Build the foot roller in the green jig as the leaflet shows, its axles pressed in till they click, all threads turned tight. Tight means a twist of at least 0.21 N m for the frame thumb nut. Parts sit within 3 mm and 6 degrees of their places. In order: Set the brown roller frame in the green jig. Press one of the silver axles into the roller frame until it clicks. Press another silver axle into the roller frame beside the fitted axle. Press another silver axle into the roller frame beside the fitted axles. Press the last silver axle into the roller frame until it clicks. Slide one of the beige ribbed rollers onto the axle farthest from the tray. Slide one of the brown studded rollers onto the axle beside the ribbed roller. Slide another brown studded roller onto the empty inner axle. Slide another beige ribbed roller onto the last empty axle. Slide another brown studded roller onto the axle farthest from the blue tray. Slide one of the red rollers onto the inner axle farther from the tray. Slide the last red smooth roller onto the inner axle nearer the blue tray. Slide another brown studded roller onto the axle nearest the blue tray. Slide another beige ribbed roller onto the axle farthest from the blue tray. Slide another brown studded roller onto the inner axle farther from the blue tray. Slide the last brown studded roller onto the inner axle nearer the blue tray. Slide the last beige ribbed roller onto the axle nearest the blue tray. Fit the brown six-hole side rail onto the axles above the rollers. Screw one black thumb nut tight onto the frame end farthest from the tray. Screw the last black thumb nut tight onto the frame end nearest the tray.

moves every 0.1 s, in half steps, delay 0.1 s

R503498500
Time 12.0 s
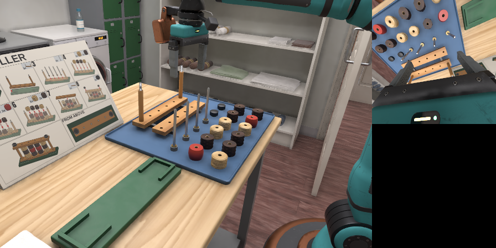C527 R507562448500600500436500423110

E502509
E507530
E513552
E515560
E512547
hold
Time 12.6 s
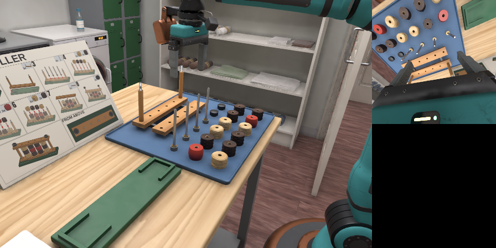C527 R507562448500600500436500423110

hold
hold
hold
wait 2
R494504515500514500460
R486510530500528500500
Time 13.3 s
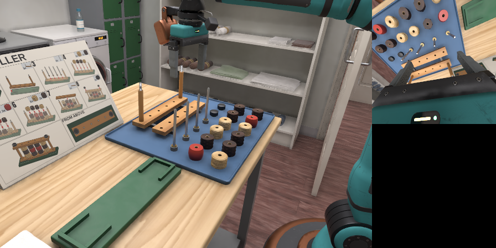C527 R507562448500600500436500423110

R477516544500542500500
R473518547500546500500
R474516549501548501500
R476516550502548501500
R475518551500548500500
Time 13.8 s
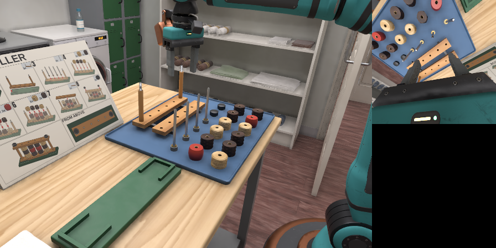C527 R502565456500600500418500443070

R475518550500548500500
R473518549500548500500
R473518550502548501500
R473518550502548501500
R473520549500548500500
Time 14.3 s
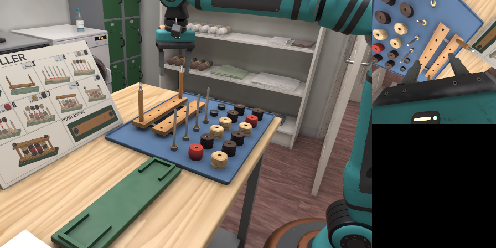C527 R496569467500600500403500476070

R475520551500548500500
R475520550500548500500
R475522549502548500500
R474524547500548500500
R475528547500548500500
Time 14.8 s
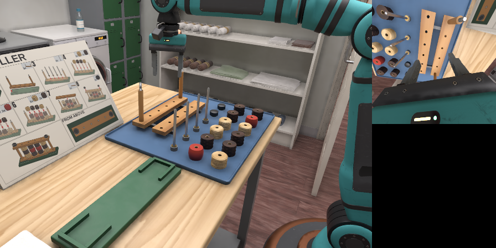C527 R490574477500600500401500512070

R478530543500548502500
R483532536502544501500
R488532527500538500500
R494520516500526500500
R497510508
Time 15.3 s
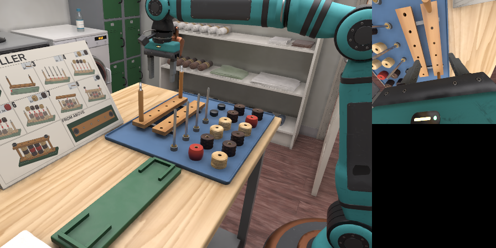C527 R485581486500600500410500544070

hold
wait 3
R504496500
R504494500
hold
hold
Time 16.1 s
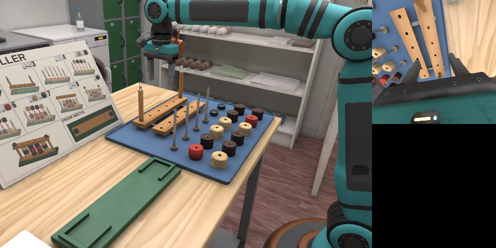C527 R485583487500600500413500549070

hold
R505516497
R506536499
R508562498
R504578500
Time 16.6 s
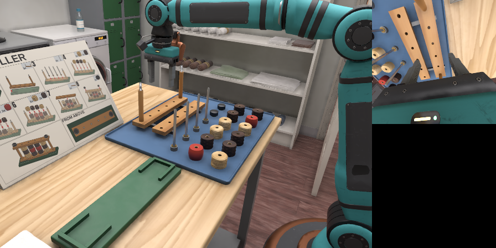C527 R485586487500600500413500549070

R504588500
R502590499
R504584500
R503572498
R504556500
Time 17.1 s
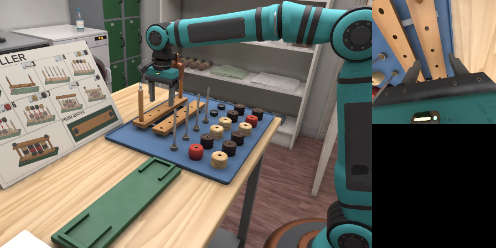C527 R485605487500600500413500549070

R502540499
R503522501
hold
hold
R502498499
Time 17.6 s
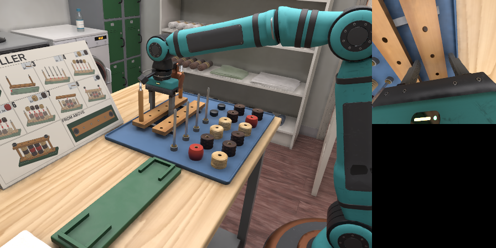C527 R485612487500600500413500549070

R502498499500500500460
R502498499500500500460
R503498501500500500460
R503496501500500500490
R503496501500500500490
R502496499500500500490
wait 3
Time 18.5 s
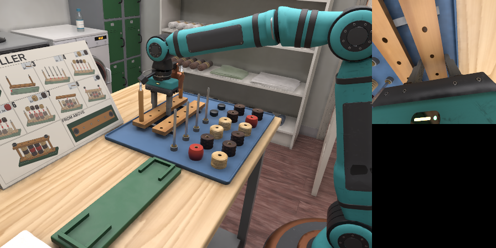C527 R485612487500600500413500549049

hold
R501476497
R498456488
R488442459
R477442423
R468454394500498500500
R464464380
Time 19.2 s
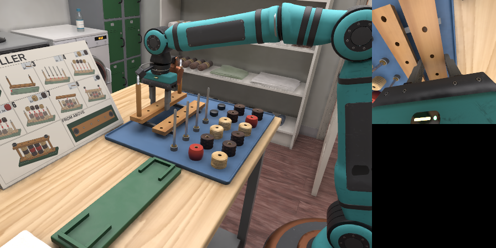C527 R484605481500600500413500549050

R461474375
R461480373
R461482373
R461482373498498501500
R461482373
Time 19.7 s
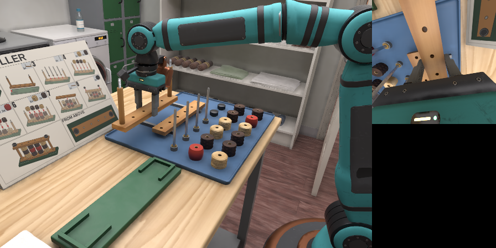C527 R475599455501600500413500549050

R461482373
R460484374
R460484373
R460484373500498500500
R462484373
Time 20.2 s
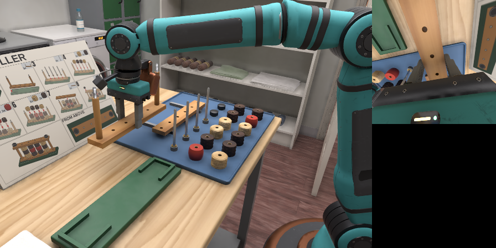C527 R466596428500600500412500548050

R463484377
R465484385
R471486409
R480490433498498501500
R490492464
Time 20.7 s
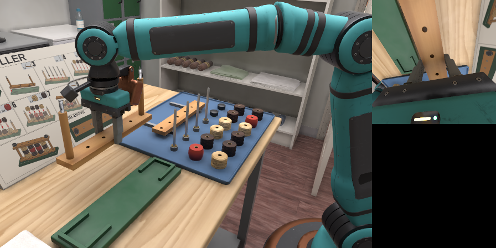C527 R458594403501600501412500547050

R496494484
hold
hold
hold
R513500486
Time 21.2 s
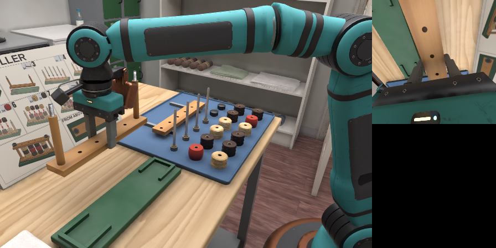C527 R456593398500600500411500547050

R524506469500502500500
R540512443
R551518425500502500500
R558526414500502500500
R563532410500502500500
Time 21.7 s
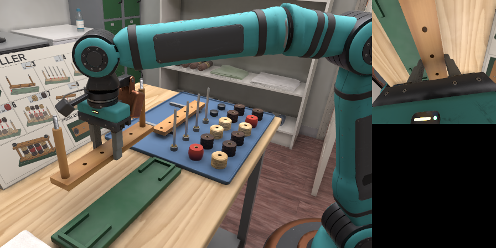C527 R463596389500600500412500548050

R561536415500502500500
R552540424500502500500
R535540448
R520536470498502501500
R509522491
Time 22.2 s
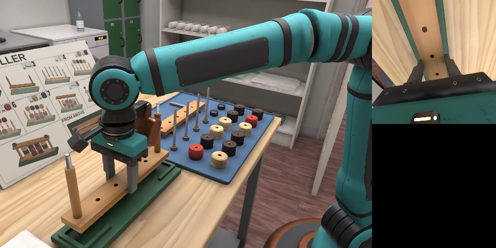C527 R473605373500600501413500549050

hold
R504498500
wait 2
R503500501
R504506500
R504510500
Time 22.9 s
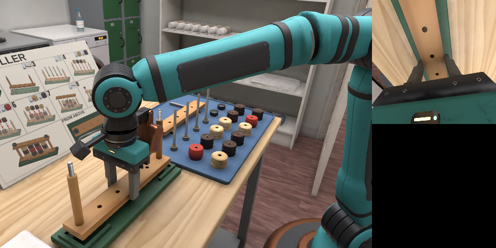C527 R473608372500600500413500549050

R504514500
R502514499
R502514499
R502508499
R503502501
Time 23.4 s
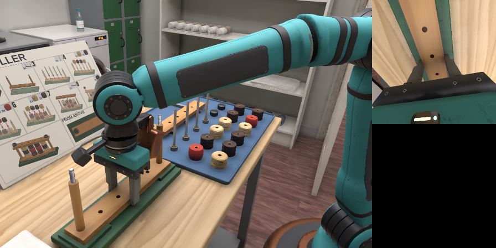C527 R474611372500600500413500549050

hold
hold
R503498501
hold
R503500501502500499500
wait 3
R503500501502500499514
hold
hold
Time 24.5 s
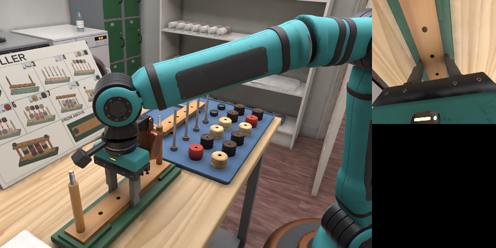C527 R474612372500600500413500550050

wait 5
R503496501
hold
hold
R503474501
R503448501498498501500
R503412501498490501500
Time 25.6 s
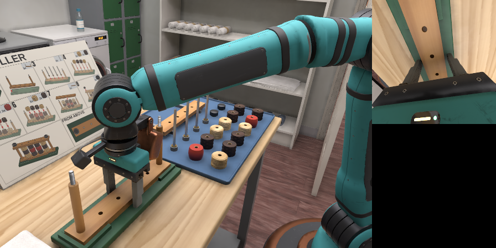C527 R474612372501600500413500550064

R503386501500480500500
R504372503500472500500
R505364506500470500500
R512368521500468500500
R521374541500468500500
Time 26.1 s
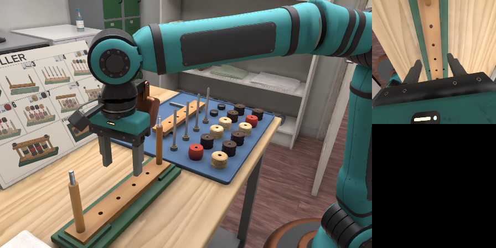C527 R474590372500600500407500537064

R532398569501468502500
R544422593501468502461
R553456611500468500500
R558482621500468500500
R558502623500468500500
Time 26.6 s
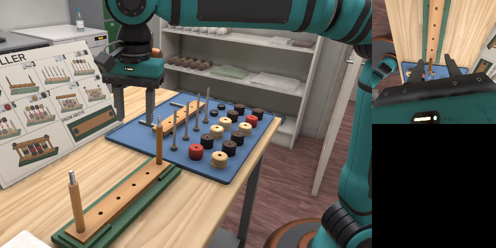C527 R480569387500600500401500514040

R558510625500468500500
R558514624502468500500
R555518624502468500500
R554522619502468500500
R551528610502470500500
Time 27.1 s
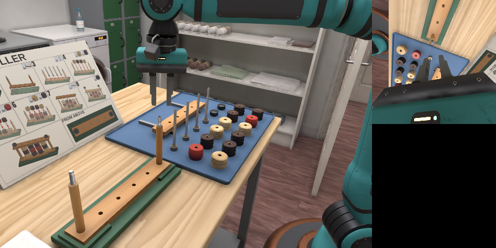C527 R492571413500600499400500490025

R540530583502476500500
R528532554502484500500
R514522528
R507510512502496501500
hold
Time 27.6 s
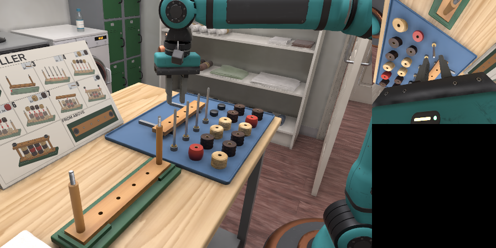C527 R499578430500600500403500474025

hold
hold
R501520498
R501542498
R501562498
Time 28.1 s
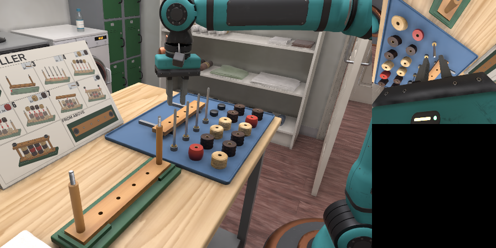C527 R499580430500600500404500473025

R502566501
R502558501
R504546501
R502526501
R504512499
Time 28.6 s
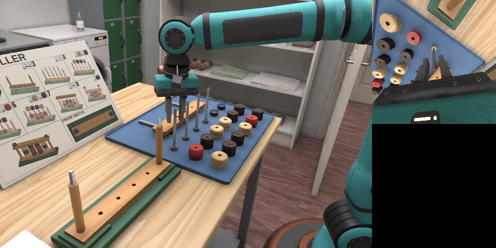C527 R499592430500600500404500473025

hold
hold
R502496501
R502496501500500500475
hold
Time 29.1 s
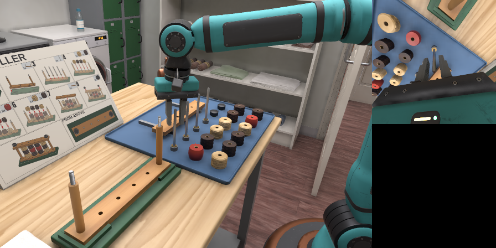C527 R499594430500600500404500473024

hold
hold
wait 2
R502474501
R499448498
R478422481
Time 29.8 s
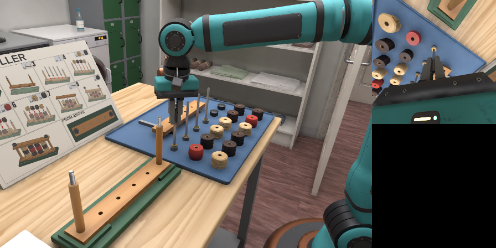C527 R499593430500600500404500473007

R456414463
R426434438
R411462417
R410488398
R420498384
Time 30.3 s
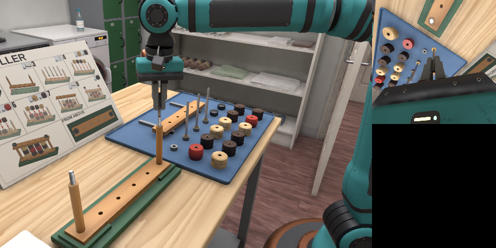C527 R486579419500600501404500473007

R437500375498500501500
R447498369
R457498364
R464500361
R468500360
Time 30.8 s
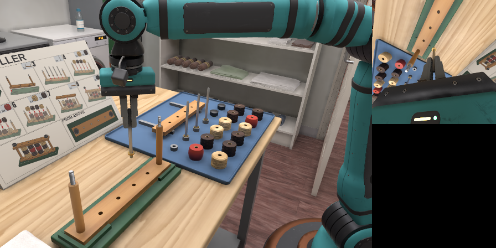C527 R473579392500600501404500473007

R470502361
R473506364
R475512373
R482516400
R488518430
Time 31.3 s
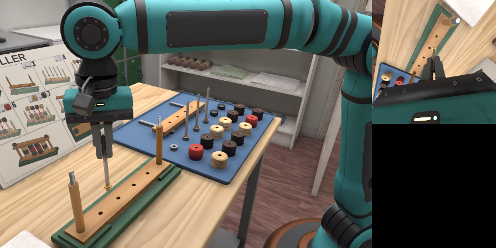C527 R466581364500600501404500473007

R496514463
hold
R501500496
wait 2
R502504499
R502512499
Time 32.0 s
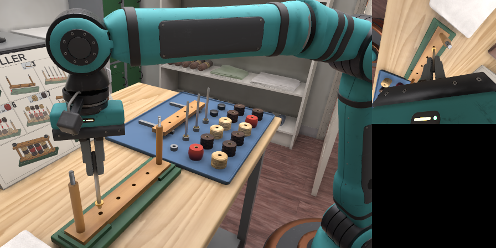C527 R465584357500600500404500473007

R504520499
R504522499
R504524501
R502524501
R502524501
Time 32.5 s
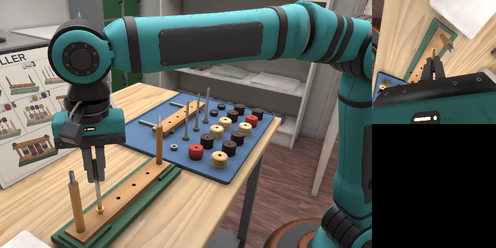C527 R465588357500600500404500473007

R502522501
R502518499
hold
R502510499
R502502501
R502496501
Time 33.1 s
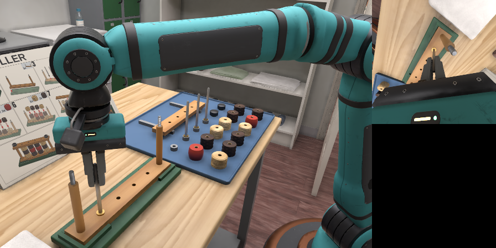C527 R465590357500600500404500473007

R502490501
R504488499
hold
hold
hold
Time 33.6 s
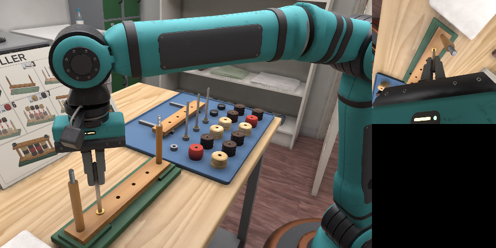C527 R465589357500600500404500473007

hold
R502500501
R502504501
hold
R502500501500500500517
R502498501500500500500
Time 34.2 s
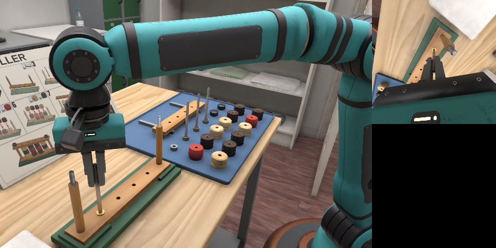C527 R465590357500600500404500473007

hold
hold
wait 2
R504476499
R504450501
R504416501
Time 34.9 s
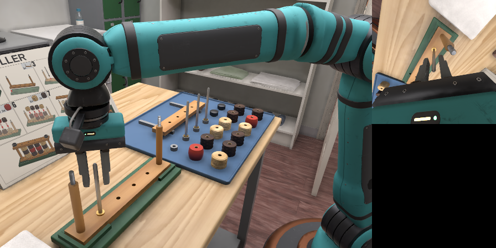C527 R465589357500600500404500473024

R506394508
R517388530
R528396556
R543422585
R552452604
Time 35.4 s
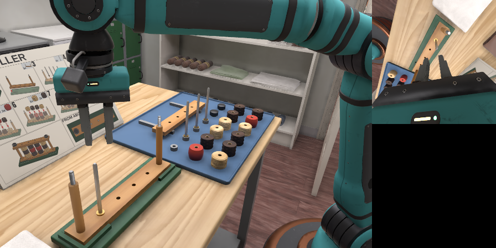C527 R468568363500600500404500473024

R558482614
R561500618
R561510619
R561512618
R559512618
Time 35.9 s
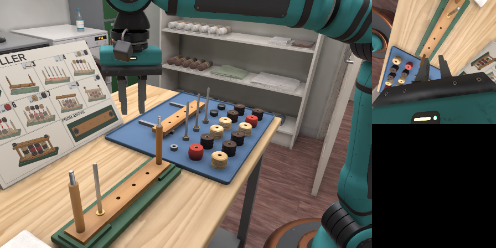C527 R479566387500600499404500473024

R558514620
R560514620
R560514620
R561514618
R561514618
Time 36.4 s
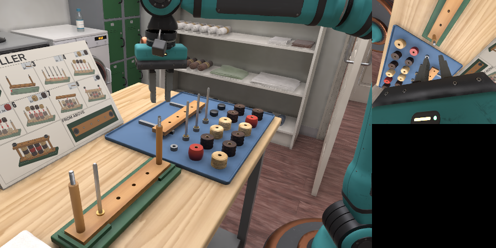C527 R492569412500600499404500473024

R561514618
R559516618
R556524613
R550528603
R541532578
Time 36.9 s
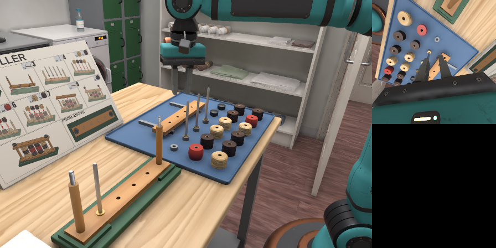C527 R504573437500600499404500473024

R527530551
R514520525
R506510510
hold
R502498501
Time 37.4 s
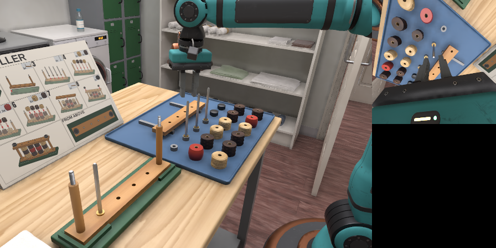C527 R508579446500600500404500473024

hold
R502502501
R504518499
R504540499
R504558499
R502566499
R502558501
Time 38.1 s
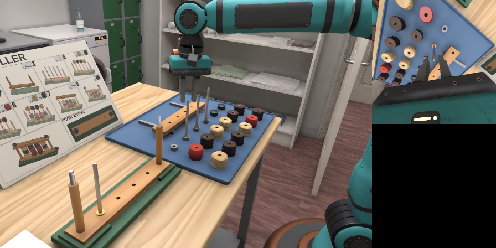C527 R508584446500600500404500473024

R502546501
R504526501
R502512499
hold
R502498499
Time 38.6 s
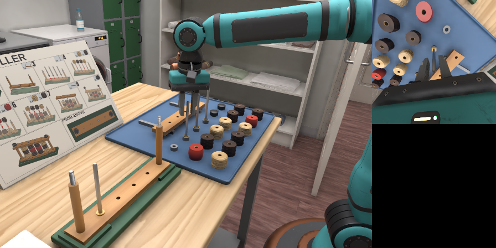C527 R508594446500600500404500473024

hold
R502496501500500500476
hold
R502498501
hold
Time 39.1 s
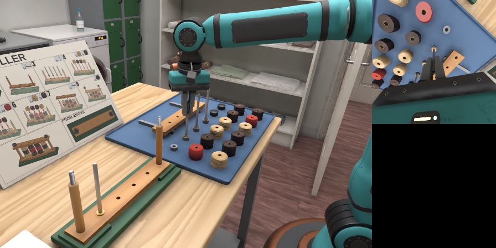C527 R508594446500600500404500473007

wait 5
R502500499
hold
hold
R502478501
R499454498
R483424485
R462412465
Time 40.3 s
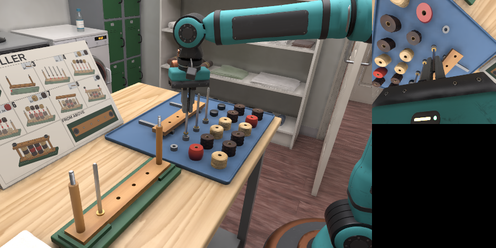C527 R508590445500600500404500473007

R435426443
R415452423
R412476407
R418488392
R431490383
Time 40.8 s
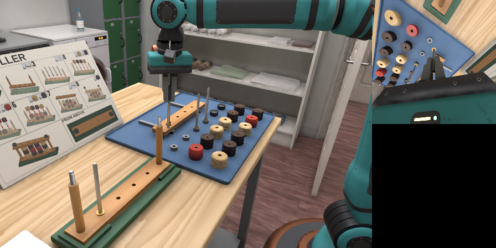C527 R494578434500600501404501473007

R443492376
R452490373
R460492368
R464490368
R468494367
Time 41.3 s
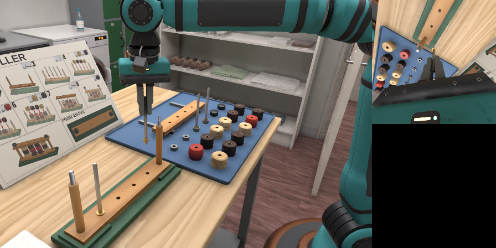C527 R481576405500600501404500473007

R471496365
R473500366
R473512372
R476524385
R482536416
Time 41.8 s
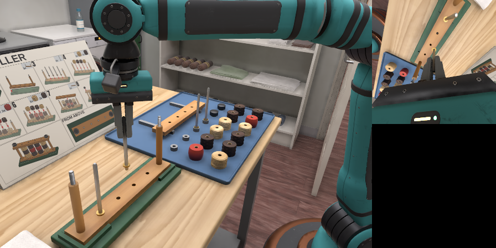C527 R474577377500600501404500473007

R491538450
R498528479
hold
hold
hold
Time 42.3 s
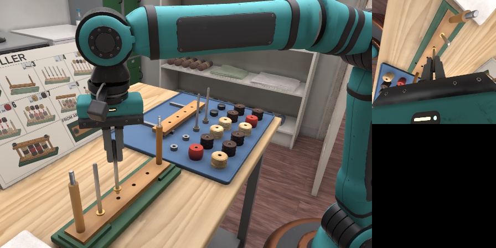C527 R471584368500600500404500473007

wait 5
R504504501
R504512501
R504518501
R502520501
R502522501
R502524501
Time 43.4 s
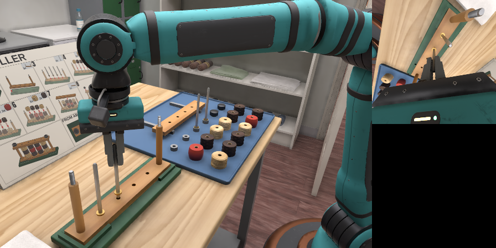C527 R471587368500600500404500473007

R504524501
R504522501
hold
R502516501
R502510501
R502502501
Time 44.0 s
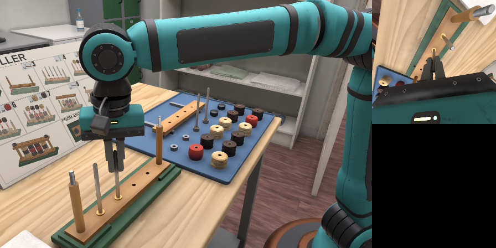C527 R472590368500600500404500473007

R502494501
R502488501
hold
R504488499
hold
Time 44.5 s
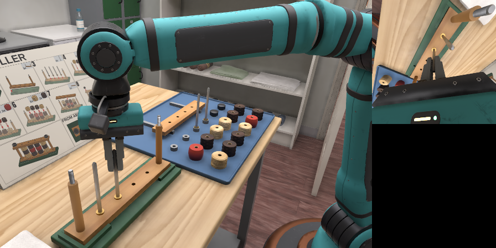C527 R471589368500600500404500473007

hold
hold
R502498501
R502502501
hold
R504500501500500500517
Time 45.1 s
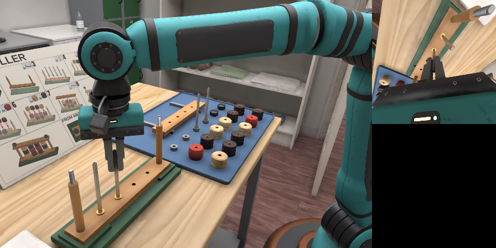C527 R471590368500600500404500473007

hold
hold
hold
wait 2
R502474501
R502448501
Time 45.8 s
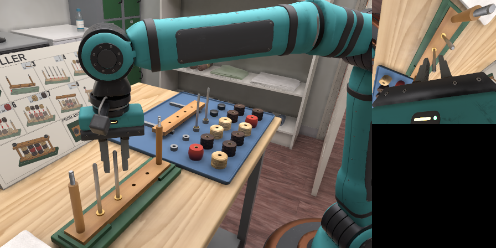C527 R472590368500600500404500473024

R503412503
R509390511
R520384533
R533396561
R548428590
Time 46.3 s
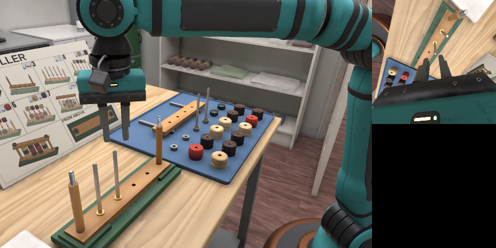C527 R473571371500600500404500473024

R555458609
R560484620
R561502623
R563510623
R563514623
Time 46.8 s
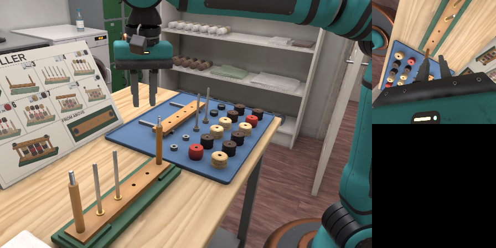C527 R483564392500600499404500473024

R561514623
R561514623
R561514623502500501500
R563514623
R563514623
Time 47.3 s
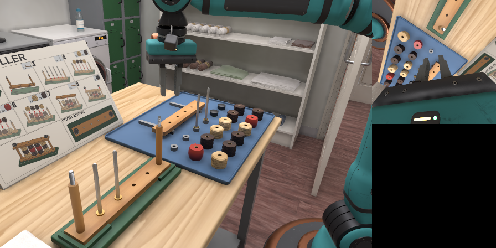C527 R497568421500600499404500473024

R561514625
R561516625
R561518623
R561524618
R555528609
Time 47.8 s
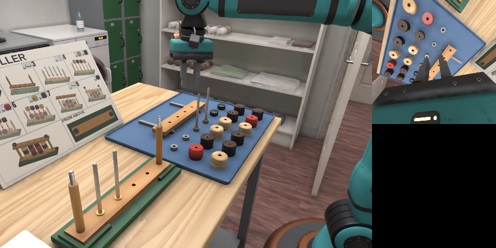C527 R510572447500600499404500473024

R541534584
R528532556
R515522527
R507510510
hold
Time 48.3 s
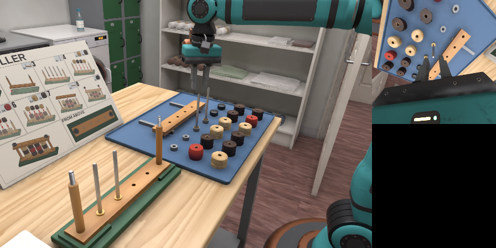C527 R516578461500600500404500473024

hold
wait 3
R501498498
hold
hold
hold
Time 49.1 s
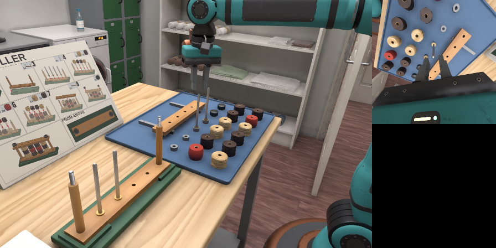C527 R516578461500600500404500473024

R504520499
R504542499
R504562501
R504566501
R502560501
R504548499
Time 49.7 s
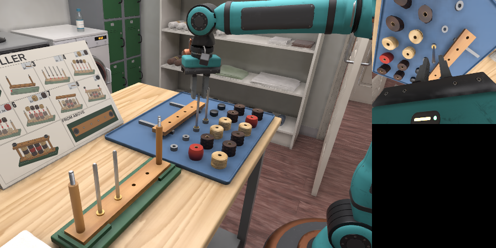C527 R517587461500600500404500473024

R502526499
hold
hold
R502498501
R502498501500500500476
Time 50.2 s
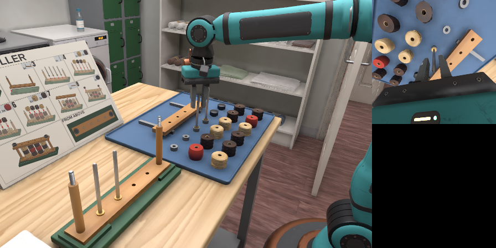C527 R517594461500600500404500473024

hold
hold
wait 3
R502476499
R498452493
R483428472
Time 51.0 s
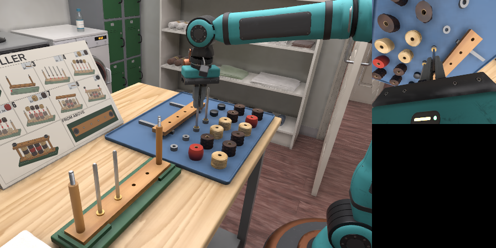C527 R517594461500600500404500473007

R464422444
R442436418
R428458399
R423480389
R420492386
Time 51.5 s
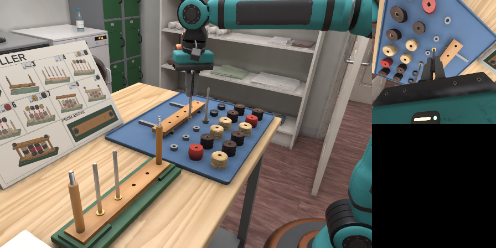C527 R508580450500600501404500473007

R421496387
R421500387
R424500384
R427500382
R432500379
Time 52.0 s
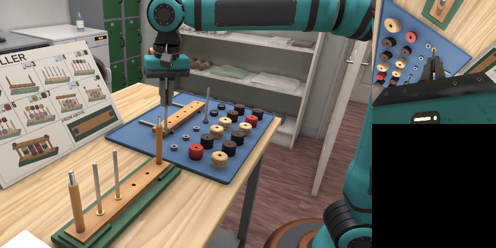C527 R491579426500600501404501473007

R439500377
R450500372
R464502368
R483504369
R497508375
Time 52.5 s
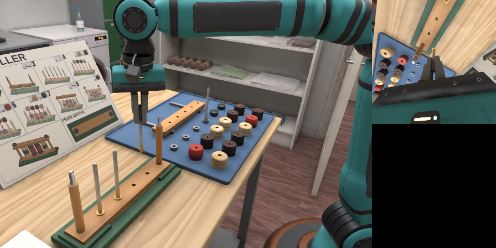C527 R478580399500600501404501473007

R506516404
R507522436
R505518468
hold
hold
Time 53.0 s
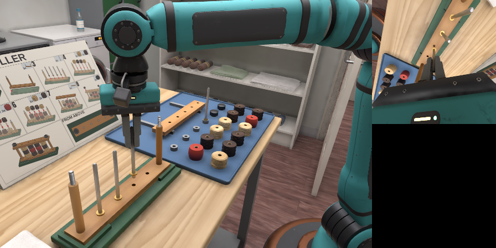C527 R478583380500600500404500473007

hold
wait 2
R502506501
R502514501
R502522501
R504524501
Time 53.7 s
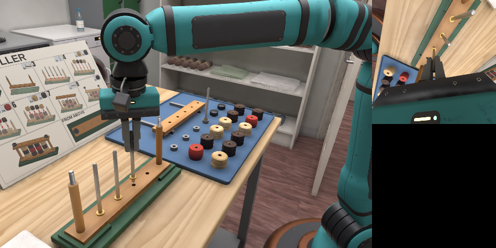C527 R478585380500600500404500473007

R504524501
R504524499
R502524499
R502522499
R502520501
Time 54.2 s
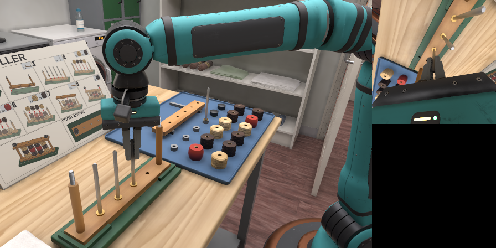C527 R478590380500600500404500473007

hold
R502512501
R502504501
R502498501
R502492501
R502490501
hold
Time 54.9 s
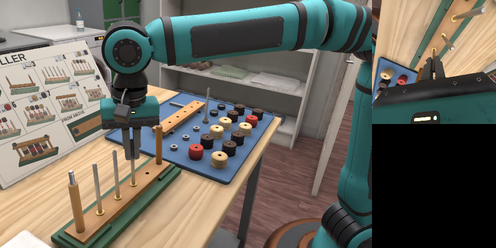C527 R478590380500600500404500473007

hold
hold
hold
R504490499
R504488499
hold
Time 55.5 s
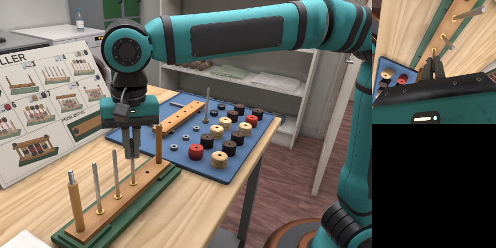C527 R478589380500600500404501473007

R502492501
hold
hold
hold
R502500499
R502506499
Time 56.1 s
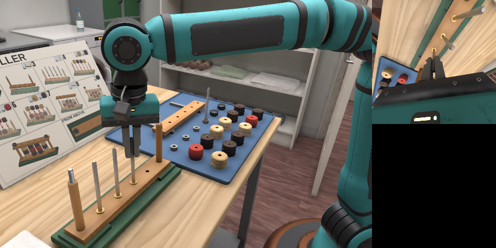C527 R478588380500600500404501473007

hold
R504502501499500502517
hold
hold
hold
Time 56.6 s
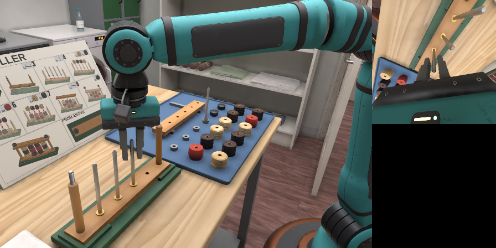C527 R478590380500600500404500473024

hold
hold
R502474501
R502446501
R505408504
R509384513
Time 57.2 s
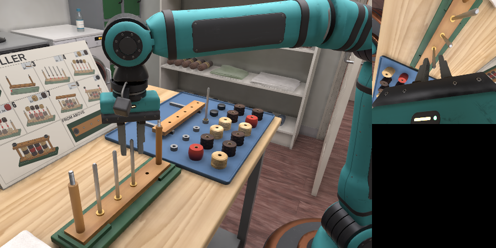C527 R478585380500600500404500473024

R522382539
R535398568
R550432597
R560462614
R565488624
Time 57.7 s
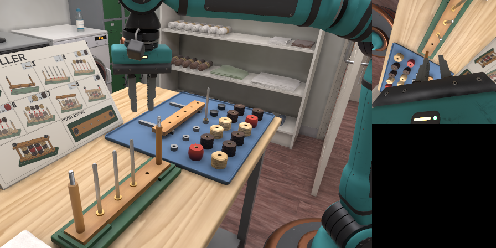C527 R484565391499600500404499473024

R564504628
R564512628
R564514628
R566514628
R566514628
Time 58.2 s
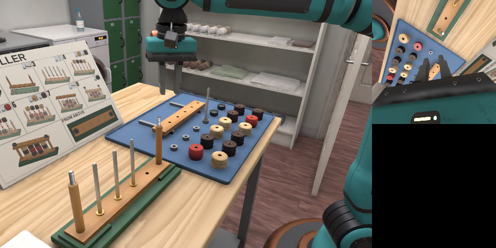C527 R497566418500600499404499473024

R566516628
R564516628
R564516628
R564514628
R564516630
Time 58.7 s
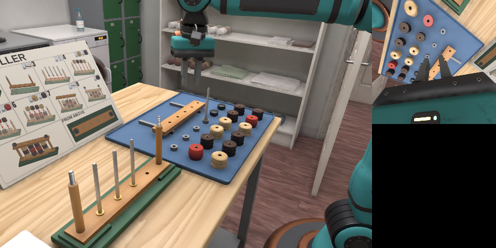C527 R510570445499600499404499473024

R564518628
R563524623
R558528614
R546534589
R529534560
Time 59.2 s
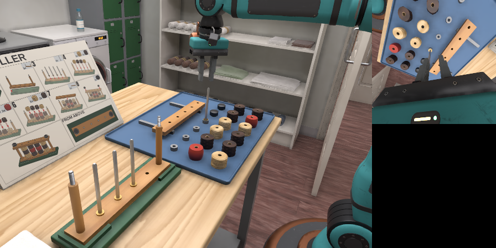C527 R523575471499600499404499473024

R516526531
hold
hold
hold
R501498498
hold
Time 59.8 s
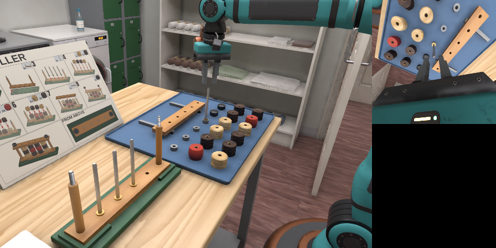C527 R526579477500600500404500473024

hold
R502518499
R502540499
R502562499
R502566499
R502558501
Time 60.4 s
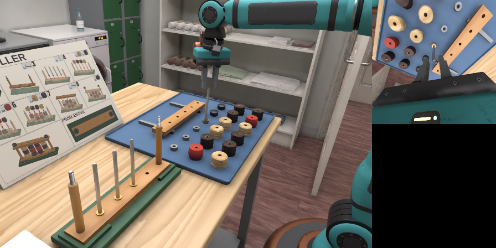C527 R526584477500600500404500473024

R502546501500500500500
R502528499
hold
hold
hold
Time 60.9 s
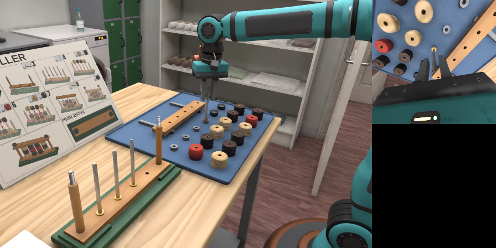C527 R525594477500600500404500473024

R502498501500500500476
hold
hold
hold
hold
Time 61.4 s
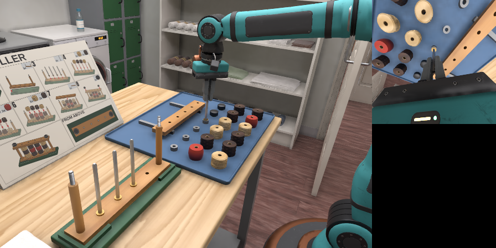C527 R526594477500600500404500473007

hold
R501474498
R496452493
R478428473
R458422451
R433436427
R419458411
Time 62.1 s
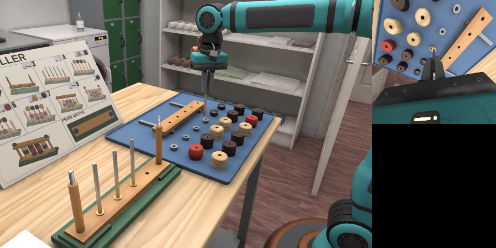C527 R522584474500600500404500473007

R411478403
R409492400
R408496400
R408500398
R409500396
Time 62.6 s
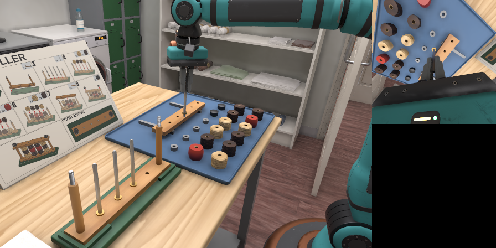C527 R504579454500600501404501473007

R413500395
R418500392
R425500388
R438500379
R454500373
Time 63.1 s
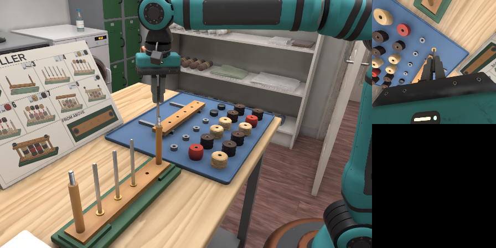C527 R485579432500600501404500473007

R479500367
R502500368
R521504371
R533508382
R530516409
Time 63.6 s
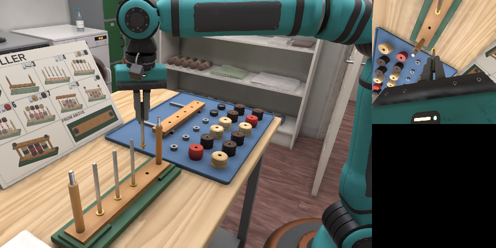C527 R480580404500600501404500473007

R523520440
R512518470
hold
R505500497
hold
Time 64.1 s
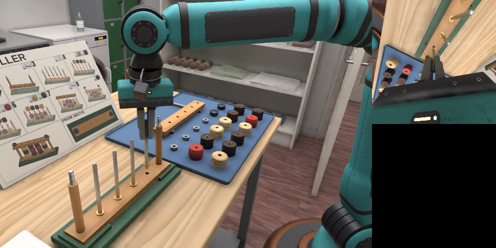C527 R484584391500600500404500473007

hold
hold
R504506501
R504514501
R504520501
R502520499
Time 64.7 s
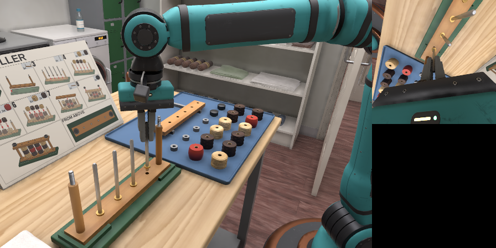C527 R484586391500600500404500473007

R502522499
R502524499
R504524501
R504522501
R502520501
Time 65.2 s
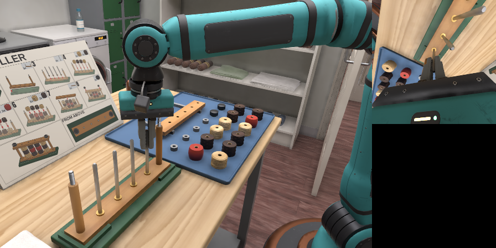C527 R484590391500600500404500473007

R502518501
R502510501
R502502501
R502496501
R502490501
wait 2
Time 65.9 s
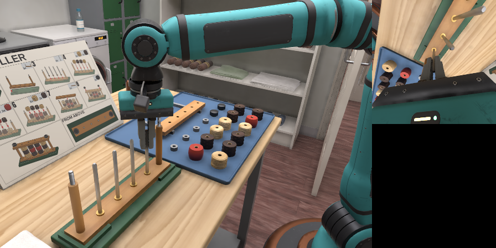C527 R484590391500600500404500473007

R504492499
hold
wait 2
R502496501
R502498501
R502500501
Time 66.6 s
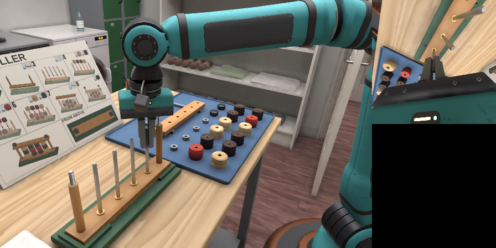C527 R484589391500600501404501473007

R502498499498500501517
R502496499500500500500
R502496499500500500500
R502498501
hold
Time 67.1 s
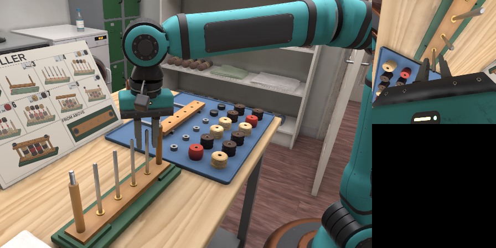C527 R484589391500600500404500473024

hold
hold
R504474501
R504446501
R506408502
R513388504
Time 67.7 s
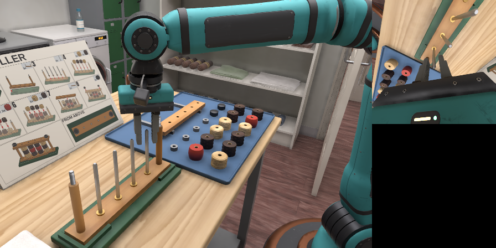C527 R484585391500600500404500473024

R541398518
R574428533500500500536
R601480547
R612524552
R613556550
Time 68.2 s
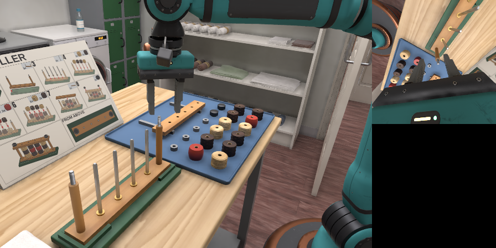C527 R496570397500600500404500473057

R611570550
R611576549
R607580548
R601582547
R591582540
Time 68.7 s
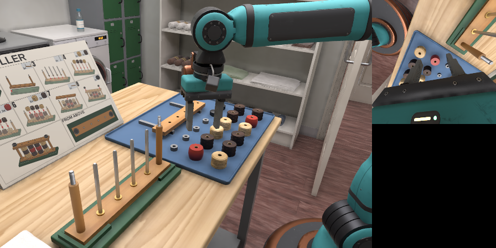C527 R519586407500600500404500473060

R569572530
R545558519
R520534510
hold
hold
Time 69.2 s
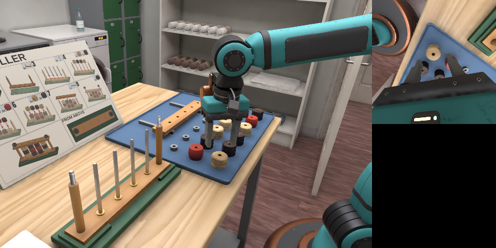C527 R530599412500600500404500473060

hold
R504512499
R504526499
R504540499
R502540499
R502538501
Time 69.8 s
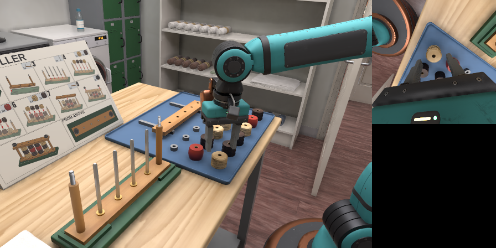C527 R531603412500600500404500473060

R502530501
R502518501
hold
R502500499
R502498499500500500460
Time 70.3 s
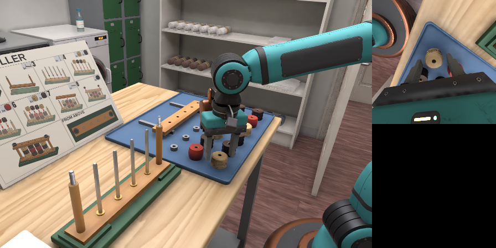C527 R531609412500600500404500473060

R502498499500500500460
R502498501500500500460
R502498501500500500460
R502498501500500500490
R502498501500500500490
R502498499500500500490
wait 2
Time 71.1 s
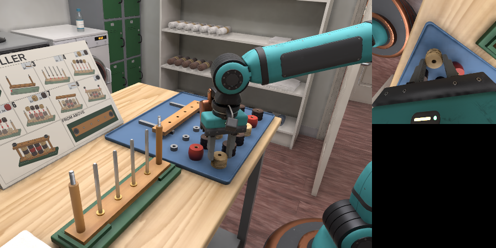C527 R531609412500600500404500473041

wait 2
R499476498
R492454492
R472430475
R452422457
R430420439
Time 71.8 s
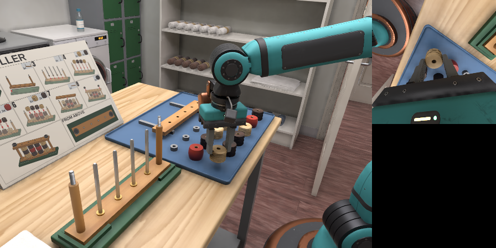C527 R528602410500600500404500473041

R420424430
R415430425
R413434424
R411434423
R411436423
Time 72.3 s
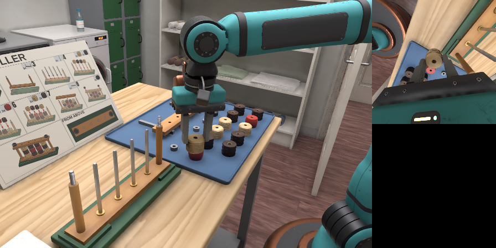C527 R510587395500600501404501473041

R409438423
R410440421
R408444420
R408448420
R407454418
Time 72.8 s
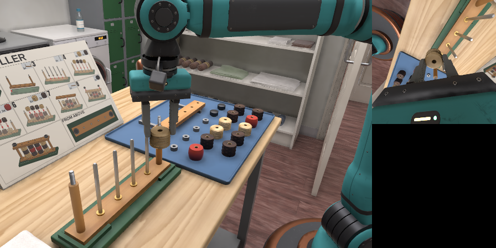C527 R490574379501600500404501473041

R405460417
R407470418
R411478423
R430486439
R450490455499500502500
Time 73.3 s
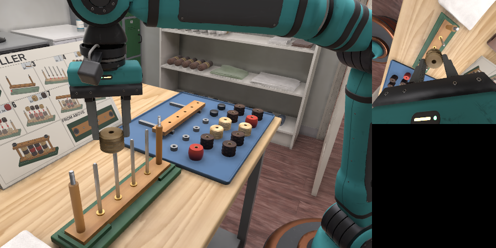C527 R470567361501600500404501473041

R473494476
hold
hold
hold
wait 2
R502512499
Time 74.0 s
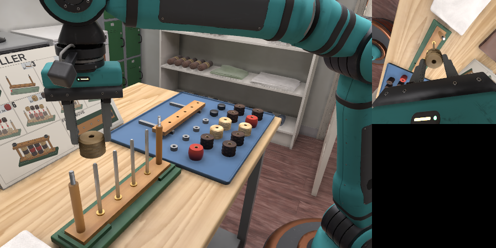C527 R465567357500600500404500473041

R502524499
R504536499
R504538499
R504546499
R502556499
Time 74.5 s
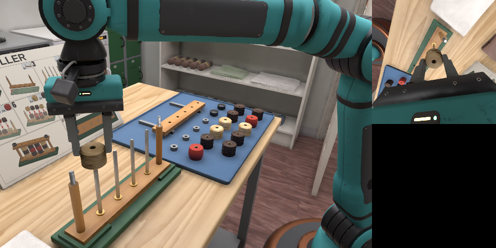C527 R465573357500600500404500473041

R502574501
R502586501
R502592501
R504588499
R504572499
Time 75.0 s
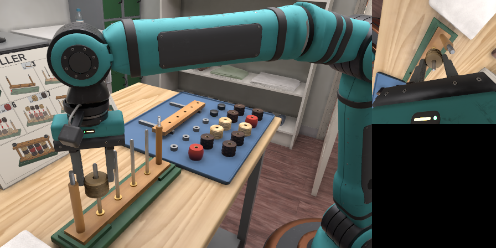C527 R465590357500600500404500473041

R504552501
R502528501
R502510501
hold
hold
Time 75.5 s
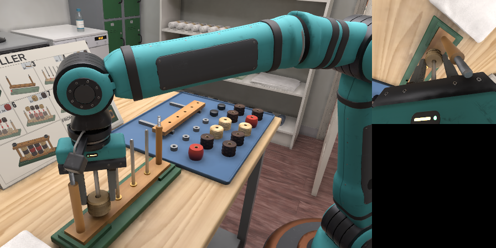C527 R465600357500600500404500473041

hold
hold
hold
R504496501
hold
hold
R502496501500500500511
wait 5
R504474501
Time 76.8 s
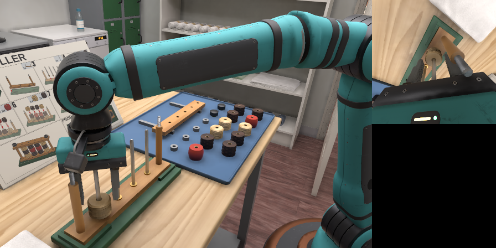C527 R465599357500600500404500473052

R504448501
R504412501
R504388499
R508372502
R518370509
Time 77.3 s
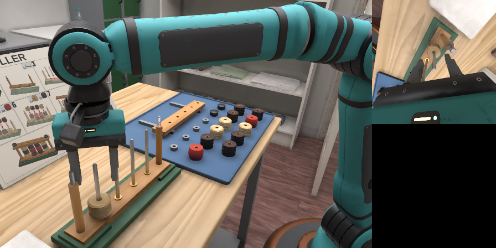C527 R465585357500600500404500473052

R544390527
R575420544500500500507
R597466560
R607502571
R602528580
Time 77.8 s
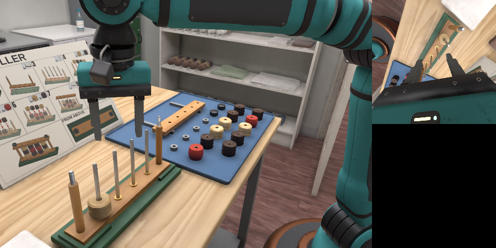C527 R478568364500600500404500473059

R598536589
R589538597
R583538604
R576538608
R571538611
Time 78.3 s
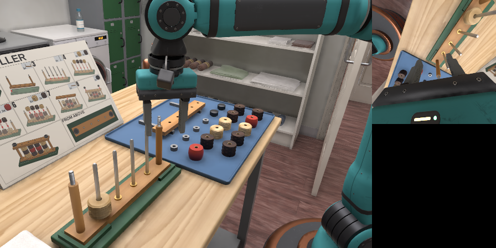C527 R497576384500600500404500473059

R566538614
R563538617
R561536617
R559538618
R559538618
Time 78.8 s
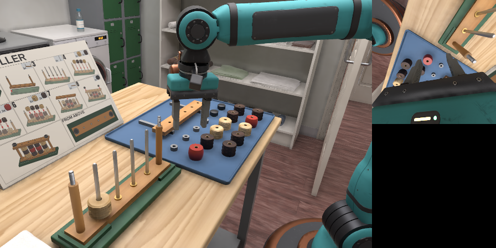C527 R510585409500600499404500473059

R557542616
R556544611
R551548601
R539546577
R525542551
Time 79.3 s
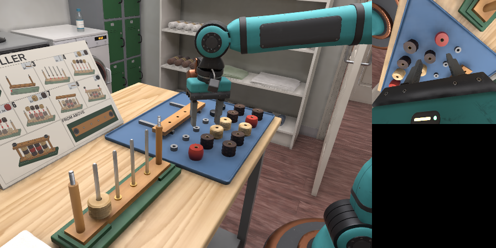C527 R522595432500600499404500473059

R512526524
R506512510
hold
hold
hold
R502512499
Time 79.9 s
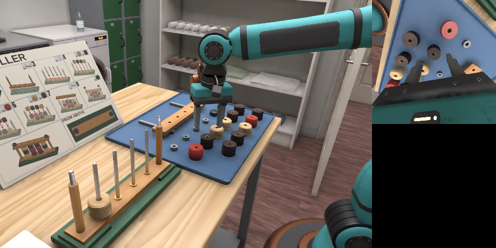C527 R524599437500600500404500473059

R502526499
R504540499
R502542499
R502538501
R502530501
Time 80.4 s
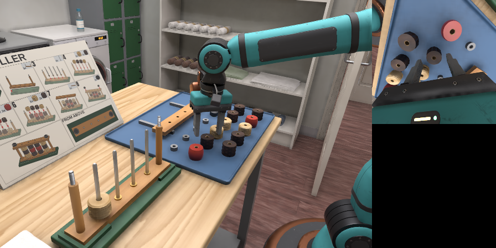C527 R524606437500600500404500473059

R502518501
hold
R502500499
R502498499500500500460
R502498499500500500460
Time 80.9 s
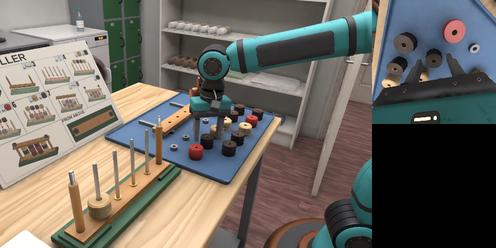C527 R524609437500600500404500473059

R502498501500500500460
R502498501500500500490
R502498501500500500490
R502498501500500500490
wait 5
R502498499
hold
hold
R501476496
R496450491
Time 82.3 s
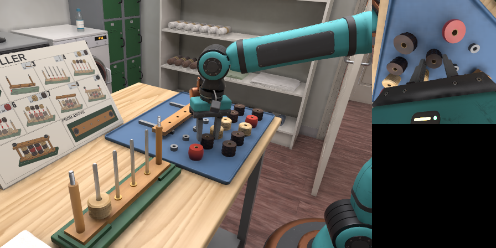C527 R524609437500600500404500473041

R486420469
R474406445
R460408418
R453418400
R448432388
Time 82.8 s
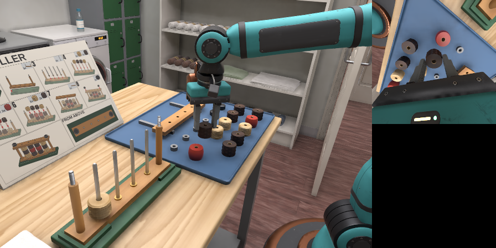C527 R520595429500600501404500473041

R445440383
R444444381498500501500
R442446380
R440446381
R437448383
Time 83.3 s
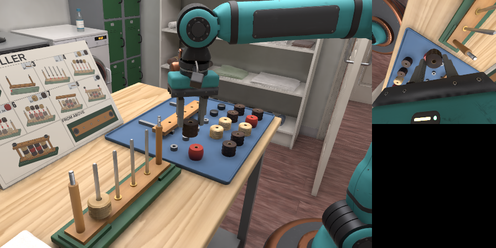C527 R508582405500600501404500473041

R432446388
R427446390
R416446400
R407448410
R396456425
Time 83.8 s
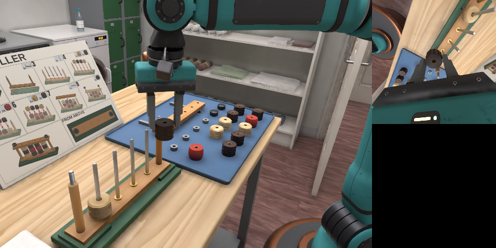C527 R493571381500600501404500473041

R394466439
R414488459
R442508476
R474514489
hold
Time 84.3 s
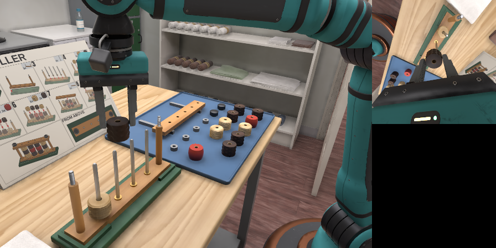C527 R474565369500600500404500473041

hold
hold
R501510502
R499524502
R500536500
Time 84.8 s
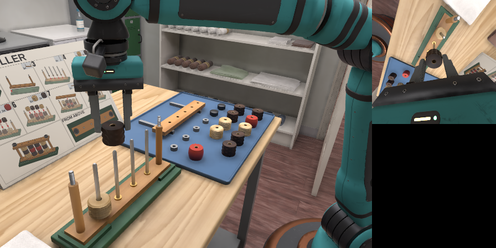C527 R471567368500600500404500473041

R502540501
R504548499
R504558501
R502574501
R502586501
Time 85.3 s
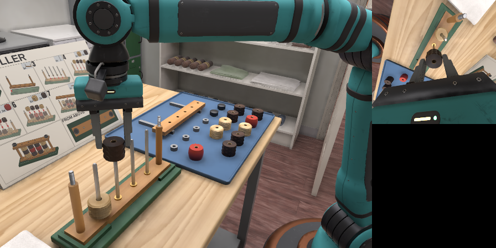C527 R471577368500600500404500473041

R502590501
R504588501
R502572501
R502552501
R502526499
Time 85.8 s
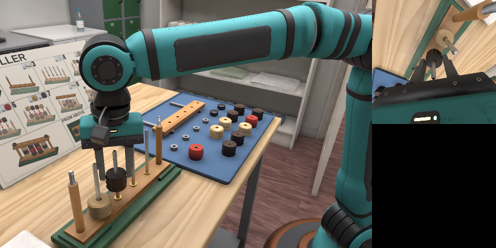C527 R471596368500600500404500473041

hold
hold
R504498501
hold
R504498501500500500511
R502496501
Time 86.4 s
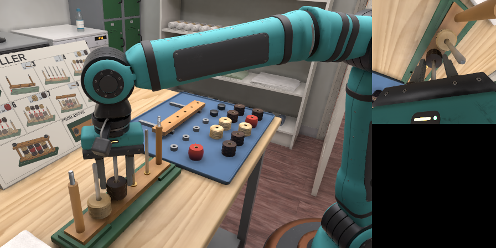C527 R471600368500600500404500473041

hold
hold
hold
hold
R502476501
R502450501
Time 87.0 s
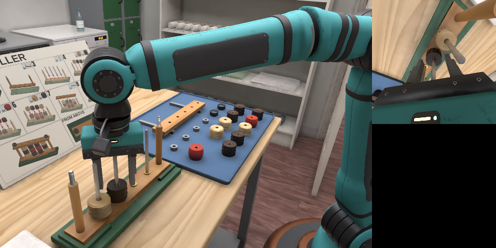C527 R471600368500600500404500473052

R504414501
R506390502
R510374507
R522376517500500500507
R547402540
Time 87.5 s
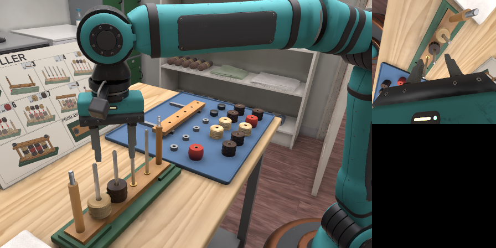C527 R472580369500600500404500473052

R574436562
R594474580
R601502586
R601522586
R601532586
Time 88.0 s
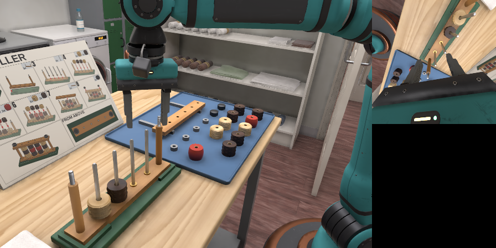C527 R488571383500600500404500473059

R599534585
R599538586
R599540584
R599544584
R599542586
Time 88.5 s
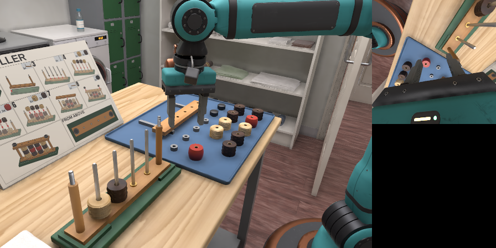C527 R508580401500600499404500473059

R597544585
R595544583
R594548580
R591552577
R582554571
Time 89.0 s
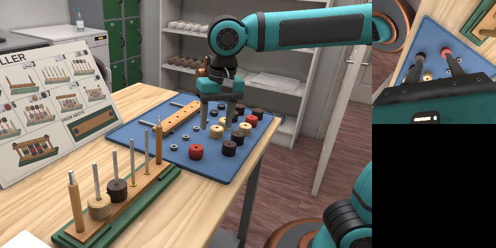C527 R528590419500600499404500473059

R562550553
R540542534
R520526516
R509512507
hold
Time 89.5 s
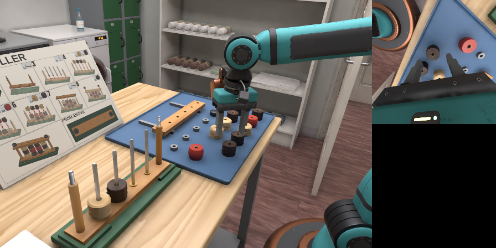C527 R539599428500600500404500473059

hold
R502512499
R504526499
R504540499
R504542499
R504538499
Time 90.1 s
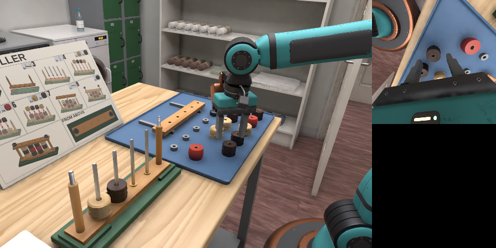C527 R539603428500600500404500473059

R502530499
R502518499
hold
hold
hold
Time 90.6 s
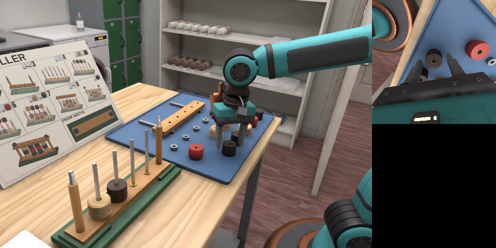C527 R539609428500600500404500473059

R502498501500500500460
R502498501500500500460
R502498501500500500460
R502498499500500500490
R502498499500500500490
R502498499500500500490
hold
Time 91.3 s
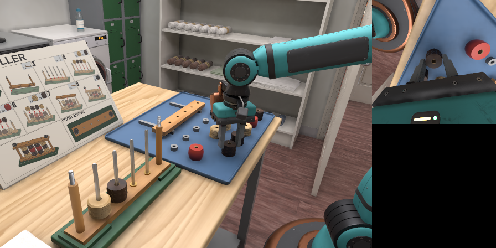C527 R540609428500600500404500473041

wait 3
R497476495
R491452487
R471428463
R453422439
R432424417
R424432406
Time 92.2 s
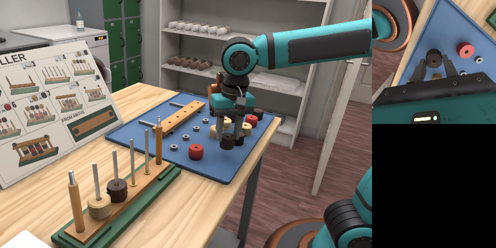C527 R536600423500600500404500473041

R420438401
R418442398
R416442400
R411442403
R407442410
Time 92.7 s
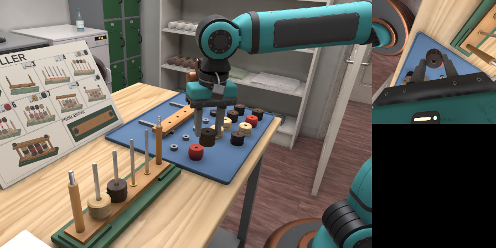C527 R518587403500600501404501473041

R401442416
R396444425
R390444434
R388446448
R389450459499500502500
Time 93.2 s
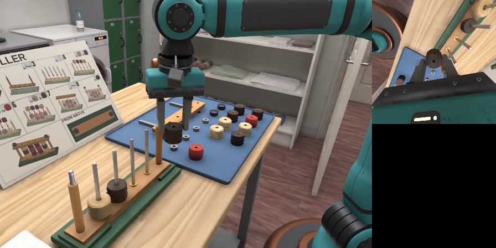C527 R497575386500600500404501473041

R408460474
R431470485
R462482494
hold
hold
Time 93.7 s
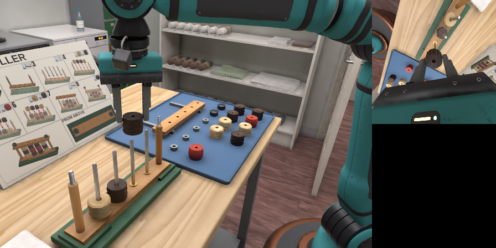C527 R478567380500600500404500473041

hold
hold
R504510501
R503524503
R503534503
R502540501
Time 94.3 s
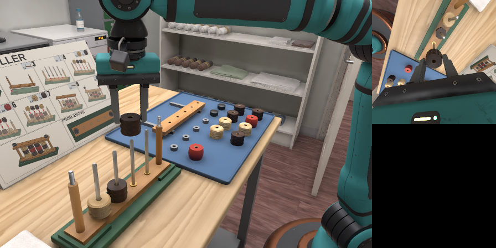C527 R478568380500600500404500473041

R502546501
R504558499
R504574501
R504586501
R502592501
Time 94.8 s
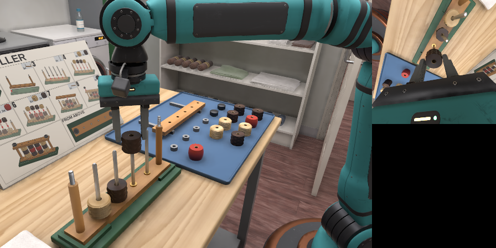C527 R478578380500600500404500473041

R502588501
R502570501
R502550501
R504528501
hold
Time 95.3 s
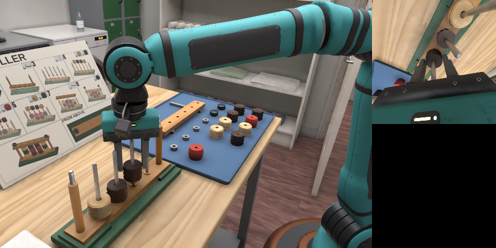C527 R478597380500600500404500473041

hold
hold
hold
hold
R502496499500500500511
hold
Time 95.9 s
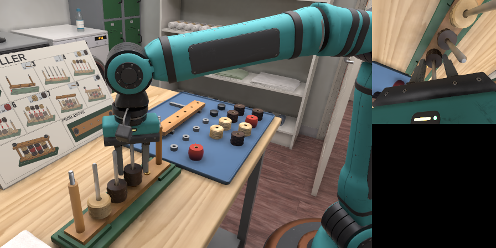C527 R478600380500600500404500473041

hold
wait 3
R502476501
R502450501
R502412501
R505388504
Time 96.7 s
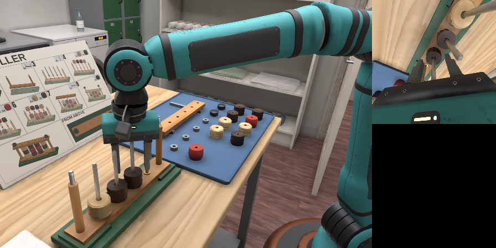C527 R478597380500600500404500473052

R513376514
R525380530
R547406557
R564436582500500500507
R579466599
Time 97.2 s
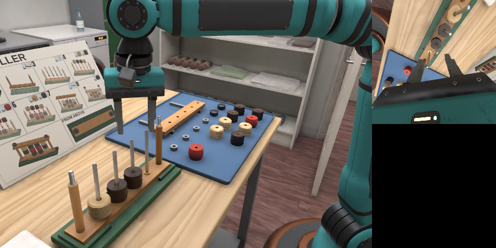C527 R480575383500600500404500473052

R585484606
R585500606
R584510608
R582520608
R583526606
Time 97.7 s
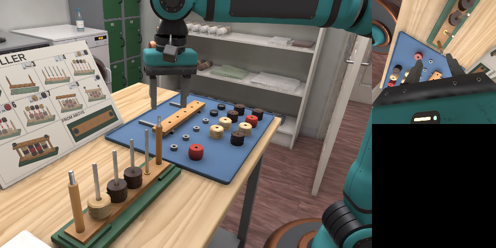C527 R497570406500600500404499473059

R581534603
R582542602
R580550601
R576556600
R575560597
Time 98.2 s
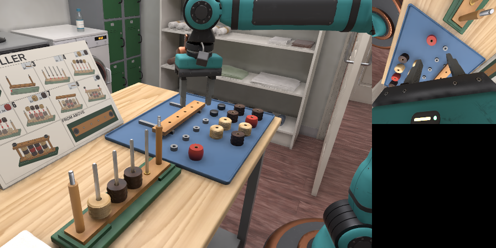C527 R514578428500600499404499473059

R573566595
R569570588
R563572580
R546562558
R531552538
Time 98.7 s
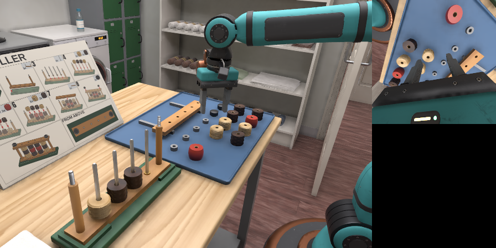C527 R529592447500600499404499473059

R514530518
R506514508
hold
hold
hold
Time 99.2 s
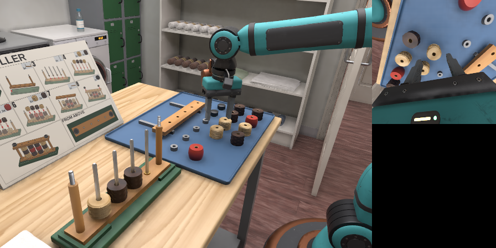C527 R533599453500600500404500473059

R502512499
R502528499
R502540499
R501544498
R501538498
R502532501
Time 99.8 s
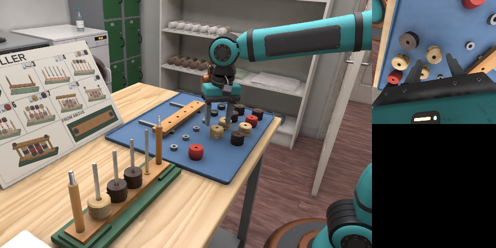C527 R533605453500600500404500473059

R502518501
hold
hold
R502498499500500500460
R502498499500500500460
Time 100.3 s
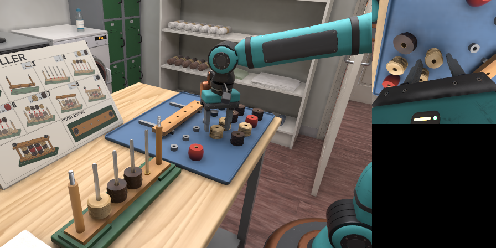C527 R533609453500600500404500473059

R502498499500500500460
R502498501500500500460
R502498501500500500490
R500498500500500500490
R501498498500500500490
hold
R502498499
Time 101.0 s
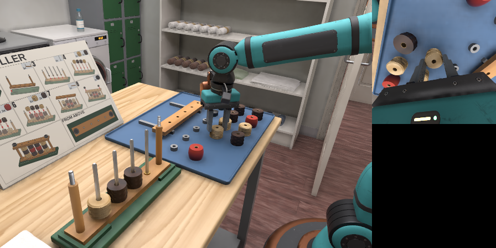C527 R533609453500600500404500473041

hold
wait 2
R499478498
R494454490
R481428472
R466416451
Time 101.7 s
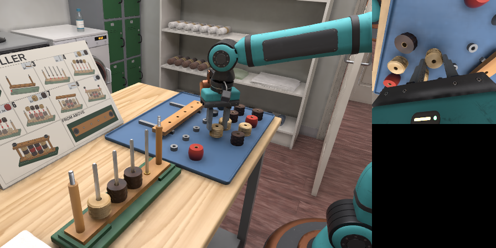C527 R532607452500600500404500473041

R450412434
R441416421
R436420416
R433422413
R433424413
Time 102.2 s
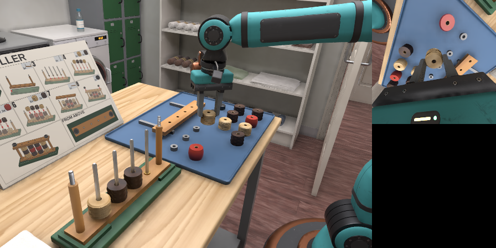C527 R522589439500600501404500473041

R433424411
R433426411
R432428409
R430432408
R430436408
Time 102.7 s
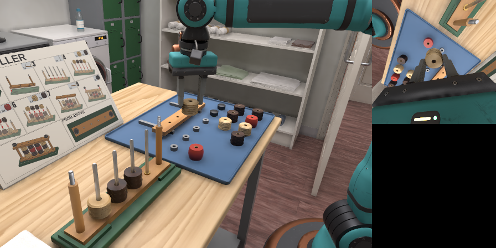C527 R507574420500600501404500473041

R429442406
R427452403
R427474403
R431496411
R450518434
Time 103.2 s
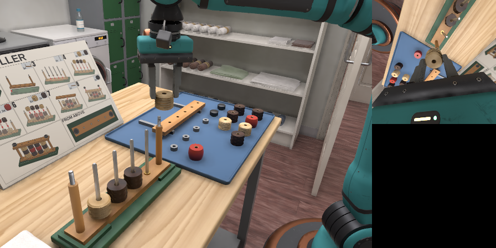C527 R491562400500600501404500473041

R470528458
R488522482
hold
hold
hold
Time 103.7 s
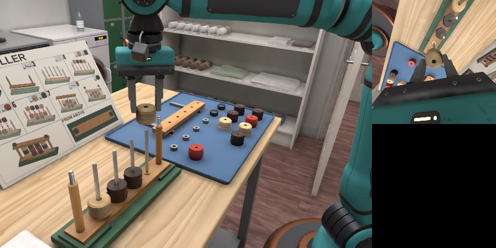C527 R484567391500600500404500473041

R504512501
R504526501
R504536501
R502540501
R502546501
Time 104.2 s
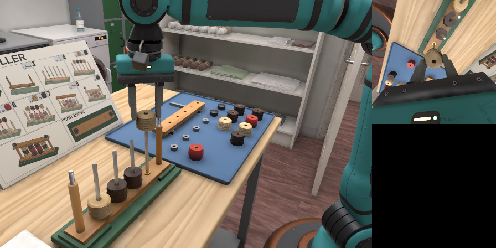C527 R484571391500600500404500473041

R504558501
R504574501
R504586499
R502590499
R502586501
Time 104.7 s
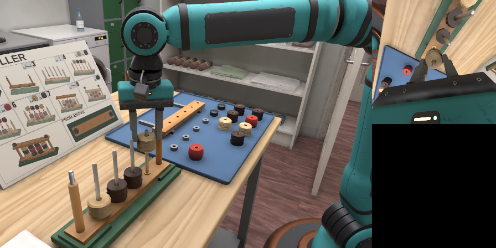C527 R484586391500600500404500473041

R502570501
R504552501
R504528501
R504512501
hold
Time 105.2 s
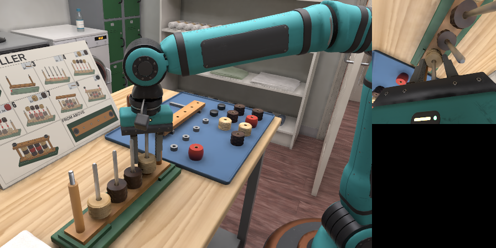C527 R484599391500600500404500473041

hold
hold
R502496499500500500511
hold
hold
hold
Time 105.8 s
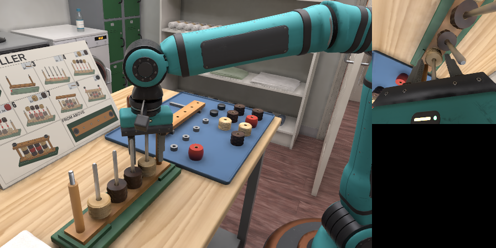C527 R484600391500600500404500473052

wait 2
R502474501
R502446501
R502408501
R506382502
R514368510
R529370523
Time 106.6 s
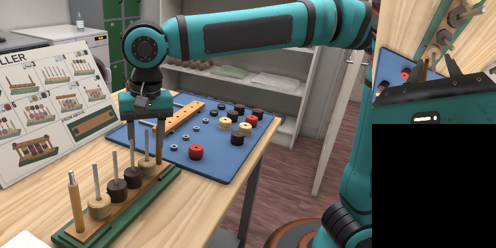C527 R484588391500600500404500473052

R558402547
R585440567500500500507
R604484583
R609512586
R609532588
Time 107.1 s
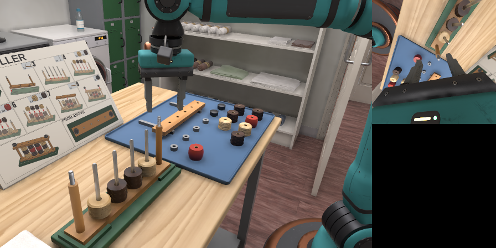C527 R496569401500600500404500474059

R607538587
R608540588
R609540586
R607540586
R607542586
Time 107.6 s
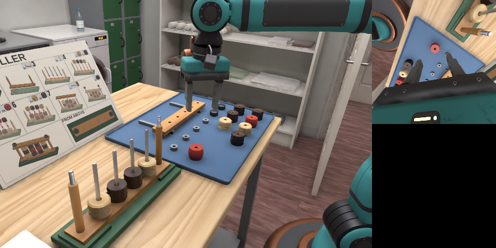C527 R519577419500600499404500473059

R605546585
R603552585
R595562578
R583570567
R558570547
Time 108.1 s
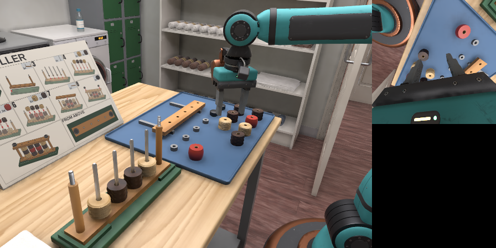C527 R540588437500600499404500473059

R534560526
R515536513
R505516504
hold
hold
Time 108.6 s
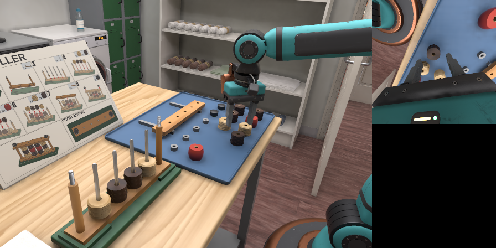C527 R548599444500600500404500473059

hold
hold
R501498498
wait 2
R502514499
R503532497
R505548497
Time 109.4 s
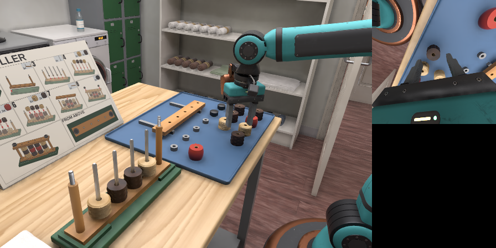C527 R548601444500600500404500473059

R503552497
R502544499
R502536499
R502520501
hold
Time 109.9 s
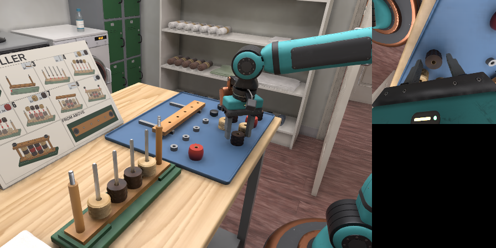C527 R548611443500600500404500473059

hold
hold
R502498499500500500460
R502498499500500500460
R502498499500500500460
R501498498500500500490
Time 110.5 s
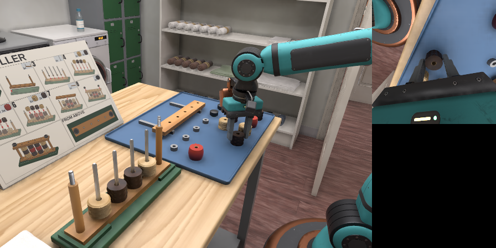C527 R548611443500600500404500473042

R501498498500500500490
R501498498500500500490
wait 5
R497476495
R491454487
R468432464
R446424441
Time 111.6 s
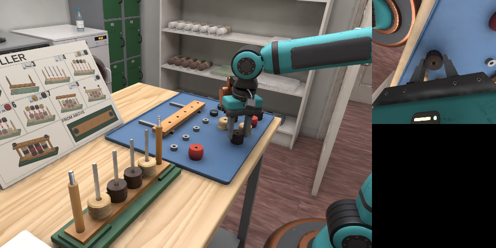C527 R548608443500600500404500473041

R423428419
R413434408
R411442403
R409446402
R409448402
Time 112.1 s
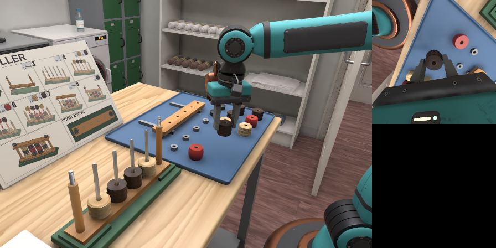C527 R533594427500600501404501473041

R407448402
R407448402
R407448402
R409450402
R409450402
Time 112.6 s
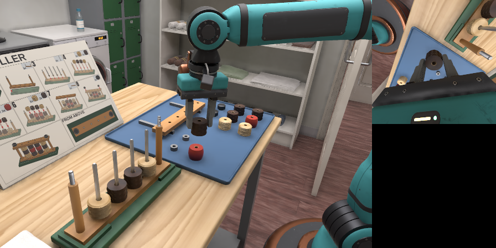C527 R513583407500600501404501473041

R407452402
R407456400
R405462399
R405466399
R403470399
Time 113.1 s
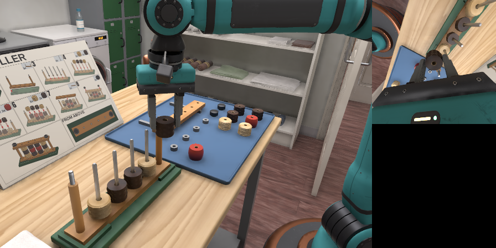C527 R493574386501600501404501473041

R404476399
R407482400
R412488405
R430492424
R449494444
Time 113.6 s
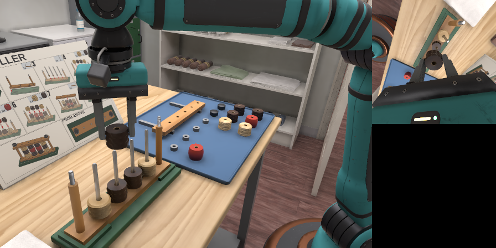C527 R472569364501600500404501473041

R473496470
R489496487499500502500
hold
hold
hold
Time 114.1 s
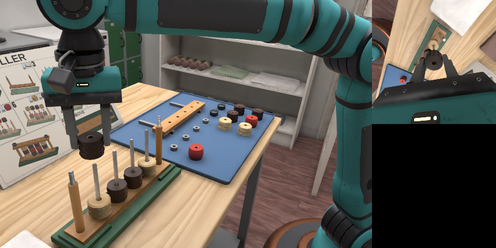C527 R465569357500600500404500473041

hold
R504496499
R506496502
hold
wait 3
R502510501
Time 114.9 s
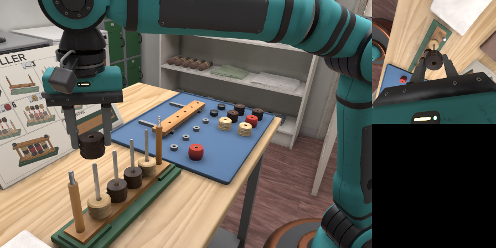C527 R465569357500600500404500473041

R502526501
R502538501
R504542499
R504550499
R504564499
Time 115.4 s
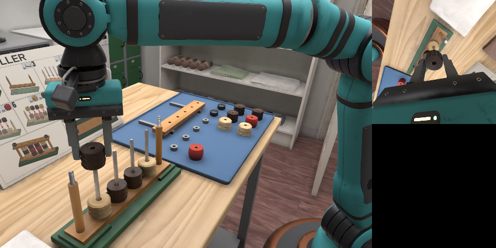C527 R465575357500600500404500473041

R502580501
R502586501
R502574501
R504554501
R504530501
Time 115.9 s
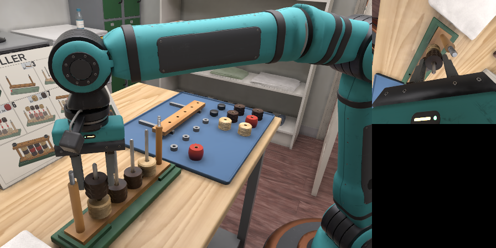C527 R465592357500600500404500473041

hold
hold
hold
R502496501500500500511
hold
hold
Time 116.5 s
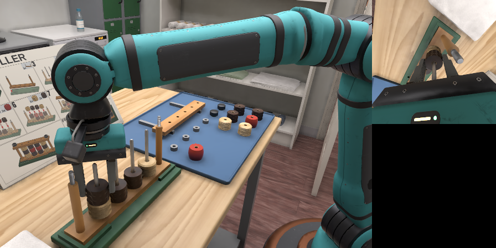C527 R465595357500600500404500473049

hold
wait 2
R504474499
R504448499
R504412501
R505390504
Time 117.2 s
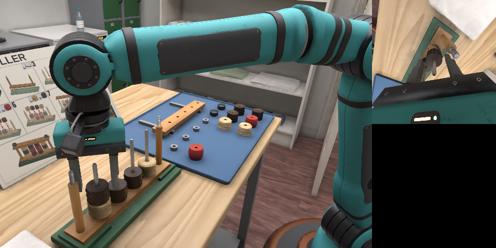C527 R465590357500600500404500473052

R522382518
R544392535500500500507
R573430560
R591472575
R601510584
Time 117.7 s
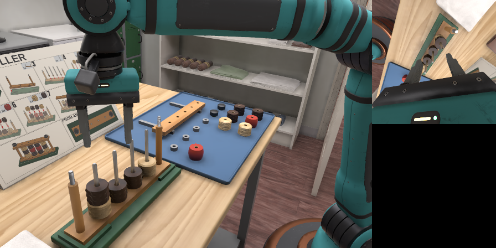C527 R471570362500600500404500473059

R603530586
R601542584
R599544585
R597546585
R593544590
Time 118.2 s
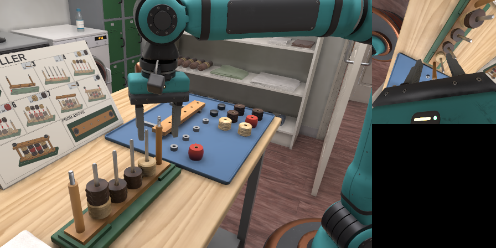C527 R494577382500600500404500473059

R590546594
R584546600
R572546607
R556546613
R539546615
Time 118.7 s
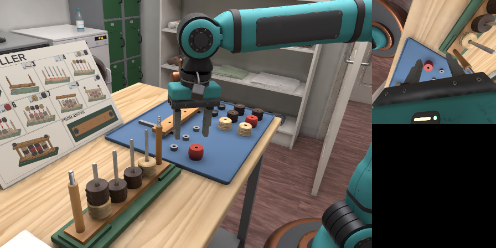C527 R511588402500600499404500473059

R524550608
R514548583
R506544552
R504528524
hold
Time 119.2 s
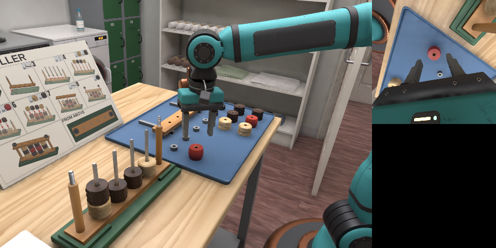C527 R515598421500600499404500473059

hold
hold
R501514498
R501532498
R501548498
R500550500
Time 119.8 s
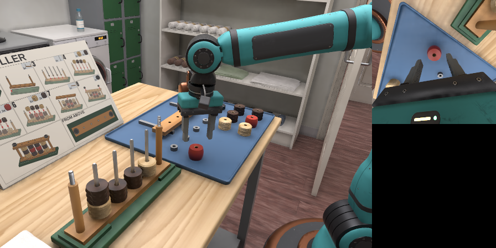C527 R515602421500600500404500473059

R502544501
R502534501
R504520501
hold
hold
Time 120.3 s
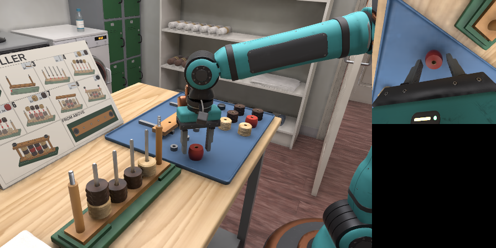C527 R515611421500600500404500473059

R502498499
R502498499500500500460
R502498499500500500460
R502498501500500500460
R502498501500500500490
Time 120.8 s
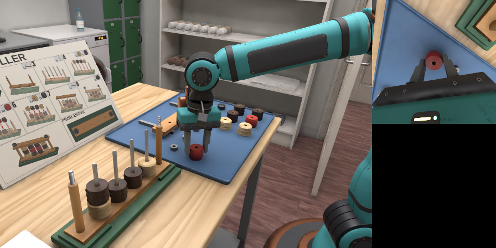C527 R515611421500600500404500473042

R502498501500500500490
R502498501500500500490
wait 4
R502474499
R500450494
R490420475
R478406450
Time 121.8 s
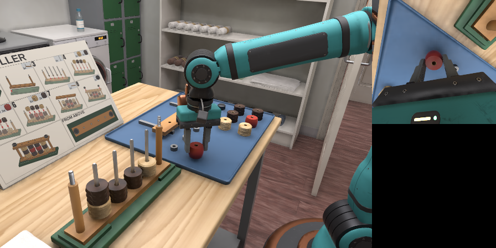C527 R515610421500600500404500473041

R464404426
R457412407
R452422397
R449430391
R447436390
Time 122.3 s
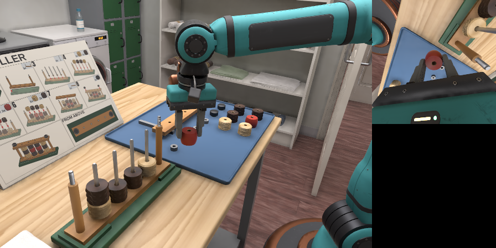C527 R508590406500600501404500473041

R445438389
R441438392
R436438395
R425438404
R414440414
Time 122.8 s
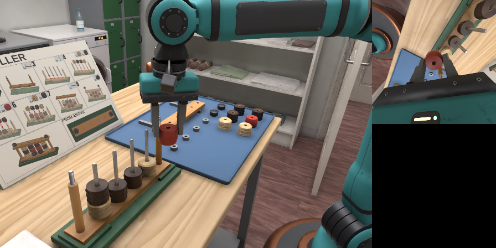C527 R495576383500600501404501473041

R402446434
R399458451
R416484473
R444506486499500502500
R472512494
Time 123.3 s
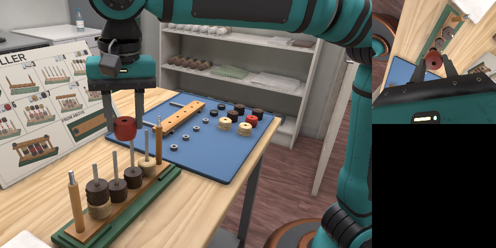C527 R475566369501600500404501473041

hold
hold
R502498501
hold
R504500501
R504512501
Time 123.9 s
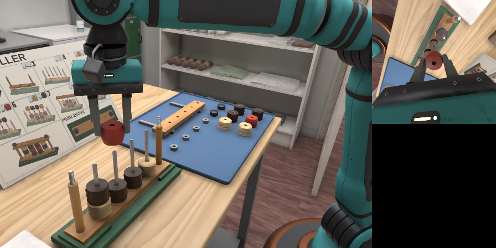C527 R471568368500600500404500473041

R503526503
R501538502
R502542501
R502552501
R504564499
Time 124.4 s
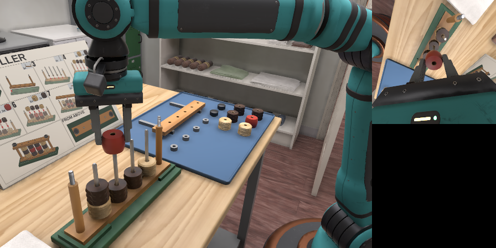C527 R471574368500600500404500473041

R504580501
R504586501
R504576501
R502556501
R502530501
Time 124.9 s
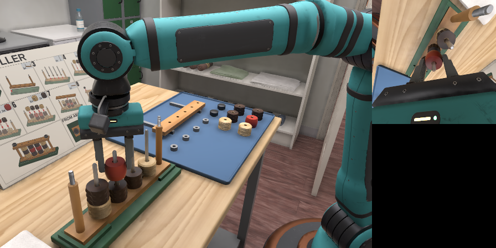C527 R471591368500600500404500473041

hold
hold
hold
R504498501500500500511
hold
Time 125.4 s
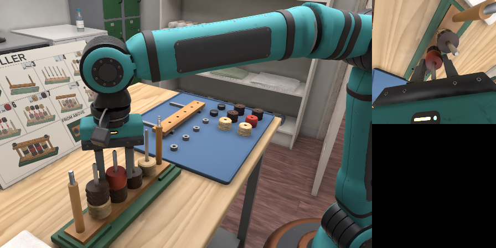C527 R471595368500600500404500473041

hold
R502498499
hold
hold
hold
R504474501
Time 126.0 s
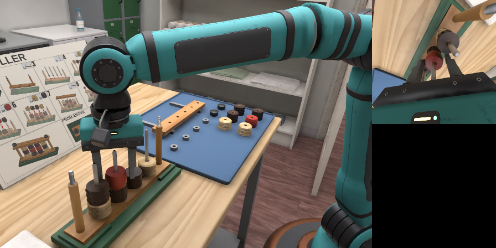C527 R471595368500600500404500473052

R504448501
R504412501
R507390504
R523386523
R543398547500500500507
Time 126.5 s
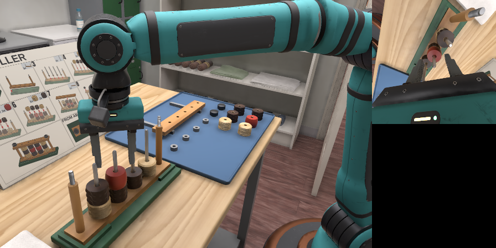C527 R471584368500600500404500473052

R565428572
R581458589
R589484597
R593498600
R593506600
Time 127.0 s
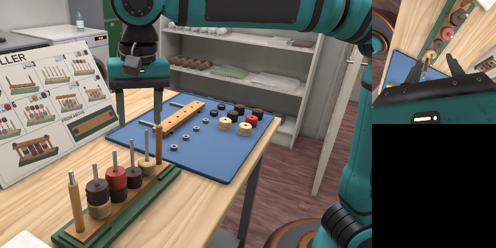C527 R484570383500600500404500473059

R592510600
R593512600
R593514600
R591518600
R591520600
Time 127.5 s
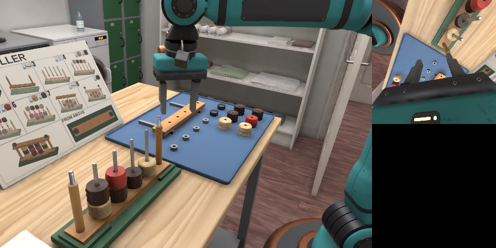C527 R503572404500600500404500473059

R590522602
R590522602
R591522600
R591522600
R591522600
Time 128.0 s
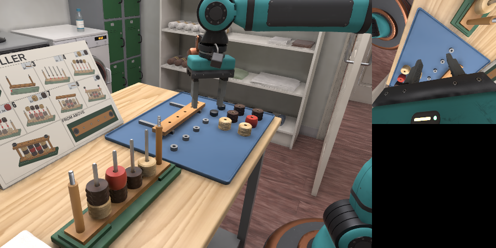C527 R522577426500600499404500473059

R591522600
R591522600
R591522600
R590522602
R591524600
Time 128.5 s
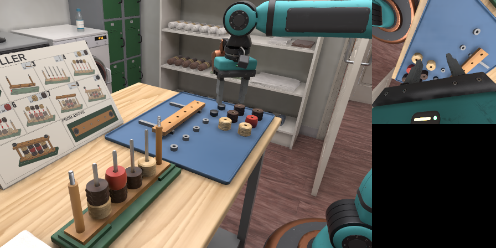C527 R541583447500600499404499473059

R589530599
R587536597
R579548588
R570558577
R547558555
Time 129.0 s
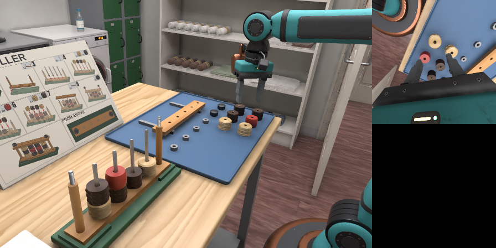C527 R559590467499600499404499473059

R528550533
R511532513
hold
R502502501
hold
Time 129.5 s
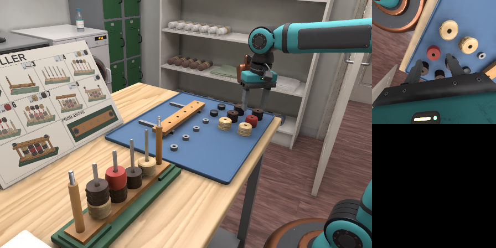C527 R566600475500600500404500473059

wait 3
R501500498
hold
hold
R501498498
hold
hold
R502514499
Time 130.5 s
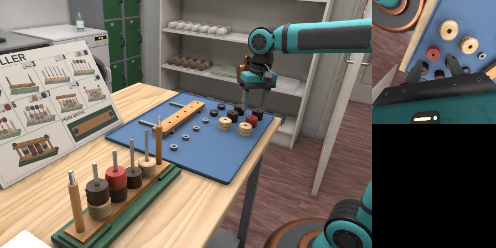C527 R566600475500600500404500473059

R502530499
R504546499
R502550501
R502544501
R502536499
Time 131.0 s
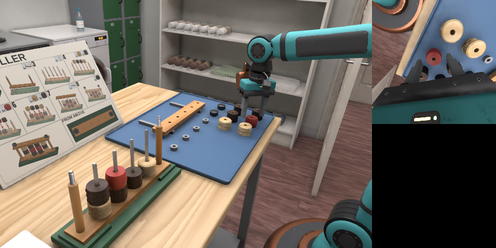C527 R566607475500600500404500473059

R502520499
hold
hold
hold
R501498498500500500460
R501498498500500500460
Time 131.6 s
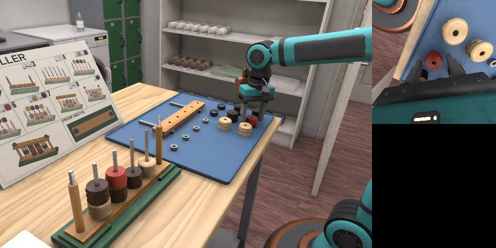C527 R566611475500600500404500473059

R501498498500500500460
R501500498500500500460
R502500499500500500490
R502498499500500500490
R502498499500500500490
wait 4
R501476498
R495454495
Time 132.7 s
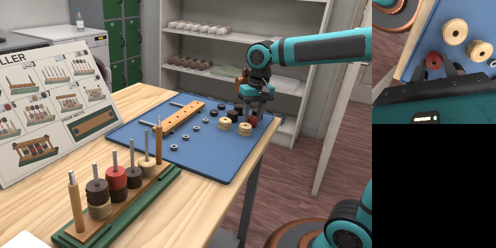C527 R566611475500600500404500473041

R481426478
R462412458
R443412435
R429422420
R421436412
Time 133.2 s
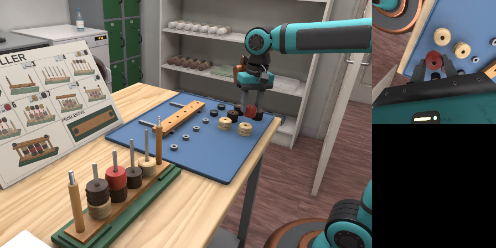C527 R561597469500600501404500473041

R415446408
R414450406
R415452404
R413454401
R413454403
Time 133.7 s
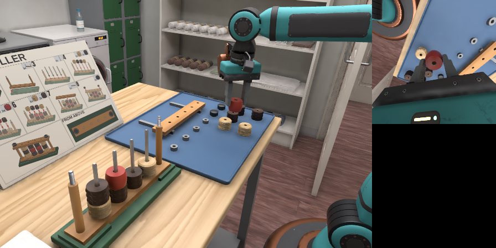C527 R543585450501600501404501473041

R413454403
R413454403
R415454404
R415454404
R415456404
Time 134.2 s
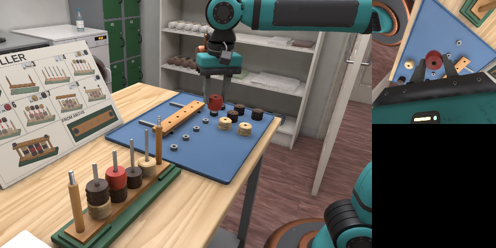C527 R524576430500600501404501473041

R413458403
R411462403
R411464403
R411468401
R411472401
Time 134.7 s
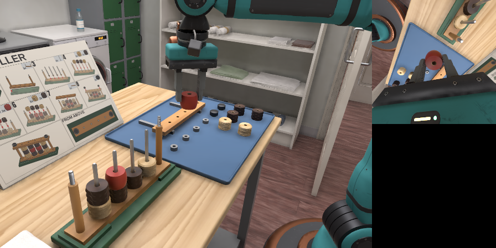C527 R506567410500600501404501473041

R411480401
R413488401
R415498404
R421510412
R442522434
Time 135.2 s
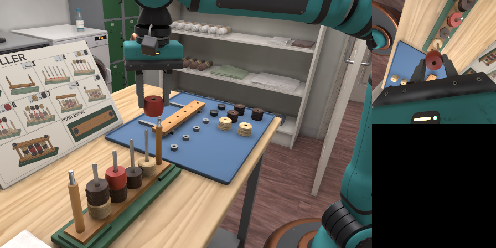C527 R486564389500600501404501473041

R464528459
R484520481
R496508493
hold
hold
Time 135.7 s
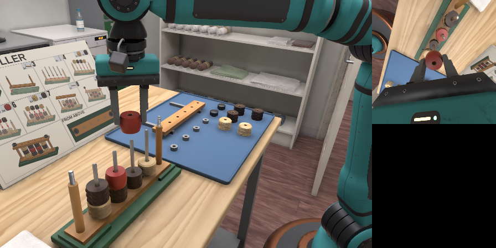C527 R477568379500600500404500473041

hold
hold
hold
R506496502
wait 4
R502512501
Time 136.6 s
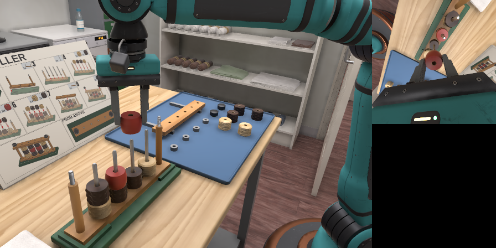C527 R478568379500600500404500473041

R501526502
R501538502
R502542501
R504552501
R504564501
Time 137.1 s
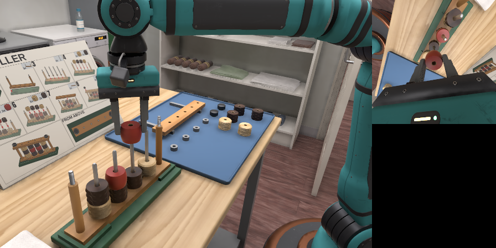C527 R478575380500600500404500473041

R504578501
R502584501
R502576499
R502558501
R504530501
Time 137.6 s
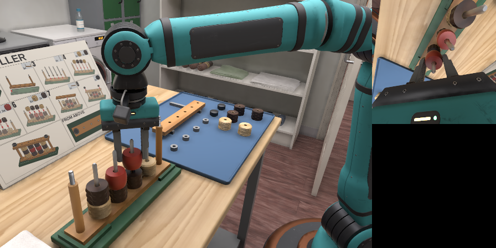C527 R478590380500600500404500473041

R504510501
hold
hold
hold
R502498501500500500511
hold
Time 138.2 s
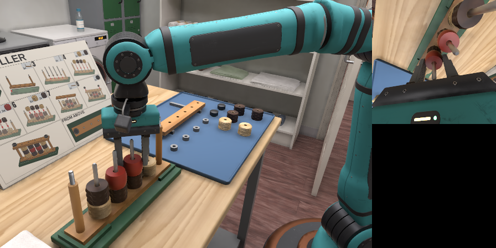C527 R478595380500600500404500473041

hold
hold
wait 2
R502474499
R504446499
R504408501
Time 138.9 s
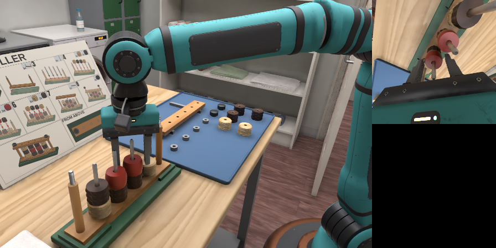C527 R478593380500600500404500473052

R509386507
R523384529
R542400557500500500507
R561432586
R573466603
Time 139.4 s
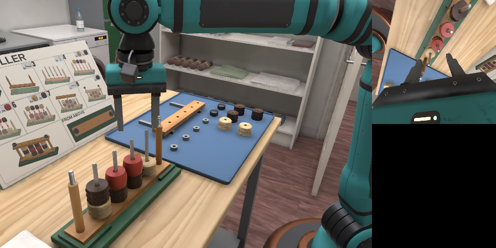C527 R482572385500600500404500473059

R581492612
R582506614
R582514614
R582520614
R582526614
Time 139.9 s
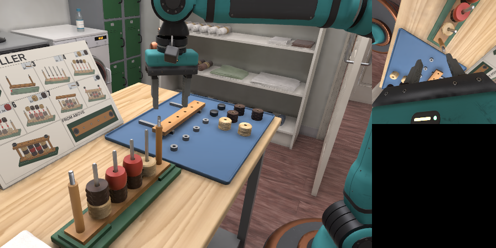C527 R498571409500600499404500473059

R581528614
R580530614502500501500
R581532614
R581534614
R581534612
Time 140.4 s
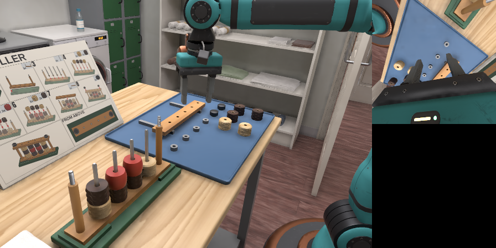C527 R515578433500600499404500473059

R579534613
R579534613
R579534613
R581534612
R579536611
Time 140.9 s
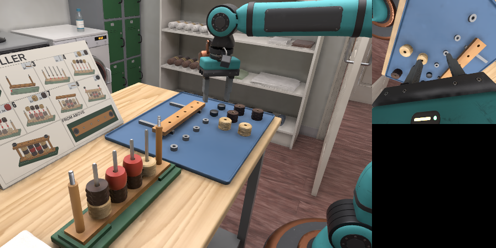C527 R531586457500600499404500473059

R579538611
R574544608
R570546598
R554546575
R536542549
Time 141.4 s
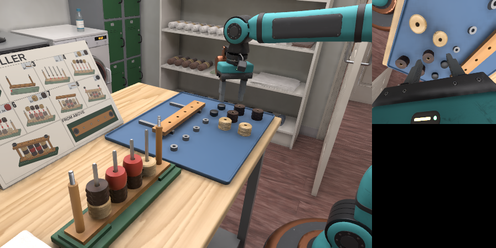C527 R547595479500600499404499473059

R518526526
hold
R501502502
hold
hold
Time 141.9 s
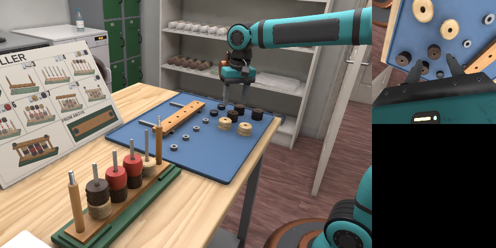C527 R550599484500600500404500473059

hold
hold
R501498498
R499498498
hold
R501498498
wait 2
R502514499
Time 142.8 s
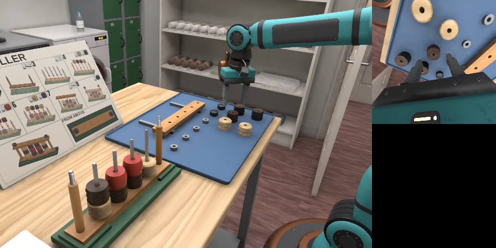C527 R550600484500600500404500473059

R503532497
R503548497
R503550497
R502544499
R502536499
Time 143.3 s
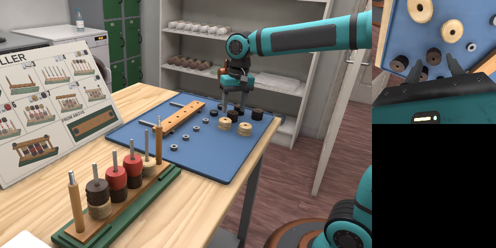C527 R550607484500600500404500473059

R502522499
hold
hold
hold
R502498501500500500460
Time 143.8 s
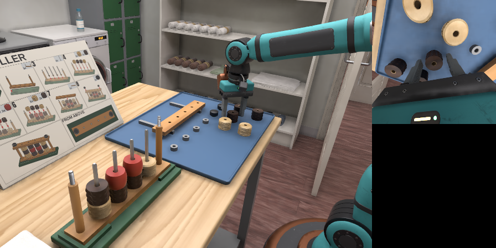C527 R550611484500600500404500473059

R502498501500500500460
R500498500500500500460
R501498498500500500490
R501498498500500500490
R502498499500500500490
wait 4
R499474498
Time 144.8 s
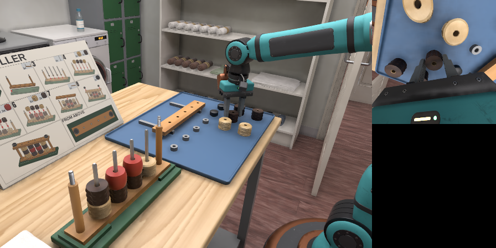C527 R550611484500600500404500473041

R496448491
R481418472
R465406447
R447408423
R436418408
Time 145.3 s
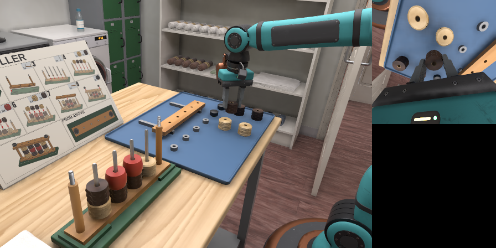C527 R547598478500600501404500473041

R429430397
R426438392
R425442390
R425444390
R423446389
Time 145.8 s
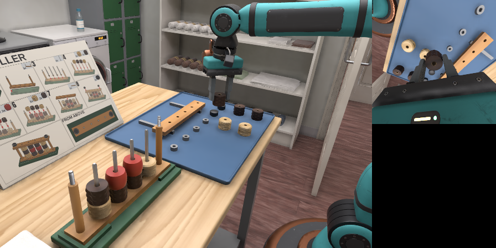C527 R531584457500600501404501473041

R423446389
R423446387
R423446387
R423448387
R423450387
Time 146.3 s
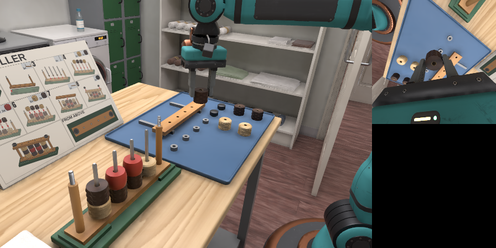C527 R515573434500600501404501473041

R421456387
R420460386
R420468384
R420476384
R422492385
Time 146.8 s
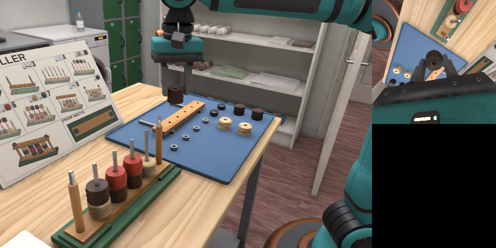C527 R497564410500600501404501473041

R426506394
R444522418
R463528446
R484524475
hold
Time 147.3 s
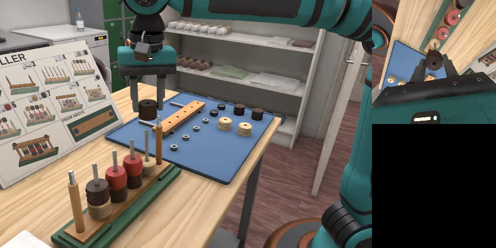C527 R485567391500600500404501473041

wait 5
R504496501
hold
hold
R504512501
R504528501
R504538501
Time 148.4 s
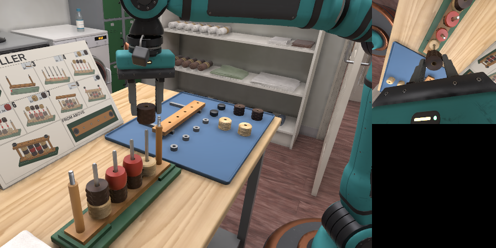C527 R484569391500600500404500473041

R502542499
R502552499
R502564499
R504580501
R504584501
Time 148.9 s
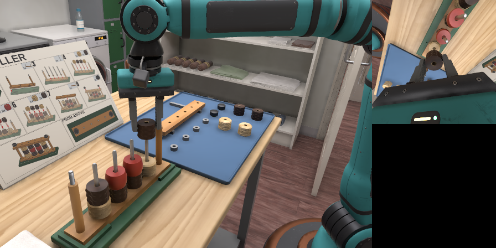C527 R484580391500600500404500473041

R502576501
R502556501
R502530501
hold
hold
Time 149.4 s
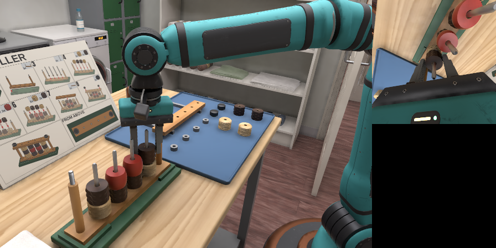C527 R484594391500600500404500473041

hold
R502498501499500502511
hold
hold
R504496499500500500500
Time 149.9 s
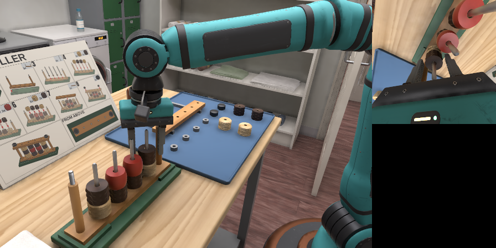C527 R484595391500600500404500473052

hold
hold
hold
R502476501
R502450501
R502414501
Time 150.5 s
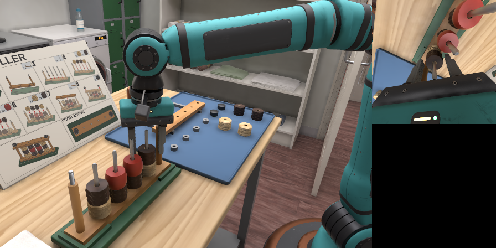C527 R484593391500600500404500473052

R507390506
R520384524
R537394546500500500507
R558430574
R572464593
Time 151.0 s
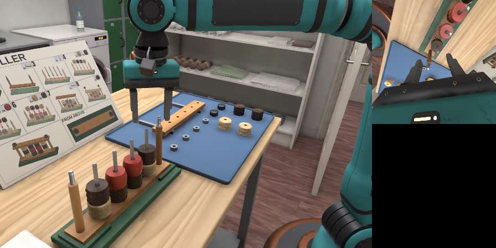C527 R488572395500600500404500473059

R579498605
R583514606
R581526605
R581532605
R581538605
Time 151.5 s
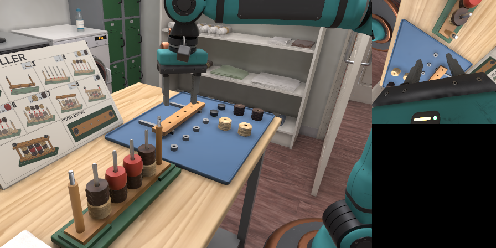C527 R504573417500600499404499473059

R581540605
R579542605
R579542605
R579542605
R579542603
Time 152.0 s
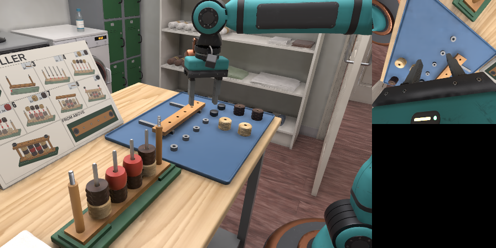C527 R520582439500600499404499473059

R579544603
R577548602
R573552597
R567554589
R550552566
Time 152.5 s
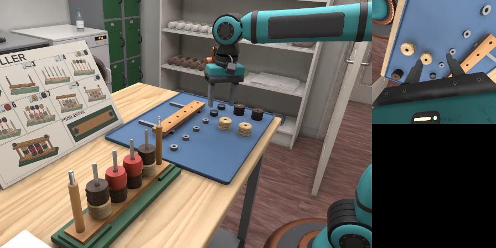C527 R536592461499600499404499473059

R534544543
R517528519
R508512508
hold
hold
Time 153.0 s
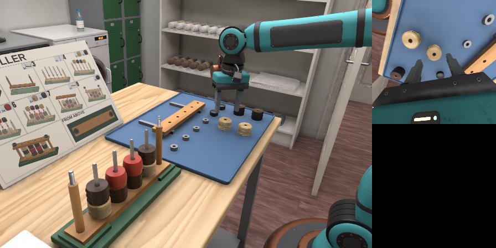C527 R542599468500600500404500473059

hold
hold
R501498498
R499498498
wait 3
R502514499
R502532499
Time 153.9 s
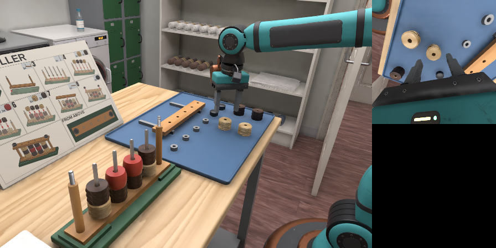C527 R541599468500600500404500473059

R502548499
R502552499
R502546499
R502536499
R501520498
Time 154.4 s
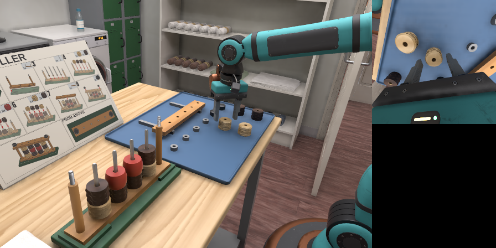C527 R541608468500600500404500473059

hold
hold
hold
R502498501500500500460
R502498501500500500460
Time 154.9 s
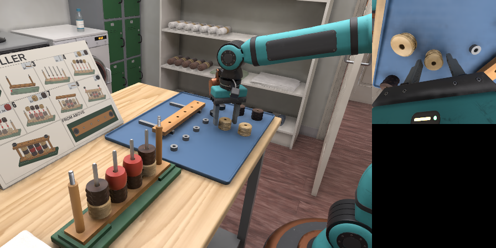C527 R541611468500600500404500473059

R502498501500500500460
R502500499500500500490
R502500499500500500490
R502498499500500500490
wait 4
R500478494
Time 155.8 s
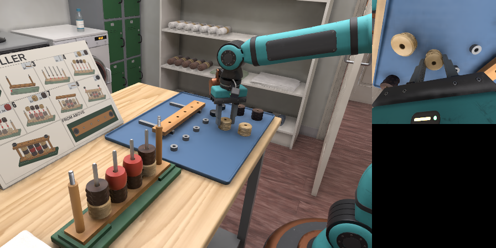C527 R541611468500600500404500473041

R494456484
R482438453
R470434421
R460442396
R456450382
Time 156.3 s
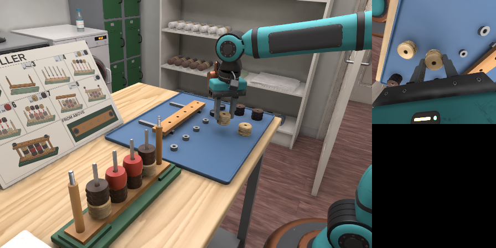C527 R538602460500600500404500473041

R453458377
R450462374
R450464372
R450466372
R450464372
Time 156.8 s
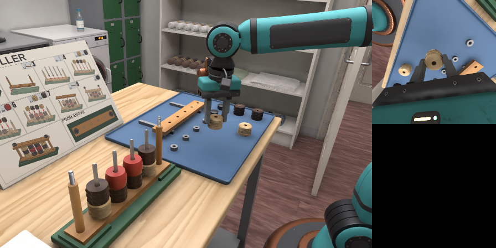C527 R528593434500600501404500473041

R450464372
R450464372
R452466373
R452466375
R450466374
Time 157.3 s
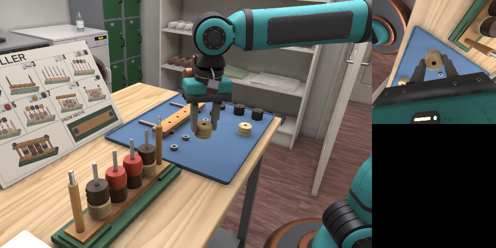C527 R517586407500600501404500473041

R443464376
R436464380
R428464386
R419466394
R409466402
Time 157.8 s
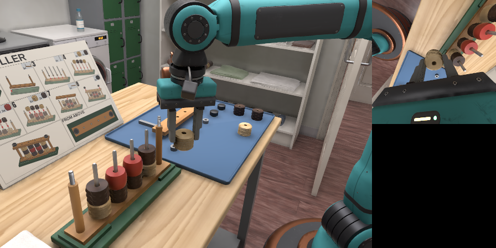C527 R503579382500600501404500473041

R402466410
R394466419
R389468428
R386470439
R390472448
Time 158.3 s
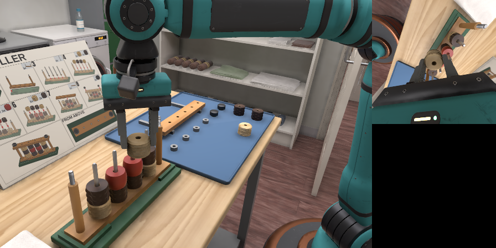C527 R481572364500600500404500473041

R409476462
R435482474
R466488486
R487492494
hold
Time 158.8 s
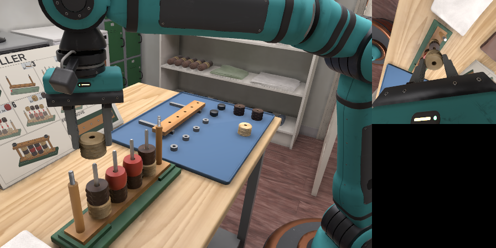C527 R465569357500600500404500473041

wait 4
R504496501
R506496502
hold
hold
hold
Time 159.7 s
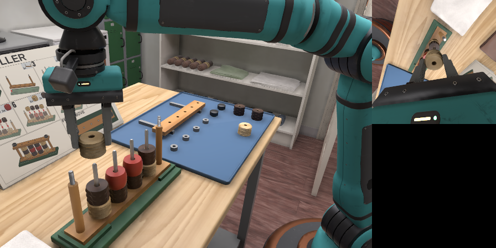C527 R465568357500600500404500473041

R502512501
R502526501
R502538501
R502542501
R502550501
R504560501
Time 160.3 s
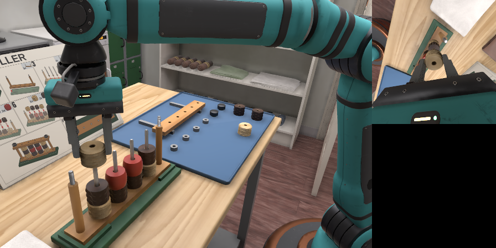C527 R465574357500600500404500473041

R504560501
R504550499
R504530499
hold
R502500501
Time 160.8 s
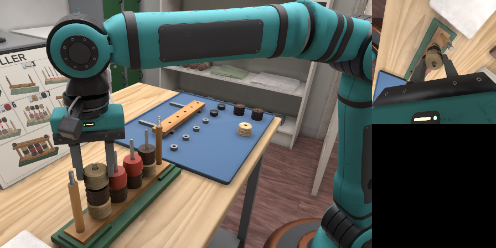C527 R465586357500600500404500473041

hold
hold
R502498501500500500511
hold
hold
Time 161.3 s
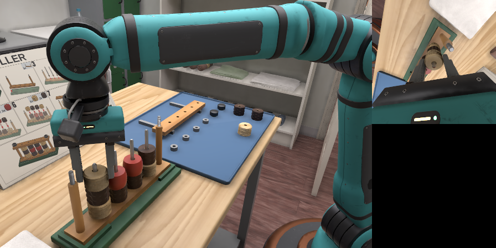C527 R465586357500600500404500473053

hold
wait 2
R504472501
R505448504
R517420521
R533412545500500500507
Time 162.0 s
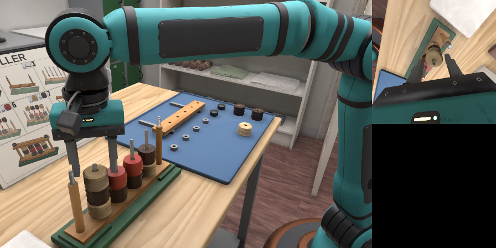C527 R465582357500600500404500473052

R554424575
R566444597
R575470610
R578486615
R580494616
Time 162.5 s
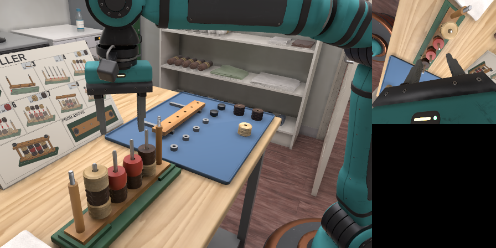C527 R477570375500600499404500473059

R579496618
R579496618502500501500
R579496618
R580498616
R580500616
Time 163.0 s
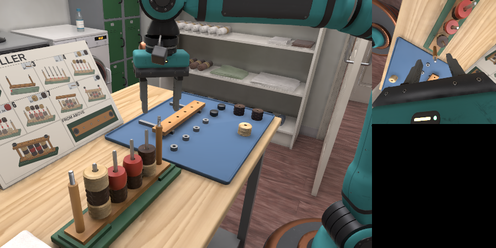C527 R493569400500600499404500473059

R580504616
R579506618
R577510617
R577512617
R578518615
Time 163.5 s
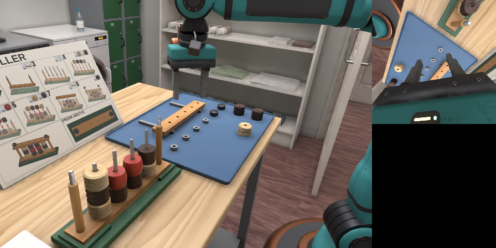C527 R509571424500600499404500473059

R578522615
R578526615
R576530615
R577534613
R577536613
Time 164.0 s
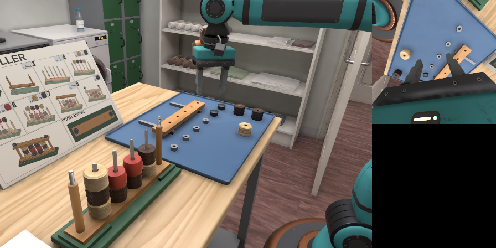C527 R525577449500600499404500473059

R575536612
R577536613
R575538612
R575538612
R575540612
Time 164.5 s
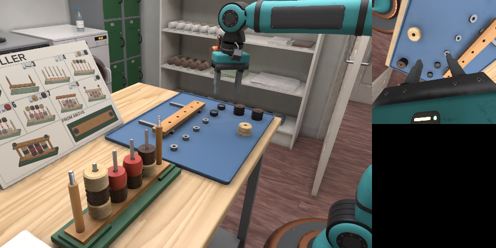C527 R541585472500600499404499473059

R575540612
R572546607
R564548599
R548548574
R532542548
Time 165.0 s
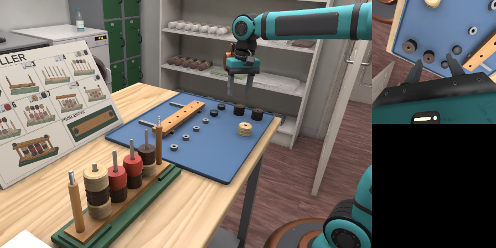C527 R556595495500600499404499473059

R516528523
hold
hold
hold
hold
hold
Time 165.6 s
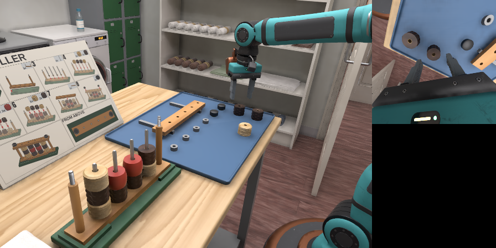C527 R559599499500600500404500473059

hold
R501498498
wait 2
R501516498
R502532499
R502548499
R502550499
R502544499
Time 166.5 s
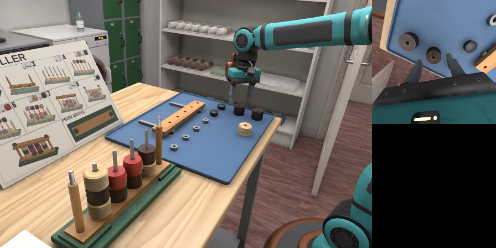C527 R559605499500600500404500473059

R502536499
R502522499
hold
hold
hold
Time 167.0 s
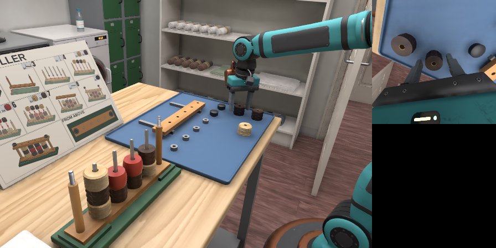C527 R559611499500600500404500473059

R500498500500500500460
R500498500500500500460
R500498500500500500460
R501498498499500502490
R501498498499500502490
R502498499500500500490
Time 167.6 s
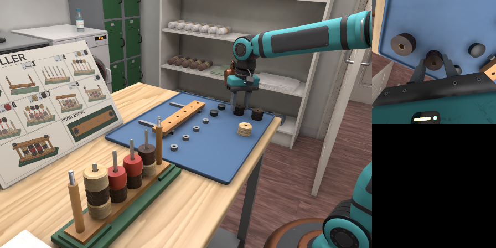C527 R559611499500600500404500473041

hold
hold
R501498498
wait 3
R501476496
R496452491
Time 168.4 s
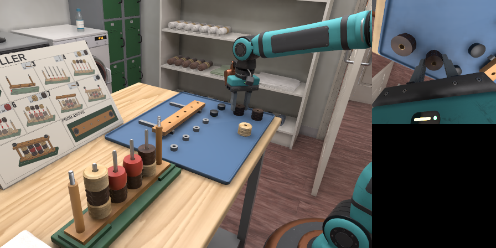C527 R559611499500600500404500473041

R486426469
R472418443
R457426415
R448438396
R442456386
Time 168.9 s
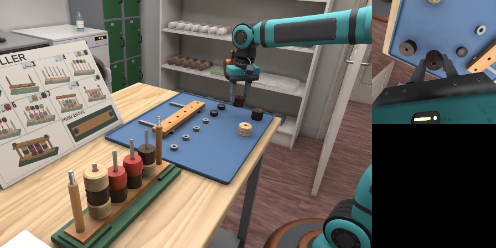C527 R555598492500600501404500473041

R440464381
R438470381
R438472379
R438474379
R438474379
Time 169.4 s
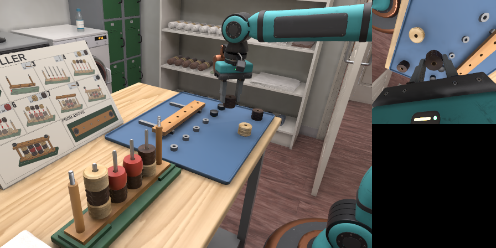C527 R542591467501600501404501473041

R438474379
R438474379
R440474380
R440474380
R438474379
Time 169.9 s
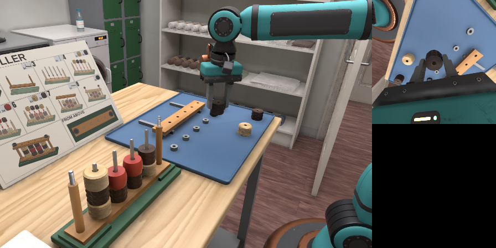C527 R529585442500600501404501473041

R438476379
R436474378
R436474380
R433474384
R430474385
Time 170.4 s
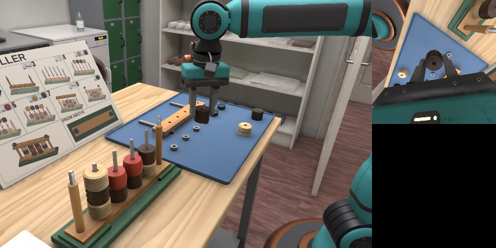C527 R515580417500600501404501473041

R425474390
R420474391
R415474395
R412476399
R408476404
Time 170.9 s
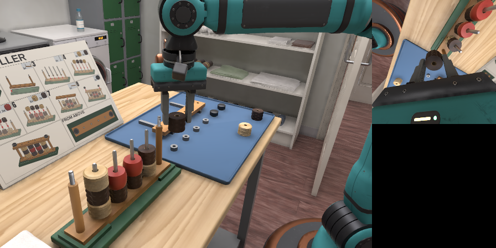C527 R499575393500600501404501473041

R405476409
R404476413
R407476422
R426480438
R448484456
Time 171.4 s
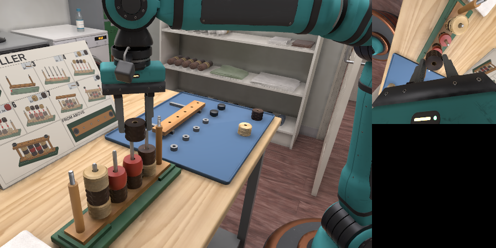C527 R479570374501600500404501473041

R473490476
hold
R499496498
hold
hold
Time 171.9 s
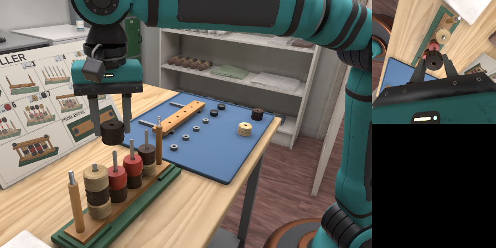C527 R471568368500600500404500473041

hold
hold
R506496502
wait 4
R502512501
R502528501
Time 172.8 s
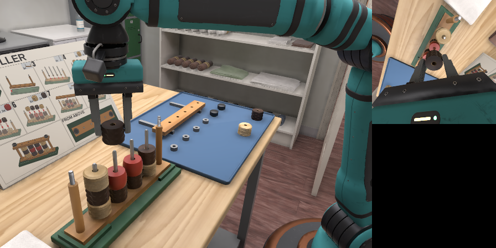C527 R471568368500600500404500473041

R502540501
R502544501
R502552501
R504560501
R504560501
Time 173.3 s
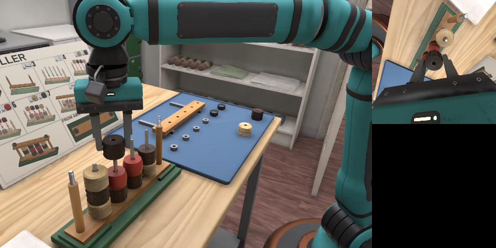C527 R471578368500600500404500473041

R504550501
R502530501
hold
hold
hold
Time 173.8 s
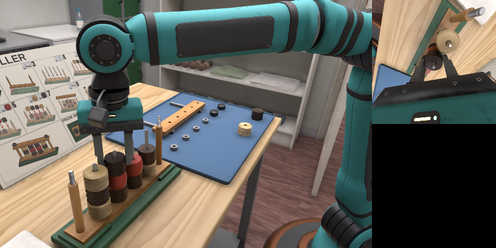C527 R471587368500600500404500473041

hold
R504498499500500500511
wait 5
R502496501
hold
hold
hold
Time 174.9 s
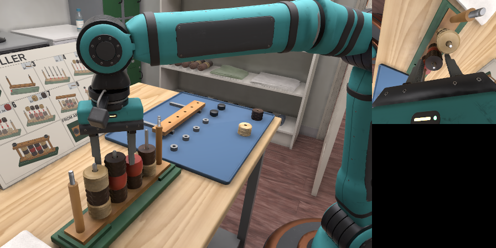C527 R471587368500600500404500473052

R504474501
R505448504
R518418517
R533406536499500502507
R557420564
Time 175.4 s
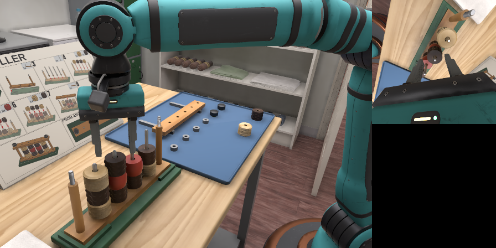C527 R472578370500600500404500473052

R576444585
R588474601
R591490606
R593502607
R593508607
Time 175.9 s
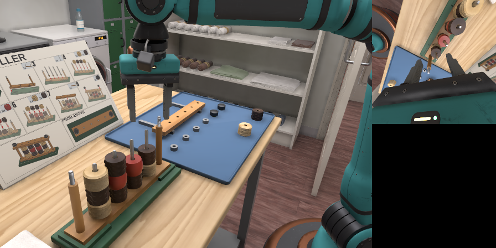C527 R488569389499600499404499473059

R593512607
R591516606
R591518606
R591520606
R591522606
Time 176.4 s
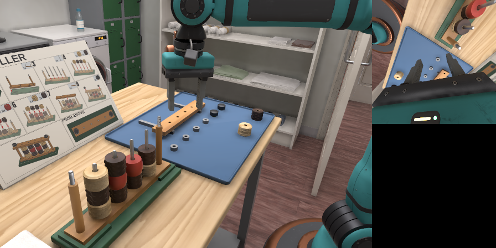C527 R507573411499600499404499473059

R591524606
R591526606
R591526606
R591526604
R591526604502500499500
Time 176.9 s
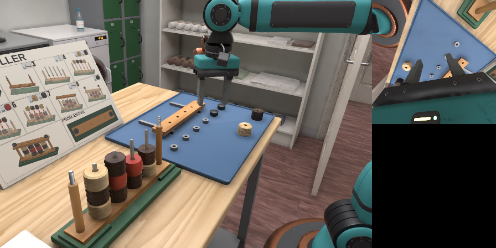C527 R526579434499600499404499473059

R591528606
R589528606
R589526606
R589526606
R591526606
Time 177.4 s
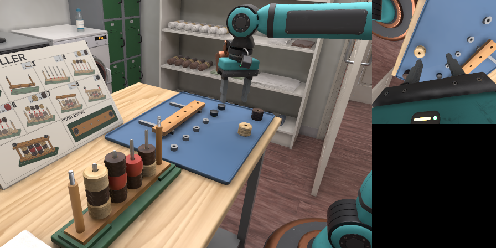C527 R545585456500600499404499473059

R591528606
R589528606
R587530605
R584534600
R580540593
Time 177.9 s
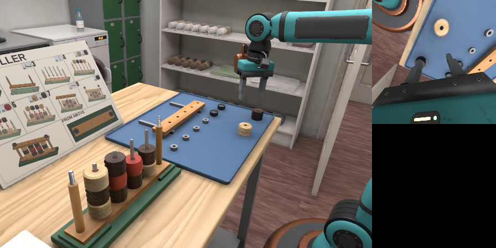C527 R564592478499600499404499473059

R561542571
R540538549
R520526524
hold
hold
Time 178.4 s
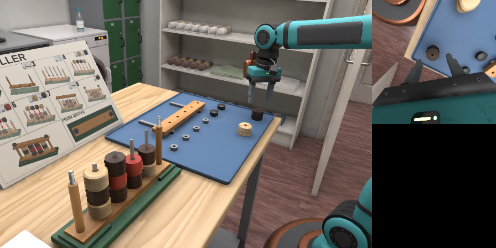C527 R574599490500600499404499473059

hold
hold
hold
R499498498
hold
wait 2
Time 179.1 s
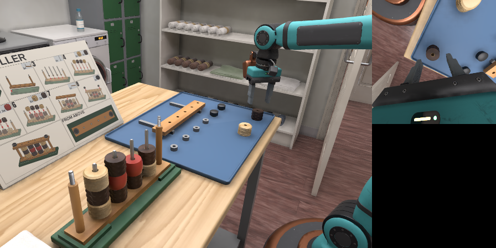C527 R574600490500600500404500473059

R502516499
R504532499
R506548500
R504550499
R504544499
R502536499
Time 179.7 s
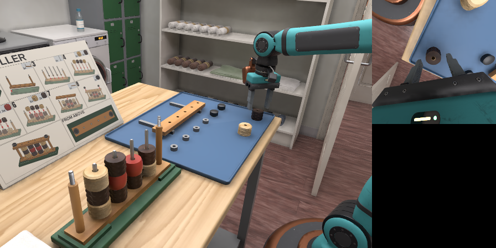C527 R574606491500600500404500473059

R502520499
hold
hold
R501498498
R501498498500500500460
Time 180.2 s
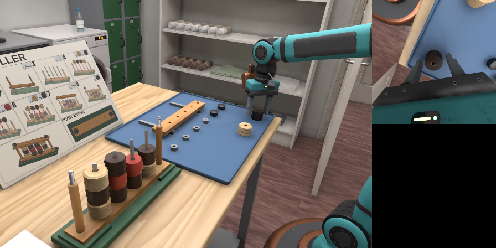C527 R575611491500600500404500473059

R501498498500500500460
R501498498500500500460
R501498498500500500490
R502498499500500500490
R502498499500500500490
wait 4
R499476498
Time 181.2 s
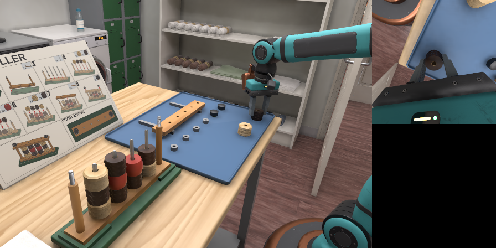C527 R575611490500600500404500473041

R496452493
R481426472
R465418447
R448424419
R435438403
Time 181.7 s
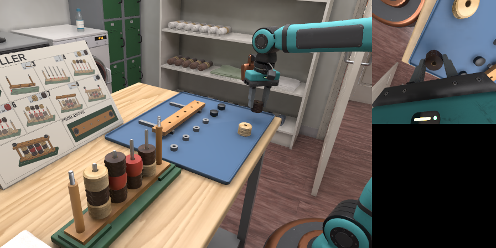C527 R571600485500600500404500473041

R428454393
R425464390
R423470387
R423472387
R423472387
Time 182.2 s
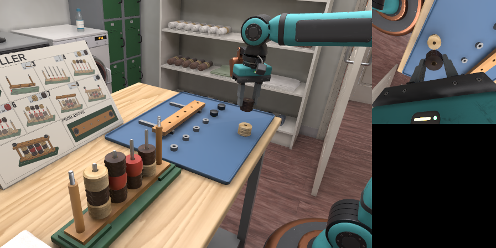C527 R555591463501600501404501473041

R425472388
R426472386
R424472385
R424474385
R423474387
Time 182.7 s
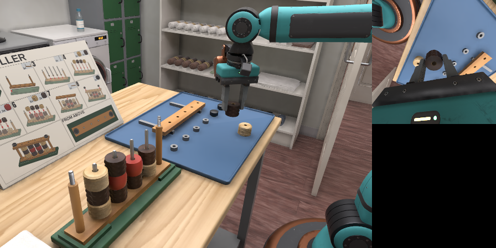C527 R539585439500600501404501473041

R423474387
R421472389
R418472390
R415472393
R412472397
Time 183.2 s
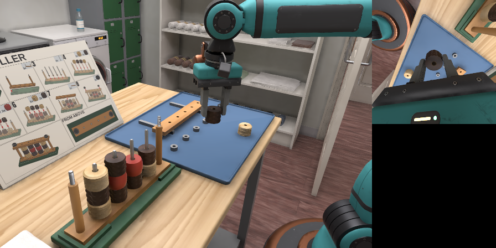C527 R522579416500600501404500473041

R408472400
R404474405
R399474410
R395474415
R393474420
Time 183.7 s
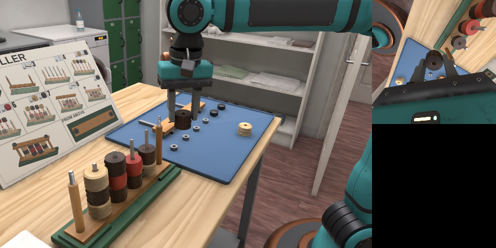C527 R502574396500600500404500473041

R394474427
R400476435
R417480448
R442484463
R468490481
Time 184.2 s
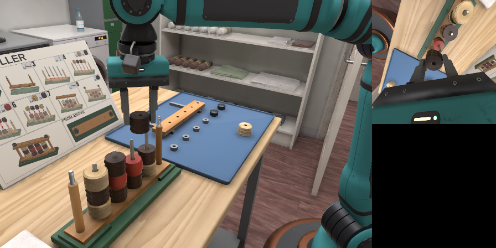C527 R480569381501600500404501473041

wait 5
R504496501
hold
hold
R504510499
R504526499
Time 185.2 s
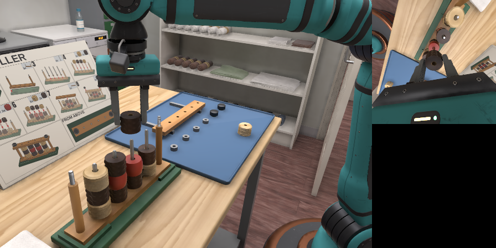C527 R478569380500600500404500473041

R504538499
R504542501
R504552501
R504560501
R504560499
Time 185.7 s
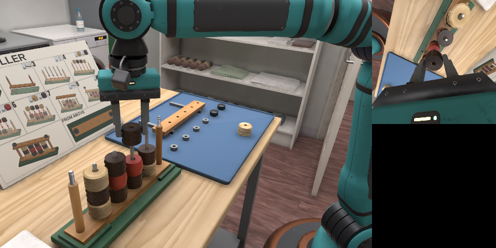C527 R478576380500600500404500473041

R502550499
R502530501
hold
R504500501
hold
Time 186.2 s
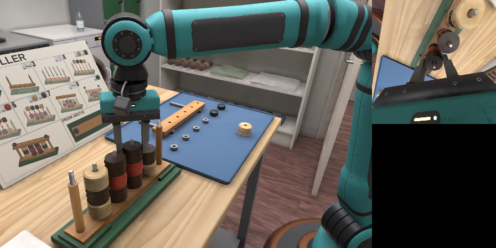C527 R478587380500600500404500473041

hold
hold
R502496501500500500511
hold
hold
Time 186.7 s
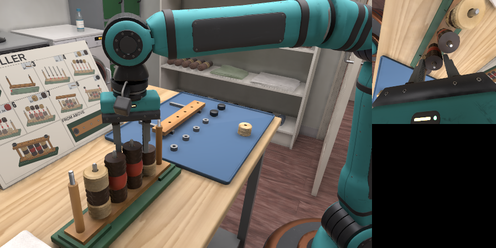C527 R478586380500600500404500473053

hold
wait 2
R504474499
R508448502
R522418519
R543410541500500500507
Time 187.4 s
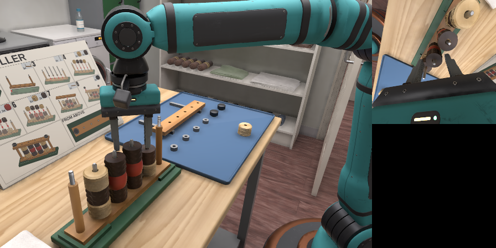C527 R478582380500600500404500473052

R569422567
R587446584
R598470596
R603488601
R603498601
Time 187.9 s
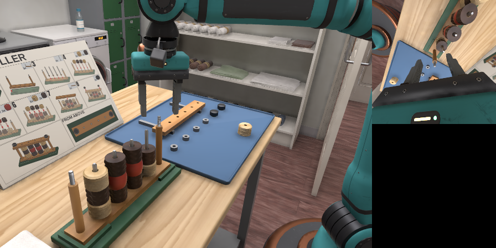C527 R493569395500600499404500473059

R603506601
R603512601
R603518601
R601524599
R601530599
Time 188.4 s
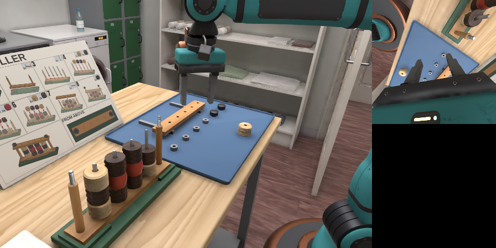C527 R515572417500600499404500473059

R599536598
R597542598
R596548595
R594552595
R595556593
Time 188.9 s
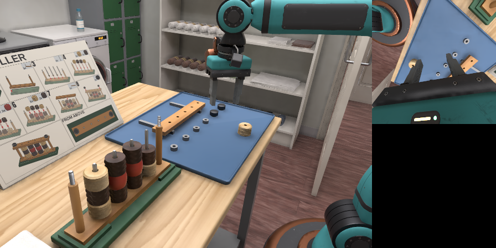C527 R535580437500600499404500473059

R593560592
R588564587
R579566580
R562560561
R541550540
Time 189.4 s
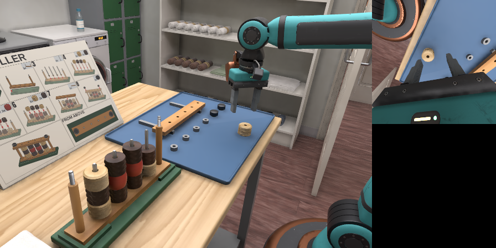C527 R554594456500600499404499473059

R521532520
hold
hold
hold
R501498498
hold
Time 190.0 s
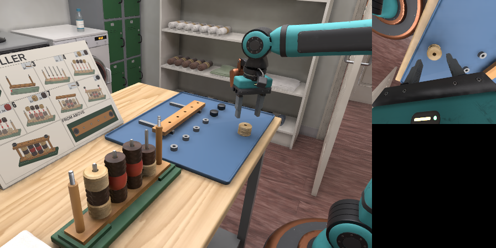C527 R557599459500600500404500473059

R499498498
hold
hold
R501498498
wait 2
R502516499
R502532499
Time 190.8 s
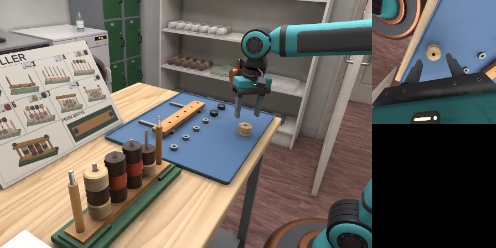C527 R557599459500600500404500473059

R502548499
R502550499
R502546499
R502538499
hold
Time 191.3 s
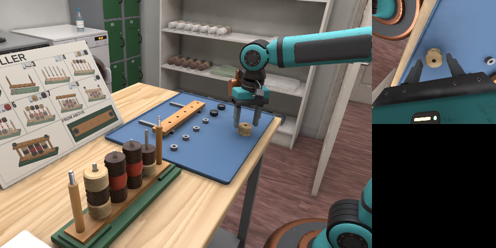C527 R557609459500600500404500473059

R501510498
hold
R501498498500500500460
R502498501500500500460
R502498501500500500460
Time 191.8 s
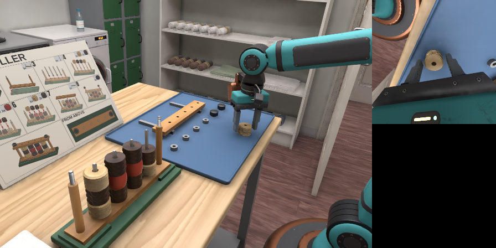C527 R557611459500600500404500473047

R502498501501500502460
R501498498501500502490
R501498498500500500490
R501498498500500500490
hold
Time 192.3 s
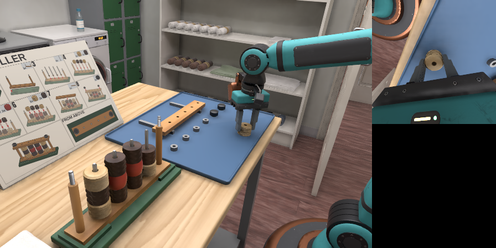C527 R557611459500600500404500473041

hold
hold
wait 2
R499476496
R491452489
R471428469
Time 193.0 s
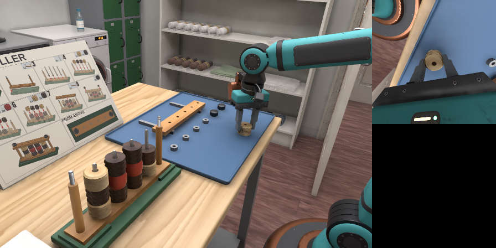C527 R557610459500600500404500473041

R448418448
R428418430
R416422421
R411428415
R410430413
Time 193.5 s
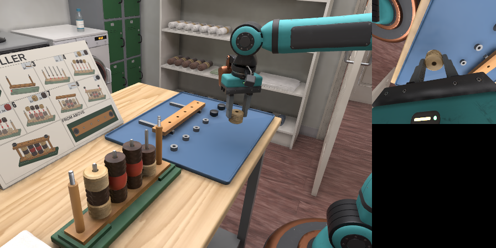C527 R544593447500600501404500473041

R411432411
R411434411
R408434412
R408434412
R408436412
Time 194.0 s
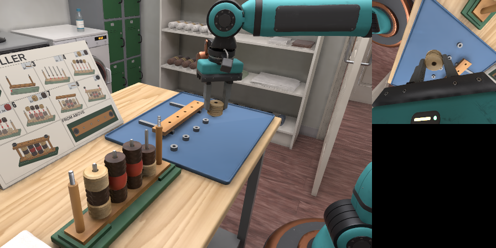C527 R525579429500600501404500473041

R409438410
R407442410
R405446407
R403456407
R403466407498500499500
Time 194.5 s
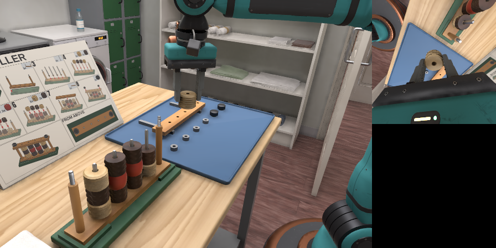C527 R505567410500600501404500473041

R405484407
R410502413
R431520433
R458528457
R483524481
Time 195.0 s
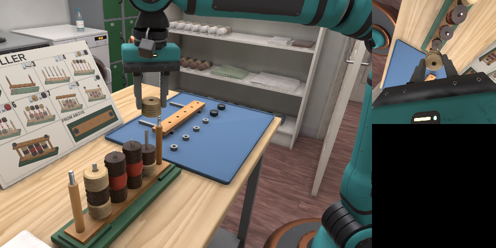C527 R486566392501600501404501473041

hold
hold
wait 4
R503496503
hold
hold
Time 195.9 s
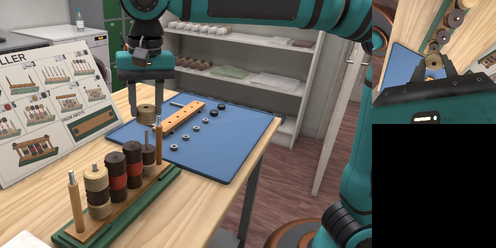C527 R484569390500600500404500473041

R504496501
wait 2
R504512499
R502526499
R502538499
R502542501
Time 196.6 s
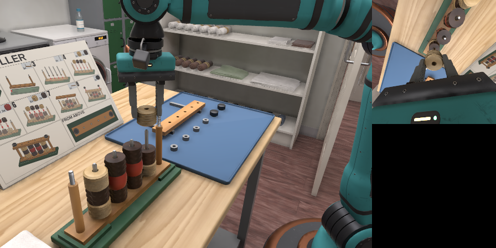C527 R484571391500600500404500473041

R504552501
R504560501
R504560501
R502550501
R502530501
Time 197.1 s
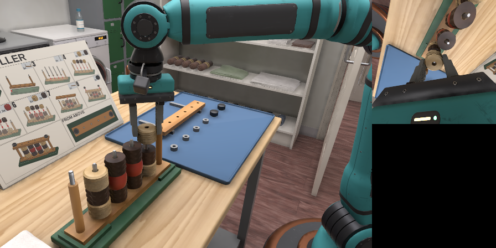C527 R484581391500600500404500473041

hold
hold
hold
R504498501500500500511
hold
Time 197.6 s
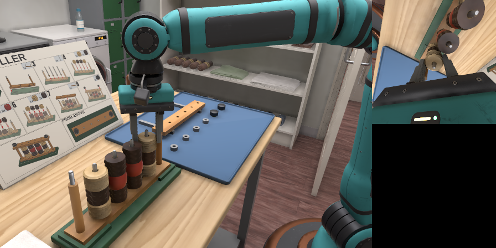C527 R484586391500600500404500473041

hold
hold
R502496499
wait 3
R502476501
R503452503500502500500
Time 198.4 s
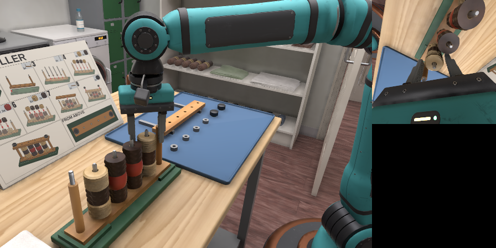C527 R484587391500600500404500473052

R513424514500508500500
R528414533500516500517
R548434560500524500500
R564466585500528500500
R570500601500528500500
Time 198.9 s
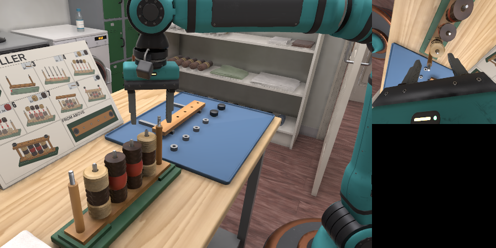C527 R488573395500600500402500481069

R564518611500528500500
R554526618502528500500
R542530623502530500500
R531528627502530500500
R524528628502530500500
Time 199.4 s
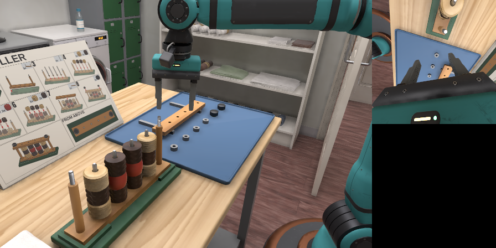C527 R500576418500600500400500502069

R516528629502528500500
R512530629502528500500
R508530630502528500500
R505530629502530500500
R504530629502530500500
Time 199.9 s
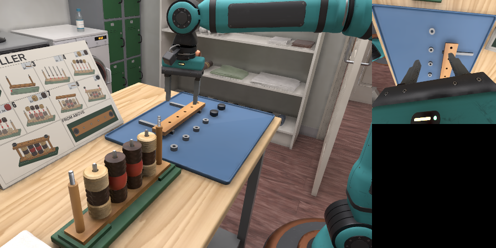C527 R503583446500600499403500523069

R503532628502528499500
R505536623502528499500
R504542612502526499500
R503542584503522501500
R502538555501514502500
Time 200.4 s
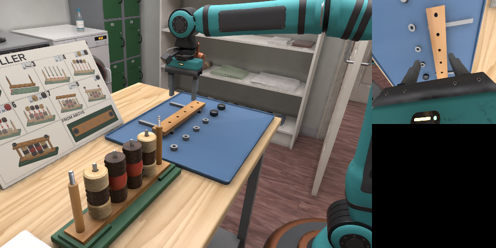C527 R504591472500600499410501543069

R502524526
R501510511500504500500
hold
hold
hold
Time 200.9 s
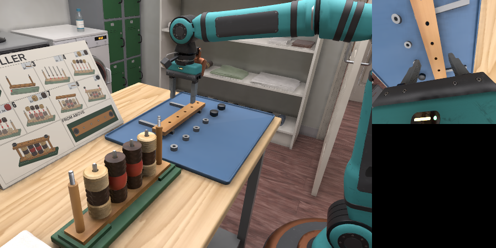C527 R504596479500600499413500549069

hold
hold
R502498499
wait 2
R501522497
R501546497
R501568497
R502570499
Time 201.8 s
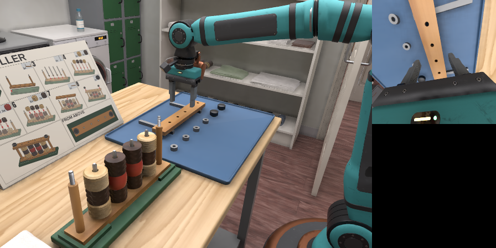C527 R504601479500600500413500549069

R503562501
R503550501
R503530501
R502512499
hold
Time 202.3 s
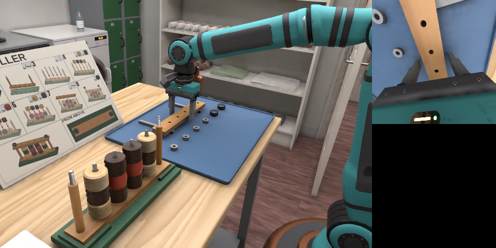C527 R504612479500600500413500549069

R502498499
R502498499500500500460
R502498499500500500460
R502498499500500500460
R502498499501500502490
R503498501501500502490
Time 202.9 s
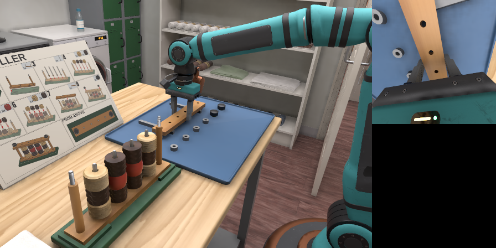C527 R504612479500600500413500549049

R503498501500500500490
hold
hold
hold
hold
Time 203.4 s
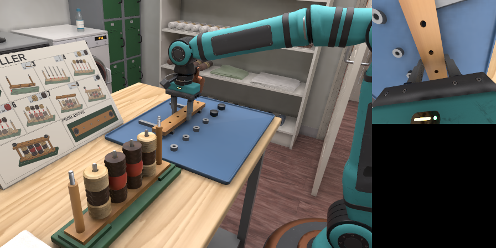C527 R504612479500600500413500549049

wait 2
R500476496
R499452489
R492424465
R486410439
R478410413
R474412398
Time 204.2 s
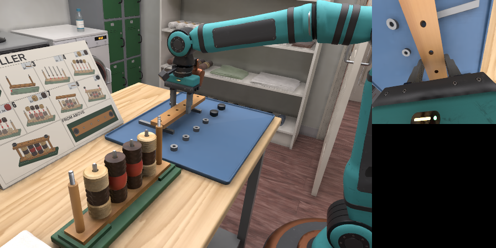C527 R503603474500600500413500550049

R473420391
R471422388500500500500
R471426388
R470428386
R470434383
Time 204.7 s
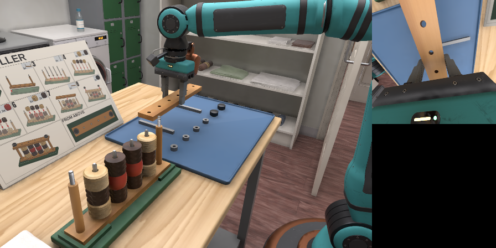C527 R496586452500600501413500550049

R468440380
R468448375
R467454374
R466462372
R468470371
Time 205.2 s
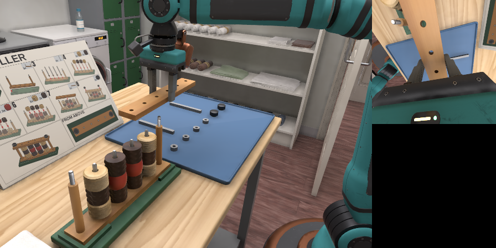C527 R489574426500600501413500550049

R467478369
R466486367
R466492367
R464496368
R466504372
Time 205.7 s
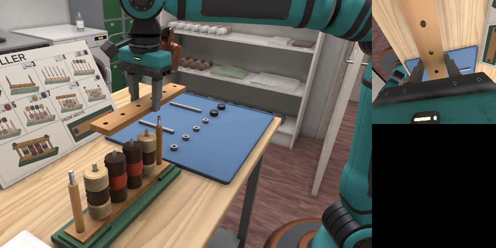C527 R482569398500600501413500550049

R468508380
R476514405
R483516434
R492512466
hold
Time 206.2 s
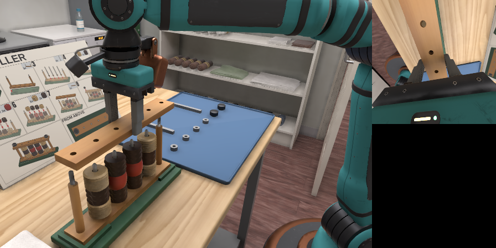C527 R475572375500600501413500550049

hold
hold
R503498501
hold
hold
R504498502
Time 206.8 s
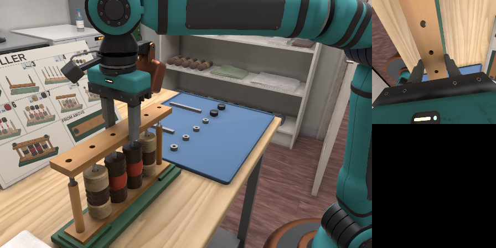C527 R474573374500600500413500549049

hold
hold
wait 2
R503500501
R503506501
R503510501499500503500
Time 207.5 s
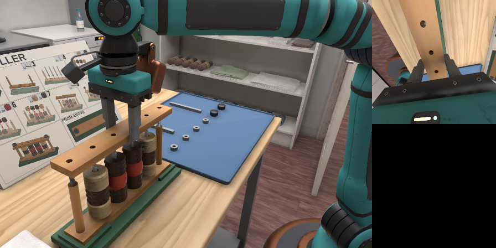C527 R475573374500600500413500549049

R503512501
R504512500
R503512501500500500500
hold
hold
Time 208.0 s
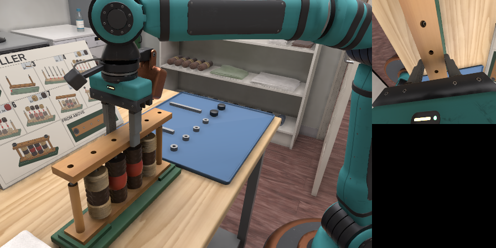C527 R475576374499600500413499549049

hold
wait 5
R503504498
R503514498
R504522500
R503520501
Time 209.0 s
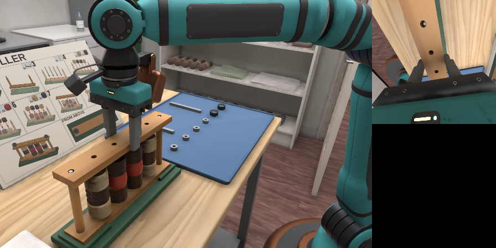C527 R475579374500600500413500549049

R503512501
hold
hold
hold
R503498501500500500513
hold
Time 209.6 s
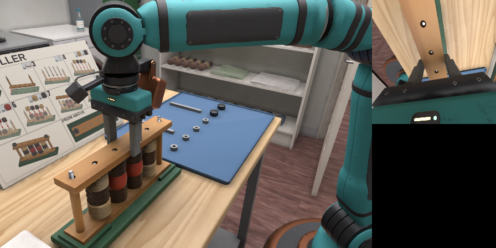C527 R475581374500600500413500549049

hold
hold
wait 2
R503472501
R507450508500496500500
R522432538500482500500
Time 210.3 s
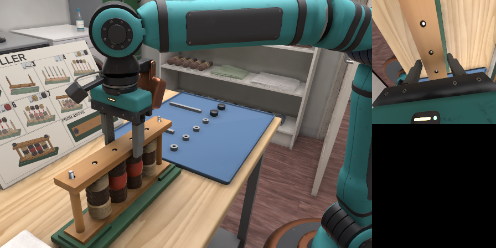C527 R475581374500600500413500549062

R541436578500468500488
R561456615500456500500
R570480633500452500500
R574502641500450500500
R574514643502450501500
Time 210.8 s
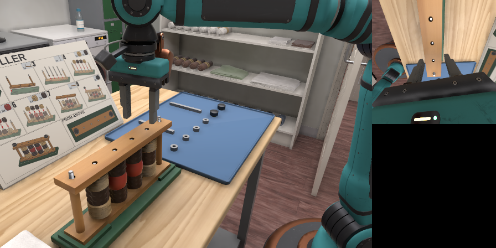C527 R483570390500600500404500529050

R575522643502450502500
R575526643502450500500
R574532643502450500500
R573536644502450500500
R573538642502450500500
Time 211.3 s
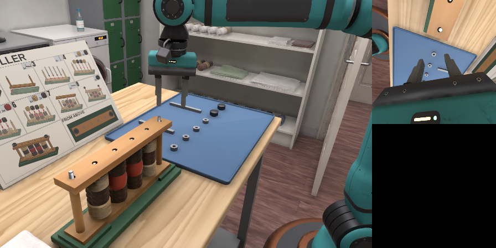C527 R498575420500600499400500492050

R573540643502450500500
R574540642502450500500
R573540642502450501500
R574540641503450499500
R572540641503450499500
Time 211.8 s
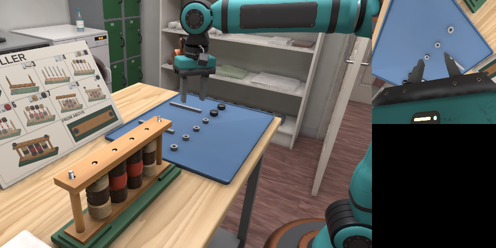C527 R513584450500600499410499457050

R573542641503450499500
R571544640503450499500
R568548633503452500500
R561552619503456500500
R547550591503466500500
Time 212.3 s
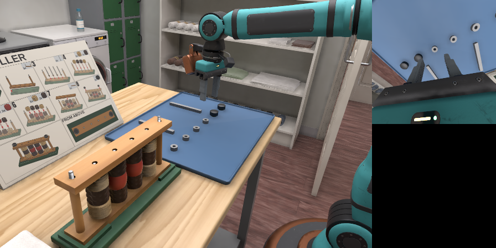C527 R528593480500600499432499427050

R530544558503476500500
R514526529503486500500
R507514510
hold
hold
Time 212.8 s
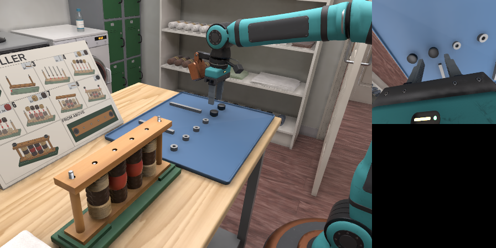C527 R534601493500600500446500416050

hold
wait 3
R499498498
hold
hold
hold
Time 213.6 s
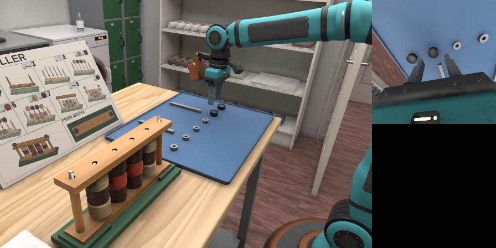C527 R534602492500600500446500416050

R503516501
R503534501
R503552501
R503556501
R504550500
R502540499
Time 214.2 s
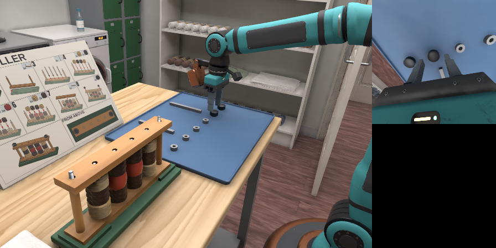C527 R534609493500600500446500416050

R503522498
R502510499
R502500499
hold
R502498499500500500460
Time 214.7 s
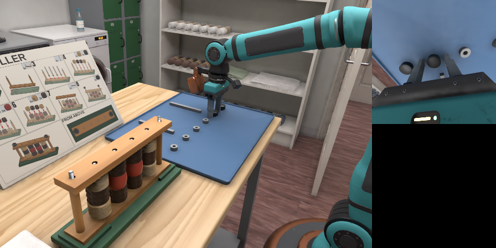C527 R534614493500600500446500416050

R502498499500500500460
R502498499500500500460
R502498499500500500490
R502498499500500500490
R502498499500500500490
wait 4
R500476496500492500500
R494454487500480500500
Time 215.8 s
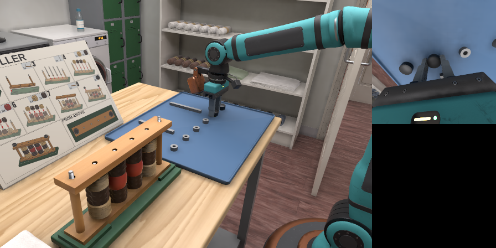C527 R534614493500600500446500416031

R480428461500456500500
R465420430500434500500
R452418401500416500500
R443422385500408500500
R439428377498404500500
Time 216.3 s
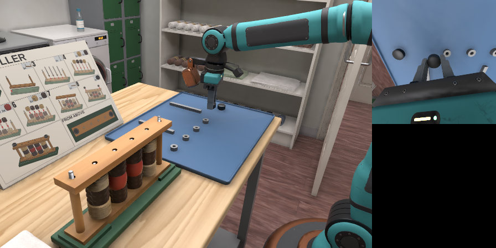C527 R529602483500600501477501403031

R438432373498404500500
R438434373498402500500
R437434374498402500500
R436434372498402499500
R436434372498402499500
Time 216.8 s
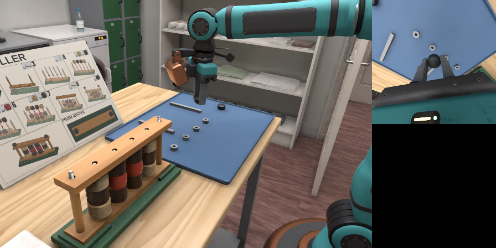C527 R516587457500600501546501411031

R438438371497402500500
R436440371497402500500
R435448369497404500500
R432454366499404498500
R432462363498402501500
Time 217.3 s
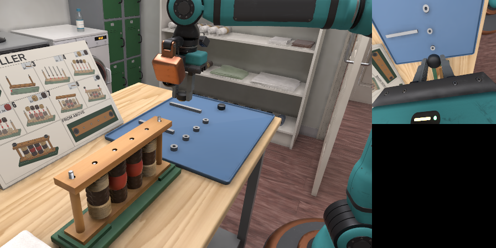C527 R502574430500600501593500464031

R432470364498402500500
R433478363498402500500
R431484361498402500500
R431490361498402500500
R430494361498402499500
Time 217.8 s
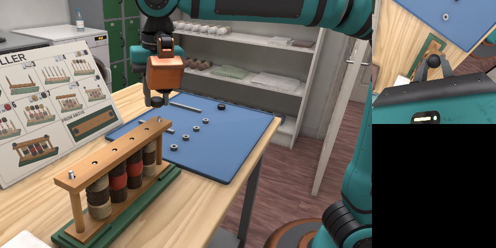C527 R487568401500600501594500535031

R431498360500402500500
R432500361500402500500
R433500361500402500500
R432498364498404501500
R435498369498410501500
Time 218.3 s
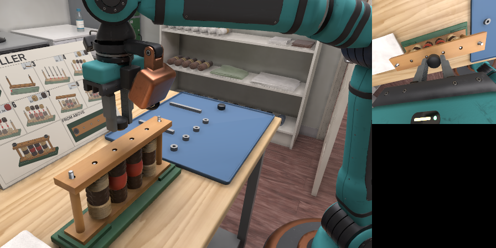C527 R472568371500600501547499588031

R442498380498418501500
R456498407500434500500
R470498434500452500500
R485498466498474500500
hold
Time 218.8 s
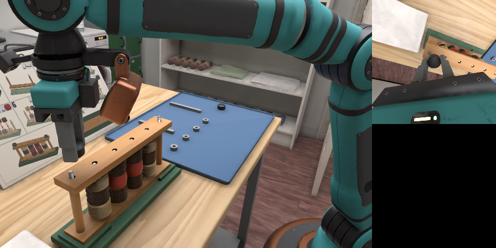C527 R460568348500600501492499600031

R500496496
hold
hold
hold
hold
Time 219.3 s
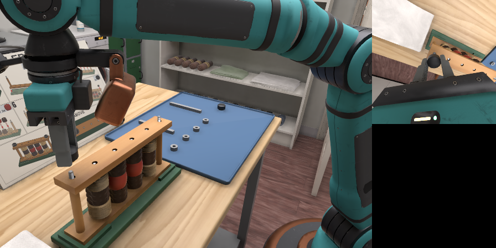C527 R459568346500600500487500599031

R504496502
R506496503
hold
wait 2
R502508500
R504518501
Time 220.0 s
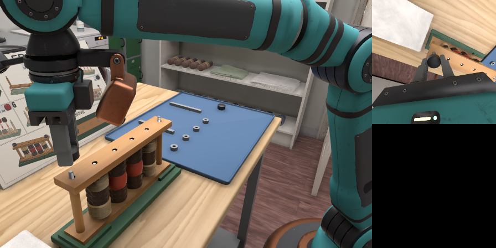C527 R459568346500600500487500599031

R504524501
R504524501
R504520501
R504518501
R504514501
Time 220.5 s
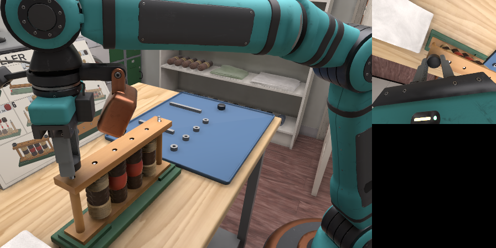C527 R459574346500600500487500599031

R502512500
R502510500
hold
R504502501
hold
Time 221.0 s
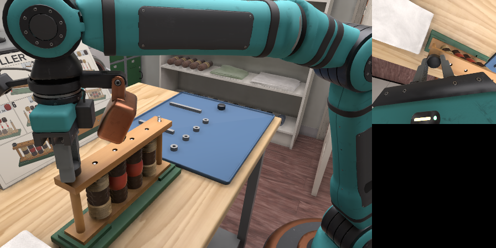C527 R459576346500600500487500599031

hold
R504500501502544500500
R504500501502590500500
R504500500500628500500
R504500502500636500500
R504500501500638500500
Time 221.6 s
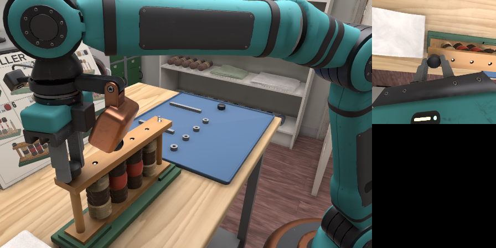C527 R459576346500600500527500596031

R504500503500638500500
R504500502500640500500
R504500501500640500500
R505500503500640500500
R506500502500638500500
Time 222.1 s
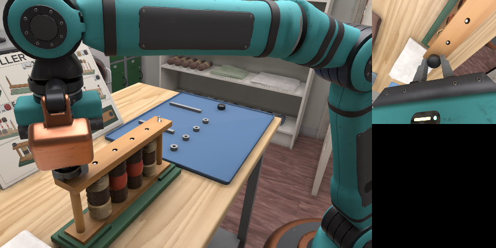C527 R459576346500600500596500528031

R506500502500638500500
R504500501500638500500
R504500501500640500500
R504500502500640500500
R504500502500640500500
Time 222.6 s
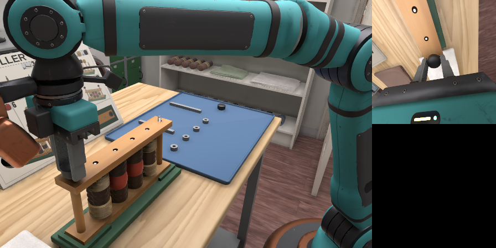C527 R459576346500600500581500441031

R504500501500638500500
R504500502500638500500
R504500501500638500500
R504500500500640500500
R504500501500640500500
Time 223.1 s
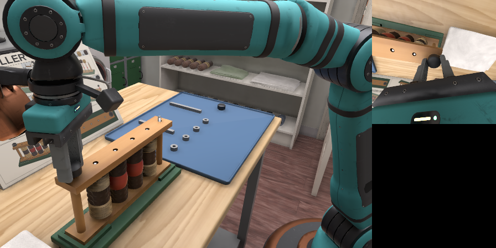C527 R459576346500600500482500402031

R504500500500640500500
R504500499500638500500
R503500500500638500500
R504500500500638500500
R504500500500640500500
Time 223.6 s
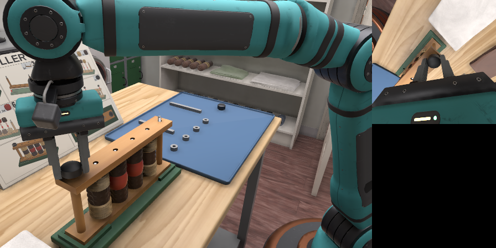C527 R459576346500600500407500464031

R504500501500640500500
R504500500500640500500
R502500500500638500500
R503500501500618500500
R503500500500576500500
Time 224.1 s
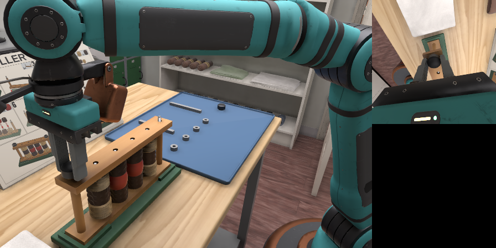C527 R459576346500600500421500561031

hold
hold
hold
hold
R503500499502500501510
R503500499502500501509
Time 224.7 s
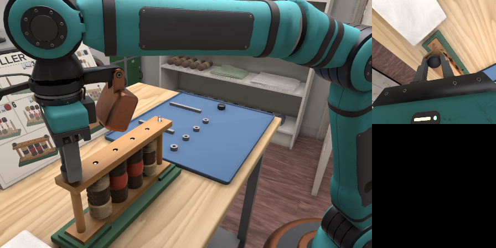C527 R459576346500600500445500583031

hold
hold
R503496502500480500500
R503496502500438500500
R502496501500396500500
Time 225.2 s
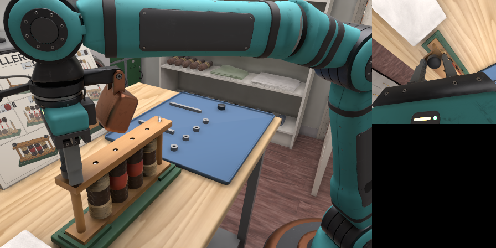C527 R459576346500600501443499582040

R503496500500370500500
R503496500500364500500
R504496500500362500500
R504496499500362500500
R504496500500362500500
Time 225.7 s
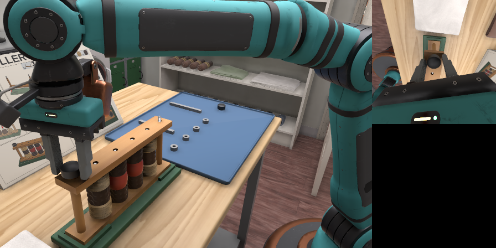C527 R459576346500600500400500509040

R502496500500362500500
R502496501500364500500
R502496501500364500500
R503496500500364500500
R503496500498362501500
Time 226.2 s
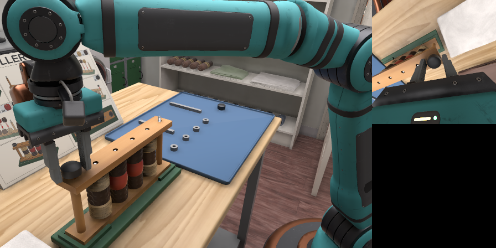C527 R459576346500600500440501420040

R504496500498362501500
R504496501498362500500
R504496500500362500500
R502496500500362500500
R502496501500362500500
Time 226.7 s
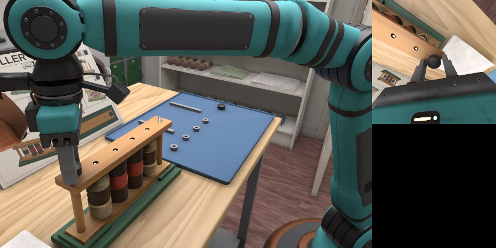C527 R459576346500600500537500407040

R502496501500364500500
R503496500500364500500
R503496501500362500500
R504496500500362500500
R504496501500362500500
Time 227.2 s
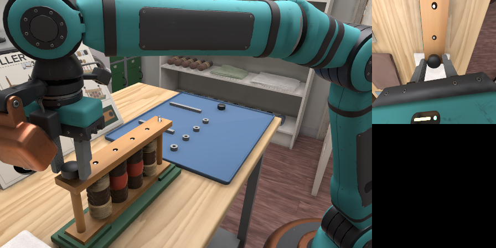C527 R459576346500600500598500482040

R504496500500364500500
R502496500500362498500
R502496501501362498500
R502498501501362498500
R503496500500364500500
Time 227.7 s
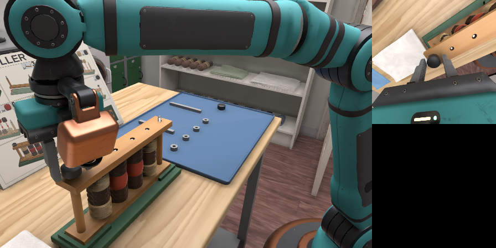C527 R459576346500600500566500575040

R504496500500366500500
R504496499500400500500
R502496500500442500460
hold
hold
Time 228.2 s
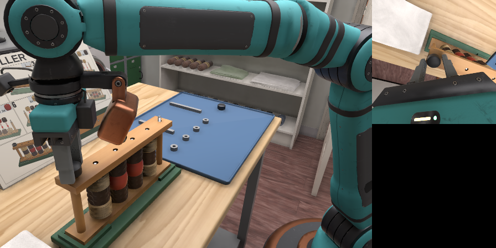C527 R459576346500600500488500599039

hold
R504498501500504500500
R504498501500538500500
R502498500500582500500
R502498500500618500500
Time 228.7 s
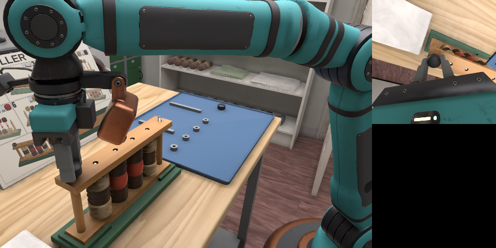C527 R459576346500600500497500600031

R502498500500634500500
R502498501500636500500
R503498501500638500500
R503498500500638500500
R504498501501638501500
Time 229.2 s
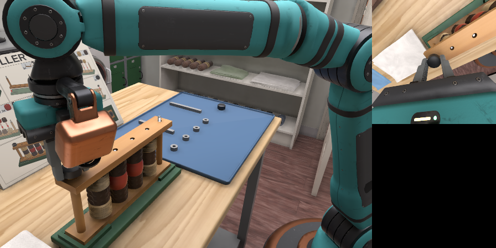C527 R459576346500600500581500558031

R503498502500638500500
R504498501500638500500
R504498500500638500500
R504498502500638500500
R504498501500636500500
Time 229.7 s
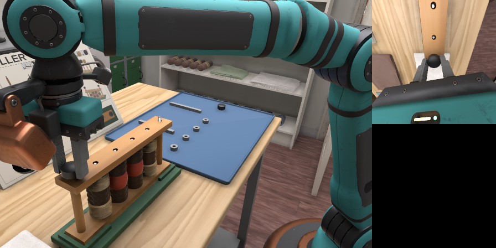C527 R459576346500600500592500461031

R503498501500636500500
R504498502500638500500
R504498501500638500500
R504498500500638500500
R504498501500638500500
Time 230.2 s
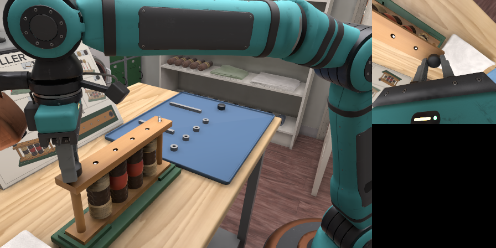C527 R459576346500600500515500401031

R504498500500638500500
R504498499500638500500
R504498500500636500500
R504498500500636500500
R503498500500638500500
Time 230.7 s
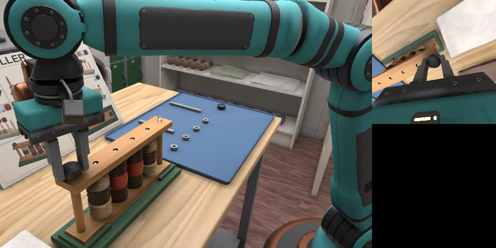C527 R459576346500600500424500435031

R503498500500638500500
R503498499500638500500
R504498501500638500500
R504498500500638500500
R502498500500638500500
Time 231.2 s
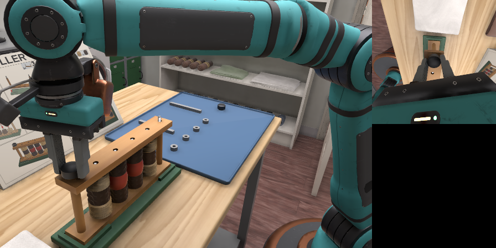C527 R459576346500600500405500531031

R503498501500624500500
R503498500500584500500
hold
hold
hold
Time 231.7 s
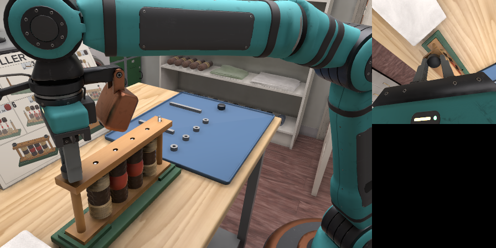C527 R459576346500600500445500583031

hold
R503498499500500500510
R503498499500500500509
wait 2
R504496501500486500500
R503496499500446500500
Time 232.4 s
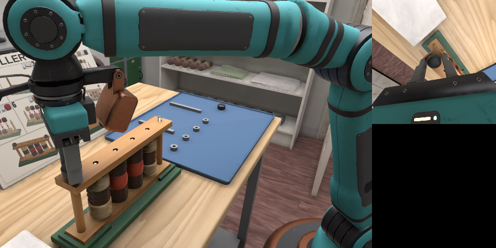C527 R459576346500600500445500583040

R503496499500402500500
R502496501500374500500
R503496500500364500500
R503496501500364500500
R504496501500362500500
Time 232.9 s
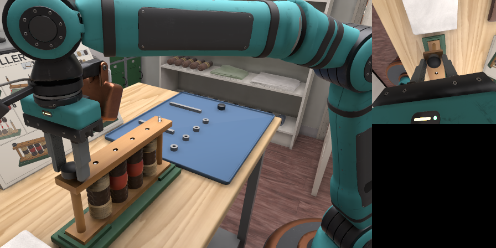C527 R459576346500600500406500533040

R502498502500362502500
R504498500500362502500
R502496501499362502500
R503496499500362500500
R503496500500362500500
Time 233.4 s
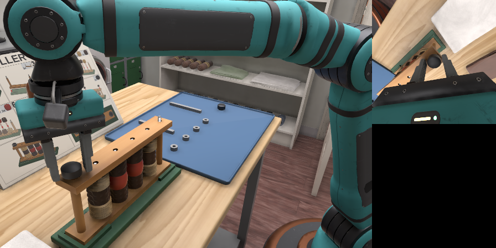C527 R459576346500600500423500437040

R503498500500364500500
R504496500500364500500
R504496501500364500500
R504496502500362500500
R502498500500362500500
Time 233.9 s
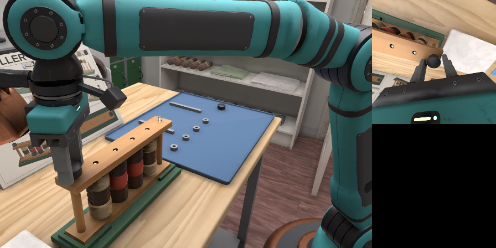C527 R459576346500600501513501401040

R502498501500362500500
R502498501500362500500
R503496500499362499500
R503496500499362498500
R503496501499364498500
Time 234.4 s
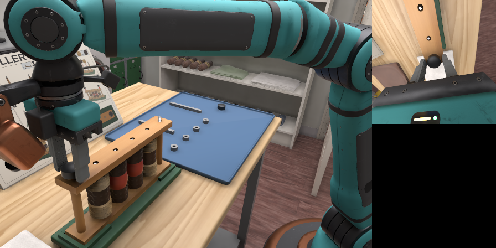C527 R459576346500600500591501460040

R502498502500364500500
R504496500500364500500
R504496501500362500500
R503496499500362500500
R503498499500362500500
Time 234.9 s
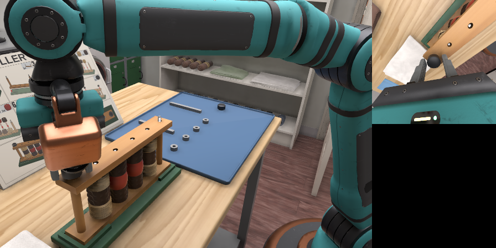C527 R459576346500600500583500556040

R503498500500362500500
R503498501500364500500
R503496501500392500500
R502496500502434500460
hold
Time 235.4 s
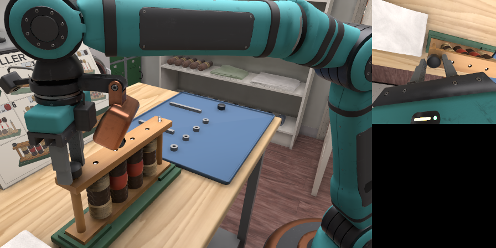C527 R459576346500600500498500600040

hold
hold
R504496501500502500500
R504496501500530500500
R504496501500574500500
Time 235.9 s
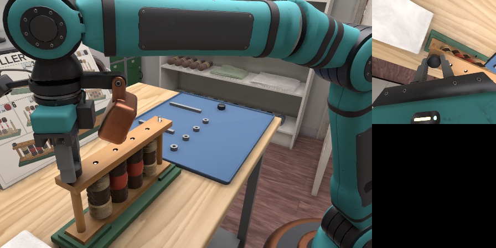C527 R459576346500600500487500599031

R504496500500612500500
R504498500500632500500
R504498499500636500500
R503498501500638500500
R503498501500638500500
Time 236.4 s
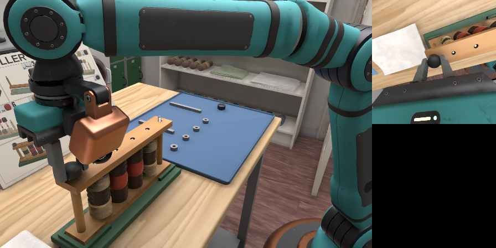C527 R459576346500600500565500576031

R503498500500638500500
R503498499500638500500
R504498500500636500500
R504498501500636500500
R504498500500638500500
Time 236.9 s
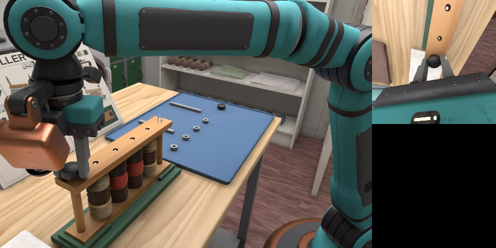C527 R459576346500600500599500485031

R504498501500638500500
R503498501500638500500
R503498500500638500500
R503498500500638500500
R504498500500638500500
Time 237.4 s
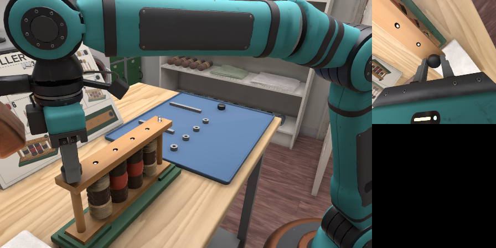C527 R459576346500600500539500408031

R504498499500638500500
R504498500500638500500
R504498500500636500500
R504498501500636500500
R503498501500638500500
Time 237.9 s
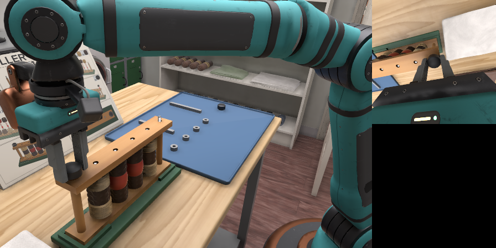C527 R459576346500600500442500418031

R503498500500638500500
R503498500500638500500
R503498499500638500500
R504498501500638500500
R504498500500638500500
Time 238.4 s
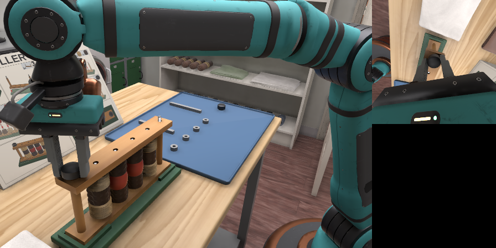C527 R459576346500600500400500507031

R502498500500638500500
R503498501500630500500
R503498501500592500500
R503498500500548500500
hold
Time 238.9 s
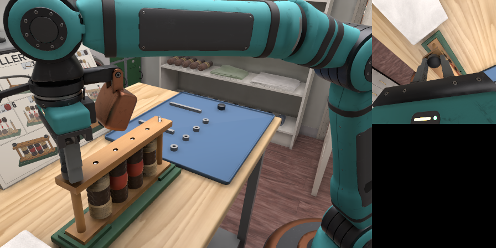C527 R459576346500600500442500582031

hold
hold
R503498499500500500510
R503498499500500500509
hold
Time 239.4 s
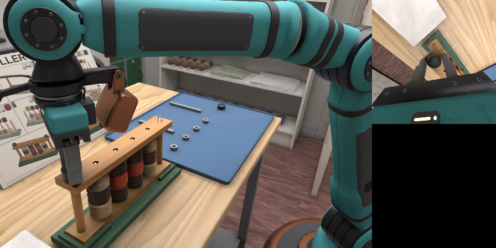C527 R459577346500600500445500583041

hold
R504496501500492500500
R504496501500454500500
R503496502500410500500
R502496501500378500500
R503496500500366500500
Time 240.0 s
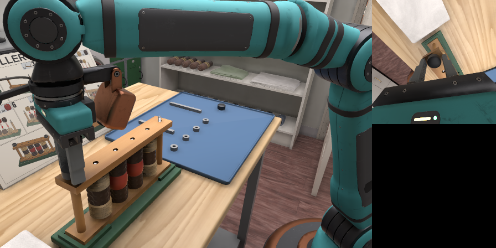C527 R459576346500600500428500570040

R502496499500364500500
R504496499501362502500
R502496502500362502500
R504498500500362502500
R504496501500362500500
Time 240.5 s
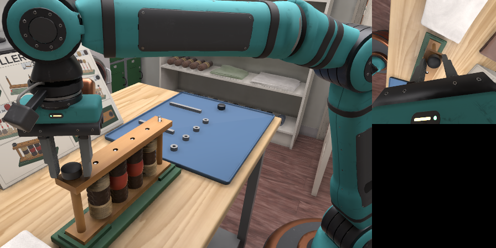C527 R459576346500600501403500477040

R503498499500362500500
R503496500500362500500
R503498500500364500500
R504496502500364500500
R503496501500364500500
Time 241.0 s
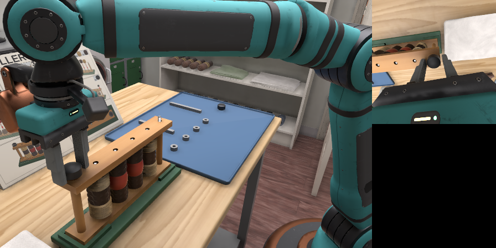C527 R459576346500600501469500405040

R502496502500362500500
R502496500500362500500
R504498501500362500500
R504496500498362499500
R503498500498362499500
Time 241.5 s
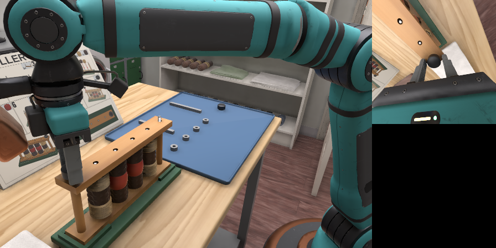C527 R459576346500600501565501424040

R503496500499362498500
R503498501500364500500
R502496501500364500500
R502496500500362500500
R502496500500362500500
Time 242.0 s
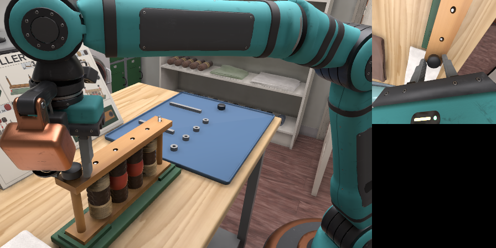C527 R459576346500600500599500515040

R503498499500362500500
R504498500500364500500
R503498500500362500500
R503496501500362500500
R503496501502382499500
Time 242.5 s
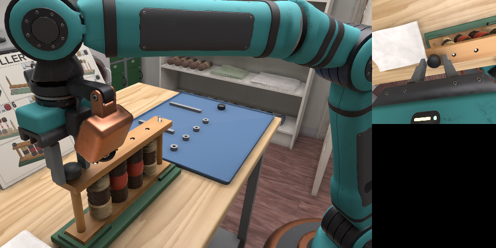C527 R459576346500600500539500592040

R504496499502426500500
R504498500502468500460
hold
hold
R502496500
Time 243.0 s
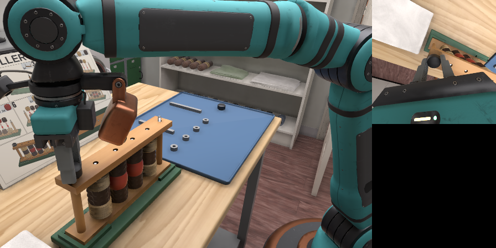C527 R459576346500600500487500599031

R502496500500522500500
R502496500500564502500
R502496500500604502500
R502496500500628502500
R502496502500636500500
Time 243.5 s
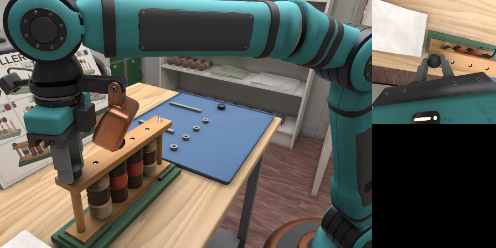C527 R459576346500600500516500599031

R503496501500638500500
R503496501501638502500
R503496500501638501500
R504496501501638503500
R504496502499638502500
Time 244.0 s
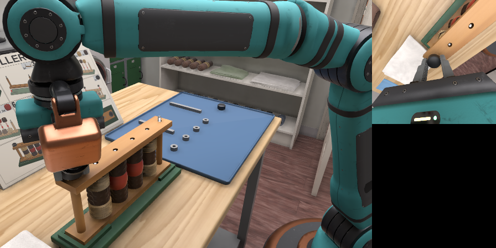C527 R459576346500600500592500539031

R504496501500638502500
R504496502500638502500
R502496502500638502500
R503496501501636502500
R503496500501636502500
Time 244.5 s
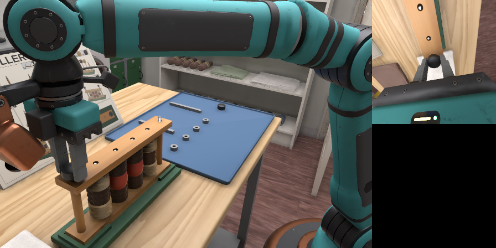C527 R459577346500600500581500442031

R504496501501638501500
R504496500502638501500
R504496501502638501500
R504496501502638500500
R504496500500638500500
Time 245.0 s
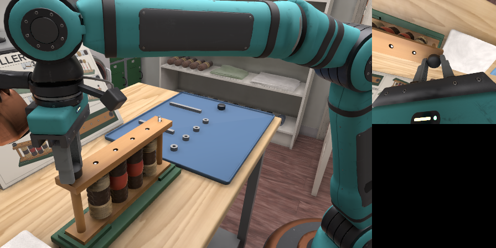C527 R459577346500600500493500400031

R504496501500638500500
R503496501502636499500
R503496500502638499500
R503496500500638500500
R504496500500638500500
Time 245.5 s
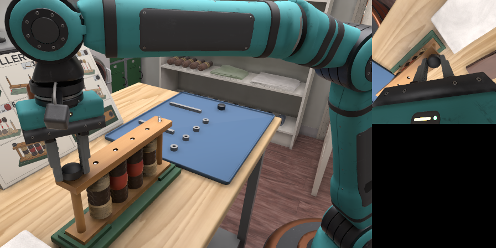C527 R459577346500600500412500453031

R504496501500636500500
R502496500500638500500
R502498500500638500500
R503496501500636500500
R503496501500600500500
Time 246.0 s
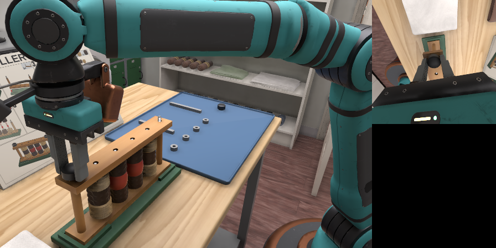C527 R459577346500600500414500551031

R503496500500556500500
hold
hold
hold
R503496499500500500510
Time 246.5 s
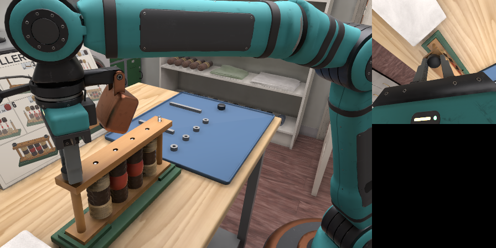C527 R459577346500600500445500583031

R503496499500500500509
hold
hold
R503498502500498500500
R503498502500464500500
R502498501500420500500
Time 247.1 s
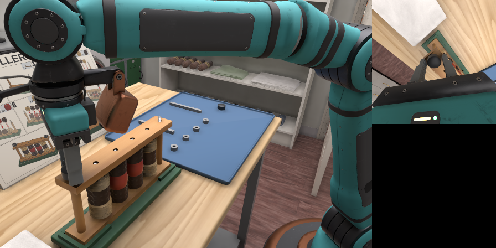C527 R459577346500600500444500583040

R503496500500382500500
R503496500500366500500
R504496499500364500500
R504496500500362500500
R502498500500362500500
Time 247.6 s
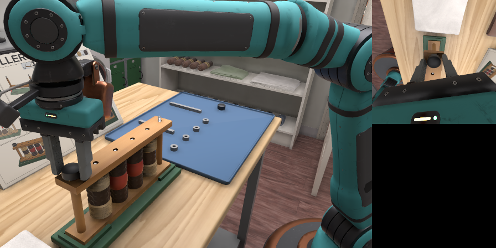C527 R459577346500600500401500512040

R502498500500362500500
R502498500500364500500
R504496502499364502500
R504496501499364502500
R503496500499362501500
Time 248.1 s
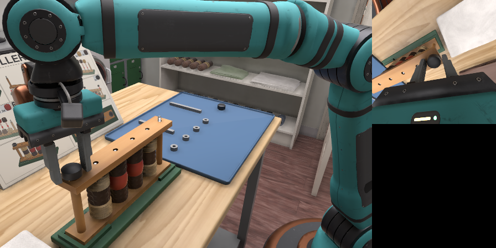C527 R459577346500600500430501428040

R503496501500362500500
R502498499500362500500
R504496501500364500500
R504496500500364500500
R504496501500364500500
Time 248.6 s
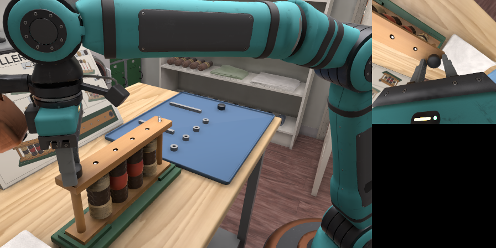C527 R459577346500600500534500406040

R502498501500376500500
R502498501500416500500
R503496500500460500460
hold
hold
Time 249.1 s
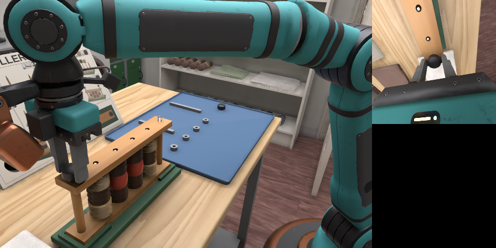C527 R459577346500600501585500448031

hold
R503496501498514501500
R503496501498552501500
R503496501498594501500
R503496500500622500500
R503498500500632500500
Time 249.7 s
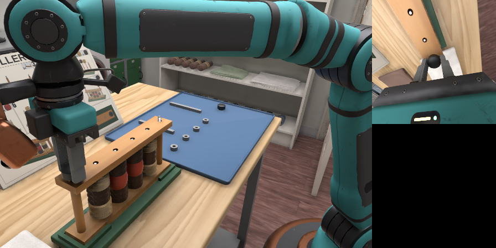C527 R459577346500600500570500429031

R503498499499634502500
R503498499499634502500
R502498500500634502500
R502498500500634500500
R502498502500634502500
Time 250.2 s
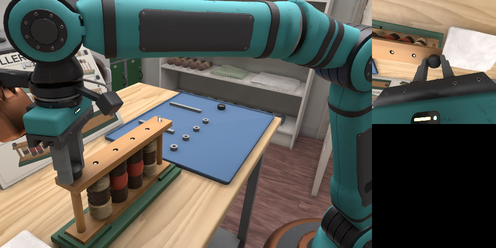C527 R459577346500600500479500402031

R503498501501634502500
R503498501501634502500
R503498500500636500500
R502498501500636500500
R502498501499636502500
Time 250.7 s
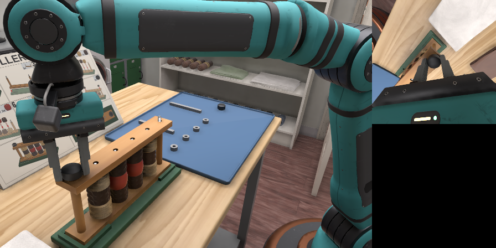C527 R459577346500600500407500463031

R504498501500636502500
R504498500500636500500
R504498499500638500500
R504498500499626498500
R504498499500586500500
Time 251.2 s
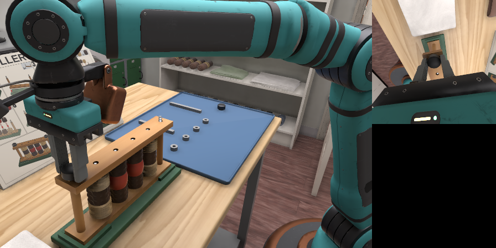C527 R459577346499600500418499557031

hold
hold
hold
hold
R503496499498502499513
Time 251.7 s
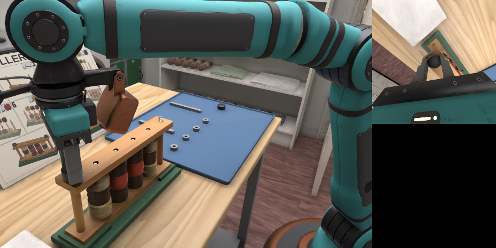C527 R459577346499600500444499583031

hold
hold
R503498502500502500500
hold
hold
R503496499
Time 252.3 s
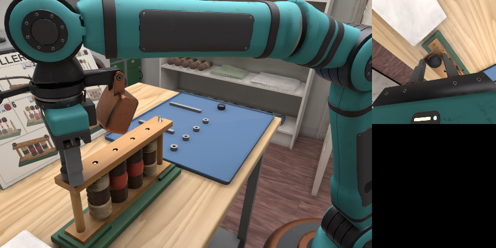C527 R459577346500600500445500583044

hold
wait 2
R502474501500498500500
R506450506500494500500
R520428532500480500500
R537426563500466500506
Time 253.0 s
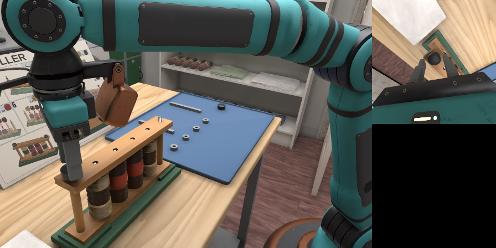C527 R459572347500600500443500582044

R556446601500454500500
R567476624500448500500
R573506636501446501500
R573520639501444501500
R574526637501444502500
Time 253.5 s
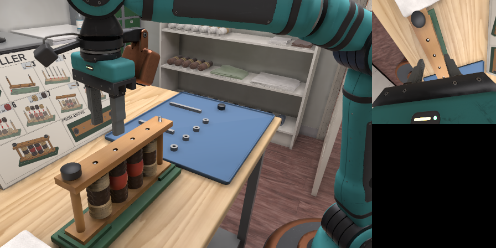C527 R471566369500600500419500558050

R574528638500444500500
R575530639502446499500
R574528640502446499500
R573528640503446501500
R574528638502444501500
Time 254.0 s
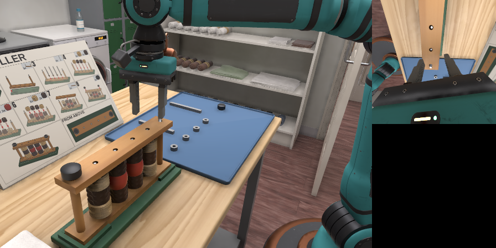C527 R486572399500600499402500521050

R574530640502444500500
R574528640502444500500
R572528640502446500500
R573528638502446500500
R574528640502446500500
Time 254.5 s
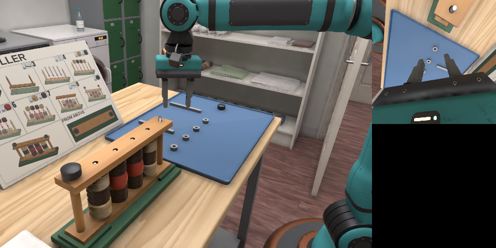C527 R501579428500600499402500480050

R574530640502444500500
R575530641502444501500
R574530641502444501500
R573528639503444499500
R573528641503446499500
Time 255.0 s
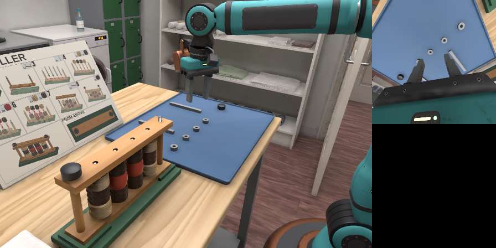C527 R517586458500600499418499442050

R574530640503446500500
R574530641503446500500
R573532640503444500500
R571532638503444500500
R566536631502448499500
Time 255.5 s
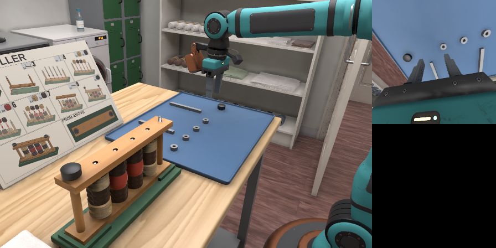C527 R532592487500600499448499415050

R560540618502452499500
R547542589502462499500
R530538557502472499500
R515526529
R505512511502494499500
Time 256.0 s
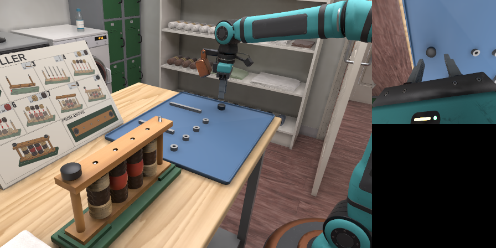C527 R543601507500600499476499403050

hold
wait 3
R500498498
R499498496
hold
hold
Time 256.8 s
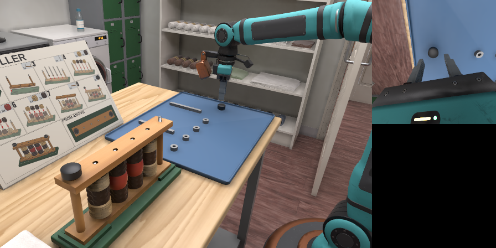C527 R543602508500600500477500403050

hold
R502516501
R504534501
R507550503
R504554501
R504548499
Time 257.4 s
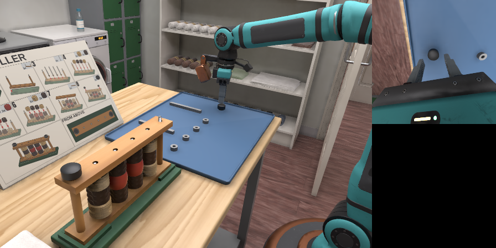C527 R543607508500600500477500403050

R501540498
R501524498
hold
hold
hold
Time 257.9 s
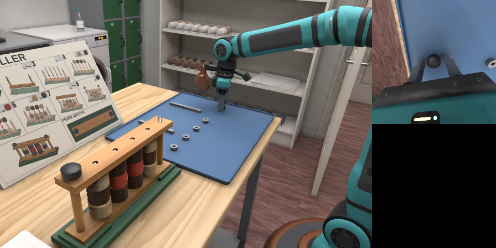C527 R543615508500600500477500403050

R502498500500500500460
R502498500500500500460
R502498500500500500460
R500498498500500500490
R500496498500500500490
R500496498500500500490
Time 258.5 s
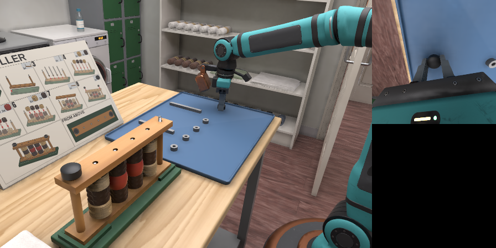C527 R543615508500600500477500403030

R502496500
R502498500
hold
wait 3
R499476494500490500500
R494454483500476500500
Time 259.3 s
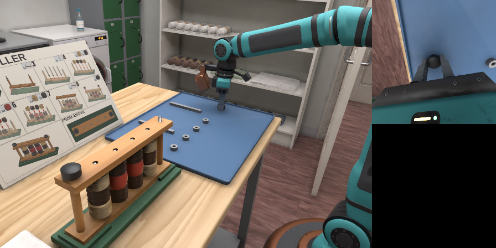C527 R543615508500600500477500403030

R479432451500446500500
R462426417500420500500
R446428387500398500500
R439436370500388500500
R435444364498384500500
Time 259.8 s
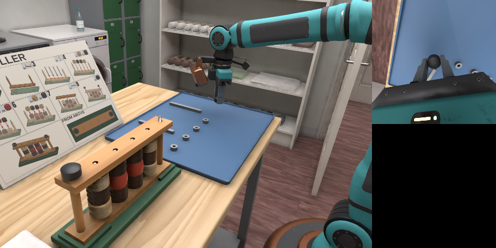C527 R536601494500600501526501403030

R433448361497384501500
R433450360497384501500
R432450360497384500500
R433450360499384498500
R434450360497384499500
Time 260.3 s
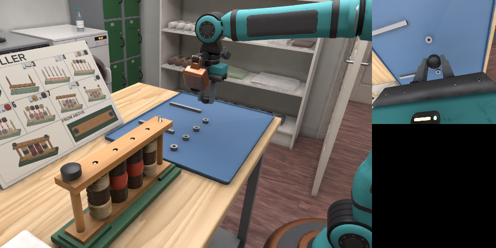C527 R522591465500600501590500457030

R434450360498384501500
R434450360498384500500
R433450361498384500500
R432450360498382500500
R433450360498382499500
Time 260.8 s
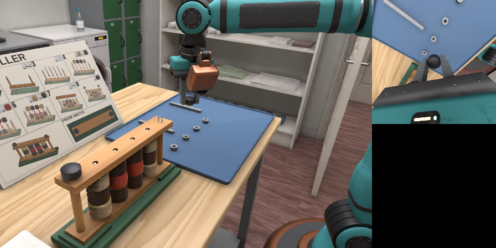C527 R508580436500600501592499540030

R433452362498384499500
R439454368498390499500
R443458379497398500500
R455464403498418501500
R467474431498442501500
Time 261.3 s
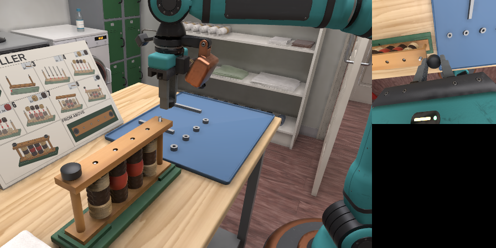C527 R494571408500600501534499594030

R485484463498468501500
R494492483
hold
hold
hold
hold
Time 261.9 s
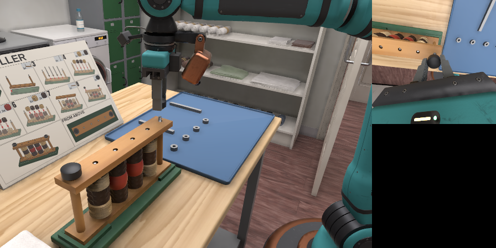C527 R490569401500600500515500599030

hold
R504496501
R507496503
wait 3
R502498500
hold
R502502500
R504512499
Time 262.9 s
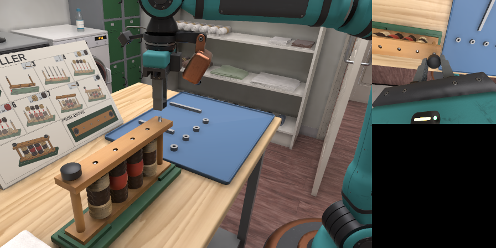C527 R491569402500600500515500599030

R504522501
R504526501
R504522501
R502520500
R502516500
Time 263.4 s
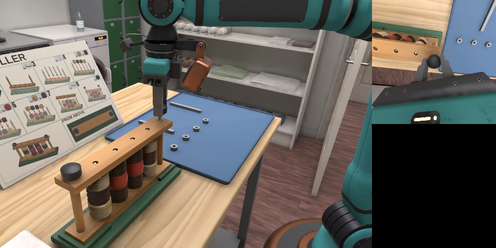C527 R491573402500600500515500599030

R502514500
R504510501
R504506501
hold
hold
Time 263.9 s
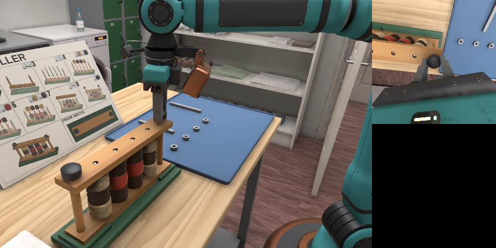C527 R491576402500600500515500599030

R504502499502544500500
R504502499502590500500
R504502499500628500500
R503502501500638500500
R503502501500638500500
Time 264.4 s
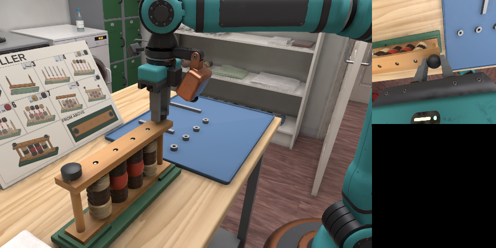C527 R491576402500600500552500585030

R503502500500638500500
R504502501500638500500
R504502500500640500500
R504502501500640500500
R504502500500640498500
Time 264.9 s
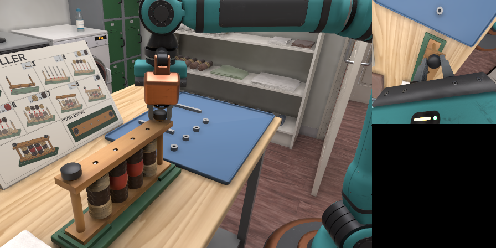C527 R491576402500600500600500501030

R504502501500638498500
R504502500500638500500
R504502499500638500500
R506502500500640500500
R504502500500640500500
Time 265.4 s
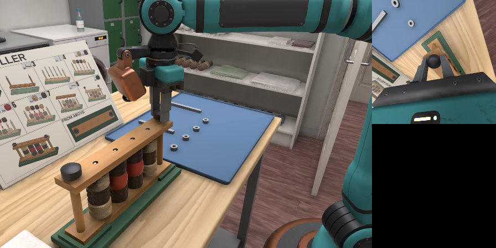C527 R491576402499600500553500415030

R504502500500640500500
R504502501500638498500
R504502500500638498500
R504502501500638500500
R504502500500640500500
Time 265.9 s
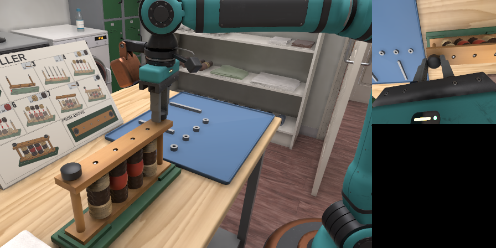C527 R491576402500600500455500411030

R504502499500640500500
R503502500500638500500
R504502500500638500500
R504502501500638500500
R504502500500640500500
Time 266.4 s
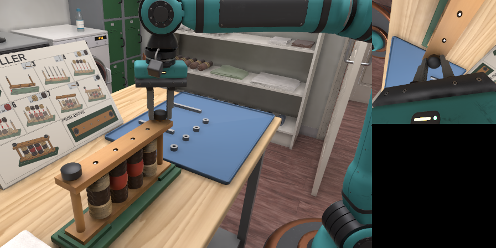C527 R491576402500600501400500491030

R504502500500640500500
R503502501500640500500
R503502501500638500500
R503502500500618500500
R503502500500576500500
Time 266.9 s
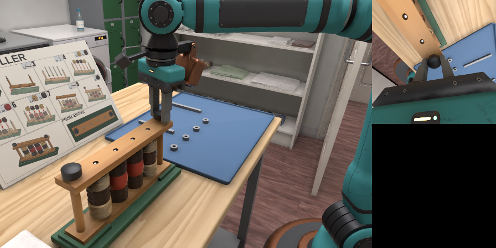C527 R491576402500600500440500580030

hold
hold
hold
hold
R504502501500500500510
hold
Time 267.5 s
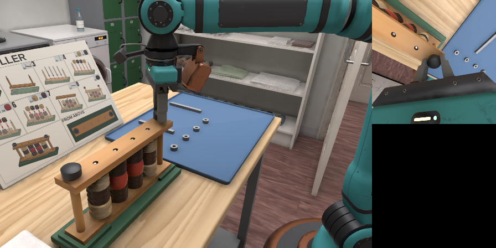C527 R491576402500600500470500595030

hold
hold
R503496499500480500500
R503496499500438500500
R503496499500396500500
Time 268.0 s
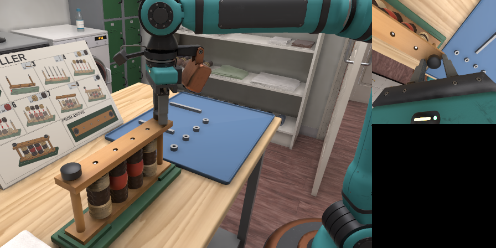C527 R491577402500600500468500595040

R504496502500370500500
R504496501500364500500
R503496500500362500500
R502498499500362500500
R502498499501362502500
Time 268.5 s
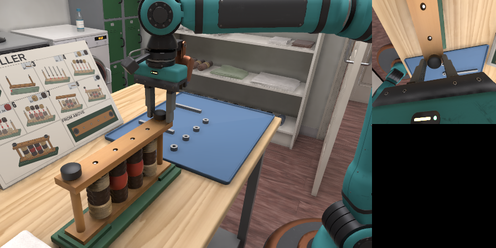C527 R491577402501600500407501536040

R502498502500362502500
R504496500500364502500
R504496501500364500500
R503496499500362500500
R503496500500362500500
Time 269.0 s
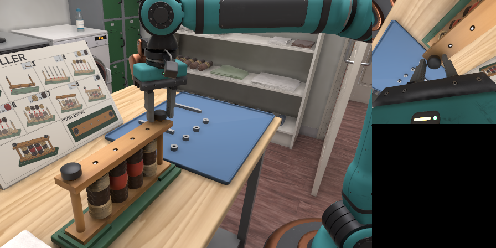C527 R491577402500600501420500440040

R503496500500362500500
R503496501500362500500
R503496501500362500500
R502496502498362500500
R504498500498364500500
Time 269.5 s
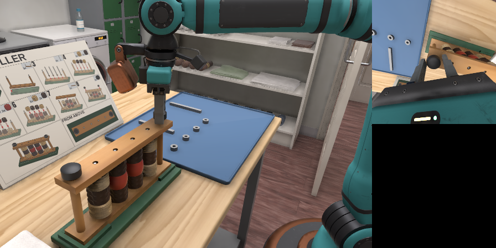C527 R491576402500600501510501401040

R504498501500364500500
R503498499500364500500
R503496500500362500500
R503496500499362498500
R503496501500362500500
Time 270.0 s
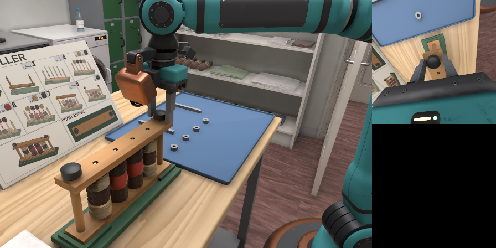C527 R491576402500600500590500456040

R502496501500362500500
R502496500500362500500
R502496500500362498500
R502498501501364498500
R503498499500364500500
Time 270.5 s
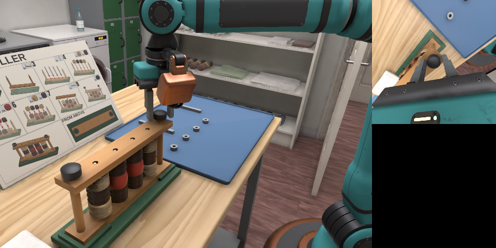C527 R491576402500600500584500554040

R503498500500366500500
R504496499500398500500
R503496501500442500460
hold
hold
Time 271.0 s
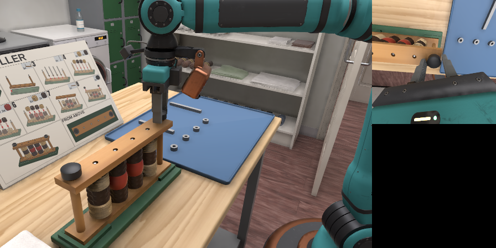C527 R491576402500600500516500599031

hold
R502498500500504500500
R502498500500538502500
R502498500500582502500
R504498499500618502500
R503498501500634500500
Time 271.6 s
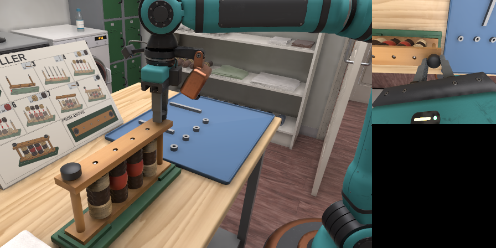C527 R491576402500600500525500597030

R503498501500636500500
R503498500500638500500
R504498501502638501500
R504498502502638501500
R504498501500638500500
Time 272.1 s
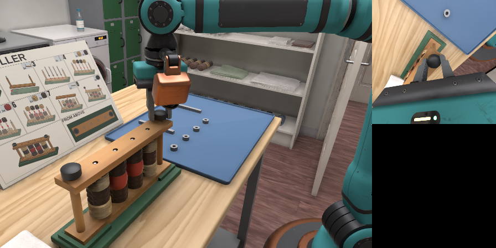C527 R491576402500600500597500524030

R504498502500638500500
R504498501500638500500
R505498502500638500500
R506498501500636500500
R504498501500636500500
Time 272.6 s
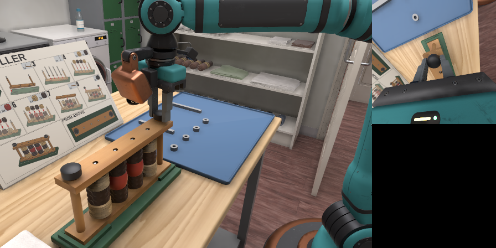C527 R491576402500600500571500430030

R504498501500638500500
R504498500500638500500
R506498501500638500500
R506498500500638500500
R504498501500638498500
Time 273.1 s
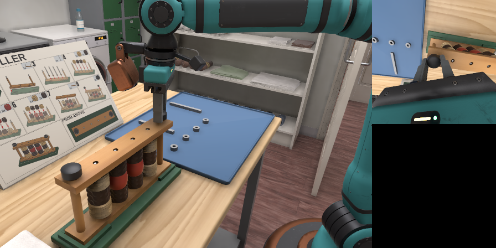C527 R491576402499600500478500403030

R504498500499638498500
R504498499499638498500
R504498498500638500500
R504498500500636500500
R504498499500636500500
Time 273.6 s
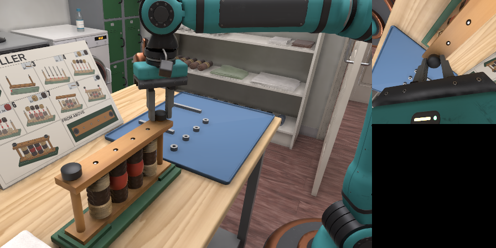C527 R491576402500600500405500468030

R502498500500638500500
R502498500500638500500
R502498499500638500500
R502498499500638500500
R504498499500624500500
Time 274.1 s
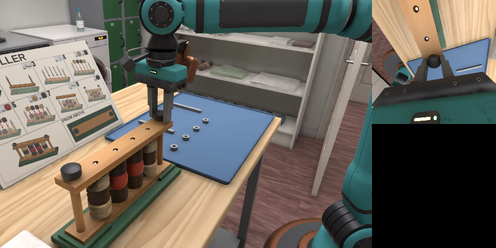C527 R491576402500600500423500564030

R503498500500584500500
hold
hold
hold
hold
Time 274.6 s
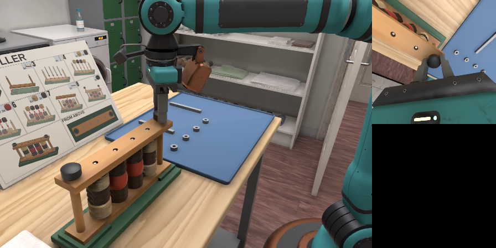C527 R491577402500600500470500595030

R503498499500500500510
hold
hold
hold
R504496501500486500500
R504496501500446500500
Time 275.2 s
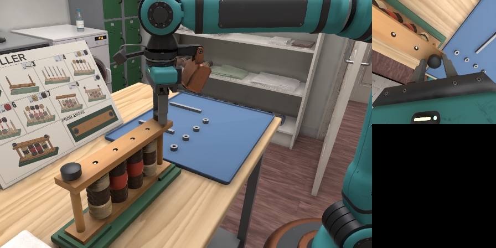C527 R491577402500600500470500595040

R504496501500404500500
R502498501500374500500
R503498499500364500500
R503498500500362500500
R503496500500362500500
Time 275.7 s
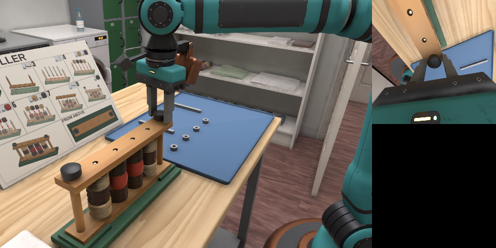C527 R491577402501600500418500558040

R503496501500362500500
R502496500500362500500
R504498500500362502500
R504498501500362502500
R504498502499364502500
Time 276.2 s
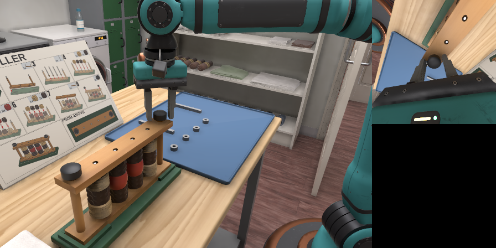C527 R491576402501600501408501460040

R503496500500364500500
R503498500500364500500
R503496501500362500500
R503498501500362500500
R502496500500362500500
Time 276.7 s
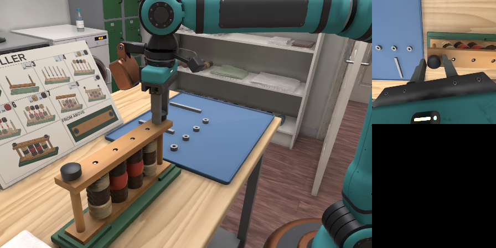C527 R491577402500600501485501401040

R502498500500362500500
R504498501500362500500
R504498502498362499500
R503496500498364499500
R503496500499364498500
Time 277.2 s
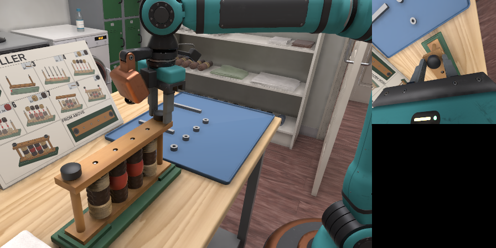C527 R491577402500600500577501436040

R502498499500364500500
R502498499500362500500
R502498500500362500500
R504496500500362500500
R504496501500362500500
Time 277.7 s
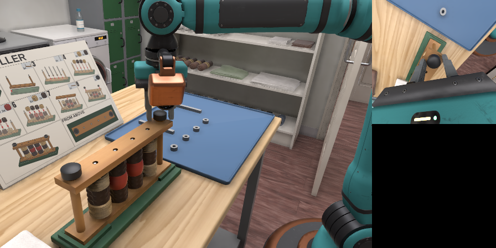C527 R491577402500600500595500532040

R504496500500362500500
R503498500500364500500
R502498499500392500500
R502498499502434499460
hold
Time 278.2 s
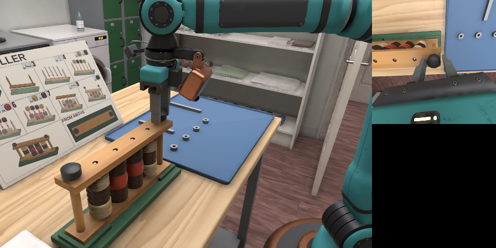C527 R491577402500600500533500594040

hold
hold
R502498502500502500500
R502498502500530500500
R502498502500574500500
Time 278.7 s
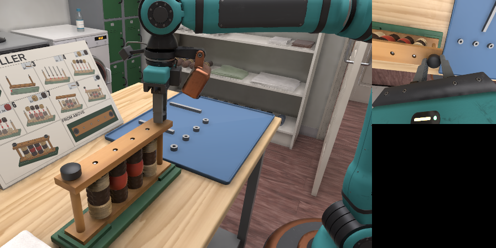C527 R491577402500600500515500599030

R504498501500612502500
R502498501501632502500
R503498501501636502500
R503498500500638500500
R504498501500638500500
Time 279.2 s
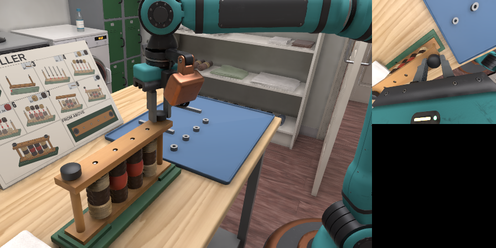C527 R491577402500600500583500556030

R504498502500638500500
R504498501500638500500
R504498502500638500500
R504498502502638500500
R505498503500638500500
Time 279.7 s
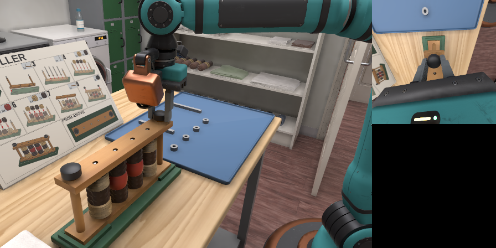C527 R491577402500600500591500459030

R505498501500638500500
R506498500500638500500
R504498501500638500500
R504498500500638500500
R504498501500638500500
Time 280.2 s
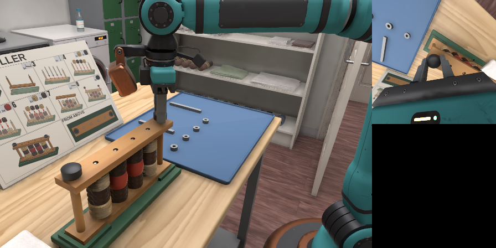C527 R491577402500600500513500401030

R504498500500638500500
R504498499500638500500
R504498500500638500500
R504498499500638500500
R504498499500638500500
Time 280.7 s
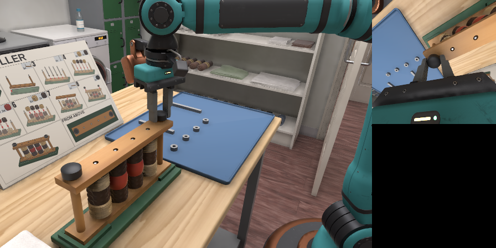C527 R491577402499600500422500438030

R504498498500638500500
R503498499498638499500
R502498498498638500500
R502498500500638500500
R504498499500636500500
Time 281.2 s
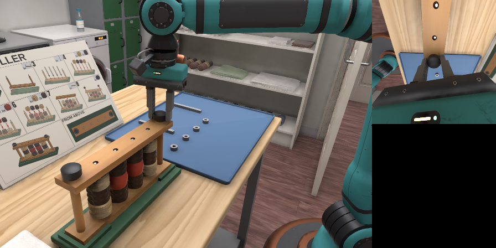C527 R491577402500600500406500534030

R504498498500636500500
R502498499500630500500
R501498498500594500500
hold
R503498499
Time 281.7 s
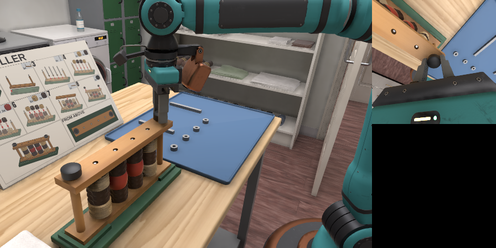C527 R491577402500600500467500595030

hold
hold
R503498499500500500510
hold
hold
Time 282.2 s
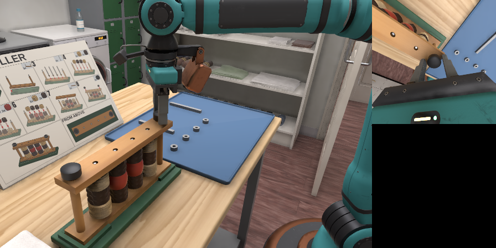C527 R491577402500600500470500595040

hold
R504496501500474500500
R504496501500432500500
R504496501500390500500
R502498501500370500500
R502498501500364500500
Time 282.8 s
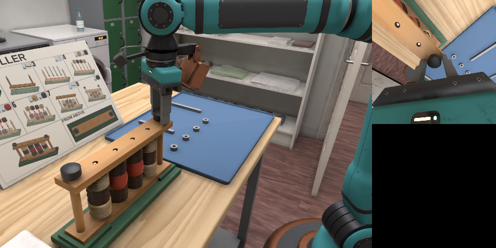C527 R491577402500600500442500582040

R503498500500362500500
R503496501500362500500
R504496499500362500500
R502496500500362500500
R502498500500362502500
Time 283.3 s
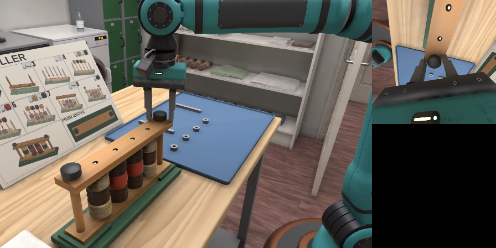C527 R491577402501600500400501494040

R504498501499362502500
R504498500499364502500
R504498501500364500500
R503498500500364500500
R503496501500362500500
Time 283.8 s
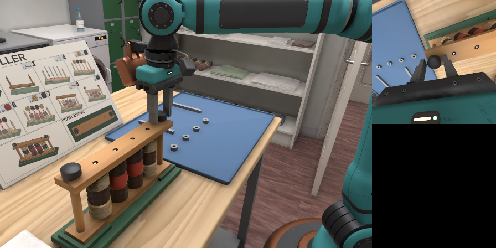C527 R491577402500600500452500412040

R502496501500362500500
R502496500500362500500
R502498500500362500500
R502498501498362499500
R504498500498362499500
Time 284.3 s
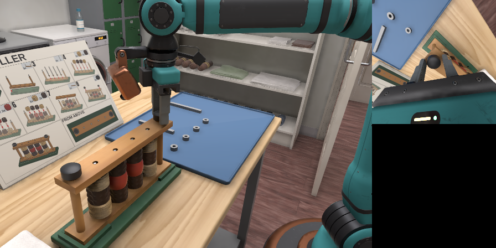C527 R491577402500600501550501414040

R503496500499364499500
R503496500500364500500
R503496501500364500500
R502498501500362500500
R502498500500362500500
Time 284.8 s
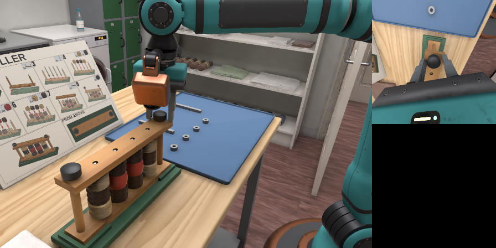C527 R491577402500600500599500487040

R502498500500362500500
R503498499500362500500
R504498501500362500500
R503496500500368500500
R503496501502404499500
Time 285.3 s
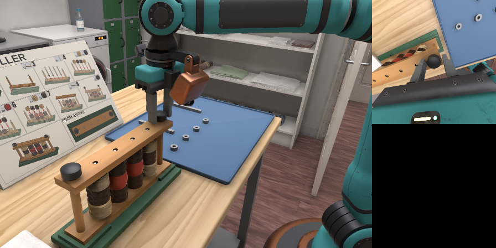C527 R491577402500600500554500584040

R502496499502448499460
hold
hold
hold
R504498499500506500500
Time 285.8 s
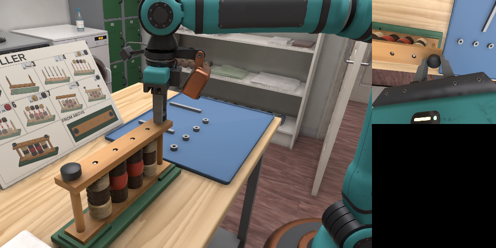C527 R491577402500600500515500599031

R504498499500542500500
R502498500500584500500
R502498502500620500500
R503498501500634500500
R503498501501638502500
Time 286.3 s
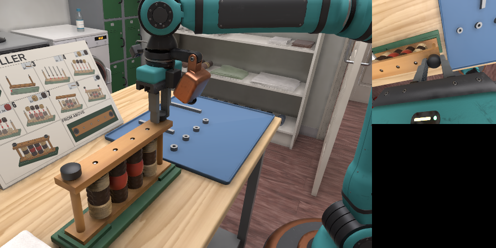C527 R491577402500600500559500581031

R503498500501638501500
R504498501502638501500
R504498502500638500500
R504498501500638500500
R504498502500636500500
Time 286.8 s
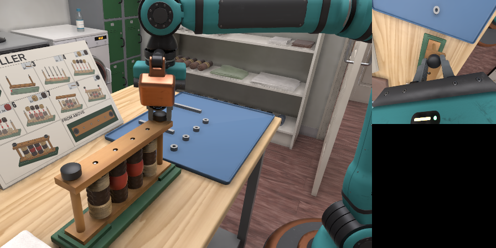C527 R491577402500600500600500491031

R504498501500636502500
R504498500501638502500
R506498501500638500500
R504498501500638500500
R504498500500638500500
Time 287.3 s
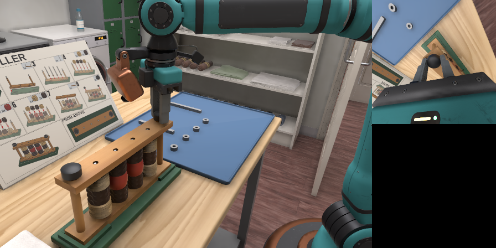C527 R491577402500600500545500411031

R504498501500638500500
R504498501500638500500
R504498500500638500500
R504498501500638500500
R504498500500636500500
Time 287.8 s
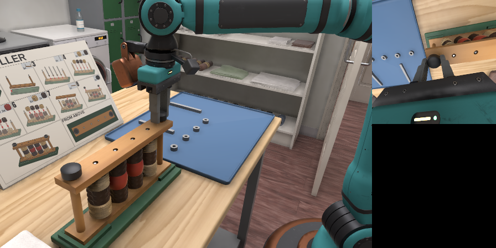C527 R491577402500600500447500415031

R504498499500636500500
R506498500501638498500
R504498500501638498500
R504498499501638498500
R504498500500638498500
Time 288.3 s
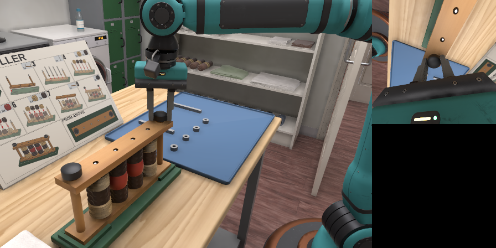C527 R491577402499600500400499500031

R504498500500638498500
R504498499499638498500
R502498499499636498500
R503498500500620500500
R503498500500578500500
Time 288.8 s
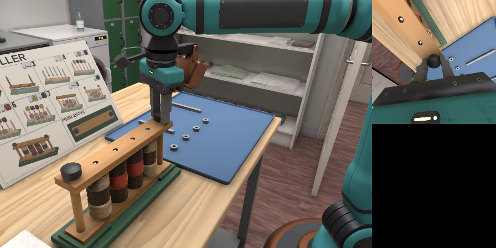C527 R491577402500600500447500585031

R503498499500538500500
hold
hold
hold
R503498499500498500510
R503498499500498500509
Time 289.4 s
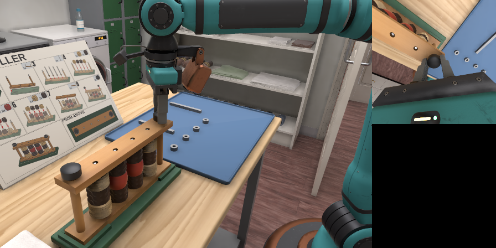C527 R491577402500600500470500595031

hold
R504498501500500500500
R504496501500484500500
R504496501500442500500
R502496501500400500500
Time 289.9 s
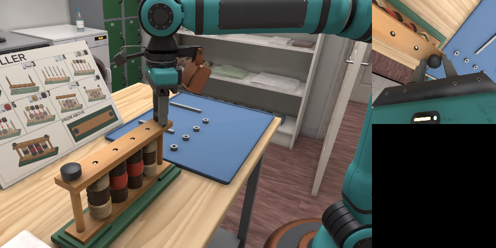C527 R491577402500600500466500594040

R502498501500372500500
R503498499500364500500
R503498500500362500500
R504498499500362500500
R503498501500364500500
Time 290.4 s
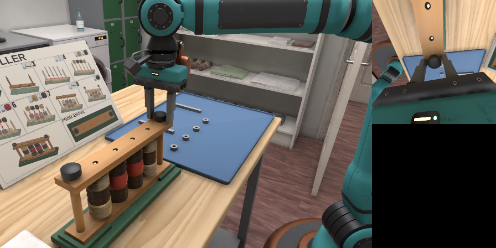C527 R491577402500600500404500528040

R504496501500364500500
R502496500500364500500
R504496501500362500500
R503498499499362502500
R503498500499362502500
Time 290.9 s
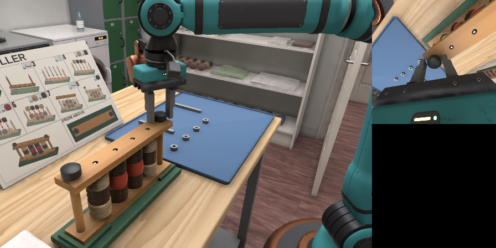C527 R491577402501600501425501434040

R503498500499364501500
R503496501500364500500
R503496501500364500500
R502496502500362500500
R504498500500364500500
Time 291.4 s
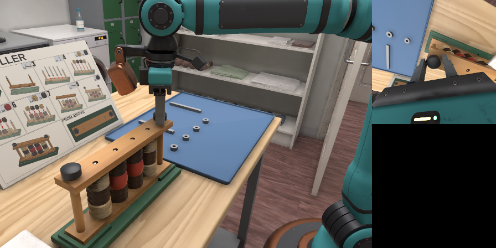C527 R491577402500600500517500401040

R504498501500394500500
R503498499500440500460
hold
hold
R503498500500500500500
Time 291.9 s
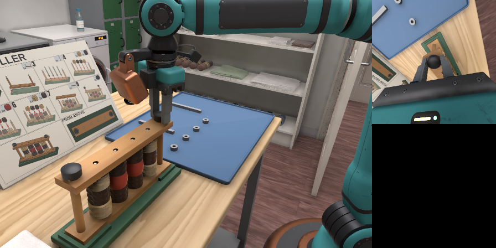C527 R491577402500600500568500426030

R503498500500502500500
R503498500500532500500
R503498500500576500500
R503498500500612500500
R503498499500630500500
R503498499500632500500
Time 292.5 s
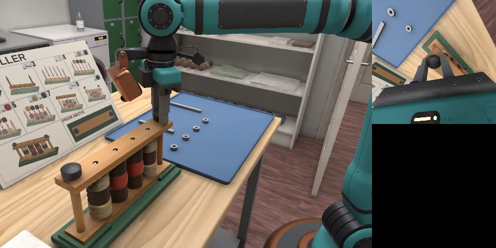C527 R491577402500600500539500408030

R504498501500634500500
R504498500500634500500
R504498499500634502500
R503498501501634502500
R503498501500634500500
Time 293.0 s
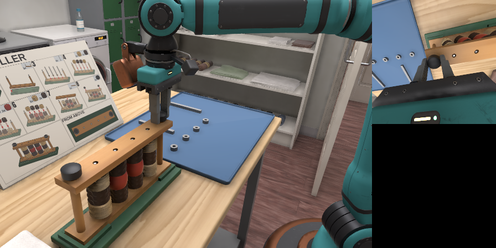C527 R491577402500600500445500417030

R503498500500634500500
R504498501500634500500
R504498502502634501500
R504498501500636500500
R504498502500636500500
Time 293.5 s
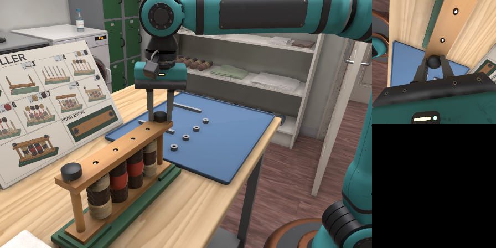C527 R491577402500600500400500500031

R504498501500638500500
R503498501500638500500
R502498499500636500500
R503498500500606500500
R503498499500564500500
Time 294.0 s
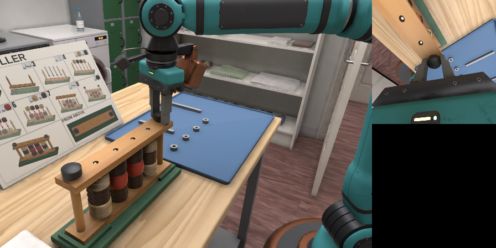C527 R491577402500600501437499578031

hold
hold
hold
R504498499498502499529
hold
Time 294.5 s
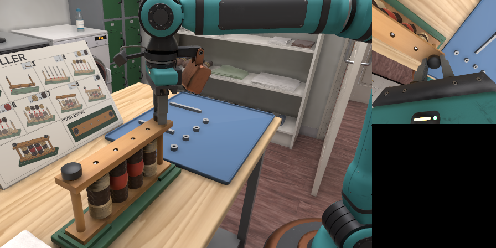C527 R491577402500600501469499595030

hold
R502496501
hold
R502482501
R504462501
R509430497
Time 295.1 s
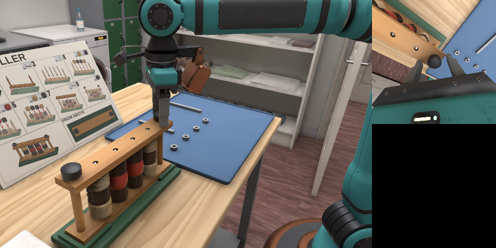C527 R491577402500600500470500595059

R522406490502500501520
R548406473
R576426457
R596452446500496500500
R604470443498494499500
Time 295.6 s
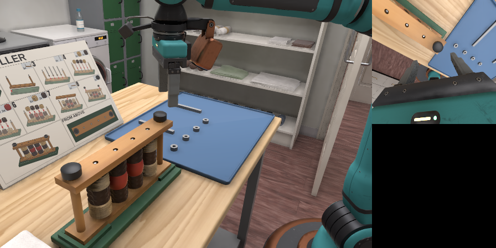C527 R497561398500600501470499595079

R591484451498490499500
R570490462
R543496479500494500500
R521496489
hold
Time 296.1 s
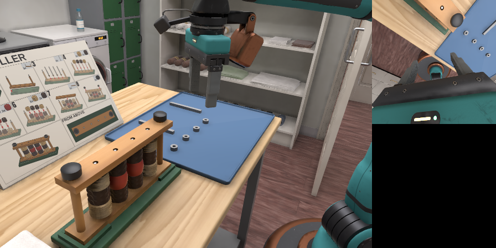C527 R514557389500600500466500594079

hold
hold
hold
hold
hold
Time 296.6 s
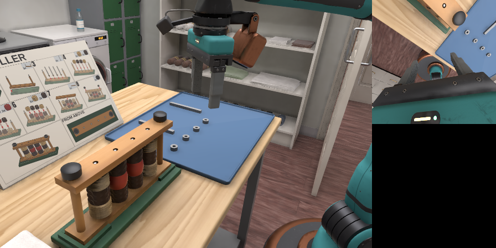C527 R515557388500600500465500594079

hold
hold
hold
hold
hold
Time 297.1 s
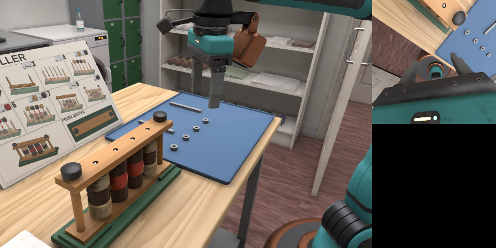C527 R515557388500600500465500594079

done
